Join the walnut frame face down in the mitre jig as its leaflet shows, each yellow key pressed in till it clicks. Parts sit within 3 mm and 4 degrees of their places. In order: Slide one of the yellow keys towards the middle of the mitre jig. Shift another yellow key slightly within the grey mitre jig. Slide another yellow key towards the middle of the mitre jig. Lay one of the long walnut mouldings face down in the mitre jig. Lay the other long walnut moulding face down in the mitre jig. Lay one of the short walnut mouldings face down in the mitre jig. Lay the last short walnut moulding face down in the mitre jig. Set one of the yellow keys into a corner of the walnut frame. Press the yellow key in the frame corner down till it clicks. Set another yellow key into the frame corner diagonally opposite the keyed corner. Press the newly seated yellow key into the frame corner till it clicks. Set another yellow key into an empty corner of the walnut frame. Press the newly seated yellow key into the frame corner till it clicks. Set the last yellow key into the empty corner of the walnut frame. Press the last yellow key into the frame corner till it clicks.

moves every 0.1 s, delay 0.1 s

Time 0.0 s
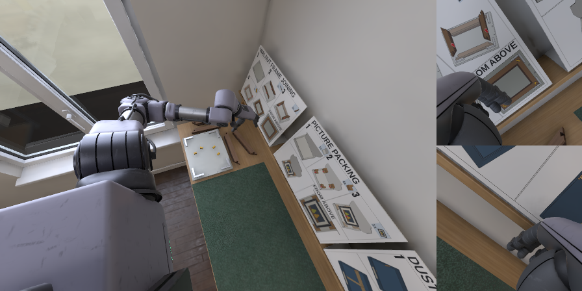C562 R607702165500600500595500530096t515488623i526605624m505606625r484606622l460602603e504648147 L533663361500600500405500470096t515512623i526395624m505394625r484394622l460398603e428614344 E573562

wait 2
Rr501490501l500498501
Rr504458494l505476507
Rr505438467l511447495
Rr503452447l512441467
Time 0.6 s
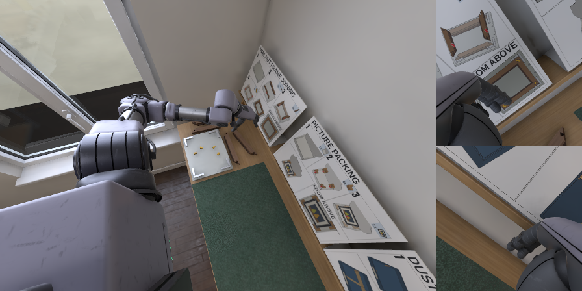C562 R607702165500600500595500530096t515488623i526605624m505606625r487574619l464585609e504648147 L533663361500600500405500470096t515512623i526395624m505394625r484394622l460398603e428614344 E573562

Rr501481459l507465454
Rr500497479l501492468
Rr500500492l499502486
Rr500500496l500501494
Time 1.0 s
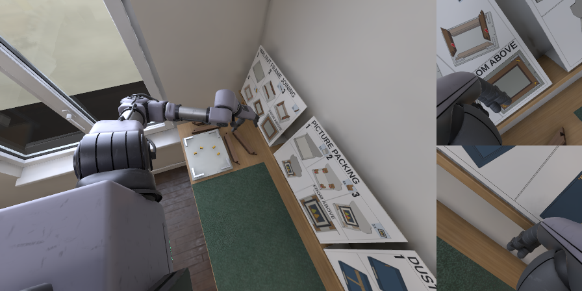C562 R607702165500600500595500530096t515488623i526605624m505606625r489540569l473537564e504648147 L533663361500600500405500470096t515512623i526395624m505394625r484394622l460398603e428614344 E573562

R496500500t500504501i500497501m500496500
R490501499t500507501i499493501m500493500
R480502498501500499500t500509501i499490501m500490500
R470502497t500510500i499490500m500490500
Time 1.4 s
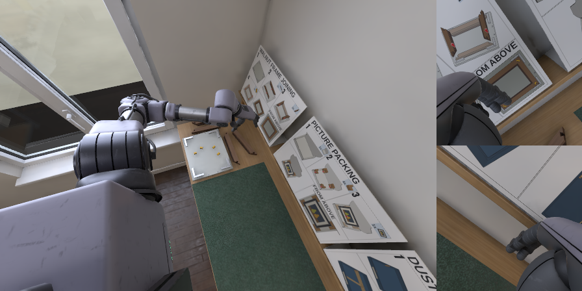C562 R604702165500600500595500530091t515494624i525599626m505601625r489540566l473538560e502649146 L533663361500600500405500470096t515512623i526395624m505394625r484394622l460398603e427614344 E573562

R460503496501500499500t500510500i499491500m500490500
R455503495502500498500t500510500i499491500m500490500
R452504495502500498500t500510500i499490500m500489500
R451504496502500499500t500511500i499490500m500489500
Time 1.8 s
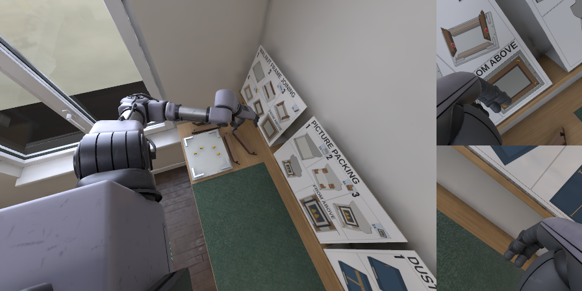C562 R586703163503600502595496530066t515506624i524587626m505587625r489540566l473538560e485647139 L533663361500600500405500470096t515512623i526395624m505394625r484394622l460398603e427613344 E573562

R454504496502500499500t500511500i499490500m500489500
R459504496502500499500t500510500i499490500m500489500
R471504497502500499500t500510500i499490500m500489500
R481504499t500509500m500495500
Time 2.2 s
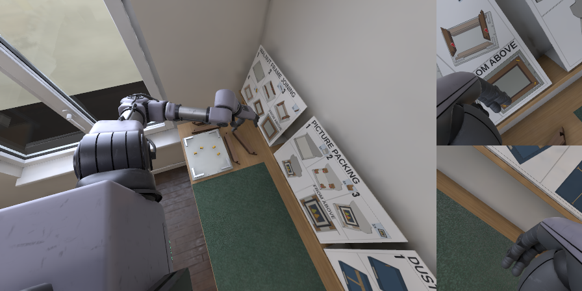C562 R567705161505600505595494529038t515519624i523573626m505573625r489540566l473538560e467641133 L533663361500600500405500470096t515512623i526395624m505394625r484394622l460398603e428613344 E573562

R490503499t500503500i499494500m500495500
Rt500503500
Rt500502499i500497499m500498499
Rt501511497i499494498m500495498r500500498l500500498
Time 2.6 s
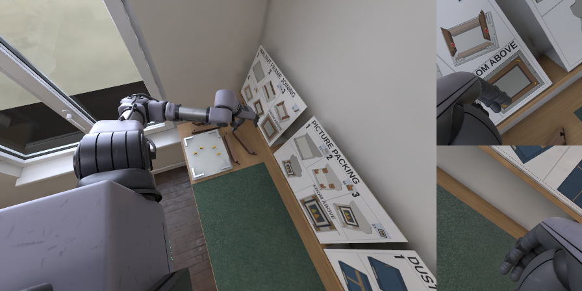C562 R563706161505600505595493529025t515526624i522566626m505566625r489540566l473538560e462639132 L533664361500600500405500470096t515512623i526395624m505394625r484394622l460398603e428614344 E573562

Rt500502500i500500499m500499500r500500499l500499500
Rt500503500i500498500m500499500l500500499 B500500502
Rt500507498i500496499m500496499r500500498l500501498 B500502507
Rt499498501i500502501m500501501r500500501l500500501 B501504513
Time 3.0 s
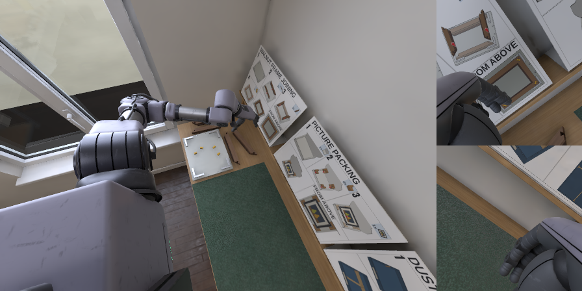C562 R564706161505600505595493530017t516531623i522563625m505564624r489540565l473537559e462639131 L532664361500600500405500470096t515512623i526395624m505394625r484394622l460398603e427614344 E573562

B501505520
B502506528
B502508534
B502510539
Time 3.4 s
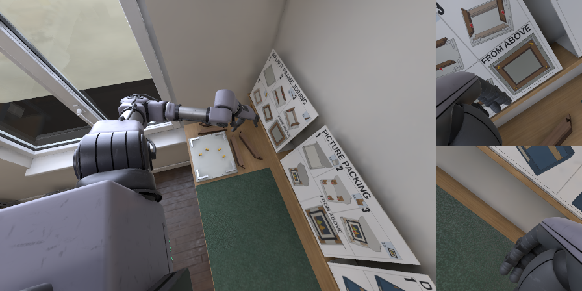C562 R560707163505600505595494530021t515529624i522565626m505565626r489540566l473537560e458641133 L527665363500600500405500469096t515512623i526395624m505394625r484394622l460398603e424615345 E573562

B502511545
B502512552
B502514557
B503515561
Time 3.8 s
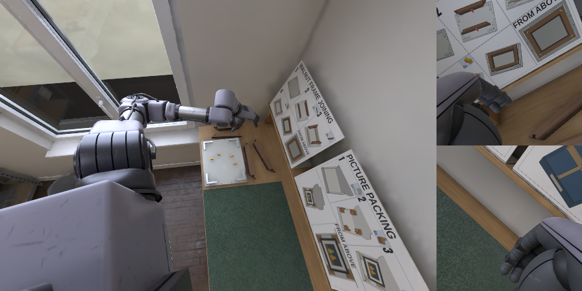C563 R563708166505600505595494531021t514529624i522565626m505565626r489540566l473537560e460642134 L527666365500600500405500468096t515512623i526395624m505394625r484394622l460398603e425616346 E573562

B503516566
B503517569
B503518573
B503519577
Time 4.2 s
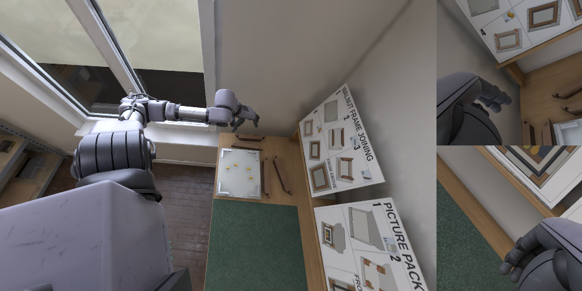C561 R564701167505600505594494533021t514529624i522565626m505565626r489540566l473537560e461634133 L526659366500600500406500467096t515512623i526395624m505394625r484394622l460398603e425608346 E573562

B503519580
B503519579
B503520581
B503520582
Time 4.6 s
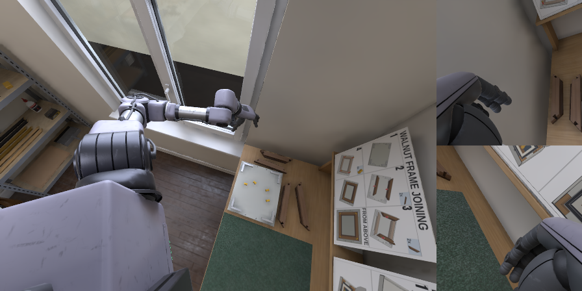C562 R563706164505600505594494533021t514529624i522565626m505565626r489540566l473537560e460640130 L525664363500600500406500467096t515512623i526395624m505394625r484394622l460398603e424614343 E573562

B503520584
R499500500 B503520583
B503520580
B503520581
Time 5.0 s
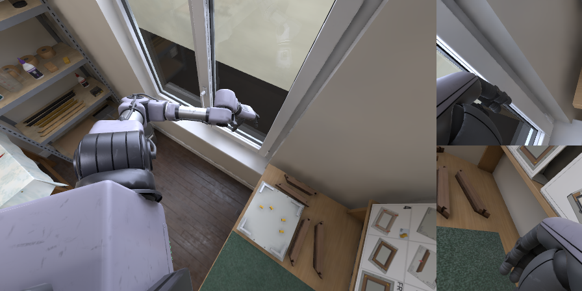C562 R564705166505600505594494533021t514529624i522565626m505565626r489540566l473537560e461639132 L526663365500600500406500467096t515512623i526395624m505394625r484394622l460398603e426613345 E573562

B503519579
B503518576
B503517571
B503517568
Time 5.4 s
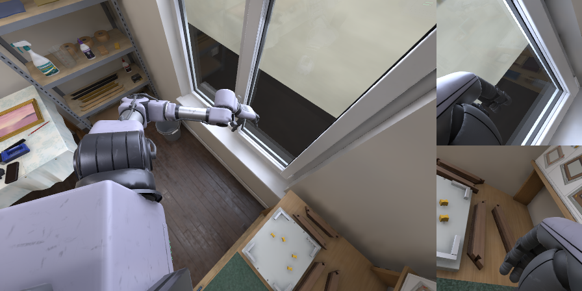C562 R564706167505600505595494532021t514529624i522565626m505565626r489540566l473537560e461639134 L528663366500600500405500468096t515512623i526395624m505394625r484394622l460398603e427613347 E573562

B503516566
B503515561
B503513556
B502512551
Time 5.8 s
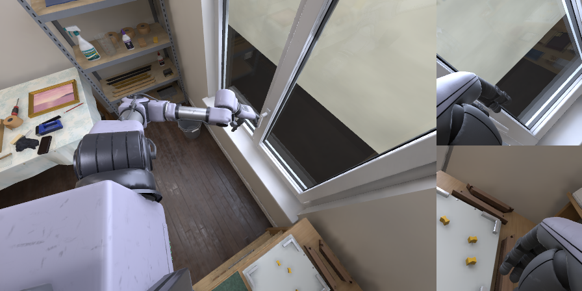C562 R560703165505600505595494531021t514529624i522565626m505565626r489540566l473537560e457637133 L527661364500600500405500469096t515512623i526395624m505394625r484394622l460398603e424611346 E573562

B502511544
B502510538
B502508533
B501506526
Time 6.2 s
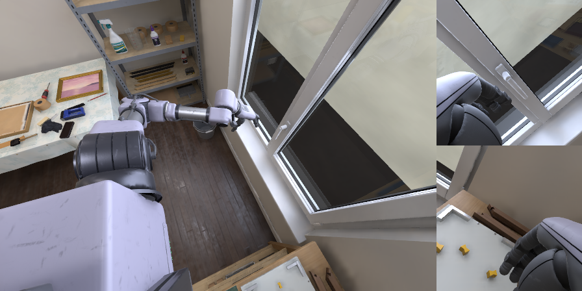C562 R560706163505600505595494531021t514529624i522565626m505565626r489540566l473537560e458640132 L526664363500600500405500469096t515512623i526395624m505394625r484394622l460398603e423614344 E573562

B501504519
B501503513
B500502506
hold
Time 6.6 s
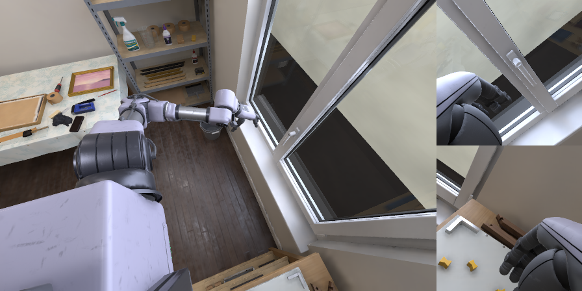C562 R562703161505600505595494529021t514529624i522565626m505565626r489540566l473537560e460637132 L531661361500600500404500470096t515512623i526395624m505394625r484394622l460398603e427611345 E573562

hold
hold
hold
hold
R500501500 L500501500
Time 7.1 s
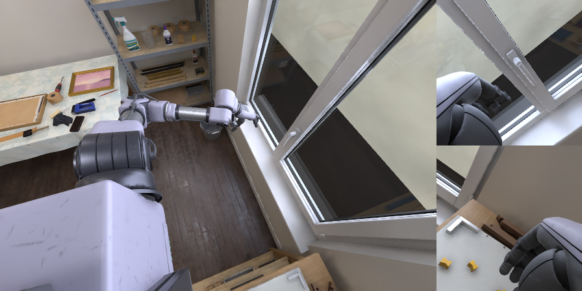C562 R562703161505600505596494529021t514529624i522565626m505565626r489540566l473537560e460637132 L532661361500600500404500471096t515512623i526395624m505394625r484394622l460398603e427611345 E573562

R500506500e500506500 L500506500e500506500
R500515500e500515500 L500515500e500515500
R500522500e500521501 L500522500e500523499
R500524500e500522502 L500524500e501526497
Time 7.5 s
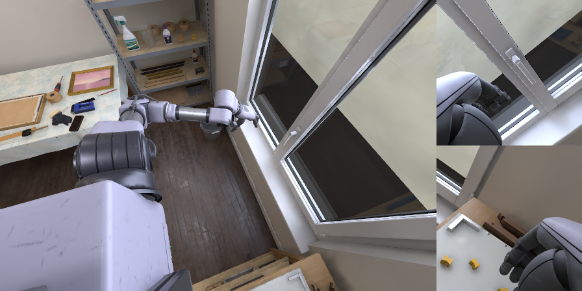C562 R560707162505600505596494528021t514529624i522565626m505565626r489540566l473537560e458640134 L533665363500600500404500472096t515512623i526395624m505394625r484394622l460398603e428615347 E573562

R500523500e500521502 L500523500e501525496
R500520500e500520500 L500520500e500521499
R500513500e500518496 L500513500e499511506
Le499503506
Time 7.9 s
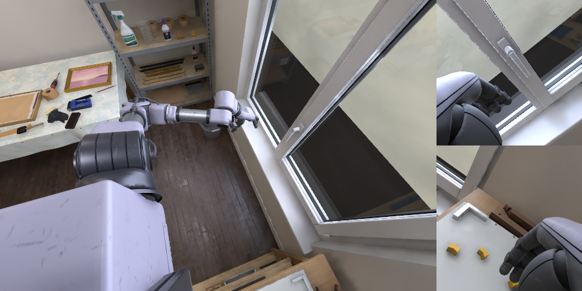C562 R560711161505600506595494529021t514529624i522565626m505565626r489540566l473537560e458643132 L529669361500600500405500470096t515512623i526395624m505394625r484394622l460398603e424619343 E573562

hold
L500500500
hold
hold
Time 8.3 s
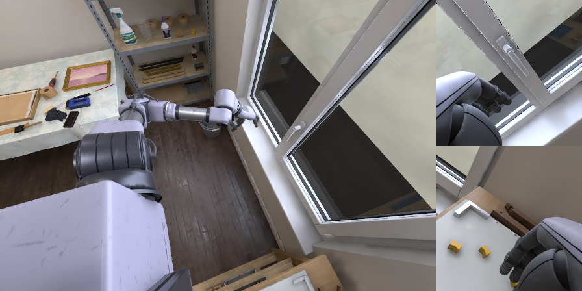C562 R556707164505600505595493529021t514529624i522565626m505565626r489540566l473537560e455641135 L526665364500600500404500471096t515512623i526395624m505394625r484394622l460398603e421615347 E573562

E498500
E486500
E467500
E442499
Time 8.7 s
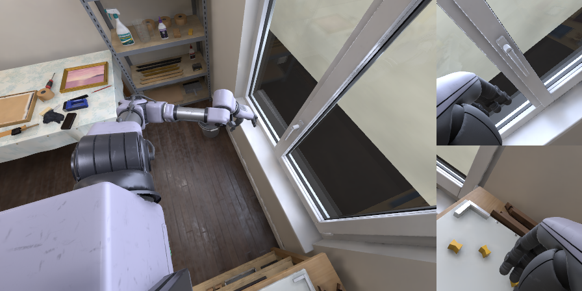C562 R557707165505600506595494530021t514529624i522565626m505565626r489540566l473537560e456641134 L524665364500600500405500469096t515512623i526395624m505394625r484394622l460398603e420615346 E571562

E416499
E393498
E372498
E354498
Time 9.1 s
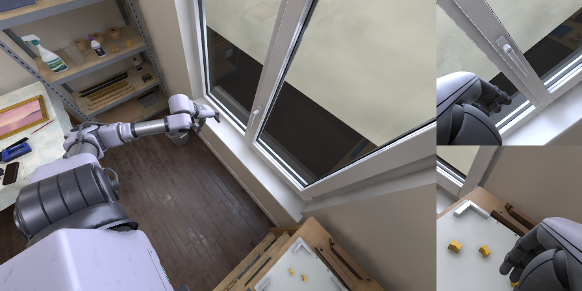C562 R584706187503600507581493559021t514529624i522565626m505565626r489540566l473537560e498640126 L489664366500600500420500441096t515512623i526395624m505394625r484394622l460398603e396614315 E549562

E340498
E329498
E325498
E326498
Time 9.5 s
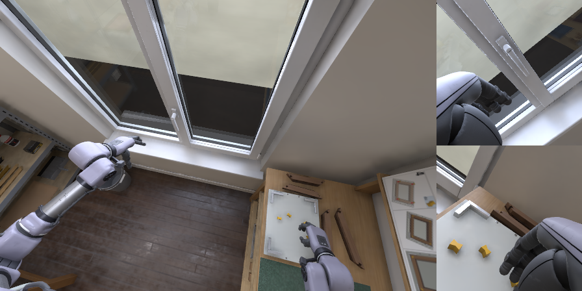C561 R592705247498600507526494596021t514529624i522565626m505565626r489540566l473537560e564639145 L406663326500600500475500403096t515512623i526395624m505394625r484394622l460398603e365613228 E509561

E330498
E339498
E354498
E371498
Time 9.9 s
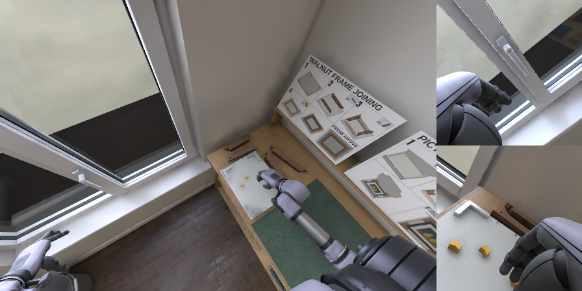C561 R558711307494600504452494588021t514529624i522565626m505565626r489540566l473537560e607644214 L368669237500600500548500412096t515512623i526395624m505394625r484394622l460398603e406619138 E466561

E392499
E416499
E443499
hold
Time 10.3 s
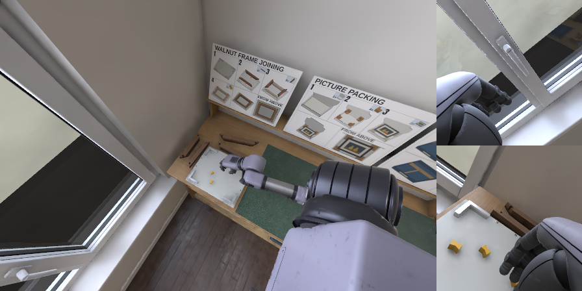C561 R515710321493600500415494552021t514529624i522565626m505565626r489540566l473537560e604643265 L386667165500600500586500449096t515512623i526395624m505394625r484394622l460398603e468617098 E439561

hold
hold
hold
hold
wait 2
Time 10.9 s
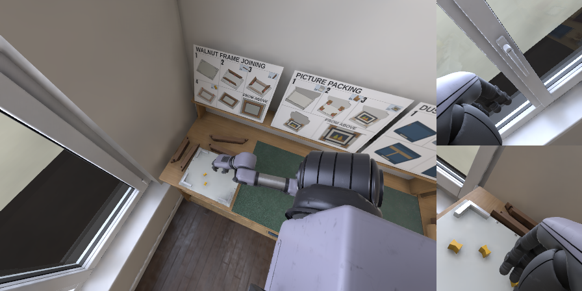C561 R505710322493600499410494542021t514529624i522565626m505565626r489540566l473537560e600643275 L393667153500600500591500458096t515512623i526395624m505394625r484394622l460398603e482617095 E435560

R502501504500498500500
R504502510500496500500
R507503519500494500500
R509505524500492500500
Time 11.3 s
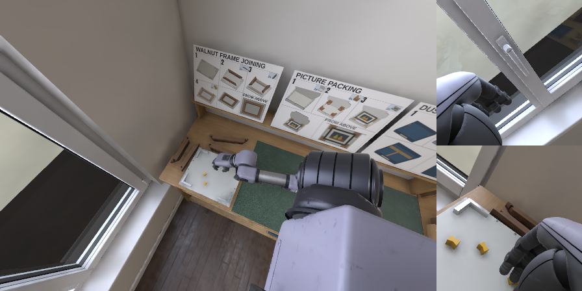C561 R506710325493600499408494538021t515529624i522565626m505565626r489540566l473537560e600642279 L393667152500600500591500458096t515512623i526395624m505394625r484394622l460398603e482617095 E435560

R510506526500491500500
R509507524500491501500
R507508518501493501500
R504507510500496500500
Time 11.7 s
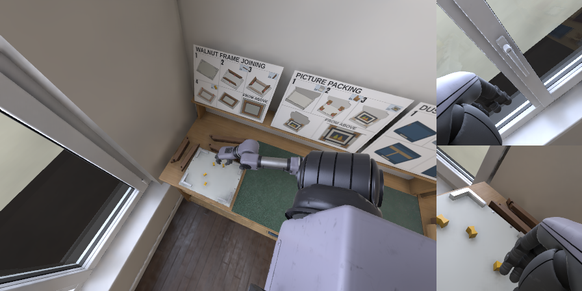C561 R510713336492600498404493526021t515529624i522565626m505565626r489540566l473537560e602635294 L393667153500600500591500458096t515512623i526395624m505394625r484394622l460398603e482617095 E435560

R502504503
hold
hold
hold
R499507499501501500500
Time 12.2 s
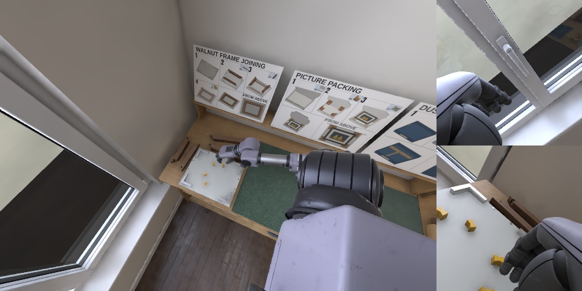C561 R511715337492600498403493524021t515529624i522565626m505565626r489540566l473537560e602634297 L393667153500600500591500458096t515512623i526395624m505394625r484394622l460398603e482617095 E435560

R498513498501502500500
R498516498500502500500
R500517500t500502500i500497500m500498500
R500513500t500506500i499494500m500494500
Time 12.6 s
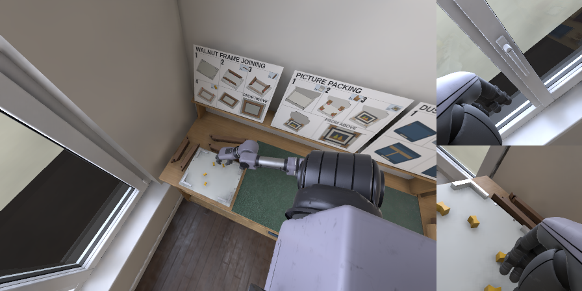C561 R510720336492600499404493526021t515529624i522565626m505565626r489540566l473537560e599638294 L393667152500600500591500458096t515512623i526395624m505394625r484394622l460398603e482617095 E435560

R500508500
R500504500t500505500i499494500m500494500
Rt500505500i499494500m500494500
Rt500505500i499494500m500494500
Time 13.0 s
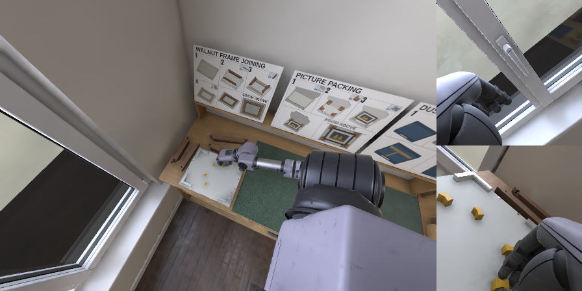C561 R510724337492600499404493526009t515535625i521559626m505559626r489540566l473537560e597640292 L393667153500600500591500458096t515512623i526395624m505394625r484394622l460398603e482617095 E435560

Rt500505500i499493500m500494500
Rt501505498i500496498m500498498l500500499
Rt502511496i500494497m500497497r500500498l500500498
Rt503518493i499491496m500495496r500500497l500500497
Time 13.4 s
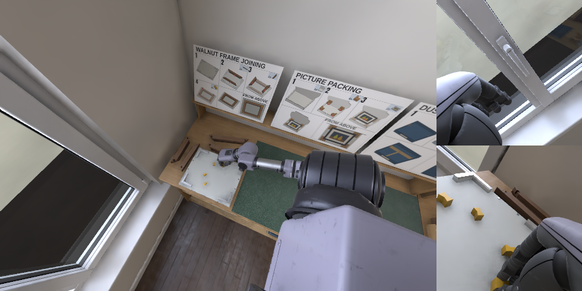C561 R510724337492600499404493526002t514536625i521555627m505553626r489540566l473537560e597640292 L393667153500600500591500458096t515512623i526395624m505394625r484394622l460398603e482617095 E435560

Ri499490496r500500497
Rt502516494i499488496m500495498r500500497l500500497
R499497499i499487495r500500497
R499494496r500500497l500500498
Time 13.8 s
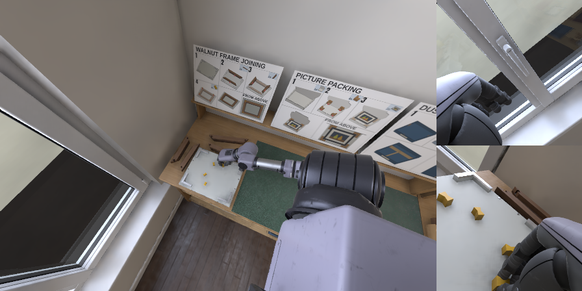C561 R510724337492600499404493526000t514539624i521556626m505552624r489540562l473537556e597640292 L393667153500600500591500458096t515512623i526395624m505394625r484394622l460398603e482617095 E435560

R496495491i499488495r500500497l500501498
R494499486
R495503488r500501498l500501498
R498506494
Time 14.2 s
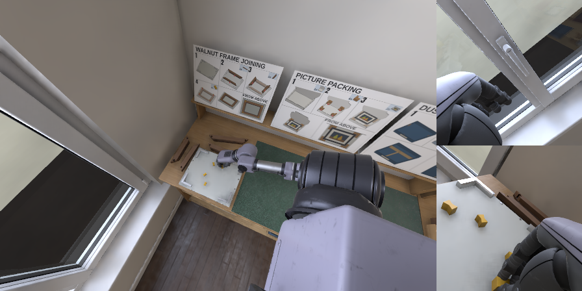C561 R508722333492600499404493526000t514539624i521555626m505552624r489540559l473538554e597641289 L393667152500600500591500458096t515512623i526395624m505394625r484394622l460398603e482617095 E435560

R499505499
Rt503516494r500501498l500501499
hold
hold
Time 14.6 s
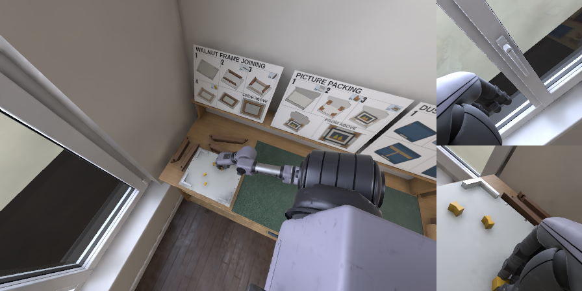C561 R508724331492600499404493526000t514539624i521555626m505552624r488541557l473539552e596642287 L393667153500600500591500458096t515512623i526395624m505394625r484394622l460398603e482617095 E435560

Rt501508497i499494498m500498499
Rt499500500i500499500m500499500r500500501
R500501500t500499500i500501500m500501500
hold
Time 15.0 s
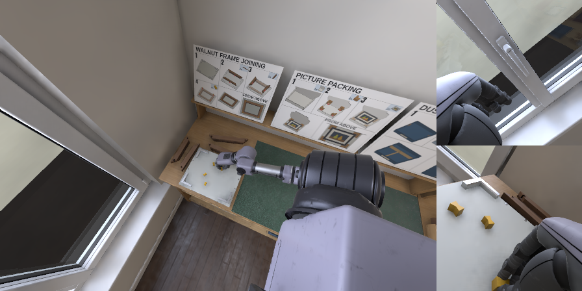C561 R508724331492600499404493526001t514538624i521556626m505552624r488542556l472539551e596642287 L393667153500600500591500458096t515512623i526395624m505394625r484394622l460398603e482617095 E435560

R500500500t500500499i500501500m500502500
R501499500t500499500i500501500m500502500
Rt500495500i500505499m500506500r500499501l500499501
R500499500t501492500i501510499m500512500r500498504l500499504
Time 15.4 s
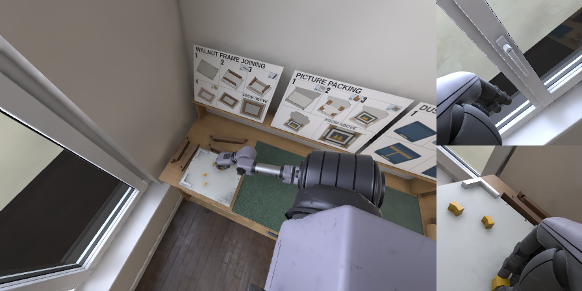C561 R508724331492600499404493526004t514537624i521558626m505554624r488542557l472539551e596642287 L393667153500600500591500458096t515512623i526395624m505394625r484394622l460398603e482617095 E435560

Rt501492500i501508499m500510501r500499505l500499505
Rt501496500i500504500r500499506l500499505
R500498500r500500505l500499504
R500488500i500499500
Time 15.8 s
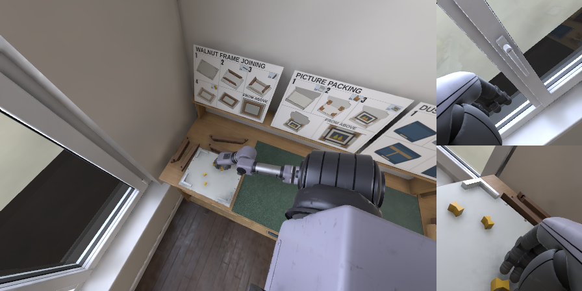C561 R508723331492600499404493526022t515529624i522566625m505565625r489540562l473538557e596642287 L393667153500600500591500458096t515512623i526395624m505394625r484394622l460398603e482617095 E435560

R499478501r500500502
R491476506500499500500
R482480511500498500500
R476489515500498500500
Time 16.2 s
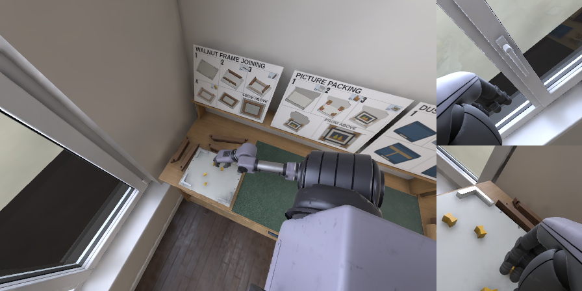C561 R506716332493600499403493525022t515528624i522565625m505565625r489540566l473537559e599639291 L393668153500600500591500458096t515512623i526395624m505394625r484394622l460398603e482617095 E435560

R475498516500498500500
R482504511499498500500
R490506505
R497504502
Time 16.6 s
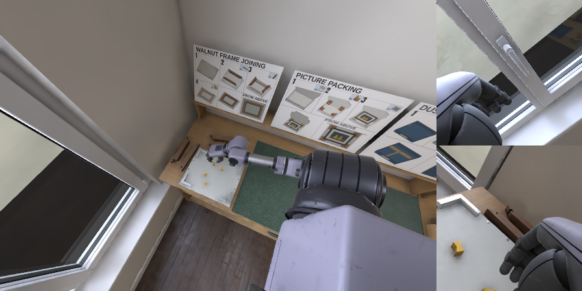C561 R497714338493600498403493522022t515529624i522565625m505565625r489540566l473537559e590643295 L393667153500600500591500458096t515512623i526395624m505394625r484394622l460398603e482617095 E435560

hold
R500500501
hold
hold
hold
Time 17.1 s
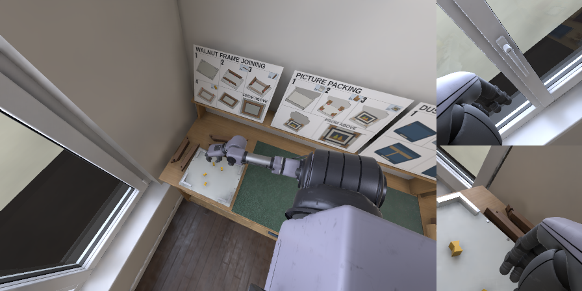C561 R496715339493600498403493522022t515529624i522565625m505565625r489540566l473537559e588644295 L393667153500600500591500458096t515512623i526395624m505394625r484394622l460398603e482617095 E435560

R501506500
R501513500
R500516500
R500517500i500499500m500499500
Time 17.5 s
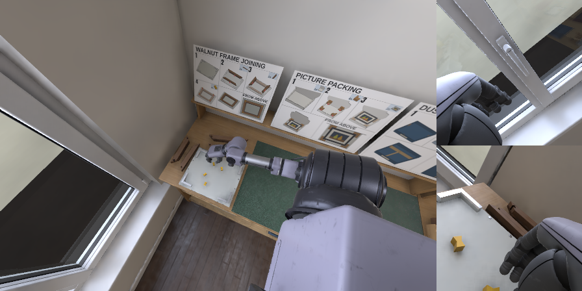C561 R496719339493600498403493522022t515529624i522565625m505565625r489540566l473537559e587644294 L393667152500600500591500458096t515512623i526395624m505394625r484394622l460398603e482617095 E435560

R500513500t500504500i500496500m500495500
R500508500501500500500
R500504500i500496500m500495500
Rt500503500i500496500m500495500
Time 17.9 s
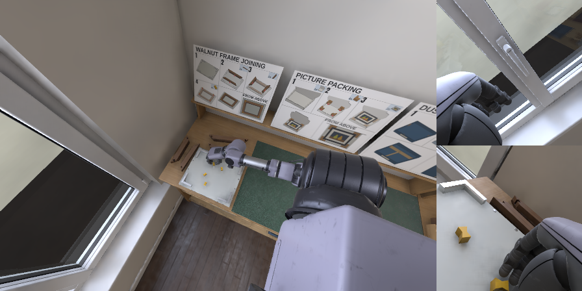C561 R496724339492600498403493522014t515532624i522562625m505561625r489540566l473537559e584646292 L393667153500600500591500458096t515512623i526395624m505394625r484394622l460398603e482617095 E435560

Rt500503500i500496500m500495500
Rt500503500i500495500m500495500
Rt500503500i500495500m500495500
Rt500503500i500495500m500495500
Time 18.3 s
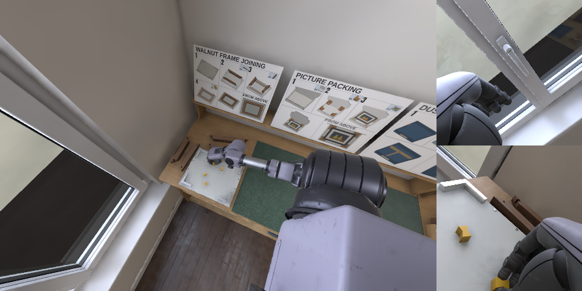C561 R496724339493600498403493522005t515535624i521557625m505554625r489540566l473537559e584647292 L393667153500600500591500458096t515512623i526395624m505394625r484394622l460398603e482617095 E435560

Rt500499500i500499500m500499500
Rt501506498i500497498m500498498r500500499
R500500500t501513495i500494497m500496497r500500497l500500498
R498497499t502517494i499492497m500494497
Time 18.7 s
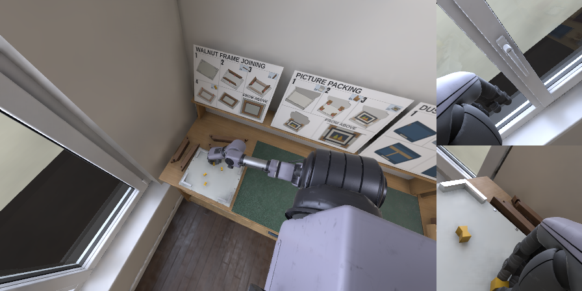C561 R496724339493600498403493522002t515536624i521555625m505552625r489540565l473537559e584647292 L393667153500600500591500458096t515512623i526395624m505394625r484394622l460398603e482617095 E435560

R496494498r500500497l500500497
R496499497i499490496r500500497
R496504497i499488496l500500498
R497504498r500500497l500500498
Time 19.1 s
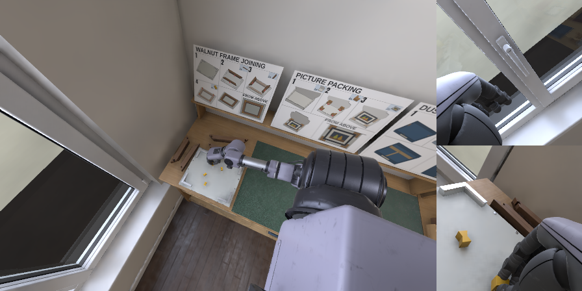C561 R494723338493600498403493522000t515539623i521556625m505550624r489540561l473537556e584647291 L393667153500600500591500458096t515512623i526395624m505394625r484394622l460398603e482617095 E435560

Rl500500498
Rr500501497l500501498
hold
Rt501510497i499492497m500497499
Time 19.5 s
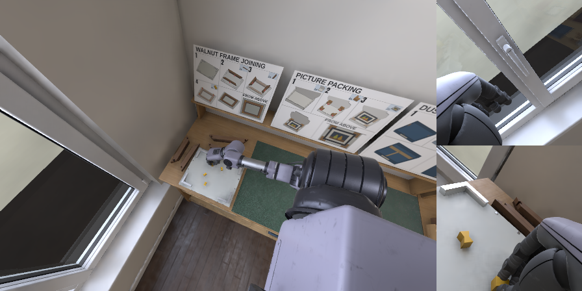C561 R494724338493600498403493522000t515539623i521555626m505550624r488541558l473538553e582648291 L393667153500600500591500458096t515512623i526395624m505394625r484394622l460398603e482617095 E435560

Rt500503499i500497499m500499500r500499501l500499500
R500501501t500500499i500501500m500501500l500499501
Rt500500499
Rt500499500i500501500m500501500
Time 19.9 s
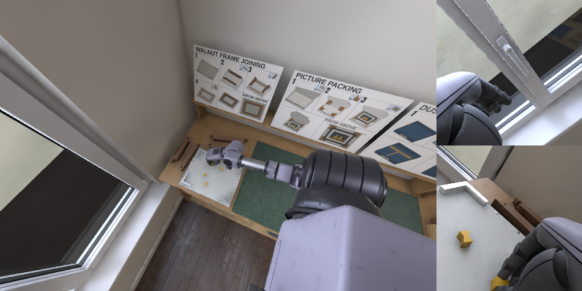C561 R494724338493600498403493522001t515537623i521557626m505550624r489540558l473537553e582648291 L393667153500600500591500458096t515512623i526395624m505394625r484394622l460398603e482617095 E435560

R500499500i500501500m500502500
Rt500497500i500503500m500504500
Rt500493500i501508499m500511500r500500503l500500502
Rt500492501i501508499m500513501r500500505l500500504
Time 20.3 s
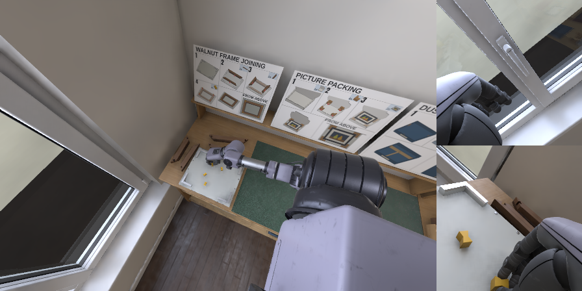C561 R494723338493600498403493522007t515535623i522559626m505554624r489540558l473537554e582648291 L393667153500600500591500458096t515512623i526395624m505394625r484394622l460398603e482617095 E435560

Ri500505500r500500505l500500504
Rr500500504l500500503
R500498500t500500501r500500503
R500488499l500500501
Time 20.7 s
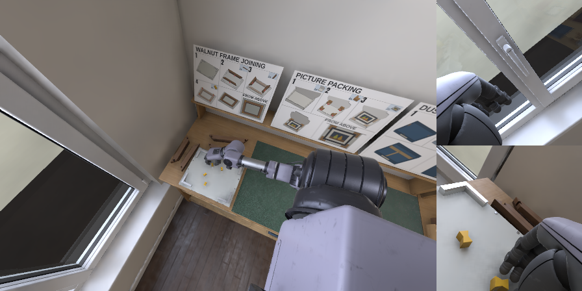C561 R494723338493600498403493522023t515528624i522566626m505565625r489540565l473537558e582648291 L393667153500600500591500458096t515512623i526395624m505394625r484394622l460398603e482617095 E435560

R500478497500501500500t500501500
R496475487500506500500
R492479474500513500500
R487488460499521500500
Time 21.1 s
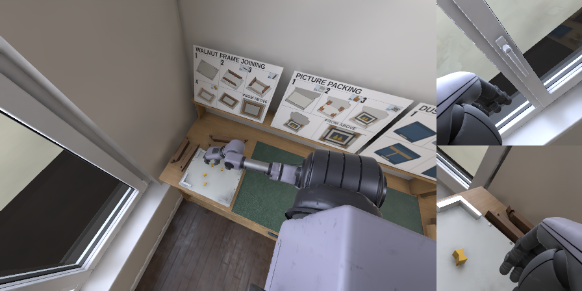C561 R493714334492600499404493528022t515529625i522566626m505565625r489540566l473537559e586647289 L393668153500600500591500458096t515512623i526395624m505394625r484394622l460398603e482617095 E435560

R485496453500525500500
R485501453500524500500
R486503458500522500500
R490506472500516500500
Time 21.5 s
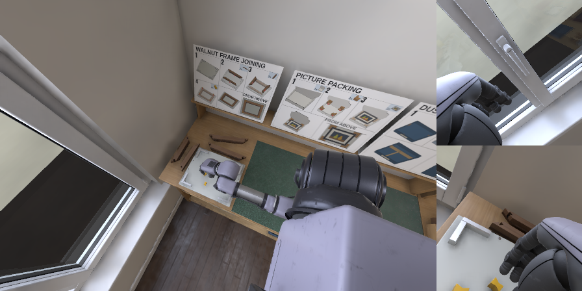C561 R487712315492600501421493560022t515529625i522566626m505565625r489540566l473537559e579653260 L393667152500600500591500458096t515512623i526395624m505394625r484394622l460398603e482617095 E435560

R495508485500508500500
R498505494
hold
R500500500500500500500
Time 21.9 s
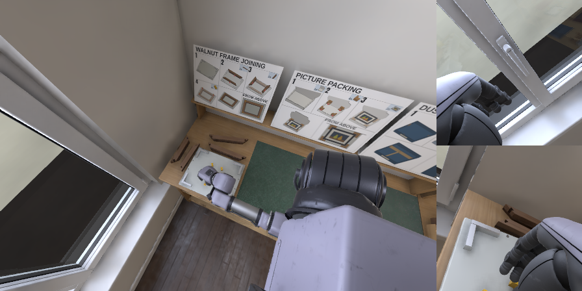C561 R485715309492600502428493569022t515529625i522566626m505565625r489540566l473537559e572653246 L393667152500600500591500458096t515512623i526395624m505394625r484394622l460398603e482617095 E435560

hold
R501502500
R501507501
R501512502
R500515501
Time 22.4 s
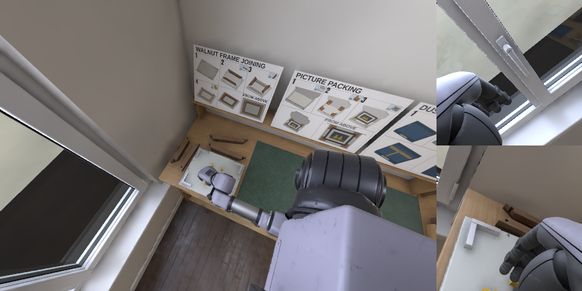C561 R485716309492600502428493569022t515529625i522566626m505565625r489540566l473537559e572653247 L393667153500600500591500458096t515512623i526395624m505394625r484394622l460398603e482617095 E435560

R500516500t500502500i500497500m500499501
R500513500t500505500i499494500m500496501
R500508500t500505500i499494500m500495500
R500504500t500505500i499493500m500494500
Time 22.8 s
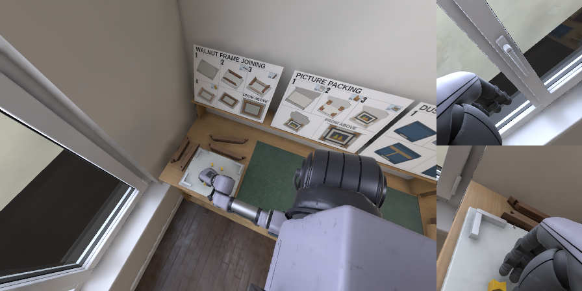C561 R485722309492600502428493569017t515531625i522563626m505564626r489540566l473537559e571654248 L393667153500600500591500458096t515512623i526395624m505394625r484394622l460398603e482617095 E435560

Rt500505500i499493500m500494500
Rt500505500i499493500m500494500
Rt500505500i499494499m500494499
Rt500502499m500498499
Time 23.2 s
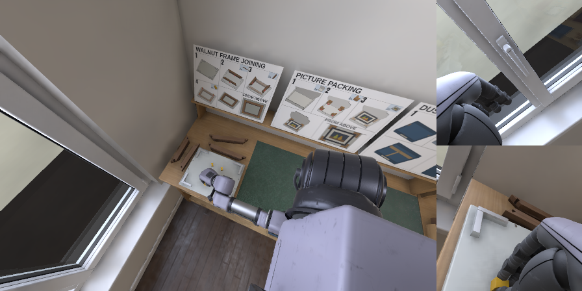C561 R485723309492600502428493569005t515536625i521556627m505556626r489540566l473537559e571654249 L393667153500600500591500458096t515512623i526395624m505394625r484394622l460398603e482617095 E435560

Rt501508497i499493497m500497498r500500499
Rt502515494i499491496m500496497r500500497l500500498
Rt503520493i499490496m500494497
Rt503518494i499489496r500500497l500500497
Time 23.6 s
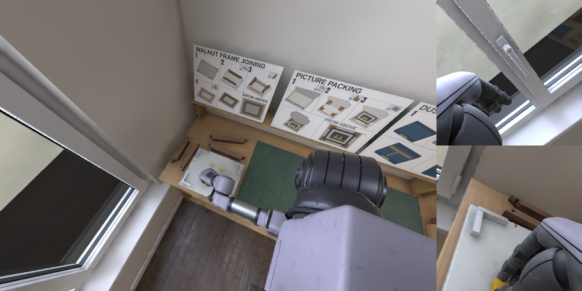C561 R485723309492600502428493569001t514537624i521554626m505553624r489540564l473537559e571654249 L393667153500600500591500458096t515512623i526395624m505394625r484394622l460398603e482617095 E435560

R500497501t502511496i499490496m500498499r500500497
R502495502l500500498
R507495506r500500497l500500498
R512497510m500499500l500500498
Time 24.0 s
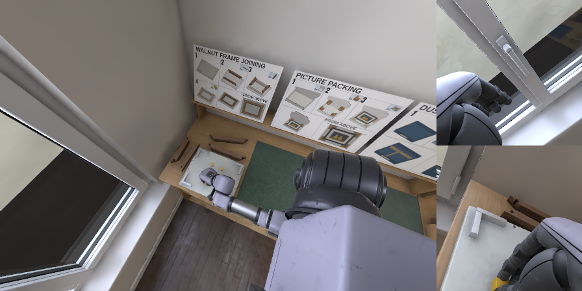C561 R485722310492600502428493569000t514538624i521555626m505552624r489540561l473537556e571654249 L393667153500600500591500458096t515512623i526395624m505394625r484394622l460398603e482617095 E435560

R515500512t503512496r500501497l500501498
R515502512
R509503508
R503505503r500501499l500501498
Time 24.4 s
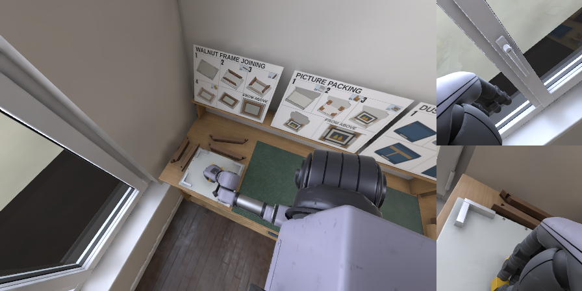C561 R491722314493600502428493569000t514538624i521555626m505552624r488541557l473538553e577653254 L393667153500600500591500458096t515512623i526395624m505394625r484394622l460398603e482617095 E435560

hold
hold
Rr500502499l500501499
hold
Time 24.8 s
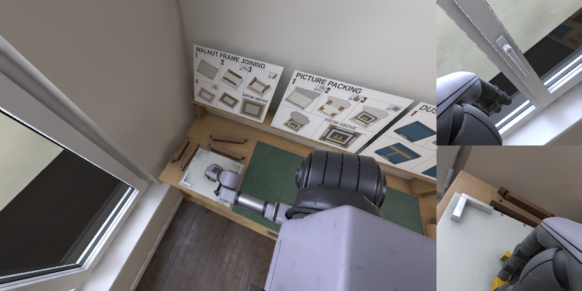C561 R492723315492600502428493569000t514538624i521555626m505552624r488542556l472539551e578653255 L393667153500600500591500458096t515512623i526395624m505394625r484394622l460398603e482617095 E435560

Rt502509498i499492498r500501500
R500501500t501503499i500497499m500499500r500499501
Rt500499500i500500499m500501500l500499501
R500501500r500499500
Rt500499500i500501500m500502500
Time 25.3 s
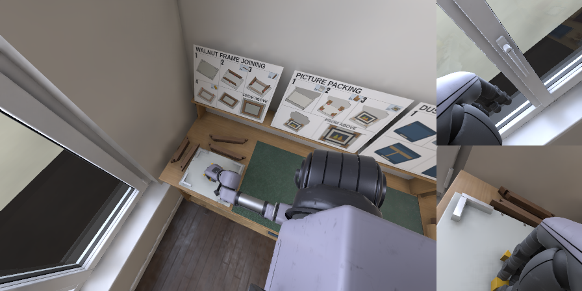C561 R492724315492600502428493569002t514537624i521556626m505552624r488542556l472540551e578653255 L393667153500600500591500458096t515512623i526395624m505394625r484394622l460398603e482617095 E435560

R500499500i500501500m500502500
Rt500497499i500503500m500504500
Rt500494500i501508500m500509501r500499503l500499502
Rt500492500i501509499m500510501r500499505l500499505
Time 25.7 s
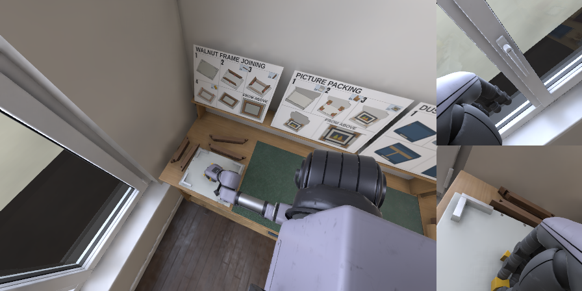C561 R492723315492600502428493569006t514535624i521558626m505555624r488542556l473539551e578653255 L393667153500600500591500458096t515512623i526395624m505394625r484394622l460398603e482617095 E435560

Rt501495501r500498506
Ri500502499r500499506l500500505
R500498500i500500501
R500488500i500499501r500500503
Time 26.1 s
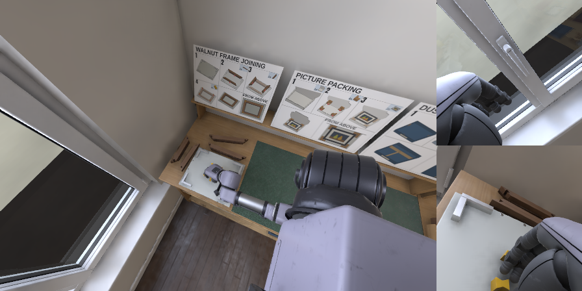C561 R492723315492600502428493569022t515528625i522566625m505565625r489540563l473538557e578653255 L393667153500600500591500458096t515512623i526395624m505394625r484394622l460398603e482617095 E435560

R501477502500502500500t500499499i500501500m500502500l500500501
R505472510500508500500t500495499i500504499m500505500
R511475521500516499500t500492500i501508500m500508500
R516484533500526499500
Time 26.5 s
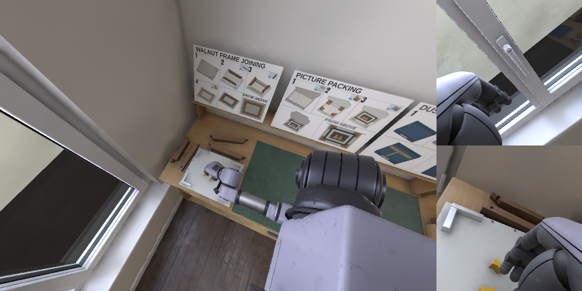C561 R493715317492600502432493573025t515527624i522567625m505567625r489540566l473538559e580652255 L393667152500600500591500458096t515512623i526395624m505394625r484394622l460398603e482617095 E435560

R520494543501534499500
R522499546501536498500
R523500548500537498500
R523500548500537498500
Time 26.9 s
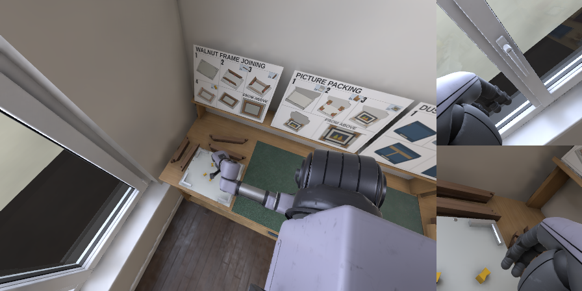C561 R502711334496600505471494596038t515520625i523573626m505573625r489540566l473538559e580653265 L393667152500600500591500458096t515512623i526395624m505394625r484394622l460398603e482617095 E435560

R522501546500536498500
R520505542500533498500
R517510536500528498500
R511513523500518499500
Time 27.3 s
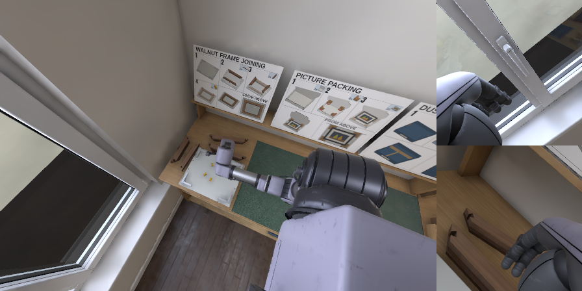C561 R511712354500600505524495597038t515520625i523574626m505573625r489540566l473538559e573653281 L393667153500600500591500458096t515512623i526395624m505394625r484394622l460398603e482617095 E435560

R505513509500508499500
R502509502500503499500
hold
hold
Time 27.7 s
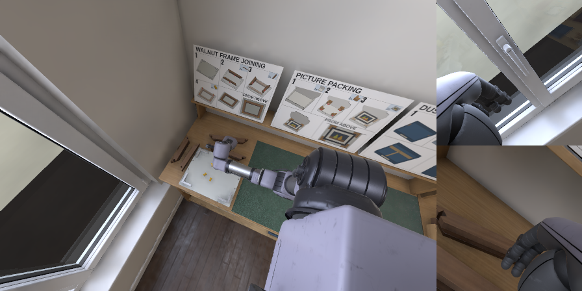C561 R515717360502600505540495591038t515520625i523574626m505573625r489540566l473538559e567653286 L393667152500600500591500458096t515512623i526395624m505394625r484394622l460398603e482617095 E435560

hold
R500507500
R500514501
R500517500
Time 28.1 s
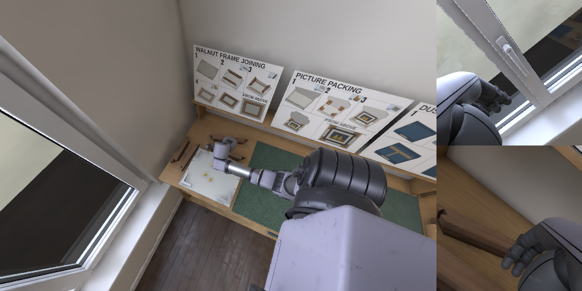C561 R515719360502600505540495591038t515520625i523574626m505573625r489540566l473538559e567653286 L393667153500600500591500458096t515512623i526395624m505394625r484394622l460398603e482617095 E435560

R500516500t500503500i500498500m500499500
R500513499t500506500i499494500m500495500
R500509500t500506500
Rt500505500i499494500m500495500
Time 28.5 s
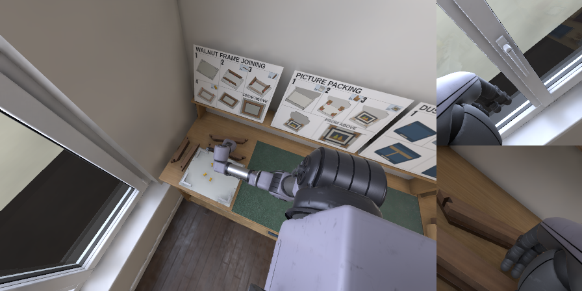C561 R514725360502600505540495591030t515524625i522570626m505570625r489540566l473538559e564654285 L393667153500600500591500458096t515512623i526395624m505394625r484394622l460398603e482617095 E435560

Rt500500499i499494500m500495500
Rt500499500i500496500m500495500
R500500500t500502500i500498499m500500499
Rt501515497i500495498m500498499r500500499l500500499
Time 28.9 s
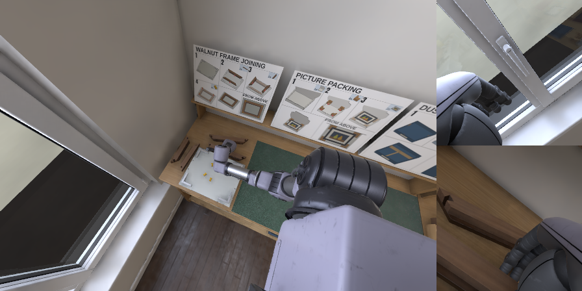C561 R515726360502600505540495591026t515524625i522565626m505565625r489540566l473538559e564654285 L393667153500600500591500458096t515512623i526395624m505394625r484394622l460398603e482617095 E435560

Rt502525493i499490497m500493497r500500497l500500497
R500499500t503529489i499486495m500487495
R500495500t503527490i499485495r500500497l500500498
R500490500t503527490i499484495m500486494r500500497l500500498
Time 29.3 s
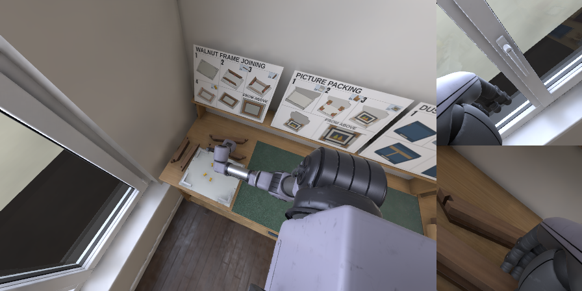C561 R514725360502600505540495591022t515528624i522566625m505566625r489540563l473538556e564654285 L393667153500600500591500458096t515512623i526395624m505394625r484394622l460398603e482617095 E435560

R500485500r500500497l500500498
R499480500t504527490r500500497l500500498
R498477497
R495476491r500501497l500501498
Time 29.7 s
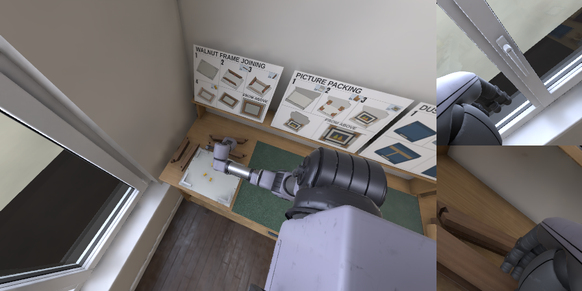C561 R514718360502600505540495591022t515528624i522565625m505566625r489540559l473538554e566653285 L393667153500600500591500458096t515512623i526395624m505394625r484394622l460398603e482617095 E435560

R487483480
R479491470
R478500468500499500500r500501499l500501498
R483507474
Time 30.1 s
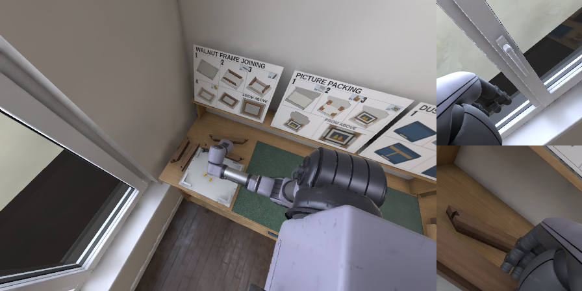C561 R508712350502600505540495592022t515528624i522565625m505565625r488541557l473539552e565655279 L393667152500600500591500458096t515512623i526395624m505394625r484394622l460398603e482617095 E435560

R490510484
R495510493r500501499l500501500
R499506498
R500502500
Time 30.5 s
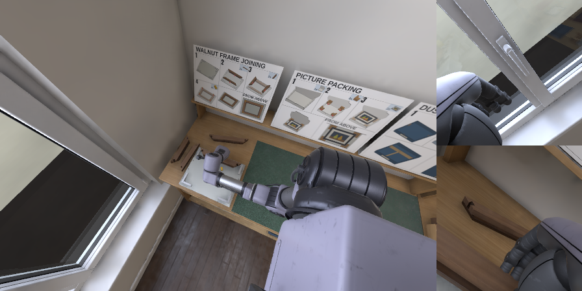C561 R504716344502600505539494592022t515528624i522565625m505565625r488542556l472540551e560656272 L393667153500600500591500458096t515512623i526395624m505394625r484394622l460398603e482617095 E435560

hold
hold
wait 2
R500504499
R500509498501500501500
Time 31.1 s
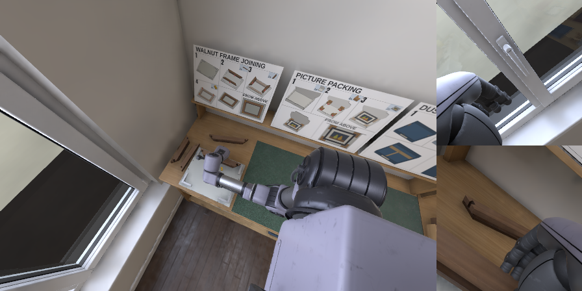C561 R504716344502600505539495592022t515528624i522565625m505565625r488543555l472540551e560656272 L393667153500600500591500458096t515512623i526395624m505394625r484394622l460398603e482617095 E435560

R499510498
R500508499
R500507501
R500507501
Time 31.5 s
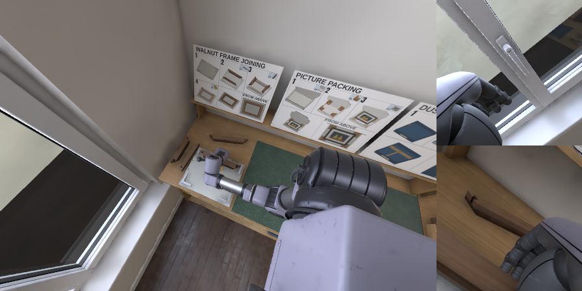C561 R504720343501600506539494592022t515528624i522565625m505565625r488543555l472540551e559657271 L393667152500600500591500458096t515512623i526395624m505394625r484394622l460398603e482617095 E435560

R500505501
R500502501
hold
R500500501
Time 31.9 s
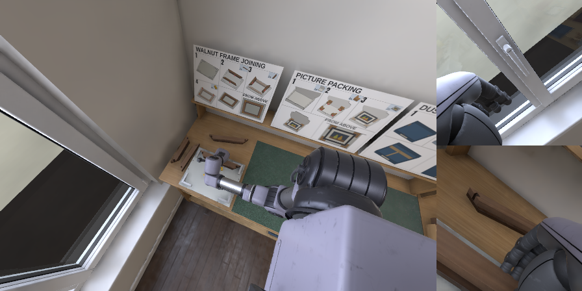C561 R504722344501600506539494592022t515528624i522565625m505565625r488543555l472540551e558657272 L393667153500600500591500458096t515512623i526395624m505394625r484394622l460398603e482617095 E435560

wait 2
R500501500t503521493i499488496m500490496
Rt501507498i500496499m500496499
Rt500499500i500501500m500501500
hold
Ri500501500m500501500
Rt500500499i500501500m500501500
Rt500498500i500503500m500503500
Rt500493500i501506500m500507500r500499503l500499502
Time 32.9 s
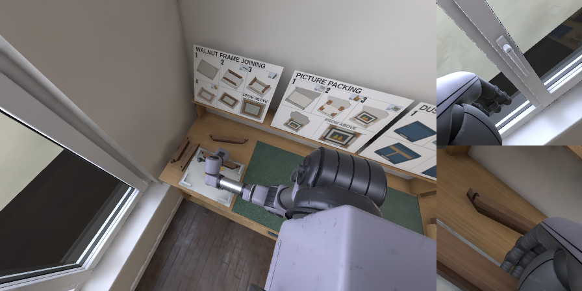C561 R504722344501600506539494592027t515526624i522567626m505568625r488543555l472540551e558657272 L393667153500600500591500458096t515512623i526395624m505394625r484394622l460398603e482617095 E435560

Rr500499505l500499504
Rt500497500m500503500r500499505l500499504
R500498500r500499506l500499504
R501489500r500499505l500499504
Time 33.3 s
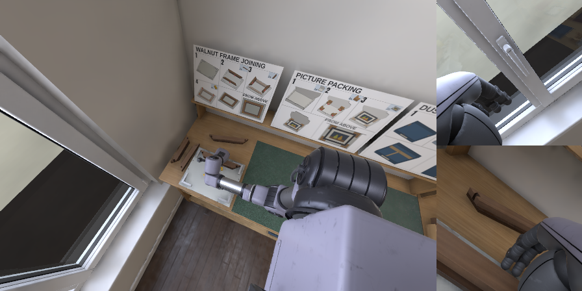C561 R504722344501600506539494592039t515520624i523573626m505574625r488541560l473539555e558657272 L393667153500600500591500458096t515512623i526395624m505394625r484394622l460398603e482617095 E435560

R502480503r500499504l500499503
R506477515500497500500l500499502
R510479529500494499500
R516487541500492499500
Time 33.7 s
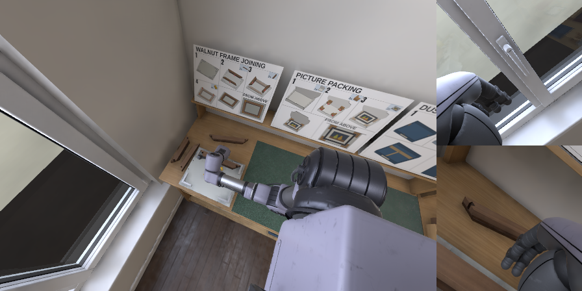C561 R505715347501600506538494592038t515520624i523573626m505574625r489540565l473538559e562656274 L393667152500600500591500458096t515512623i526395624m505394625r484394622l460398603e482617095 E435560

R518495547499491500500
R520499550499490500500
R519500550500490500500
R517504545500491500500
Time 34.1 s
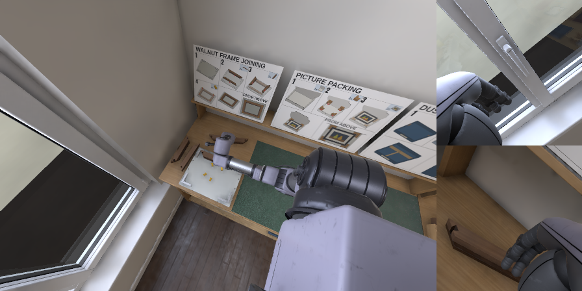C561 R512712367501600505525495597038t515520624i523573626m505574625r489540566l473538559e571651291 L393667153500600500591500458096t515512623i526395624m505394625r484394622l460398603e482617095 E435560

R515508538500493500500
R509510525501495500500
R503511511
hold
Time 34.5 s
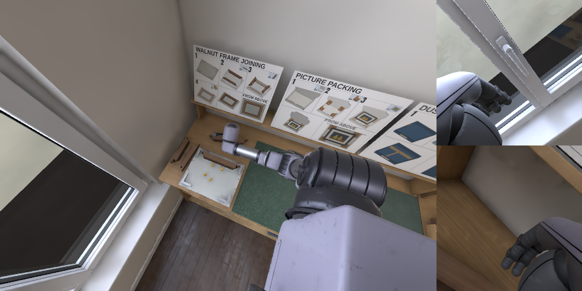C561 R518715383501600505514495599038t515520624i523573626m505574625r489540566l473538559e573646302 L393668153500600500591500458096t515512623i526395624m505394625r484394622l460398603e482617095 E435560

R501502500
hold
hold
R500507500
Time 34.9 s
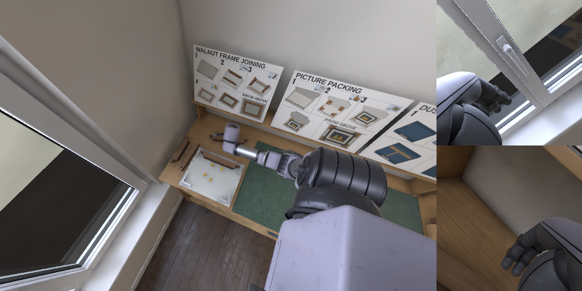C561 R519716384501600505513494599038t515520624i523573626m505574625r489540566l473538559e572646302 L393667153500600500591500458096t515512623i526395624m505394625r484394622l460398603e482617095 E435560

R500514500500499500500
R500518499
R500517500500500500500t500501500i500497499m500499500
R500513500t500504500i499494499m500496500
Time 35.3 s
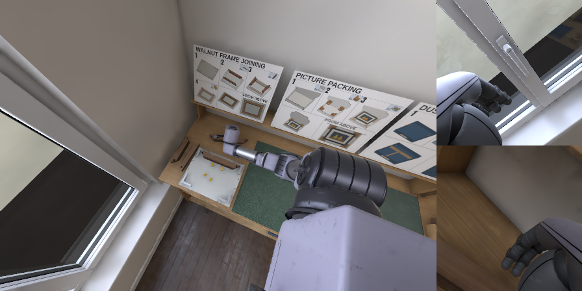C561 R519721384501600505513495599038t515520624i523573626m505574625r489540566l473538559e569647301 L393667153500600500591500458096t515512623i526395624m505394625r484394622l460398603e482617095 E435560

R500508500t500504500i500495500
Rt500504500m500496500
Rt500503500i500497500m500496500
R500500500t500504500i500495500m500496500
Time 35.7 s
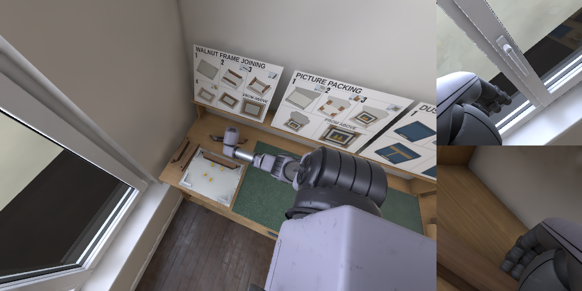C561 R519726384501600505513495599030t515524624i522568625m505570625r489540566l473538559e567648300 L393667153500600500591500458096t515512623i526395624m505394625r484394622l460398603e482617095 E435560

Rt500499500m500496500
Ri500501500m500496500
Rt501505499i500498499m500499499
Rt502518496i499493498m500496498r500500498l500500499
R500495500t503527492i499487496m500491496r500500497l500500497
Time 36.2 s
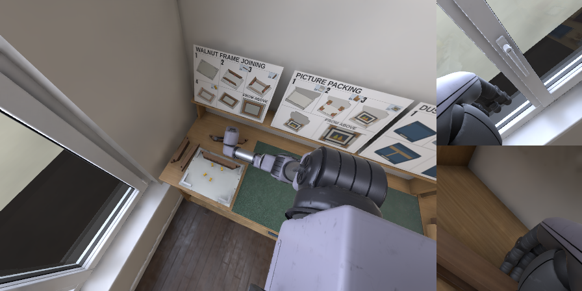C561 R519726384501600505513495599026t515524624i522566625m505565625r489540566l473538559e567648300 L393667153500600500591500458096t515512623i526395624m505394625r484394622l460398603e482617095 E435560

R500490500t503528490i499485495m500488495r500500497
R500485500i499484495m500487495r500500497l500500498
R499480499500499500500t503526491r500500497l500500498
R498475496500495500500r500500497l500500498
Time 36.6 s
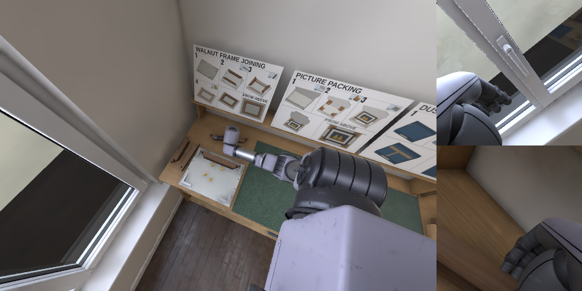C561 R519722384500600505513495599022t515528624i522565625m505566625r489540562l473538556e569647301 L393667153500600500591500458096t515512623i526395624m505394625r484394622l460398603e482617095 E435560

R497473491500490500500r500501497l500500498
R493481481499480500500
R488490472499471500500r500501498l500501498
R487497468500468500500
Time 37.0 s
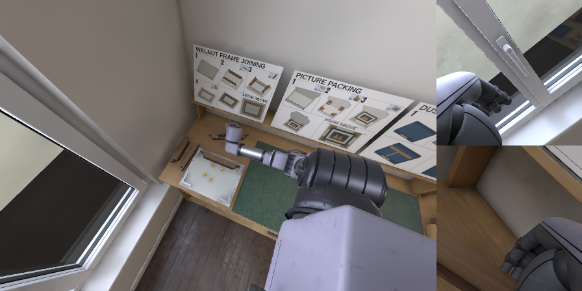C561 R517712379500600505495495600022t515528624i522565625m505565625r488541558l473538554e580644301 L393667153500600500591500458096t515512623i526395624m505394625r484394622l460398603e482617095 E435560

R487499468500467500500
R487500468499467500500r500501499l500501499
R487500468499467501500
R487500468500467501500
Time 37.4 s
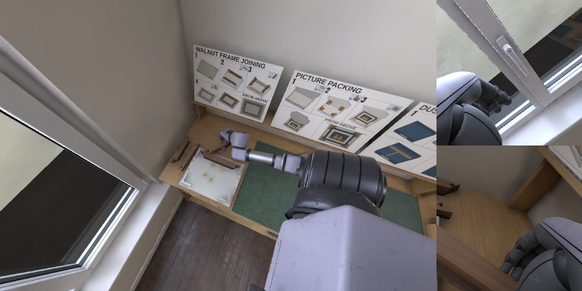C561 R511711365498600505448495585022t515528624i522565625m505565625r488542557l473539552e590641298 L393667153500600500591500458096t515512623i526395624m505394625r484394622l460398603e482617095 E435560

R487500468500467501500
R486500468499467501500
R486500469499467500500
R487500469499467500500
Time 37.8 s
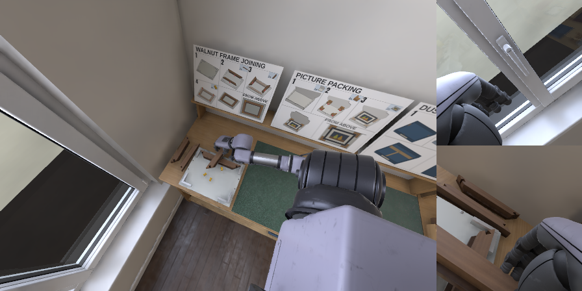C561 R505711350496600503413495550022t515528624i522565625m505565625r488542556l472539552e595639297 L393667152500600500591500458096t515512623i526395624m505394625r484394622l460398603e482617095 E435560

R486499468499466500500
R486499468499467500500
R486500469499467501500
R485499468499466501500
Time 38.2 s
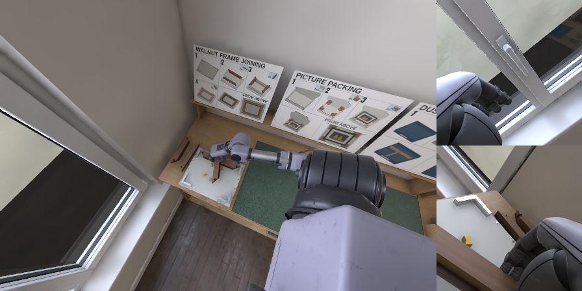C561 R500711336496600501400496502022t515528624i522565625m505565625r488542556l472539552e594639299 L393667153500600500591500458096t515512623i526395624m505394625r484394622l460398603e482618095 E435560

R485499468499466500500
R485500467499466500500
R486500468499467500500
R486500468499467499500
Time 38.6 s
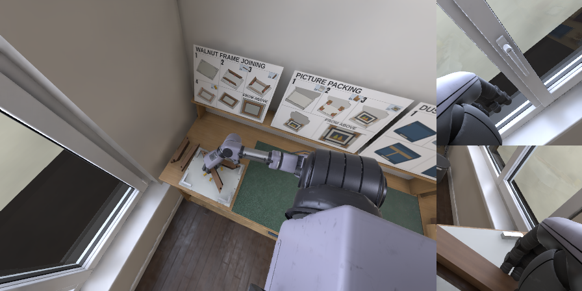C561 R494711321495600499412495453022t515528624i522565625m505565625r488542556l472539552e585643299 L393667153500600500591500458096t515512623i526395624m505394625r484394622l460398603e482618095 E435560

R485501468499467499500
R486504471499470499500
R488507474499473499500
R492510483499482500500
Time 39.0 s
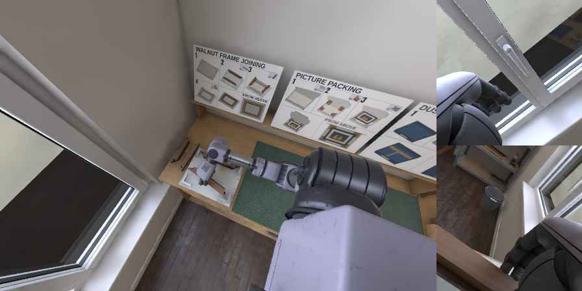C561 R488712308497600496445495417022t515528624i522565625m505565625r488542556l472539552e568651291 L393667153500600500591500458096t515512623i526395624m505394625r484394622l460398603e482618095 E435560

R495512490499490500500
hold
R499502499
hold
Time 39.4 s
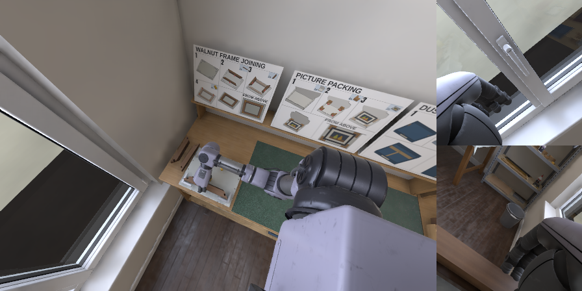C561 R486716302498600495460494408022t515528624i522565625m505565625r488542556l472539552e560654286 L393667152500600500591500458096t515512623i526395624m505394625r484394622l460398603e482618095 E435560

hold
R499504500500500499500
R500508500
R500508500500500499500
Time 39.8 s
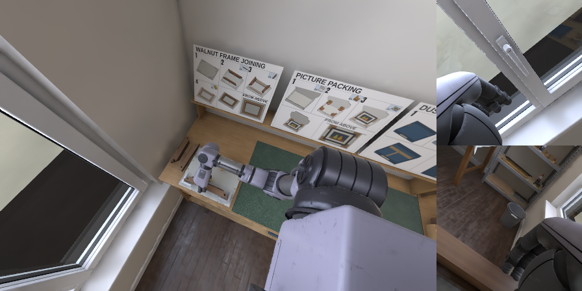C561 R486717302499600495460495408022t515528624i522565625m505565625r488542556l472539552e559654286 L393667153500600500591500458096t515512623i526395624m505394625r484394622l460398603e482617095 E435560

R500508500
R499508499
R500507499
R500505499
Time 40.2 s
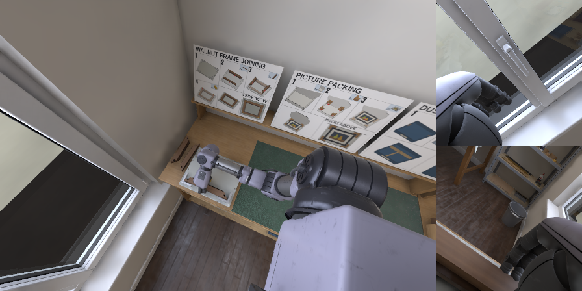C561 R486721302500600495460495408022t515528624i522565625m505565625r488542556l472539552e557654285 L393667152500600500591500458096t515512623i526395624m505394625r484394622l460398603e482617095 E435560

R499502499
R499501499
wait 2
R500501500t501514496i499492498m500494498
Rt500499500i500499500m500499500
Ri500501500m500501500
hold
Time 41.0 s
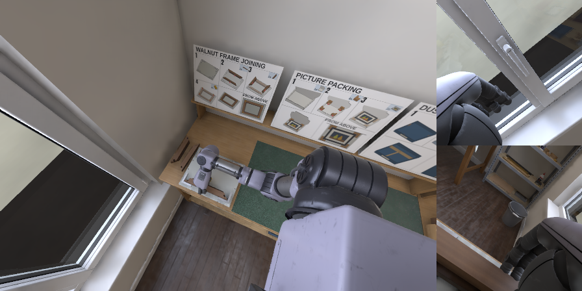C561 R486722302500600495460495408025t515526624i522565625m505566625r488542556l472539552e556654285 L393667152500600500591500458096t515512623i526395624m505394625r484394622l460398603e482617095 E435560

Rt500501500i500501500m500501500
R500501500t500499500i500501500m500501500
Rt500495500i500505500m500505500
R500500500t500493500i501507500m500507500r500499505l500499504
Ri500505500m500505500l500498505
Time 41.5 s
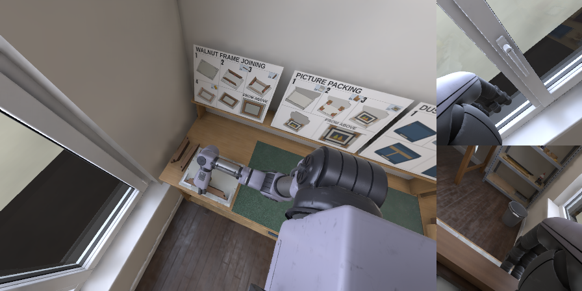C561 R486722302500600495460495408029t514524624i522568625m505568625r488542556l472539552e556655285 L393667153500600500591500458096t515512623i526395624m505394625r484394622l460398603e482617095 E435560

R500498500t501499500r500499505l500499505
R500490500r500499505l500500504
R499481502500501500500t500501500r500499504l500500503
R494476510500507500500
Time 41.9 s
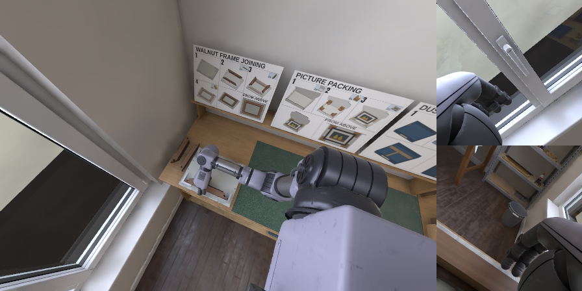C561 R485720302499600495460495408039t515520624i523573625m505573625r489541563l473538558e557654285 L393667152500600500591500458096t515512623i526395624m505394625r484394622l460398603e482617095 E435560

R487475520499514500500r500500501
R479484533499523501500r500500501
R473494541499529501500
R471499544499532501500
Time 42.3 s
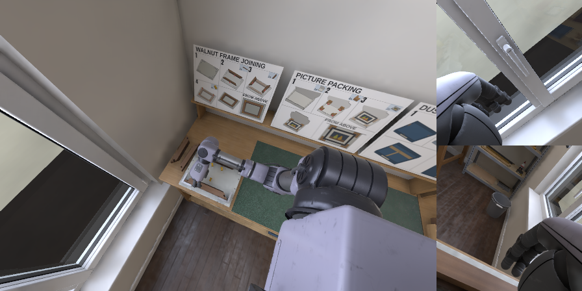C561 R480711310498600495442495419038t515520624i523573625m505573625r489540566l473538559e559652292 L393667153500600500591500458096t515512623i526395624m505394625r484394622l460398603e482617095 E435560

R471500545500533502500
R471500545501533502500
R471500544501532502500
R471501543501532502500
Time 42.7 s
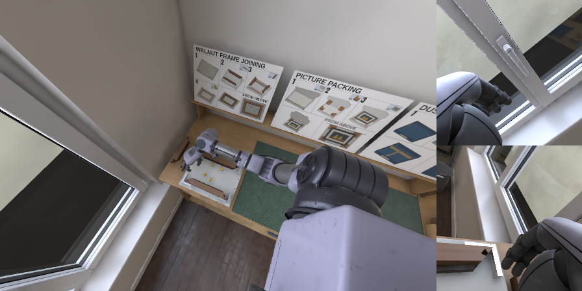C561 R467711330494600495411493456038t515520624i523573625m505573625r489540566l473538559e554650299 L393667153500600500591500458096t515512623i526395624m505394625r484394622l460398603e482617095 E435560

R471501543501532501500
R471500543501532501500
R471501543502531501500
R474506539502529501500
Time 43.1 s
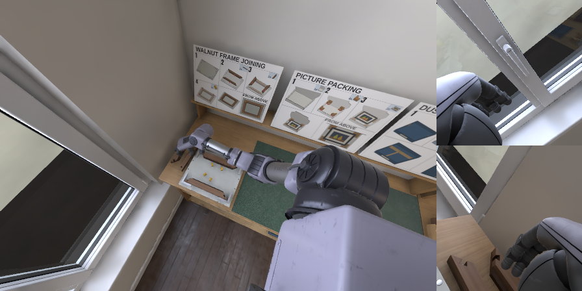C561 R454711349491600498400491502038t515520624i523573625m505573625r489540566l473538559e543648301 L393667153500600500591500458096t515512623i526395624m505394625r484394622l460398603e482617095 E435560

R477510532502525501500
R485514520502516500500
R493513508502507500500
R499509502
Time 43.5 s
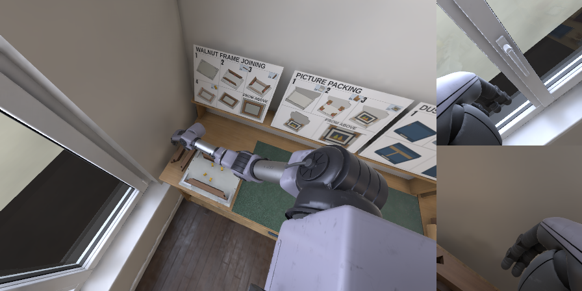C561 R444714363490599502408490537038t515520624i523573625m505573625r489540566l473538559e527644301 L393667153500600500591500458096t515512623i526395624m505394625r484394622l460398603e482618095 E435560

hold
hold
hold
R500508500
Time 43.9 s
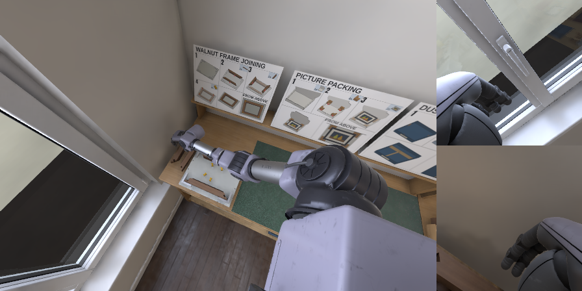C561 R444716364490599504408490539038t515520624i523573625m505573625r489540566l473538559e526644301 L393667153500600500591500458096t515512623i526395624m505394625r484394622l460398603e482617095 E435560

R500515500
R499516500
R500516500t500502500i500498500m500499500
R500513500t500505500i500495500m500496500
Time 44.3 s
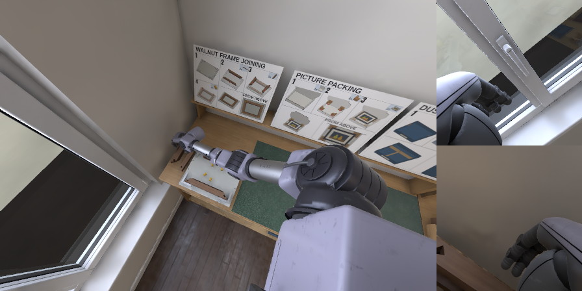C561 R444722364490599504408490539038t515520624i523573625m505573625r489540566l473538559e522642301 L393667153500600500591500458096t515512623i526395624m505394625r484394622l460398603e482617095 E435560

R500508500t500505500i500495500
R500504500t500505500i500495500m500496500
Rt500504500i499495500m500496500
Rt500504500i499495500m500496500
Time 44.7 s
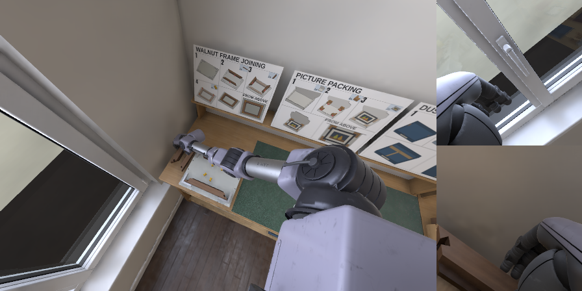C561 R444726364490599504408490539028t515525624i522568625m505569625r489540566l473538559e518640303 L393667153500600500591500458096t515512623i526395624m505394625r484394622l460398603e482617095 E435560

Rt500499500i500499500m500496501
Rt501506499i500496499m500499500
Rt502517495i499491497m500495497r500500498l500500498
R500499500t503528491i499486496m500490495r500500497
R500495500t503530489i499485495m500488495r500500497l500500497
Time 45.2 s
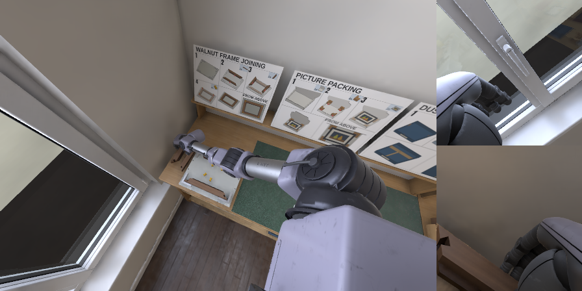C561 R444726364490599504408490539025t515526625i522565626m505566625r489540566l473538559e518640303 L393667153500600500591500458096t515512623i526395624m505394625r484394622l460398603e482617095 E435560

R500490500t504530489i499485495r500500497
R501485500i499485495m500488495r500500497l500500498
R500480500r500500497l500500498
R504477496r500500497l500500498
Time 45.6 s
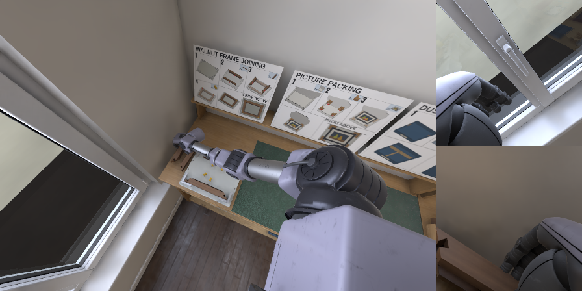C561 R444722364491599504408490539022t514528624i522565625m505565624r489540561l473538556e522642301 L393667152500600500591500458096t515512623i526395624m505394625r484394622l460398603e482617095 E435560

R509476489
R519483476r500501497l500501498
R527491465
R532497459
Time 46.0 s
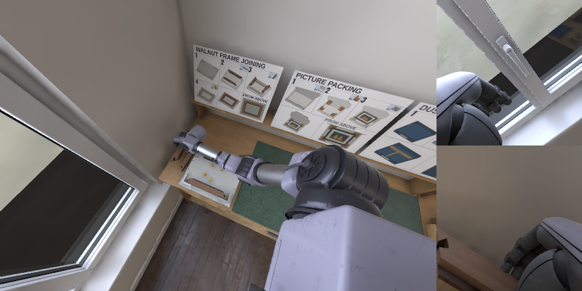C561 R448712359491599505408490539022t514528624i522565625m505565624r488541558l473538553e535649296 L393667153500600500591500458096t515512623i526395624m505394625r484394622l460398603e482617095 E435560

R532500458r500502499l500501498
R528502463
R525504468
R517506478
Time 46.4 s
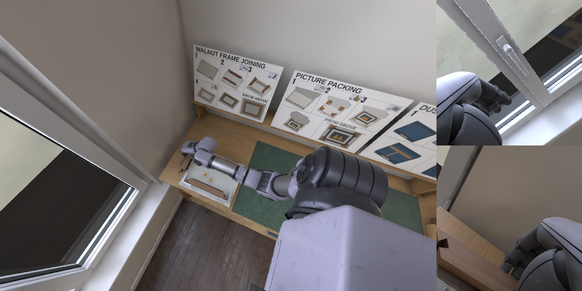C561 R462711341490599505408489539022t514528624i522565625m505565624r488543556l472539551e554655284 L393667152500600500591500458096t515512623i526395624m505394625r484394622l460398603e482617095 E435560

R510507488500501500500
R504505495
R501502498499500500500
hold
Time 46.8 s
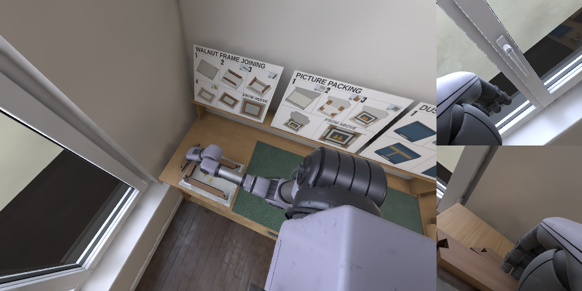C561 R467714335490599505409489540022t514528624i522565625m505565624r488543556l472539551e560656278 L393667152500600500591500458096t515512623i526395624m505394625r484394622l460398603e482617095 E435560

hold
R499504501498501498500
R499508501496502497500
R499509501496502498500
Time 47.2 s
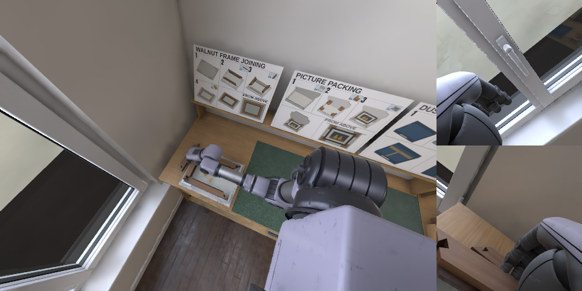C561 R468714335492600503409491540022t514528624i522565625m505565624r488543556l472539551e559656279 L393667152500600500591500458096t515512623i526395624m505394625r484394622l460398603e482617095 E435560

R501509500t505528490l500501500
R502507499500500500500
R502505499
R502505499
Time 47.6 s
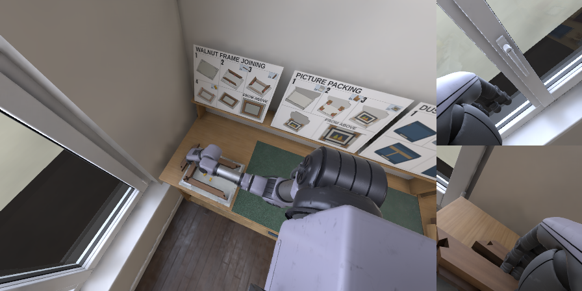C561 R468718335493600499409494542022t515528624i522565625m505565624r488543556l472540551e558656280 L393667153500600500591500458096t515512623i526395624m505394625r484394622l460398603e482617095 E435560

R501507500
R500508500
R500506500
R500503500
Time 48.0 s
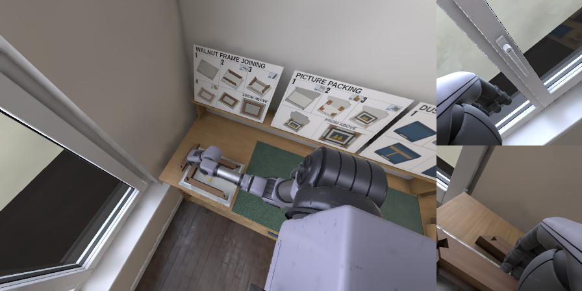C561 R468721335493600499409494542022t515528624i522565625m505565624r488543556l472540551e557656279 L393667153500600500591500458096t515512623i526395624m505394625r484394622l460398603e482617095 E435560

hold
hold
R500501500t502515496i499492498m500494498
R500502500t500499500i500499500m500499500
Ri500501500m500501500
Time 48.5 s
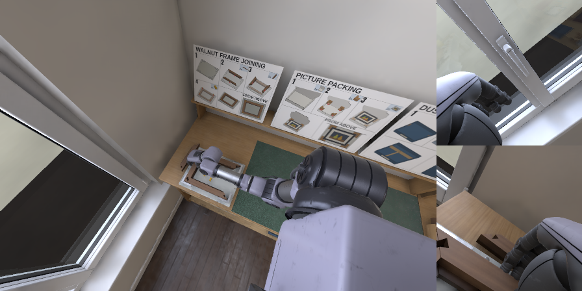C561 R468722334493600500409494542023t515527624i522565626m505566625r488543556l472540551e557656279 L393667153500600500591500458096t515512623i526395624m505394625r484394622l460398603e482617095 E435560

hold
Rt501500500i500501500m500501500
Rt500499500i500501500m500501500
Rt500495500i501505500m500505500
Rt500493500i501507500m500508500r500498505l500499504
Rt501493500m500506501r500497506
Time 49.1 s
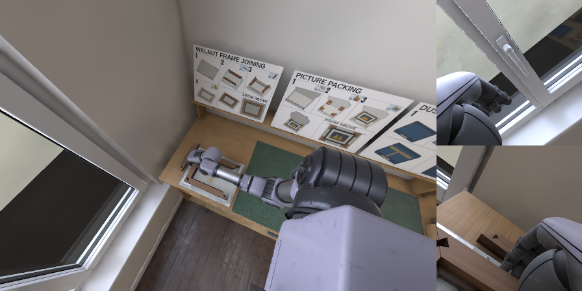C561 R468722334493600500409494542029t515525624i522568626m505569625r488543556l472540551e557656279 L393667153500600500591500458096t515512623i526395624m505394625r484394622l460398603e482617095 E435560

Rm500502501r500498507l500499504
R500496500t501500500m500499500r500499505l500499504
R500486500t500502500r500500504l500499504
R498479504l500499503
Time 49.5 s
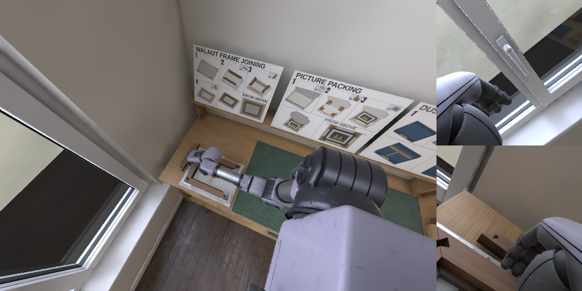C561 R468722334493600500409494542040t515518624i523574626m505574625r489540564l473539556e557656279 L393667153500600500591500458096t515512623i526395624m505394625r484394622l460398603e482617095 E435560

R493479512
R487482520501501499500
R482489529502502499500
R481498532501502499500
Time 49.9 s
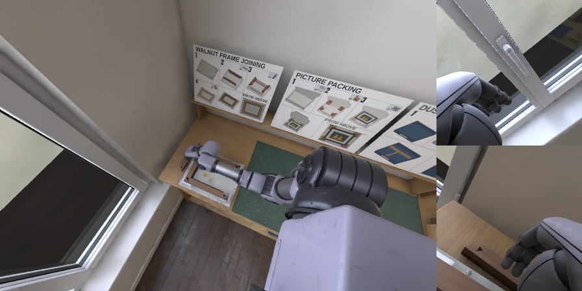C561 R465713339494600500410494542038t515520624i523574626m505573625r489540566l473538559e555655283 L393667153500600500591500458096t515512623i526395624m505394625r484394622l460398603e482617095 E435560

R483505528501502499500
R487509520
R494510510
R498509504
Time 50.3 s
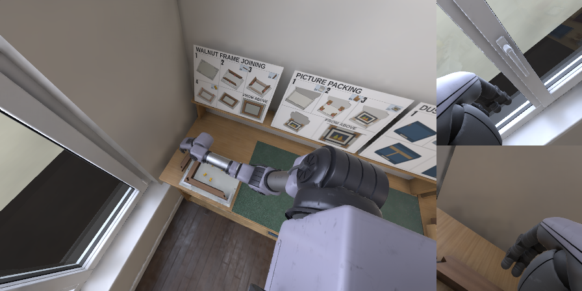C561 R458715351495600502411495545038t515520624i523574626m505573625r489540566l473538559e544652291 L393667153500600500591500458096t515512623i526395624m505394625r484394622l460398603e482617095 E435560

hold
R500501500
hold
hold
R500507500
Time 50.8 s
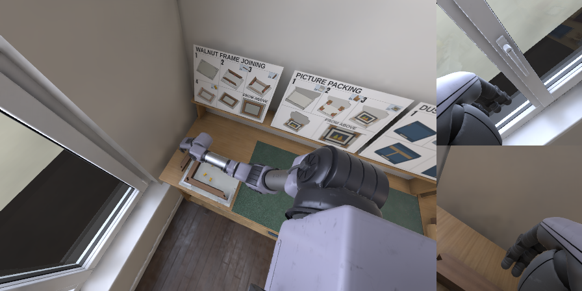C561 R457717352495600502411495545038t515520624i523574626m505573625r489540566l473538559e542652291 L393667153500600500591500458096t515512623i526395624m505394625r484394622l460398603e482617095 E435560

R500513500
R500514500500501500500
R499512500
R497508501
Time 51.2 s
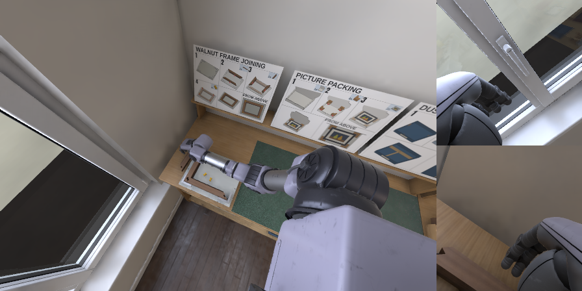C561 R457721352495600502411495545038t515520624i523574626m505573625r489540566l473538559e541652291 L393667153500600500591500458096t515512623i526395624m505394625r484394622l460398603e482617095 E435560

R494503502
R493500503
R494500503
R499502501
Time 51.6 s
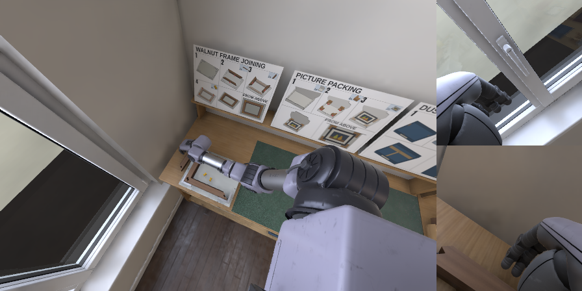C561 R455723353495600502411495545038t515520624i523574626m505573625r489540566l473538559e537651292 L393667153500600500591500458096t515512623i526395624m505394625r484394622l460398603e482617095 E435560

R503503499t500499500i500497500m500499500
R504506498i499494500m500495500
R502506499i499494500
R500504500i499494499m500495500
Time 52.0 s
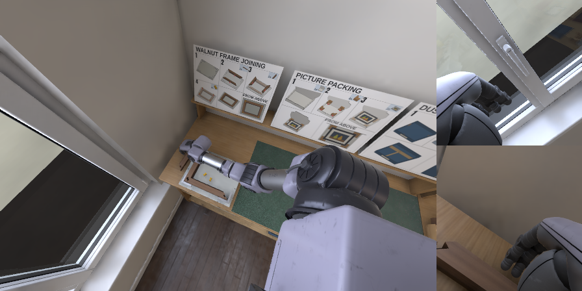C561 R456725353495600502411495545037t515519624i523571626m505572625r489540566l473538559e537651292 L393667153500600500591500458096t515512623i526395624m505394625r484394622l460398603e482617095 E435560

Ri499494499m500495500
Ri499495500m500495500
Ri500496500m500495500
Ri500496500m500495500
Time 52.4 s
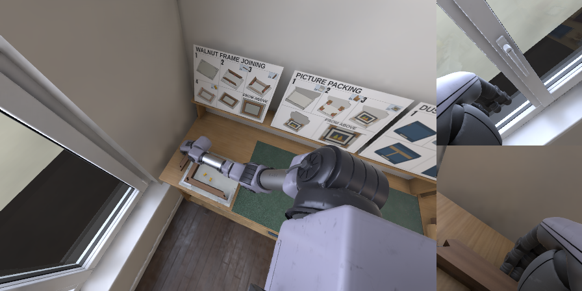C561 R456726353495600502411495545030t515519624i522564625m505565625r489540566l473538559e536651292 L393667153500600500591500458096t515512623i526395624m505394625r484394622l460398603e482617095 E435560

Ri500495500m500495500
Ri500495500m500495500
Rt500502500i500499500m500499500
Rt501514498i500496498m500497498r500500499
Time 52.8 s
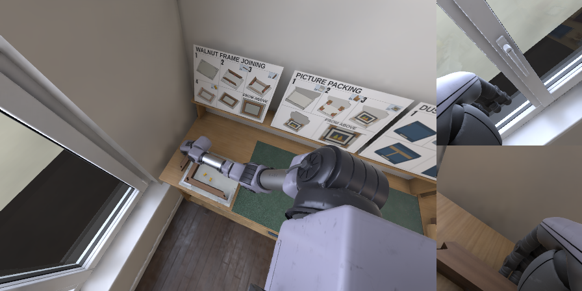C561 R456726353495600502411495545026t515518624i521559626m505559626r489540566l473538559e536651292 L393667153500600500591500458096t515512623i526395624m505394625r484394622l460398603e482617095 E435560

Rt502525494i499491496m500492495r500500497l500500497
R500499500t502531491i499487495m500488494
R500495500t502529492i499486495m500487494r500500497
R500490500t503529491i499484494m500486493r500500497l500500498
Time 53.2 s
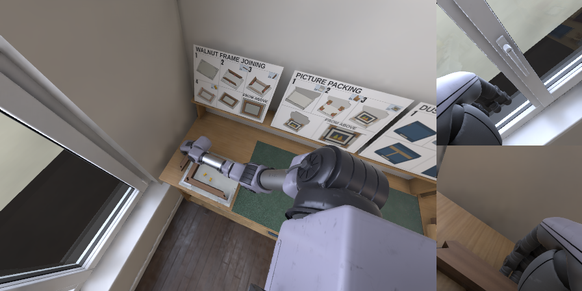C561 R456726353495600502411495545022t515522624i522559625m505559625r489540563l473538556e536651292 L393667153500600500591500458096t515512623i526395624m505394625r484394622l460398603e482617095 E435560

R500485500l500500498
R501481500m500486494r500500497l500500498
R505475497
R512472492500499500500r500501497l500501498
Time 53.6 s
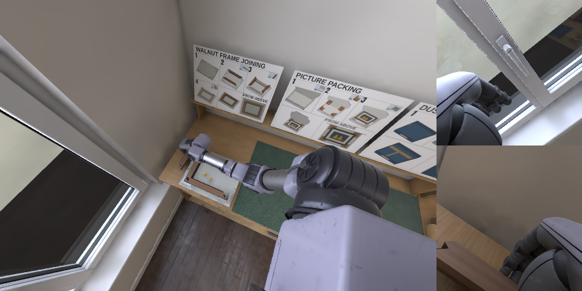C561 R456718353495600502411495546022t515522624i522559625m505559625r489540559l473538554e540651292 L393667153500600500591500458096t515512623i526395624m505394625r484394622l460398603e482617095 E435560

R527480483
R539491475500498500500
R546497470m500486493r500501499l500501498
R547500470499498500500
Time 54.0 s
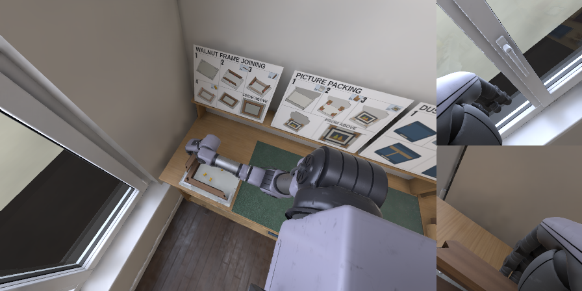C561 R469711344495600503410494544022t515522624i522559625m505559625r488541557l473539552e556654288 L393667152500600500591500458096t515512623i526395624m505394625r484394622l460398603e482617095 E435560

R546501471
R547501470499498500500
R546501471
R547500471500498500500
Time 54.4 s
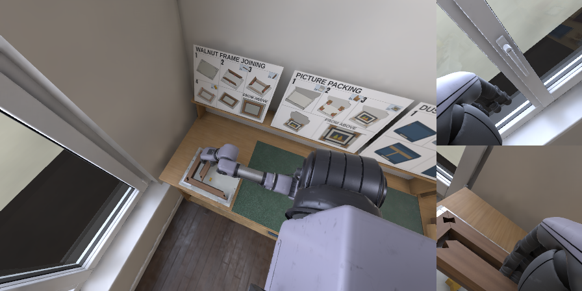C561 R490711331495600502409495541022t515522624i522559625m505559625r488542556l472540551e580651281 L393667152500600500591500458096t515512623i526395624m505394625r484394622l460398603e482617095 E435560

R546500471
R546501471499498500500
R543503472
R538504476
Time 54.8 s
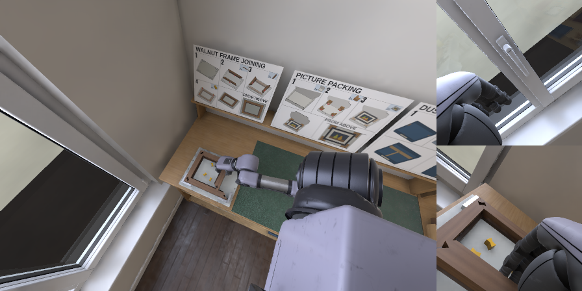C561 R511711318495600502408495539022t515522624i522559625m505559625r488542556l472540551e602642273 L393667153500600500591500458096t515512623i526395624m505394625r484394622l460398603e482617095 E435560

R524507484499499500500
R514508491
R505505497
R502502499
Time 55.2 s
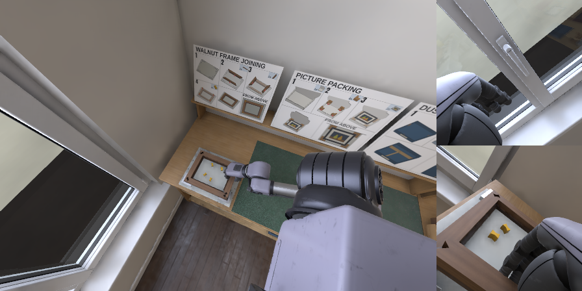C561 R520714312495600501408495538022t515522624i522559625m505559625r488542556l472540551e611635268 L393667153500600500591500458096t515512623i526395624m505394625r484394622l460398603e482617095 E435560

hold
hold
R501503500
R502507499500499499500
R501509499
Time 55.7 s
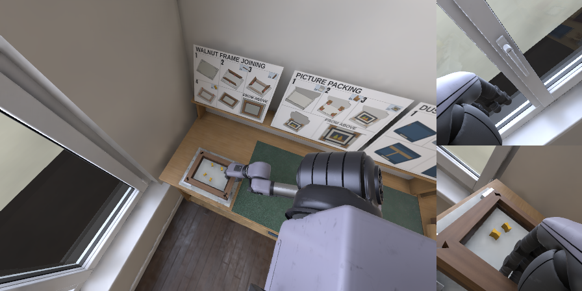C561 R521714312495600501408495538022t515522624i522559625m505559625r488542556l472540551e611635268 L393667153500600500591500458096t515512623i526395624m505394625r484394622l460398603e482617095 E435560

R499509500500500500500
R499507500
R498505501
R498505501
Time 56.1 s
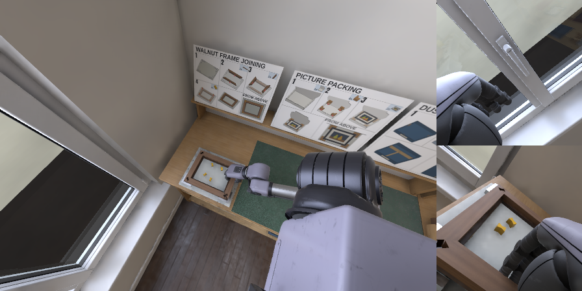C561 R521718312496600501408495538022t515522624i522559625m505559625r488542556l472540551e609637267 L393667153500600500591500458096t515512623i526395624m505394625r484394622l460398603e482617095 E435560

R499506501
R500507500
R500507500
R500505500
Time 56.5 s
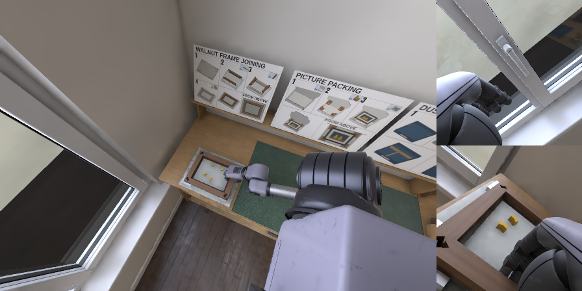C561 R520721312495600501408495538022t515522624i522559625m505559625r488542556l472540551e607638266 L393667153500600500591500458096t515512623i526395624m505394625r484394622l460398603e482617095 E435560

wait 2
Rt502522494i499488496m500489495r500501499
R500501500t501508499i500496499m500496499r500501500
Rt500499500i500501500m500501500r500499500
Rr500499501
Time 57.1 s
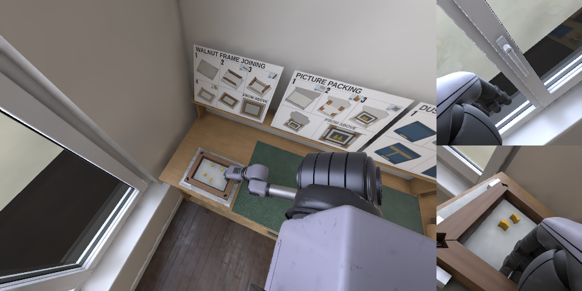C561 R520722312495600501408495538024t515521624i522560626m505559625r488543556l472540551e607639266 L393667153500600500591500458096t515512623i526395624m505394625r484394622l460398603e482617095 E435560

Ri500501500m500501500
Rt500500499i500501500m500501500
Rt500498500i500503500m500503500
Rt500495500i501509500m500509500r500499502l500499502
Rt500495500i501515499m500514499r500499505l500499504
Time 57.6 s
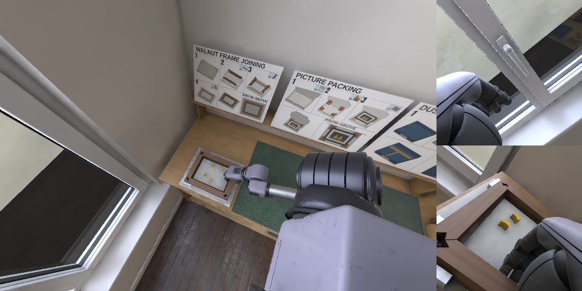C561 R520722312496600501408495538029t515519624i522563626m505563625r488542557l472540551e607639266 L393667153500600500591500458096t515512623i526395624m505394625r484394622l460398603e482617095 E435560

Rt500498500i501510499r500499506l500499504
R500499500t500505500i500497500m500498500r500499507l500499507
R500490500t500509500i500495500m500496500
R500480501t500507500m500496500
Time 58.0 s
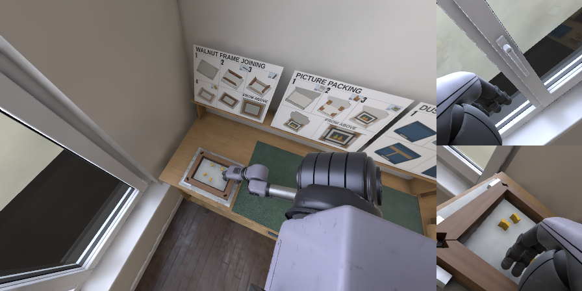C561 R520722312496600501408495538038t515518624i523571625m505571625r489540565l473538558e607639266 L393667152500600500591500458096t515512623i526395624m505394625r484394622l460398603e482617095 E435560

R497478510500499500500t500505500i500496500m500496500
R493480521500498501500t500504500
R488485534500497501500m500497500
R485492541500497500500t500501500i500501500m500501500
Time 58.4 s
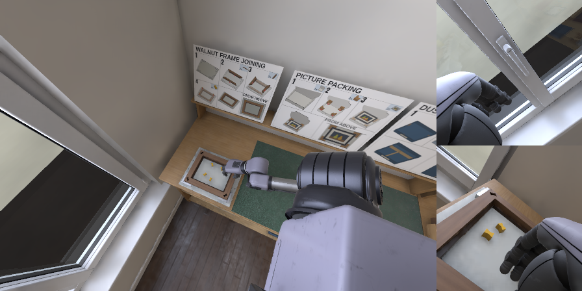C561 R518713318495600501407495536026t515525624i522566625m505567625r489540566l473538560e610635274 L393667153500600500591500458096t515512623i526395624m505394625r484394622l460398603e482617095 E435560

R486496538500497500500t500505499i500497499m500497499r500500499l500500499
R488497532499497501500t500500501i500499500m500499500r500501500l500499500
R493496523t500500501i500501500m500501500r500501500
R496495513500499500500t501508498i500497499m500497499r500500499l500500499
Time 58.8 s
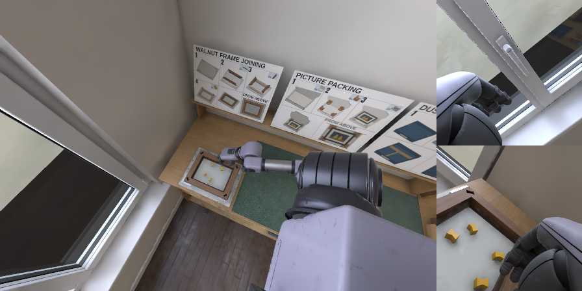C561 R512711334494600500405494532023t515527624i522565625m505565625r489540566l473537559e606633292 L393667153500600500591500458096t515512623i526395624m505394625r484394622l460398603e482617095 E435560

R498497505t500502500i500500501m500500501r500499500l500501500
Rt500499500m500500501
Ri500502501r500500501
hold
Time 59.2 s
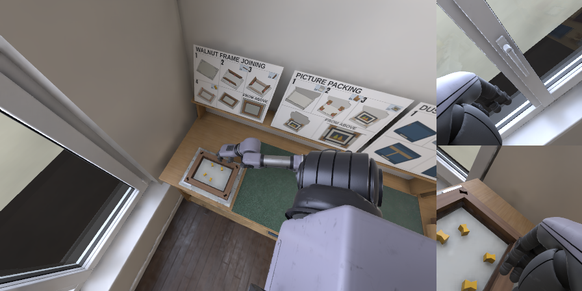C561 R511710336494600500405495531021t515529624i522565626m505565625r489540566l473538559e605632297 L393667153500600500591500458096t515512623i526395624m505394625r484394622l460398603e482617095 E435560

hold
B494506501
B484517503
R501501496500500500500 B474528506
B468535507
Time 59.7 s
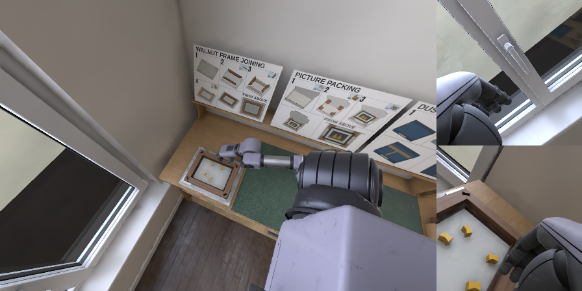C561 R512707342494600500405494531022t515528624i522566626m505565625r489540566l473538560e605630301 L393665158500600500591500458096t515512623i526395624m505394625r484394622l460398603e482616100 E435560

B466537507
B469533507
B477525505
B488513503
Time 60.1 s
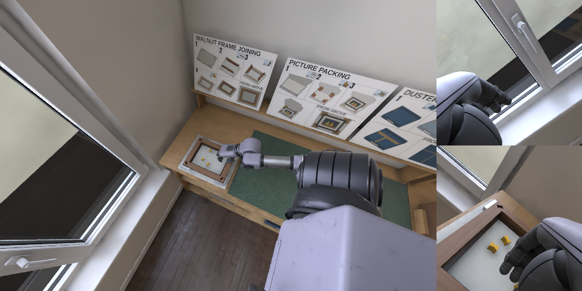C560 R507711341494600500405495531022t515528624i522566626m505565625r489540566l473538560e600633301 L388668158500600500591500458096t515512623i526395624m505394625r484394622l460398603e477618100 E435560

hold
hold
R500500501
L500500499
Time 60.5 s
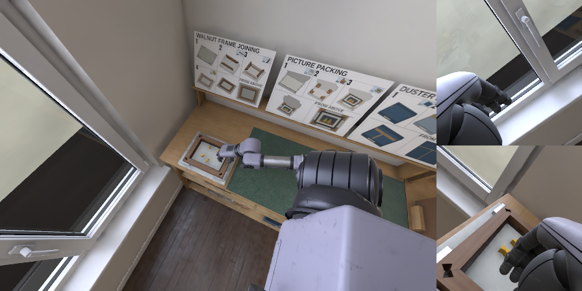C560 R510706344494600500405494531022t515528624i522566626m505565625r489540566l473538560e604629304 L391664161500600500591500458096t515512623i526395624m505394625r484394622l460398603e481614102 E435560

hold
hold
R498501507
R495502515500499500500
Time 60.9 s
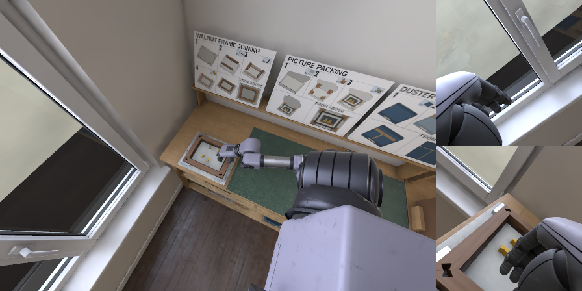C560 R510707344494600500405494531022t515528624i522566626m505565625r489540566l473538560e604629303 L392664160500600500591500458096t515512623i526395624m505394625r484394622l460398603e481615102 E435560

R490502528500497501500
R487503538500497501500
R486505543499497501500
R487507540499497500500
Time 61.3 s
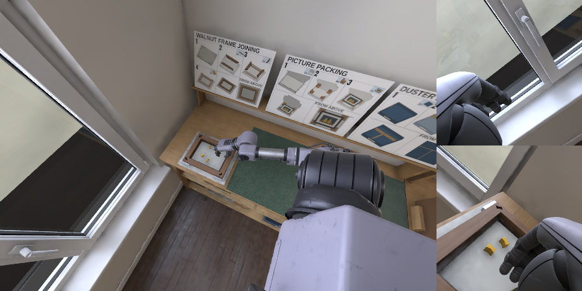C561 R506708355493600500404493528022t515528624i522566626m505565625r489540566l473538560e597630311 L392664160500600500591500458096t515512623i526395624m505394625r484394622l460398603e481615102 E435560

R490507529500498500500
R495507516500499500500
R499505506
hold
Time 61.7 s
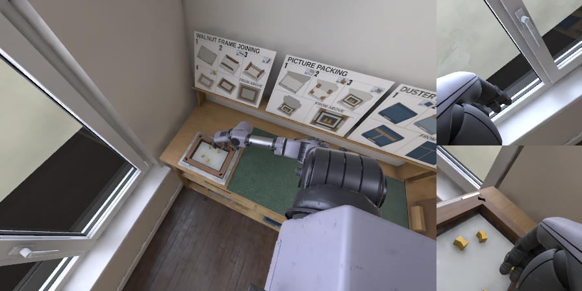C560 R502711368493600498403493525022t515528624i522566626m505565625r489540566l473538560e587632318 L392664160500600500591500458096t515512623i526395624m505394625r484394622l460398603e481615102 E435560

hold
hold
R500507500
R500514500500499501500
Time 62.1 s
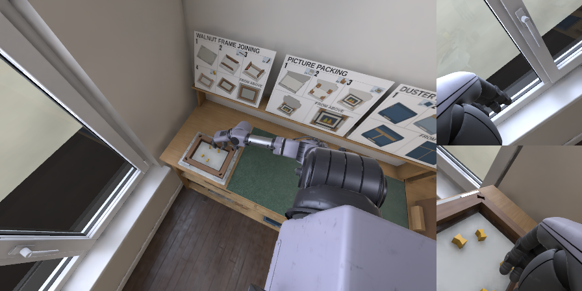C560 R502712368493600498403493525022t515528624i522566626m505565625r489540566l473538560e587632318 L392664160500600500591500458096t515512623i526395624m505394625r484394622l460398603e481615102 E435560

R499518500
R500518500
R500514500
R500510500
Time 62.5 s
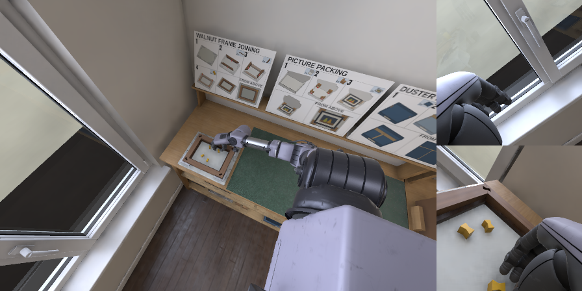C560 R502719368492600498403493524022t515528624i522566626m505565625r489540566l473538560e582635316 L391664160500600500591500458096t515512623i526395624m505394625r484394622l460398603e481615102 E435560

R500505500
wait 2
R501500500t499502500i500497500m500498500
R501498500t499505500i499494500m500495500
R500498500i499494500m500495500
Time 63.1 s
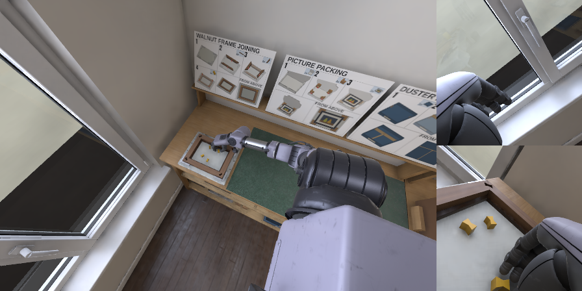C560 R502721368492600498403493524021t515528624i522565626m505565625r489540566l473538560e581637315 L391665160500600500591500458096t515512623i526395624m505394625r484394622l460398603e481615102 E435560

Rt500504500i499493499m500495500
Rt500504500i499493499m500495500
R500499500t500504500i499494500m500495500
Rt500504500i500496500m500494500
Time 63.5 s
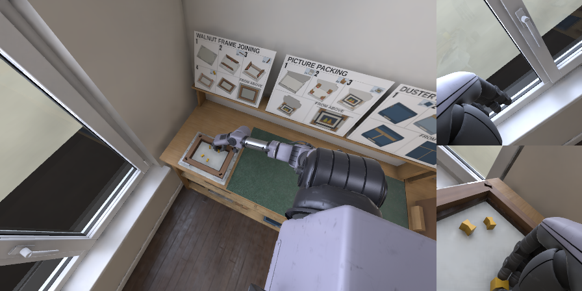C560 R502720368492600498403493524008t515534624i521556625m505558626r489540566l473538560e581636315 L391664160500600500591500458096t515512623i526395624m505394625r484394622l460398603e481615102 E435560

Rt500499500i500500499m500494500
Rt501504499i500497499m500499499
Rt502512496i499494498m500498497r500500497l500500498
R500498500t502514496i499493498
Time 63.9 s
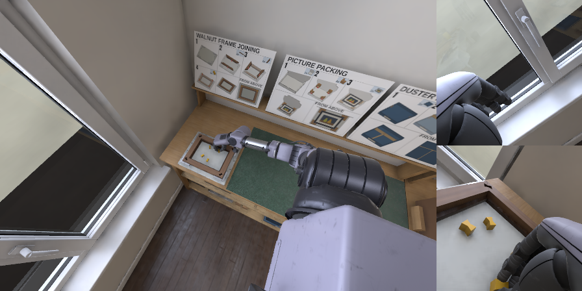C560 R502720368492600498403493524004t515534625i521555625m505552626r489540566l473538560e581636315 L391664160500600500591500458096t515512623i526395624m505394625r484394622l460398603e481615102 E435560

R500488500t501512496i499492497m500497498r500500497l500500497
R502478500i499491497m500497499r500500497
R510476501500498500500r500500497l500500498
R520481501500494501500i499490496r500500497l500500498
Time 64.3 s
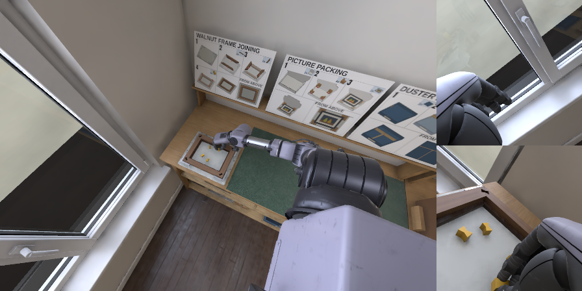C560 R502715368492600498403493524001t514538624i521555626m505552624r489540562l473538556e585634317 L391664160500600500591500458096t515512623i526395624m505394625r484394622l460398603e481614102 E435560

R531488501499490502500t502513496m500497499r500501497l500500498
R537496502497488502500t503515495i499489496m500496499l500501498
R535500502497489502500t503516494i499489496m500496498r500501497l500501498
R527502502498492502500r500501498l500501498
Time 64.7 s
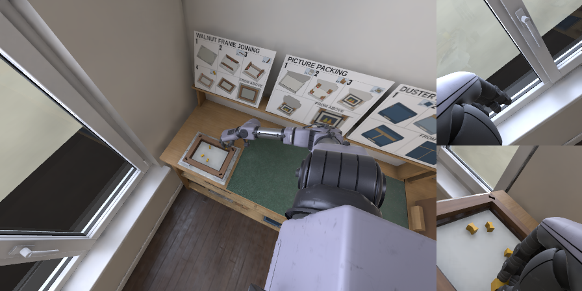C560 R515710369490599496401491511000t514538624i521554626m505552624r488541558l473538554e595619327 L392664160500600500591500458096t515512623i526395624m505394625r484394622l460398603e481614102 E435560

R517504501499494501500i499488495l500501498
R510505501499496500500t503512496i499489496m500498499r500501499
R504503500t502510497i499490497m500499500r500501499l500501499
hold
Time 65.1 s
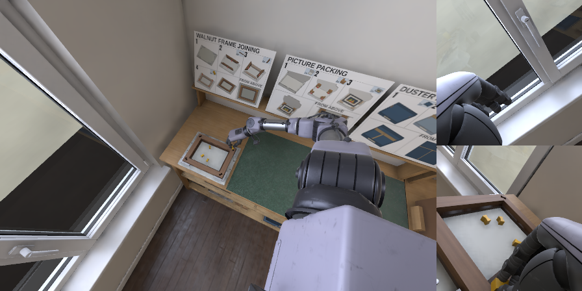C560 R523711369489599493401489502000t514538624i521554626m505552624r488542556l472540551e596614330 L392664160500600500591500458096t515512623i526395624m505394625r484394622l460398603e481614102 E435560

Ri499490496
hold
R500501500499500499500
R500505500496502493500
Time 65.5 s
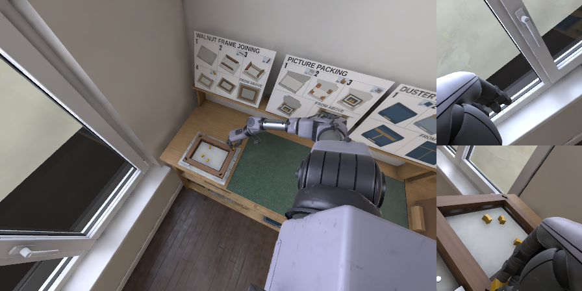C560 R523711369489599493401489502001t514537624i521554626m505552625r488543556l472540551e595614330 L392664160500600500591500458096t515512623i526395624m505394625r484394622l460398603e481615102 E435560

R499508501494504488500
R498507501496503488500t503512496
R498506501499501491500t503514495i499490496m500498499
R499504501500500495500i499489496
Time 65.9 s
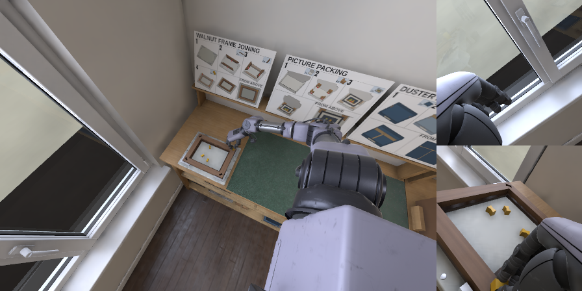C560 R523714369503599486400503506001t514537624i521554626m505552625r488543556l472540551e592619328 L391664160500600500591500458096t515512623i526395624m505394625r484394622l460398603e481615102 E435560

R499503500
R500501501i499489495
R500501502501500500500
R500501500505500502500t503514495i499488495
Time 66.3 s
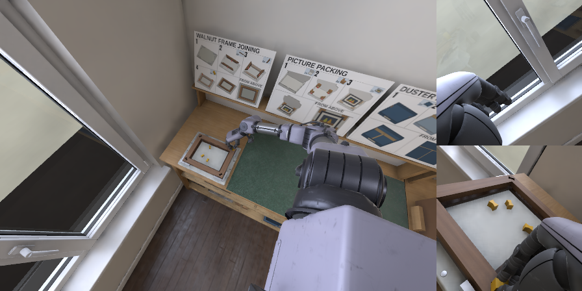C560 R523715369507599486400508506000t514538624i521554626m505552624r488543556l472540551e590622327 L391664160500600500591500458096t515512623i526395624m505394625r484394622l460398603e481615102 E435560

R500501497508499503500t503515494m500497498
R500501497506499503500
R499501498503500504500i499487495m500497499
R500501499499500508500
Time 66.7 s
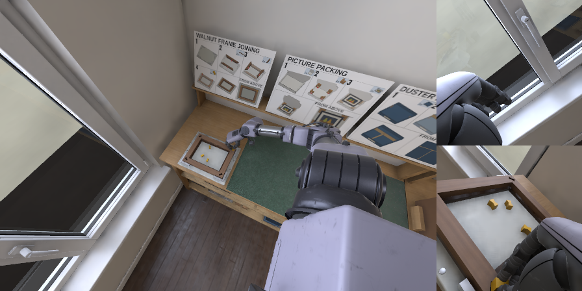C560 R523715369504600494400504505000t514539624i521555626m505552624r488543556l472540551e593621326 L392664160500600500591500458096t515512623i526395624m505394625r484394622l460398603e481615102 E435560

R502501500497500511500
R503501501496500511500t503513496i499489496m500499500
R503501501496500509500t503510497i499490496m500501500
R501501501498500505500t503511496i499489495m500499499
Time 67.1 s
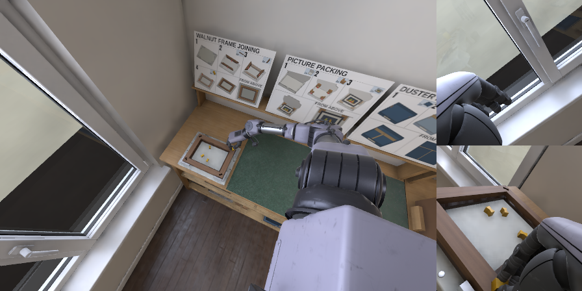C560 R523716369490599491401491506000t514538623i521554626m505552625r488543556l472540551e593619328 L392664160500600500591500458096t515512623i526395624m505394625r484394622l460398603e481614102 E435560

Rt503513496i499487495m500498499
R500501500t503515495m500497499
Ri499486495
Rt502511496i499490496m500498499
Rt501503499i500496499m500499500
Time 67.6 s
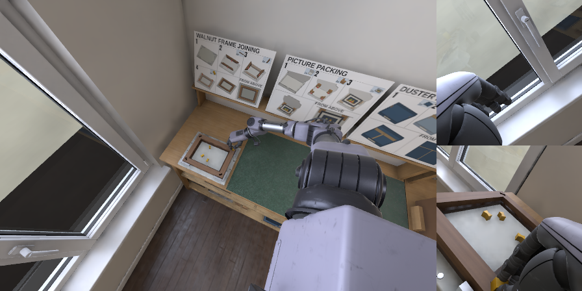C560 R523716369486598490401486506000t515539624i521555626m505552625r488543556l472540551e593618328 L392665160500600500591500458096t515512623i526395624m505394625r484394622l460398603e481615102 E435560

R500500500t500499500i500501500m500501500
hold
Rt500499500m500501500
Rt500499500i500500499m500502500
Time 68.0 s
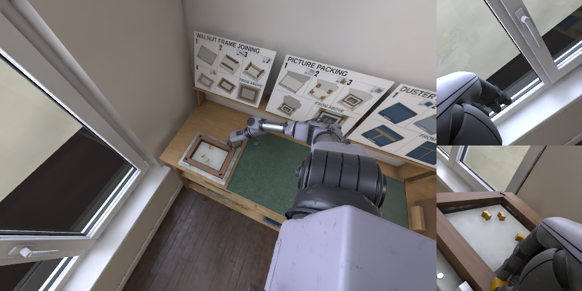C560 R524716369486598490401486506002t515537624i521557627m505553625r488543556l472540551e593618329 L392664160500600500591500458096t515512623i526395624m505394625r484394622l460398603e481615102 E435560

R500499499t500496500i500503499m500504500
Rt500491500i501509499m500510500r500499503l500499502
Rt501491500i501509499m500510500r500499505l500499504
Rt500495500i500505500m500506500r500499505l500499504
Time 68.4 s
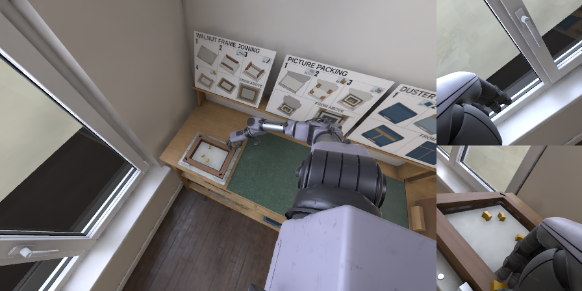C560 R523715369486598490401486506011t514533624i522560625m505558625r488543556l472540552e593618329 L392664160500600500591500458096t515512623i526395624m505394625r484394622l460398603e481615102 E435560

Rt500500501i500500501r500499505l500499505
R500500500r500499505
R498498500502500498500i500499500r500499504l500499503
R495496499504500497500t500501500l500499502
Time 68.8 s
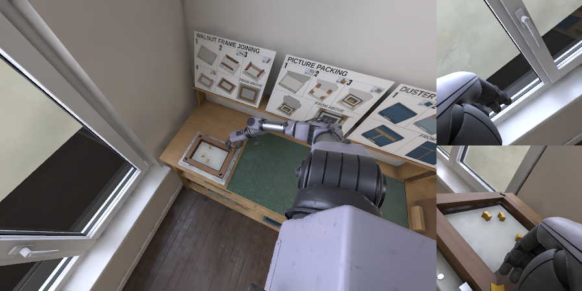C560 R523715369486598490401486506020t515529624i522565626m505564625r489541564l473539558e593618329 L392664160500600500591500458096t515512623i526395624m505394625r484394622l460398603e481615102 E435560

R491497497506500495500
R489500497508500493500
R492503497506500496500
R496505499
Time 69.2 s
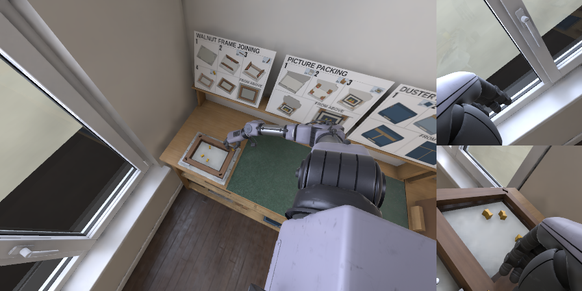C560 R521714369494600498400494505019t515530625i522564626m505564625r489540566l473538559e595619326 L391664160500600500591500458096t515512623i526395624m505394625r484394622l460398603e481615102 E435560

R500507499
R501508497
R501511496
R501512496500500500500
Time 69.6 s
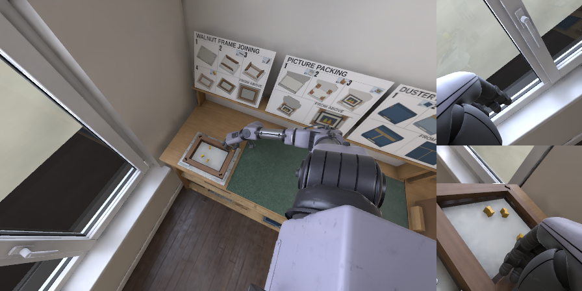C560 R520716368495600500400495505019t516530624i522564626m505564625r489540566l473538559e595622324 L392665160500600500591500458096t515512623i526395624m505394625r484394622l460398603e481615102 E435560

R501512495
hold
Rt498498501
hold
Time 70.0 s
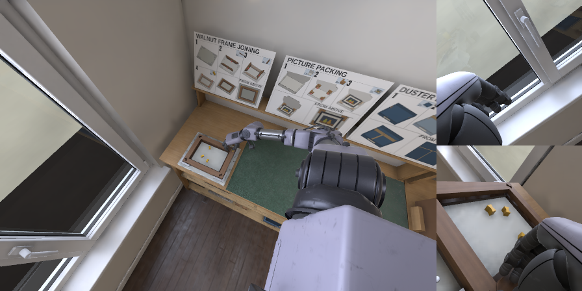C560 R520716368496600500400496504018t516531624i522564626m505564625r489540566l473538559e594622323 L392665160500600500591500458096t515512623i526395624m505394625r484394622l460398603e481615102 E435560

R500510496t498497502
R500501498
R497491501500501502500t498495502i500501500m500501501
R484483505500504502500t499494501
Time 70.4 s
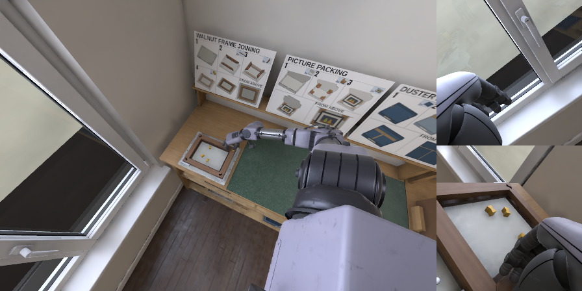C560 R520715368496600500400496505019t514530625i522564626m505564625r489540566l473538559e595621324 L391664160500600500591500458096t515512623i526395624m505394625r484394622l460398603e481615102 E435560

R469480508499507501500t500498499m500501500
R456488508499509502500t501501499
R450497509499510502500
R452501510499510501500
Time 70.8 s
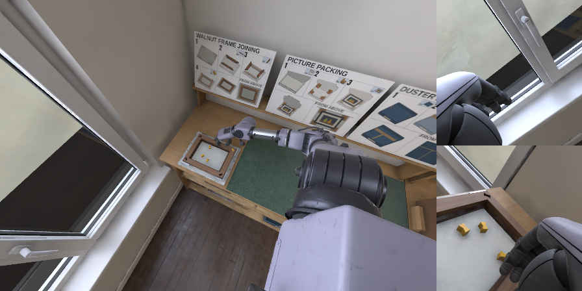C560 R505709372494600499401494516023t514527625i522565626m505565625r489540566l473538559e590625324 L392664160500600500591500458096t515512623i526395624m505394625r484394622l460398603e481614102 E435560

R457503509499509501500
R471506506500507501500
R483507503500504500500
R493505502
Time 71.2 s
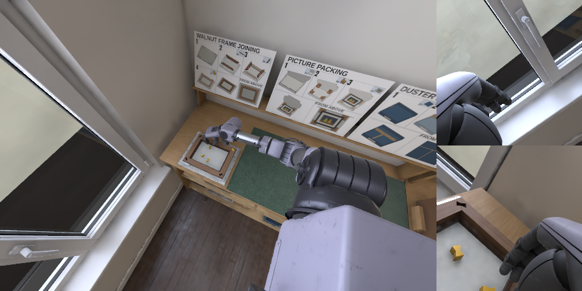C560 R489711375492600498404493528022t515528625i522565626m505565625r489540566l473538559e574637319 L391664160500600500591500458096t515512623i526395624m505394625r484394622l460398603e481615102 E435560

hold
hold
hold
R501506500501499500500
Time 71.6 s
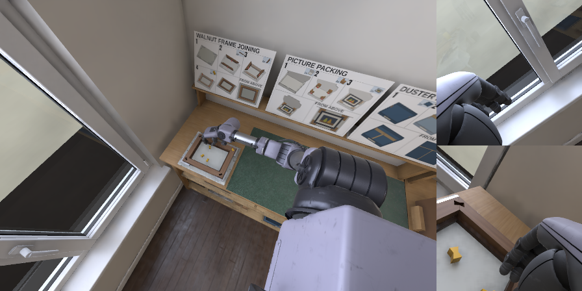C560 R488712375493600498404493528022t515528625i522565626m505565625r489540566l473538559e570638318 L392664160500600500591500458096t515512623i526395624m505394625r484394622l460398603e481615102 E435560

R501513500
R500517500500499500500
R500517500t500502500i500497500m500499500
R500512500t500506500i499494500m500495500
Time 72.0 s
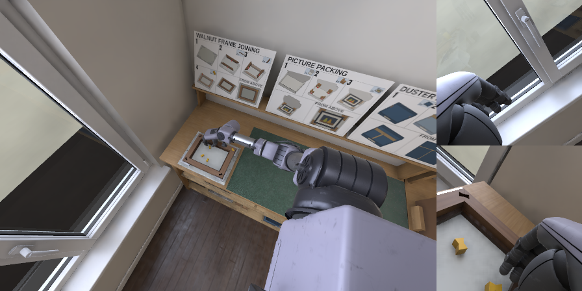C560 R488717375493600499404493527022t515528625i522565626m505565625r489540566l473538559e568639317 L391664160500600500591500458096t515512623i526395624m505394625r484394622l460398603e481614102 E435560

R500509500i499494500
Rt500505500i499494500m500495500
Rt500505500i499494500m500495500
Rt500505500i499493500m500495500
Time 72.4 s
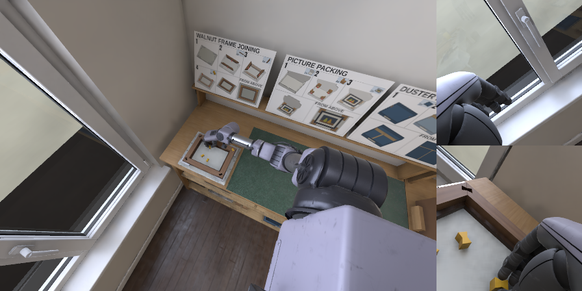C560 R488720375493600499404493527009t515534625i521558626m505559625r489540566l473538559e565640316 L391664160500600500591500458096t515512623i526395624m505394625r484394622l460398603e481615102 E435560

Rt500505500i499494499m500495500
Rt501500500i500498499m500495500
Rt501502499i500497499m500497500
Rt501510497i499493498m500498498l500500499
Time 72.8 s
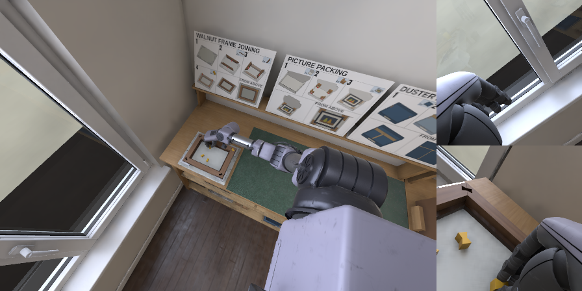C560 R488720375493600499404493527004t514535625i521555626m505553626r489540566l473538559e565640316 L392664160500600500591500458096t515512623i526395624m505394625r484394622l460398603e481615102 E435560

Rt502517495i499489497m500496497r500500497l500500497
R500499500t502520493i499487495m500495496
R500489500t502513496i499489496m500497499r500500497l500500498
R499478499m500498499r500500497l500500498
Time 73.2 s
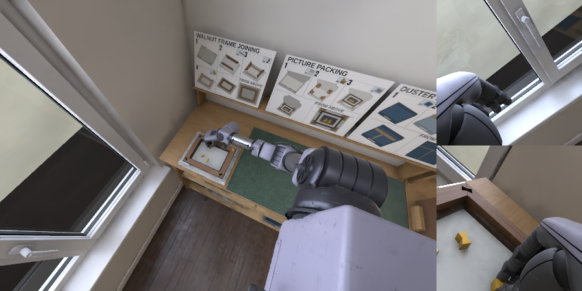C560 R488719375493600499404493527000t513538624i521554627m505552624r489540563l473538557e565640316 L391664160500600500591500458096t515512623i526395624m505394625r484394622l460398603e481615102 E435560

R489474494500498501500t503512496l500500498
R477477486499495501500r500500497l500500498
R466487478499493502500
R459495475499491502500r500501497l500501498
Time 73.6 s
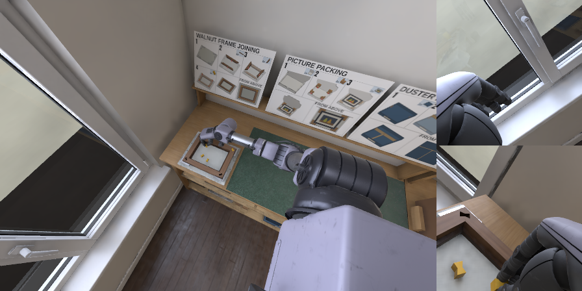C560 R481709371492600498403492522000t514538625i521554627m505552624r489540559l473538554e568640317 L392664160500600500591500458096t515512623i526395624m505394625r484394622l460398603e481615102 E435560

R456499473498491502500
R456499473498491502500
R461502476499491501500r500501499l500501498
R466503480499493501500
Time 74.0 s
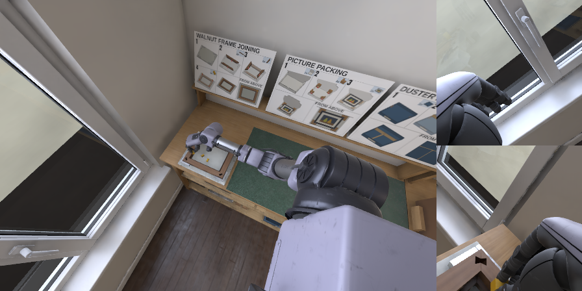C560 R462709359489599494401490509000t514538625i521554627m505552624r488541557l473539553e553644311 L392664160500600500591500458096t515512623i526395624m505394625r484394622l460398603e481615102 E435560

R476505486499495501500
R487506491
R496505496500499500500
R499502499
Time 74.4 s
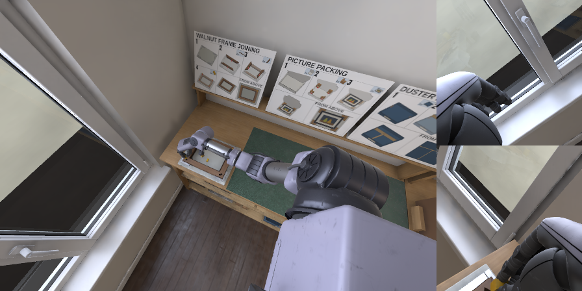C560 R453711353489599493401489502000t514538625i521554627m505552624r488542556l472539551e542645308 L392664160500600500591500458096t515512623i526395624m505394625r484394622l460398603e481615102 E435560

hold
hold
R499503500498504491500t504513496i499488496m500499500r500501499l500501500
R498507501497508483500
R496507500498506485500t503514495i499488495
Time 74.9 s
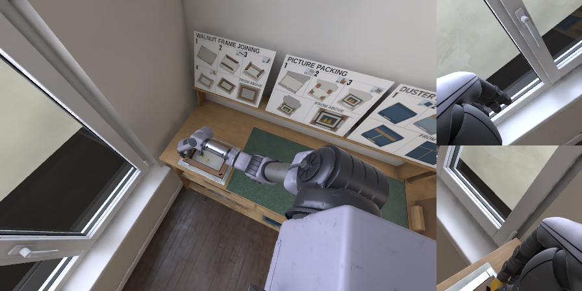C560 R454712353494599492400494504000t514538625i521555627m505552624r488542556l472540551e539645307 L392665160500600500591500458096t515512623i526395624m505394625r484394622l460398603e481615102 E435560

R498506500499502490500t503515495i499486495m500497499
R500505500500500495500t503513495i499488495m500498499
R500503501t503512496m500499499
R499501501
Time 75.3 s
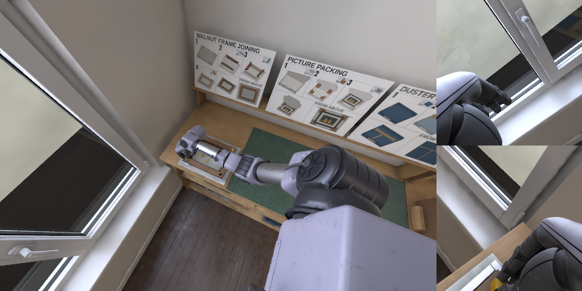C560 R453715353509599490401510509000t514538624i521554627m505552624r488543555l472540551e531644306 L391664160500600500591500458096t515512623i526395624m505394625r484394622l460398603e481615102 E435560

R499501502501500500500
R500501500505499501500
R500501497508499503500t503514496
R500501496506500504500t504516494i499487495m500498499
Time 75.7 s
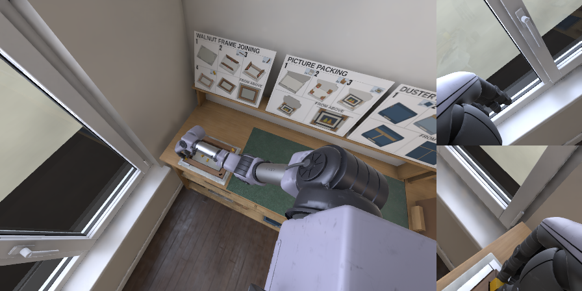C560 R453715354509599493401510509000t514538624i521554626m505552624r488543555l472540551e531644305 L391664160500600500591500458096t515512623i526395624m505394625r484394622l460398603e481615102 E435560

R499501498503500504500t504517494i499486495m500497499
R500501499500500507500t504515495i499487495m500498500
R502501500497500511500t504512496i499488495m500499500
R503502501496500511500t504514495i499487495
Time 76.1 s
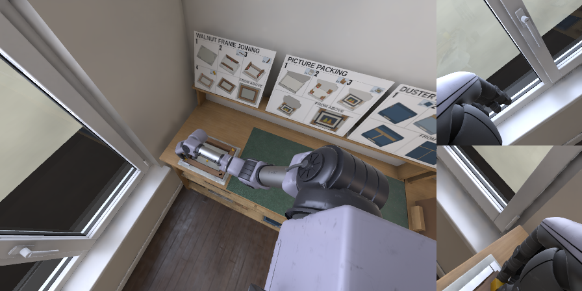C560 R453715353502600498400502509000t514538624i521554626m505552624r488543555l472540551e535646303 L391664160500600500591500458096t515512623i526395624m505394625r484394622l460398603e481615102 E435560

R503501501496500509500t504513496i499488496
R502501500498500506500t504514495i499488495
R501501500t504513496
Rt504514495i499487495
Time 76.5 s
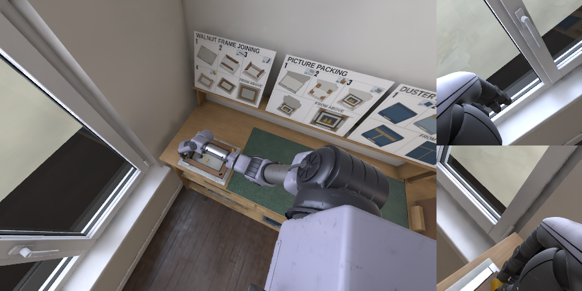C560 R453716353489599494401489509000t514538624i521554627m505552625r488543555l472540551e541646305 L392664160500600500591500458096t515512623i526395624m505394625r484394622l460398603e481614102 E435560

Rt504515495i499486495m500498499
Rt503512496i499489496
Rt501504499i500496499m500499500
R500500500t500499500i500500499m500501500
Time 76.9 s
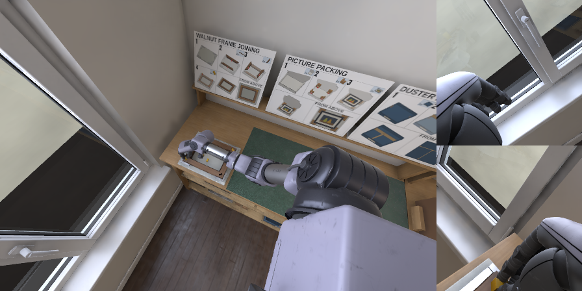C560 R453716353488599493401489509000t514538624i521555627m505552625r488543555l472540551e541646305 L392665160500600500591500458096t515512623i526395624m505394625r484394622l460398603e481615102 E435560

Ri500501500
Rt500499500m500501500
R500500500t500499500i500501500m500502500
R500499500t500496500i500502499m500504500
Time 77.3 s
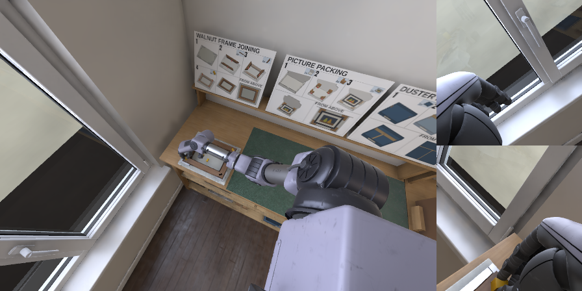C560 R453715353488599493401489509003t514537624i521557627m505554625r488543555l472540551e541646306 L392664160500600500591500458096t515512623i526395624m505394625r484394622l460398603e481615102 E435560

Rt501492500i501511500m500508500r500499503l500499502
Rt501492500i501509499m500509501r500497506l500499504
Rt501496500i500504499r500497507l500499504
Rr500499506l500499505
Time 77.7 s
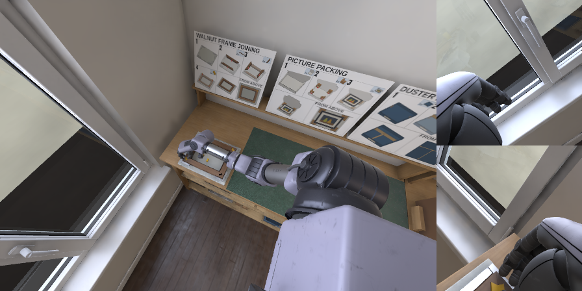C560 R453715353488599493401489509018t515530624i522565626m505561625r488541559l472539553e541646306 L392664160500600500591500458096t515512623i526395624m505394625r484394622l460398603e481615102 E435560

R499499500t500501500r500500504l500499504
R497497499501500499500i500499500l500499503
R495495499502500498500r500500502l500499502
R491497498504500496500r500500501
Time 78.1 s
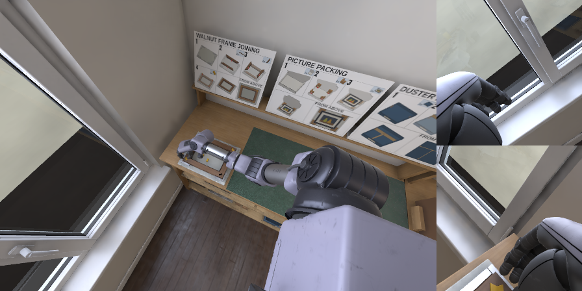C560 R453715353489599494401490509020t515530624i522564625m505564625r489540565l473538558e541646305 L392664160500600500591500458096t515512623i526395624m505394625r484394622l460398603e481615102 E435560

R489500498506500495500
R493504498504500497500
R498506499
R502507499
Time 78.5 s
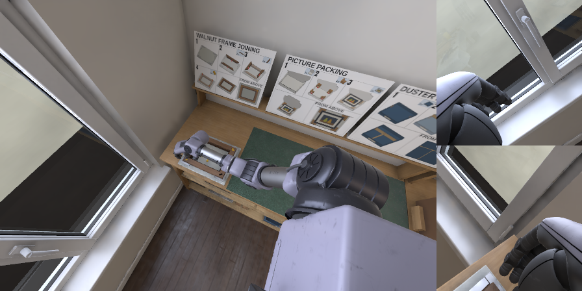C560 R449715353494600500401494509019t515530624i522564625m505564626r489540566l473537559e536647302 L391664160500600500591500458096t515512623i526395624m505394625r484394622l460398603e481615102 E435560

R502508498
R503511497
R504513497
hold
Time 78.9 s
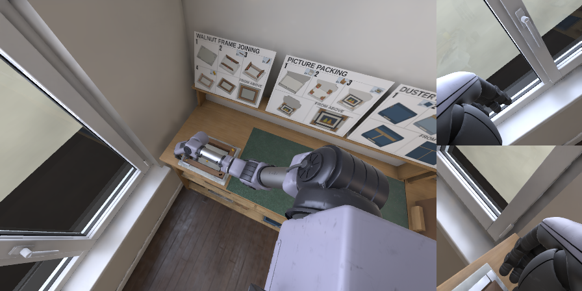C560 R450716353494600501401494509019t516530624i522564625m505564626r489540566l473537559e536647302 L392665160500600500591500458096t515512623i526395624m505394625r484394622l460398603e481615102 E435560

hold
hold
R502502497
R502491498500501500500t498498501i500501500m500501500
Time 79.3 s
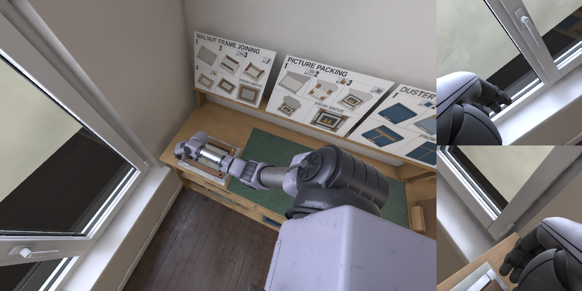C560 R450716353495600501401495509018t516531624i522564625m505564625r489540566l473537559e536647302 L391665160500600500591500458096t515512623i526395624m505394625r484394622l460398603e481615102 E435560

R510482500500506501500t499496501
R523479502500512502500t500498500i500501500
R537489500499518501500
R545496499498523501500
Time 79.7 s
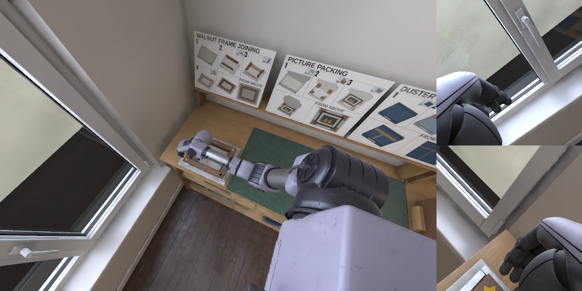C560 R457709353494600501403494521022t514528625i522565625m505565626r489540566l473537559e544649300 L391664160500600500591500458096t515512623i526395624m505394625r484394622l460398603e481614102 E435560

R548500499499525501500
R547501500499524501500
R541503500499521502500
R534504500500518501500
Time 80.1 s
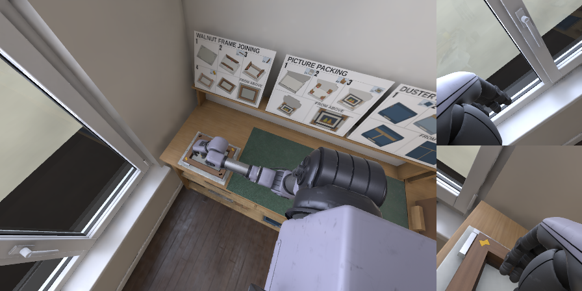C560 R477709353493600501417494555022t515528624i522565625m505565626r489540566l473537559e565650294 L392664160500600500591500458096t515512623i526395624m505394625r484394622l460398603e481614102 E435560

R523507499500512500500
R512508499500506500500
R505505500500503500500
hold
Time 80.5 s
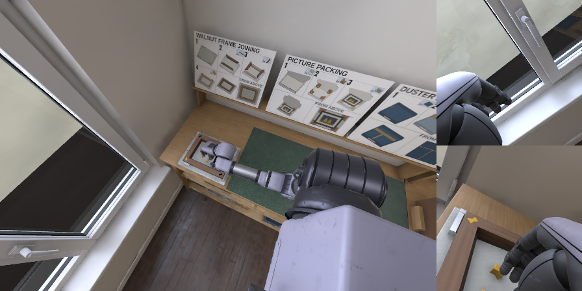C560 R486711353492600502426493567022t515528624i522565625m505565626r489540566l473537559e573649291 L391664160500600500591500458096t515512623i526395624m505394625r484394622l460398603e481614102 E435560

R500500500
hold
R500501500
R500507500
R500512500
R500516500
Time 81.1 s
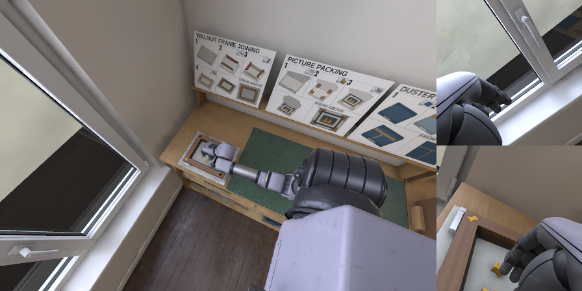C560 R486713353492600502427493567022t515528624i522565625m505565626r489540566l473537559e573649290 L392664160500600500591500458096t515512623i526395624m505394625r484394622l460398603e481615102 E435560

R500517500t500503500i500498500m500498500
R500513500t500506500i500495500m500494500
R500508500i500495500
Rt500505500i499494500m500494500
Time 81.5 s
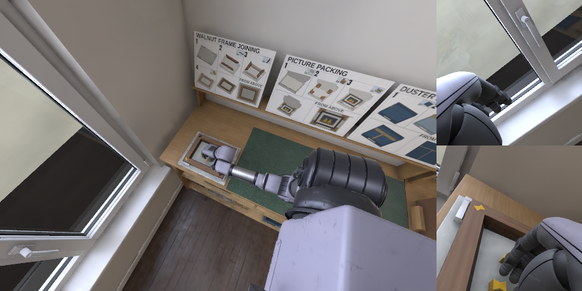C560 R486719352492600502426493567017t515531625i522563625m505563626r489540566l473537559e570650289 L392664160500600500591500458096t515512623i526395624m505394625r484394622l460398603e481615102 E435560

R500501500t500505500i499494500m500494500
Rt500505500i499494500m500494500
Rt500505500i499494500m500494500
Rt501504499i500497499m500498499
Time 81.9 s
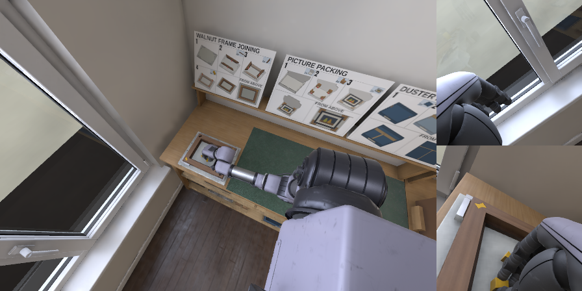C560 R486720353492600502426493567004t514536625i521556626m505555626r489540566l473537559e570650289 L392664160500600500591500458096t515512623i526395624m505394625r484394622l460398603e481615102 E435560

Rt502510496i500495497m500497497r500500498l500500498
Rt502517493i499492496m500495496r500500497
Rt502517493i499491496m500494497r500500497l500500497
R500498500i499489496r500500497
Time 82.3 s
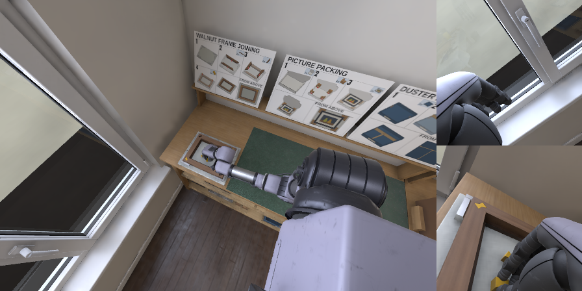C560 R486720353492600502427493567000t515539624i521556626m505552624r489540564l473537558e570650289 L392664160500600500591500458096t515512623i526395624m505394625r484394622l460398603e481615102 E435560

R500489500t502514495i499488496r500500497l500500498
R501479499500502500500r500500497l500500498
R506474493500507501500r500501497l500500498
R512478485500514501500
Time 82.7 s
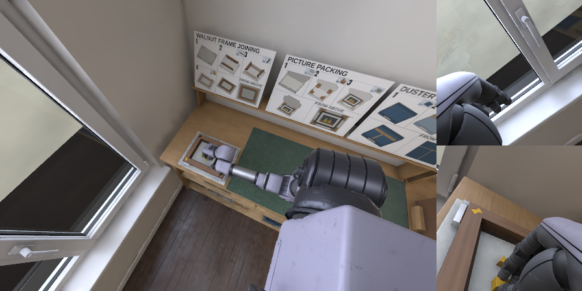C560 R486715352492600502427493568000t514539624i521556626m505551624r489540560l473537555e572650289 L392664160500600500591500458096t515512623i526395624m505394625r484394622l460398603e481614102 E435560

R519487475500523501500m500496498r500501497l500501498
R524494468500530502500
R527499465501533502500
R527501466501533502500r500501499l500501499
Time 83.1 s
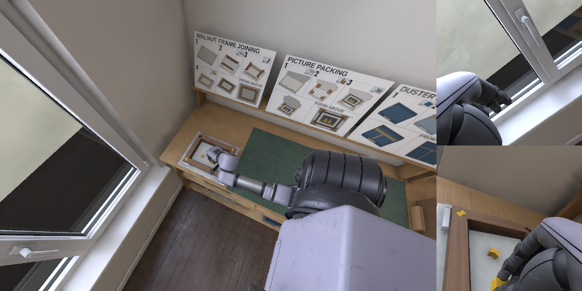C560 R494708343491599505453491588000t514539624i521556626m505551624r488542557l473538553e578650276 L391664160500600500591500458096t515512623i526395624m505394625r484394622l460398603e481615102 E435560

R523503470501529502500
R519506476501524501500
R512508484501516500500i499488495r500501500l500501499
R506507491500508500500
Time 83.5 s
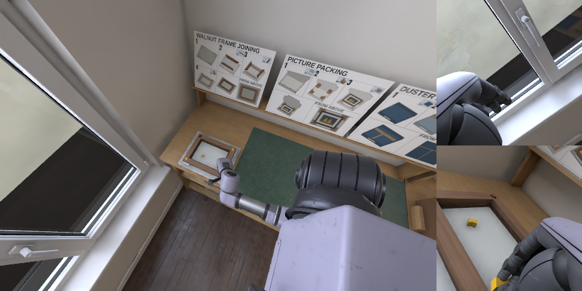C561 R504709330492599510495489599000t514539624i521556626m505551624r488542556l472539552e577649257 L392664160500600500591500458096t515512623i526395624m505394625r484394622l460398603e481615102 E435560

R502505497
hold
R500500500
Rt503515494m500497499
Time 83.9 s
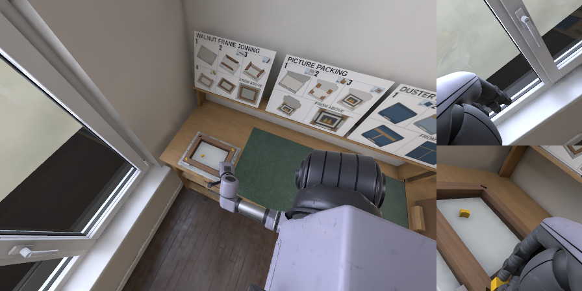C560 R506712328492599511502489599000t514539624i521555626m505551624r488543556l472540551e576649255 L391664160500600500591500458096t515512623i526395624m505394625r484394622l460398603e481615102 E435560

R500501500499500500500
R500504501492502500500
R501507502485503501500
R500506503486502502500
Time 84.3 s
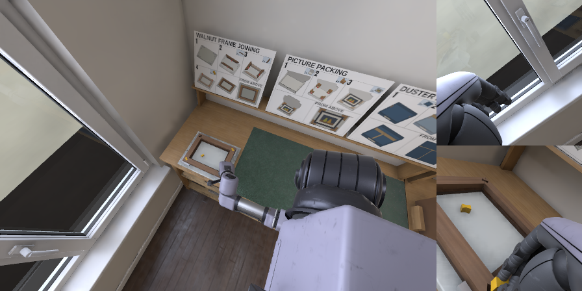C561 R506713328492600503504497600000t514539624i521555626m505552625r488543556l472540551e576649256 L391664160500600500591500458096t515512623i526395624m505394625r484394622l460398603e481615102 E435560

R500505502490500501500
R500504501495500500500
R500503501498500500500
R501502501
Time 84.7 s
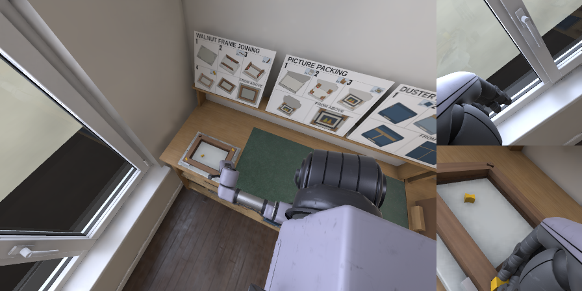C560 R506715328490599490505510599000t514539624i521555626m505552625r488543556l472540551e576650262 L391664160500600500591500458096t515512623i526395624m505394625r484394622l460398603e481615102 E435560

R502501500500500499500
R500501500502500495500
R498501500503499492500
R497501500503499493500
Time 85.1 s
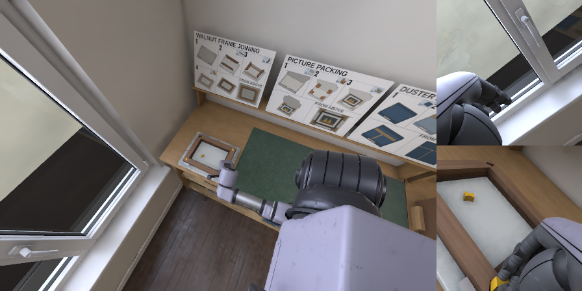C560 R506715329495600492505508600000t514539624i521555626m505551625r488543556l472540551e575650263 L392665160500600500591500458096t515512623i526395624m505394625r484394622l460398603e481615102 E435560

R498501501504500497500
R499501499508500501500
R501501497511500503500
R501501497511500504500
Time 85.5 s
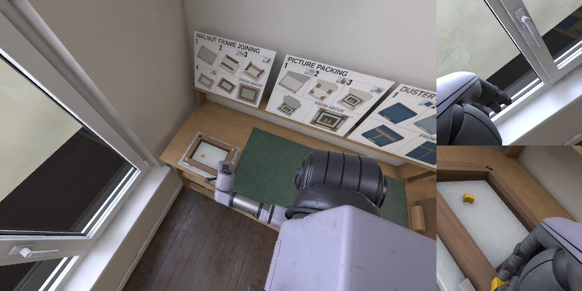C560 R506716329498600501505499600000t514539624i521555626m505551625r488543556l472540551e572651260 L392664160500600500591500458096t515512623i526395624m505394625r484394622l460398603e481615102 E435560

R501501497509500504500
R501501498
R500501499502500501500
hold
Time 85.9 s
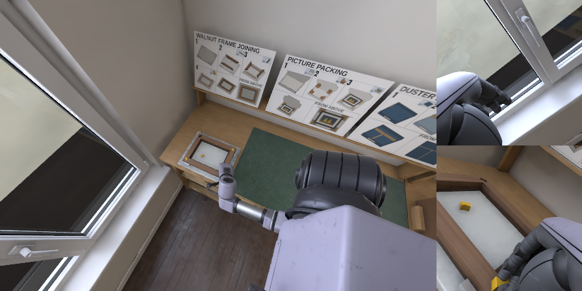C560 R506716328494599511505489599000t514539623i521555626m505551625r488543556l472540551e574650255 L392664160500600500591500458096t515512623i526395624m505394625r484394622l460398603e481615102 E435560

hold
Rt502511496i499490496m500498499
R500500500t501504499i500497499m500499500
Rt500499500i500501500m500501500
hold
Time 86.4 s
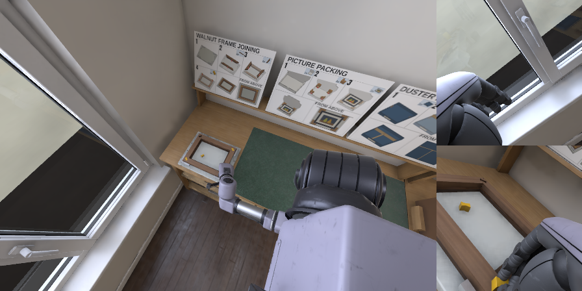C560 R506716328494599512505488599000t514539624i521556626m505552625r488543556l472540551e574650255 L392664160500600500591500458096t515512623i526395624m505394625r484394622l460398603e481615102 E435560

R500500499t500499500m500501500
R500499499t500499500i500501500m500501500
R500499500t500497500i500503500m500503500
Rt500493500i501507499m500510500r500499503l500499502
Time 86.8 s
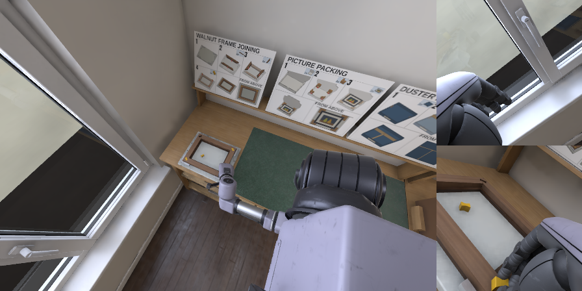C560 R506715328494599512505488599004t514537624i521558626m505553625r488543556l472540551e574650255 L392664160500600500591500458096t515512623i526395624m505394625r484394622l460398603e481615102 E435560

Rt501492500m500511500r500498506l500498505
Rt501495501m500507501r500497507l501498505
Ri500501500r500498506l500499505
R500497503499500499500r500499504
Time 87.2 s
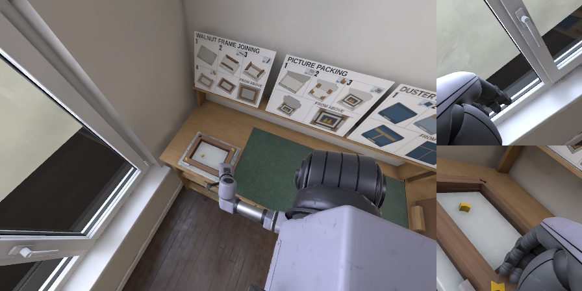C560 R506715328494599512505488599019t515530624i522565625m505564625r489540563l473538556e574650255 L392664160500600500591500458096t515512623i526395624m505394625r484394622l460398603e481615102 E435560

R499495506497500498500l500500502
R497496510496500496500r500500501
R497499512495500495500l500500501
R498503508
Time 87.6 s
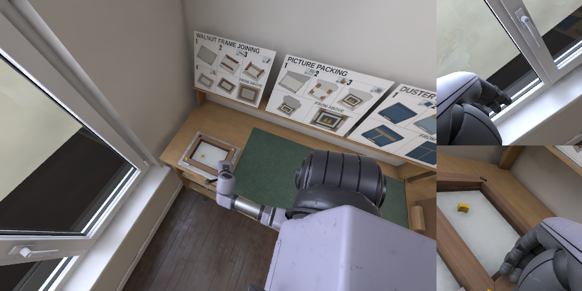C560 R505714331498600507505493600020t515529625i522564625m505564626r489540566l473538559e573650258 L391664160500600500591500458096t515512623i526395624m505394625r484394622l460398603e481615102 E435560

R499506502
R501507498500500499500
R502508497
R503511497
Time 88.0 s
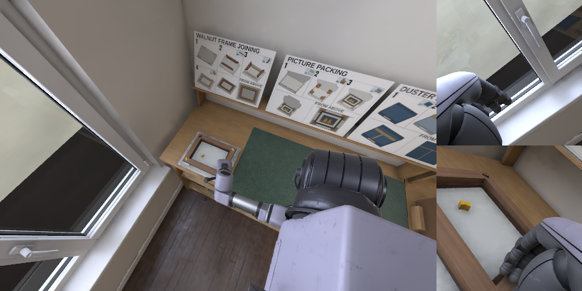C560 R505715332500600505504495600019t515530624i522564625m505564626r489540566l473538559e571651261 L391664160500600500591500458096t515512623i526395624m505394625r484394622l460398603e481615102 E435560

R504513497
hold
R504512497
hold
Rt501497501
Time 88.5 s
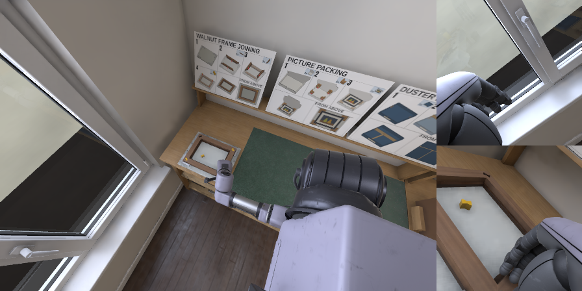C560 R505716332499600505504495600018t515531624i522564625m505564626r489540566l473538559e571651260 L391665160500600500591500458096t515512623i526395624m505394625r484394622l460398603e481615102 E435560

R504510498
R502501500
R499491503501500499500t500495502i500501501m500501500
R490483511501497500500t499494501i500501500
R481480520501494501500t500499500
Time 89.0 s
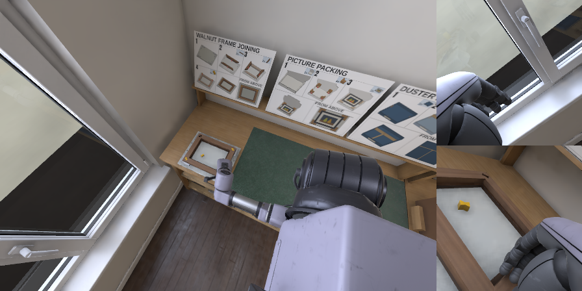C561 R504713333500600505504495600022t515528625i522565626m505564626r489540566l473538559e571651261 L392664160500600500591500458096t515512623i526395624m505394625r484394622l460398603e481614102 E435560

R473487529501491501500
R469495533501489501500
R466498535501489501500
R467500534501489501500t500501500
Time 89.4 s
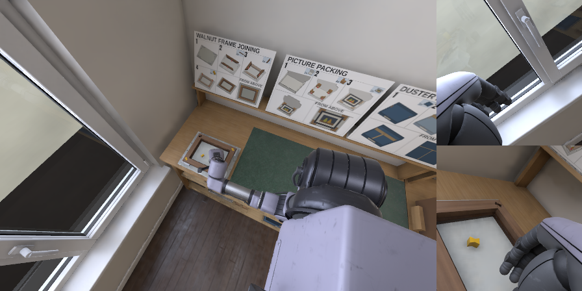C560 R492709346498600506489494599023t515527625i522565625m505565626r489540566l473538559e565653272 L392664160500600500591500458096t515512623i526395624m505394625r484394622l460398603e481614102 E435560

R470502531501490502500
R475503527500491502500
R483505518500494501500
R491507509
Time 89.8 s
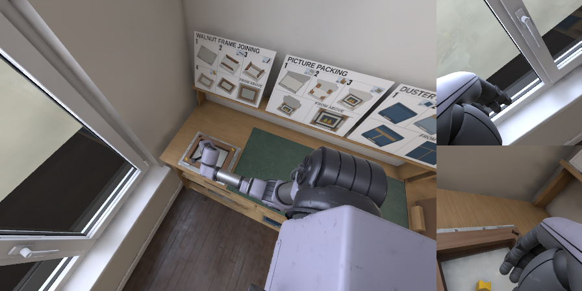C560 R480710358495600505475494597022t515528625i522565625m505565626r489540566l473538559e556653284 L391664160500600500591500458096t515512623i526395624m505394625r484394622l460398603e481615102 E435560

R497505502
R500502500500499500500
R500500500
hold
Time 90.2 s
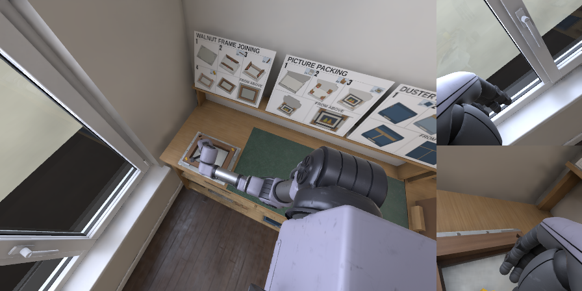C560 R478712360495600505474494596022t515528625i522565625m505565626r489540566l473538559e553653287 L392664160500600500591500458096t515512623i526395624m505394625r484394622l460398603e481615102 E435560

R500501500
R500506500
R500512500
R500516500
R500517500500499501500t500503499i500499500m500497499
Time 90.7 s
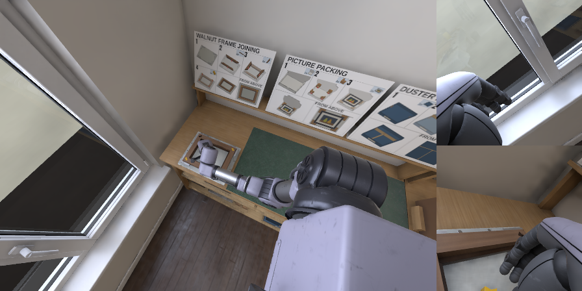C560 R478714360495600505474494596022t515528625i522565625m505565626r489540566l473538559e552653286 L391664160500600500591500458096t515512623i526395624m505394625r484394622l460398603e481615102 E435560

R500513500t500506499i500496500m500494499
R500508500t500505500m500495500
R499504500i500496500m500496500
Rt499503500i500496500m500495500
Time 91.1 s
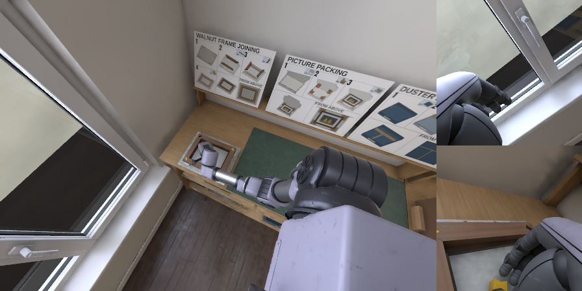C560 R478720360494600505473493596013t516533624i522562625m505560625r489540566l473538559e551653287 L392664160500600500591500458096t515512623i526395624m505394625r484394622l460398603e481615102 E435560

Rt499504500i500496500m500495500
Rt500504500i500495500m500495500
Rt500504500i500495500m500495500
Rt500501500i500497500
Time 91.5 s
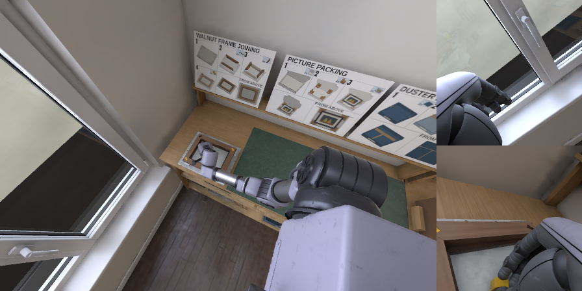C560 R478720360494600505473493596004t515536624i521558625m505554625r489540566l473538559e551653287 L392664160500600500591500458096t515512623i526395624m505394625r484394622l460398603e481615102 E435560

Rt501506498i500498499m500498499
Rt502513495i500495497m500497497r500500497l500500498
R501499500t502518493i499492496m500495496
R500488500t502515494m500495497r500500497l500500497
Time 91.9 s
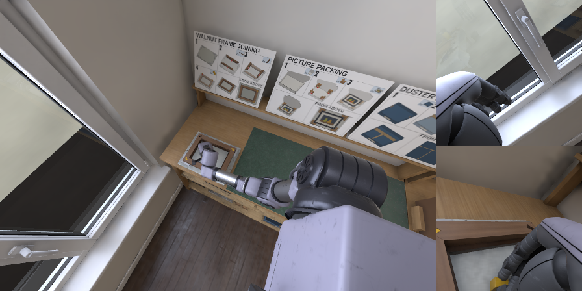C560 R478720360494600505473493596001t515539624i521557625m505552625r489540565l473538559e551653287 L392664160500600500591500458096t515512623i526395624m505394625r484394622l460398603e481615102 E435560

R500478501501501500500i499489496r500500497
R498476510501503500500l500500498
R497479521500505500500r500500497l500500498
R495486533501508501500t501513495r500501497l500500498
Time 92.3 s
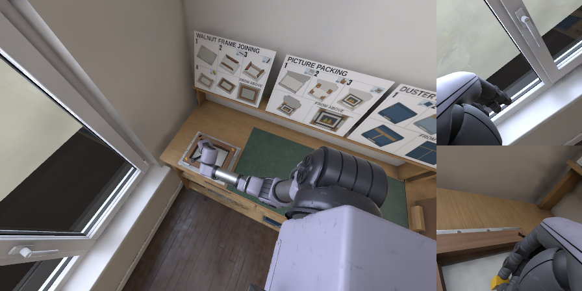C560 R478713361494600506475492596000t515540623i521557625m505551624r489540561l473538556e552653288 L392664160500600500591500458096t515512623i526395624m505394625r484394622l460398603e481615102 E435560

R495494541501510502500
R494498543501511502500r500501498l500501498
R494499542502511501500
R495501536502510501500
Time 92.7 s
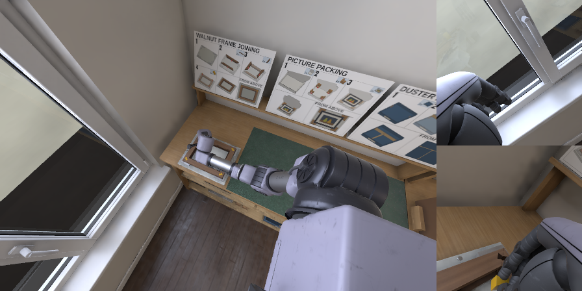C560 R476709378493599508489491599000t515540623i521557625m505551624r488541558l473538553e544649299 L392664160500600500591500458096t515512623i526395624m505394625r484394622l460398603e481614102 E435560

R496503530501508501500r500501499l500501499
R497505520501505501500
R498506510501503500500
R500504503
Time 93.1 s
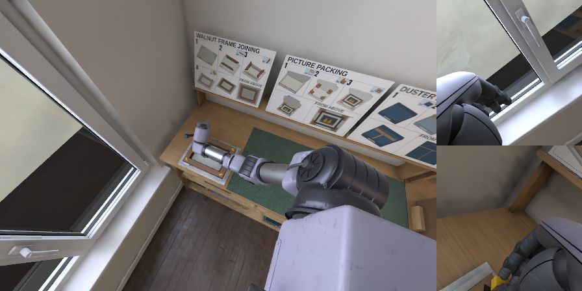C560 R474710392493599510501490599000t515540623i521557625m505551624r488542556l472539552e534644307 L391664160500600500591500458096t515512623i526395624m505394625r484394622l460398603e481615102 E435560

hold
hold
hold
R500505500492500501500
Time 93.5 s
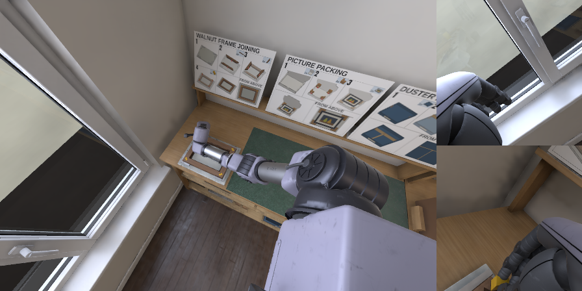C560 R474711392493599511502489599000t515540623i521557625m505551624r488542556l472539552e533644307 L392664160500600500591500458096t515512623i526395624m505394625r484394622l460398603e481615102 E435560

R500509501484499502500
R499507503485499502500
R500504502490500501500t502513495i499489496m500497499r500501500l500501499
R500503500
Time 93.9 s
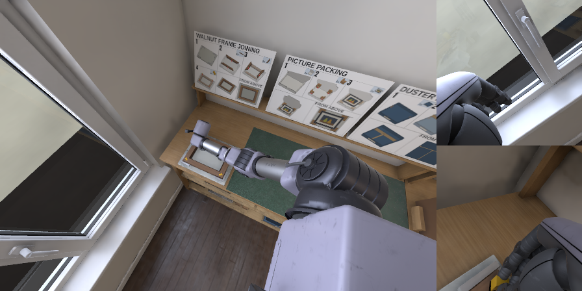C560 R473714392491599493501508600000t515540623i521557625m505551624r488542556l472540552e530641312 L391665160500600500591500458096t515512623i526395624m505394625r484394622l460398603e481615102 E435560

R500503500
R501502500
R502501501500500499500
R501500500501499495500
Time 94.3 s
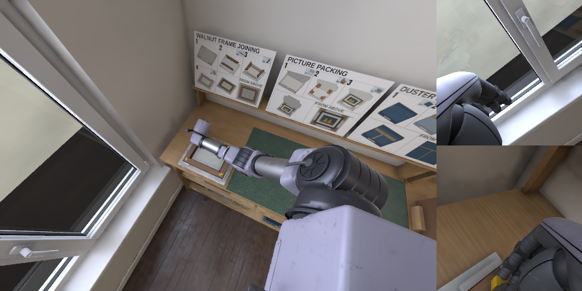C560 R474715392491599491501510600000t515540623i521557625m505551624r488543556l472540551e529640313 L391664160500600500591500458096t515512623i526395624m505394625r484394622l460398603e481615102 E435560

R498500500503499492500
R497501500504499494500
R497501501504500497500
R500501500507500501500
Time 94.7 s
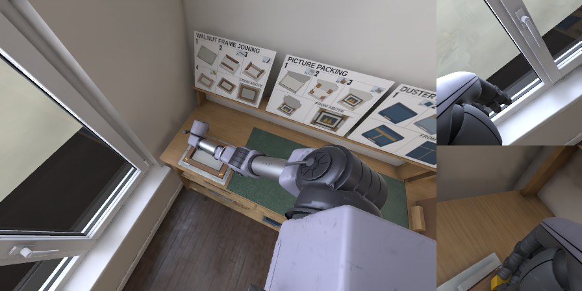C560 R473715393499600495501505600000t515540623i521557625m505551624r488543556l472540551e525639312 L391664160500600500591500458096t515512623i526395624m505394625r484394622l460398603e481615102 E435560

R501501498511500504500
R502502496511500504500
R500501496509500503500
R500501498505500502500
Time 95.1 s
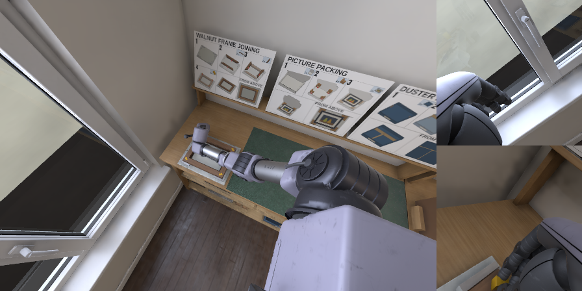C561 R473716392495599509501491600000t515540623i521557625m505551624r488543556l472540551e529642308 L391664160500600500591500458096t515512623i526395624m505394625r484394622l460398603e481615102 E435560

hold
hold
hold
Rt501510497i499491497m500498499
Rt500503499i500497499m500499500
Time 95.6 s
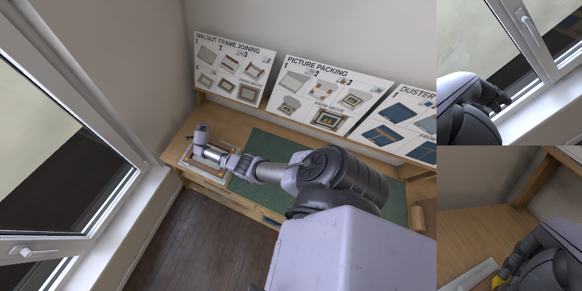C560 R473716392494599512501489599000t515540623i521557625m505551624r488543556l472540551e530643307 L391664160500600500591500458096t515512623i526395624m505394625r484394622l460398603e481615102 E435560

R500502500t500499500i500501500m500501500
hold
R500500499t500499500m500501500
R500499499t500499500i500501500m500501500
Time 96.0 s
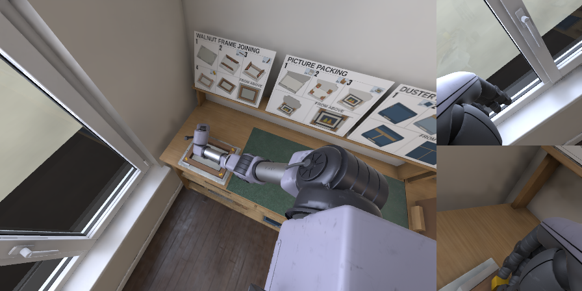C560 R473716392494599512501488599001t515539623i521559626m505552624r488543556l472540551e530643307 L392665160500600500591500458096t515512623i526395624m505394625r484394622l460398603e481615102 E435560

Rt500496500i500503500m500504500
Rt500492500i501507499m500511500r500499503l500499502
Rt500493501m500512501r500499505l501498505
Ri500502500m500507501r500499505l501498506
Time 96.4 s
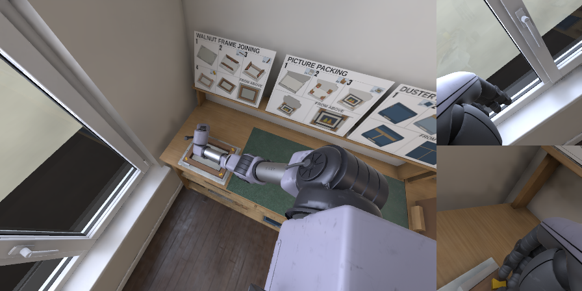C560 R473716392494599511501489599010t515535623i522562625m505557624r488543557l472540551e530643307 L392664160500600500591500458096t515512623i526395624m505394625r484394622l460398603e481615102 E435560

R500499500t500497501r500499505l500499505
R500497502499500499500t500497500r500499504l500499503
R499495506498500498500t500498500r500499504l500500502
R497496512496500496500r500499502
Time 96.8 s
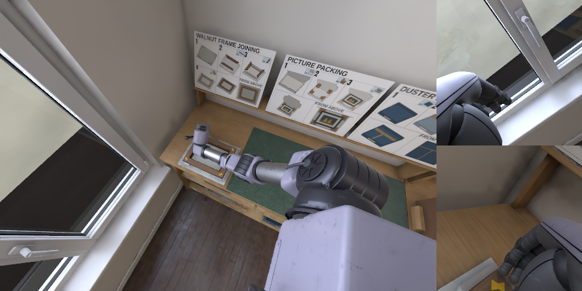C560 R473715392495599511501489599019t515530624i522564625m505564625r489541564l473538558e530643307 L392664160500600500591500458096t515512623i526395624m505394625r484394622l460398603e481615102 E435560

R496500513495500495500t500501500l500500501
R497502509
R499505502499500499500
R502508498
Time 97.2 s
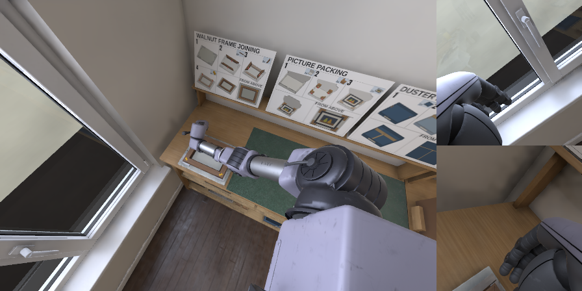C560 R472714397500600506501494600019t515530624i522564625m505564625r489540566l473538559e523638312 L391664160500600500591500458096t515512623i526395624m505394625r484394622l460398603e481615102 E435560

R501508497
R502511496
R504513495t502500501
hold
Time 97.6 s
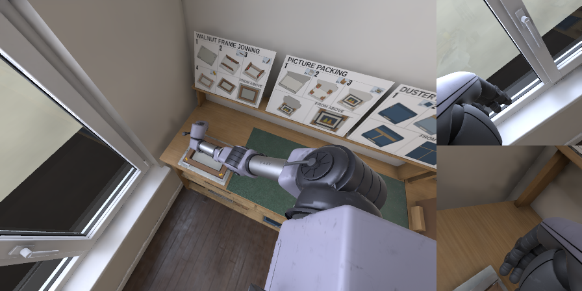C560 R472716397500600505500495600019t513530624i522564625m505564625r489540566l473538559e521637312 L392665160500600500591500458096t515512623i526395624m505394625r484394622l460398603e481615102 E435560

hold
Rt504501501
Rt505501501
R505512494
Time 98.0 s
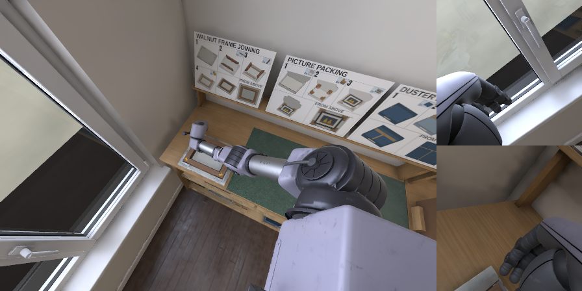C560 R472716397499600504500496600019t512529624i522564625m505564625r489540566l473538559e521637312 L391665160500600500591500458096t515512623i526395624m505394625r484394622l460398603e481615102 E435560

R505507494t506501501
R505499494t506501501
R504485496t505499501
R503469500501497500500t501497500i500501500m500501500
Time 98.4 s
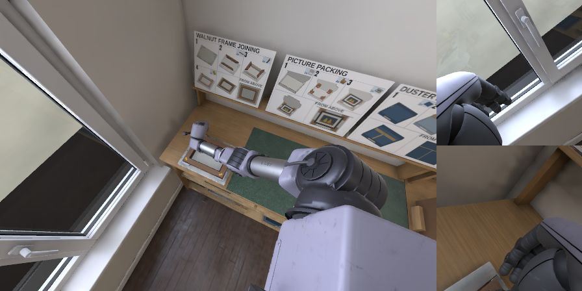C560 R473715395500600504501496600018t518531625i522564625m505564625r489540566l473538559e523638312 L392664160500600500591500458096t515512623i526395624m505394625r484394622l460398603e481615102 E435560

R512463505501488500500t498495499i500504500m500505500
R523465508500478500500t497492499i501508500m500508500
R529468509500471500500t497490500i501510500m500510500
R528472510500470500500t498489500i501511500m500510500
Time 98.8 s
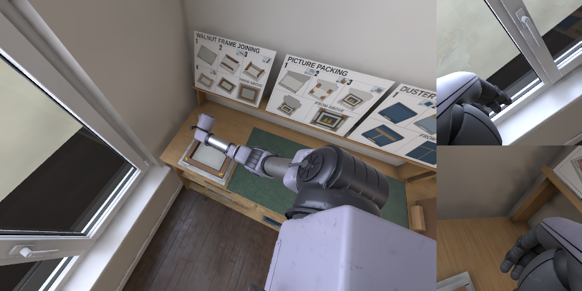C561 R480699398499600505477495597031t516524624i523570625m505570625r489540566l473538559e541642313 L392664160500600500591500458096t515512623i526395624m505394625r484394622l460398603e481614102 E435560

R525476509500472500500t499489500i501510500m500511500
R522479508499475500500t500489500i501510500m500511500
R516484506499482501500t500489500i501510500m500511500
R510490503499489501500t500489500i501511500m500510500
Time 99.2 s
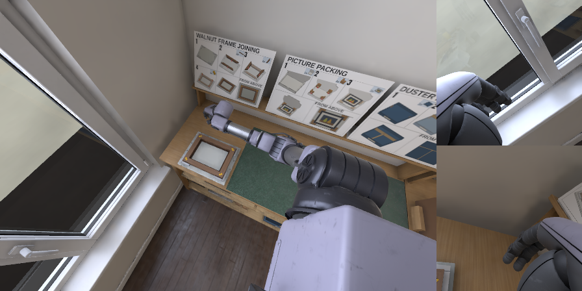C560 R490689402498600505442495581059t515510625i524584625m505584625r489540566l473538559e564636323 L392664160500600500591500458096t515512623i526395624m505394625r484394622l460398603e481614102 E435560

R505496501t500489500i501511500m500510500
Rt500489500i501511500m500510500
R500500500500500500500t500489499i501509500m500511500
Rt500490498m500510500
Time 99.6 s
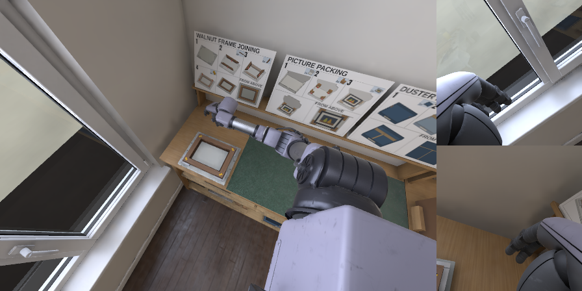C560 R492688402497600504437495577088t515496625i525599625m505598625r489540566l473538559e570632327 L391664160500600500591500458096t515512623i526395624m505394625r484394622l460398603e481614102 E435560

Ri500505499
hold
hold
hold
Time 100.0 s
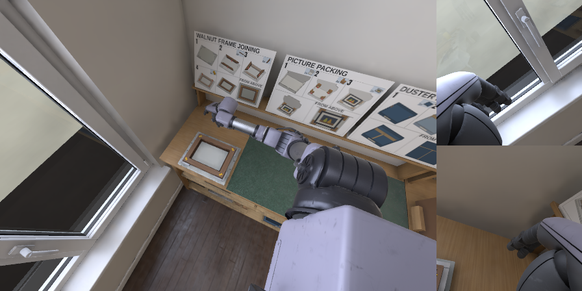C560 R492688402497600504436495577096t515488623i526606624m505606625r489540566l473538559e570632327 L391664160500600500591500458096t515512623i526395624m505394625r484394622l460398603e481615102 E435560

hold
hold
hold
hold
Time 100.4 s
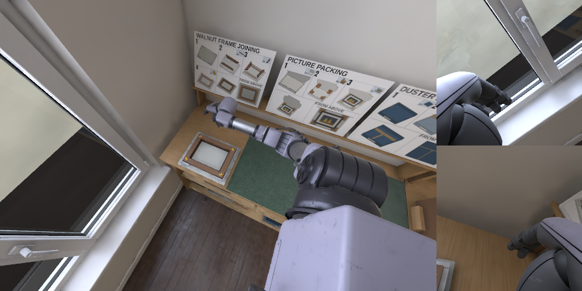C560 R492688402497600504437495577096t515488623i526606624m505606625r489540566l473538559e570632327 L391664160500600500591500458096t515512623i526395624m505394625r484394622l460398603e481615102 E435560

hold
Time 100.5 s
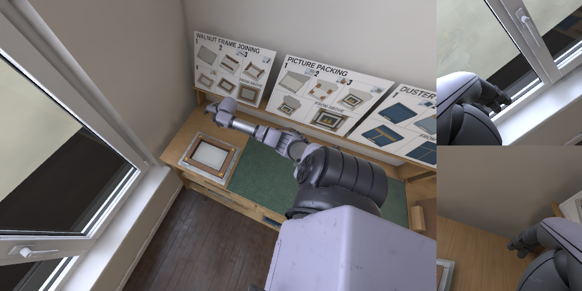C560 R492688402497600504437495577096t515488623i526606624m505606625r489540566l473538559e570632327 L392664160500600500591500458096t515512623i526395624m505394625r484394622l460398603e481615102 E435560

hold
hold
hold
hold
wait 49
done
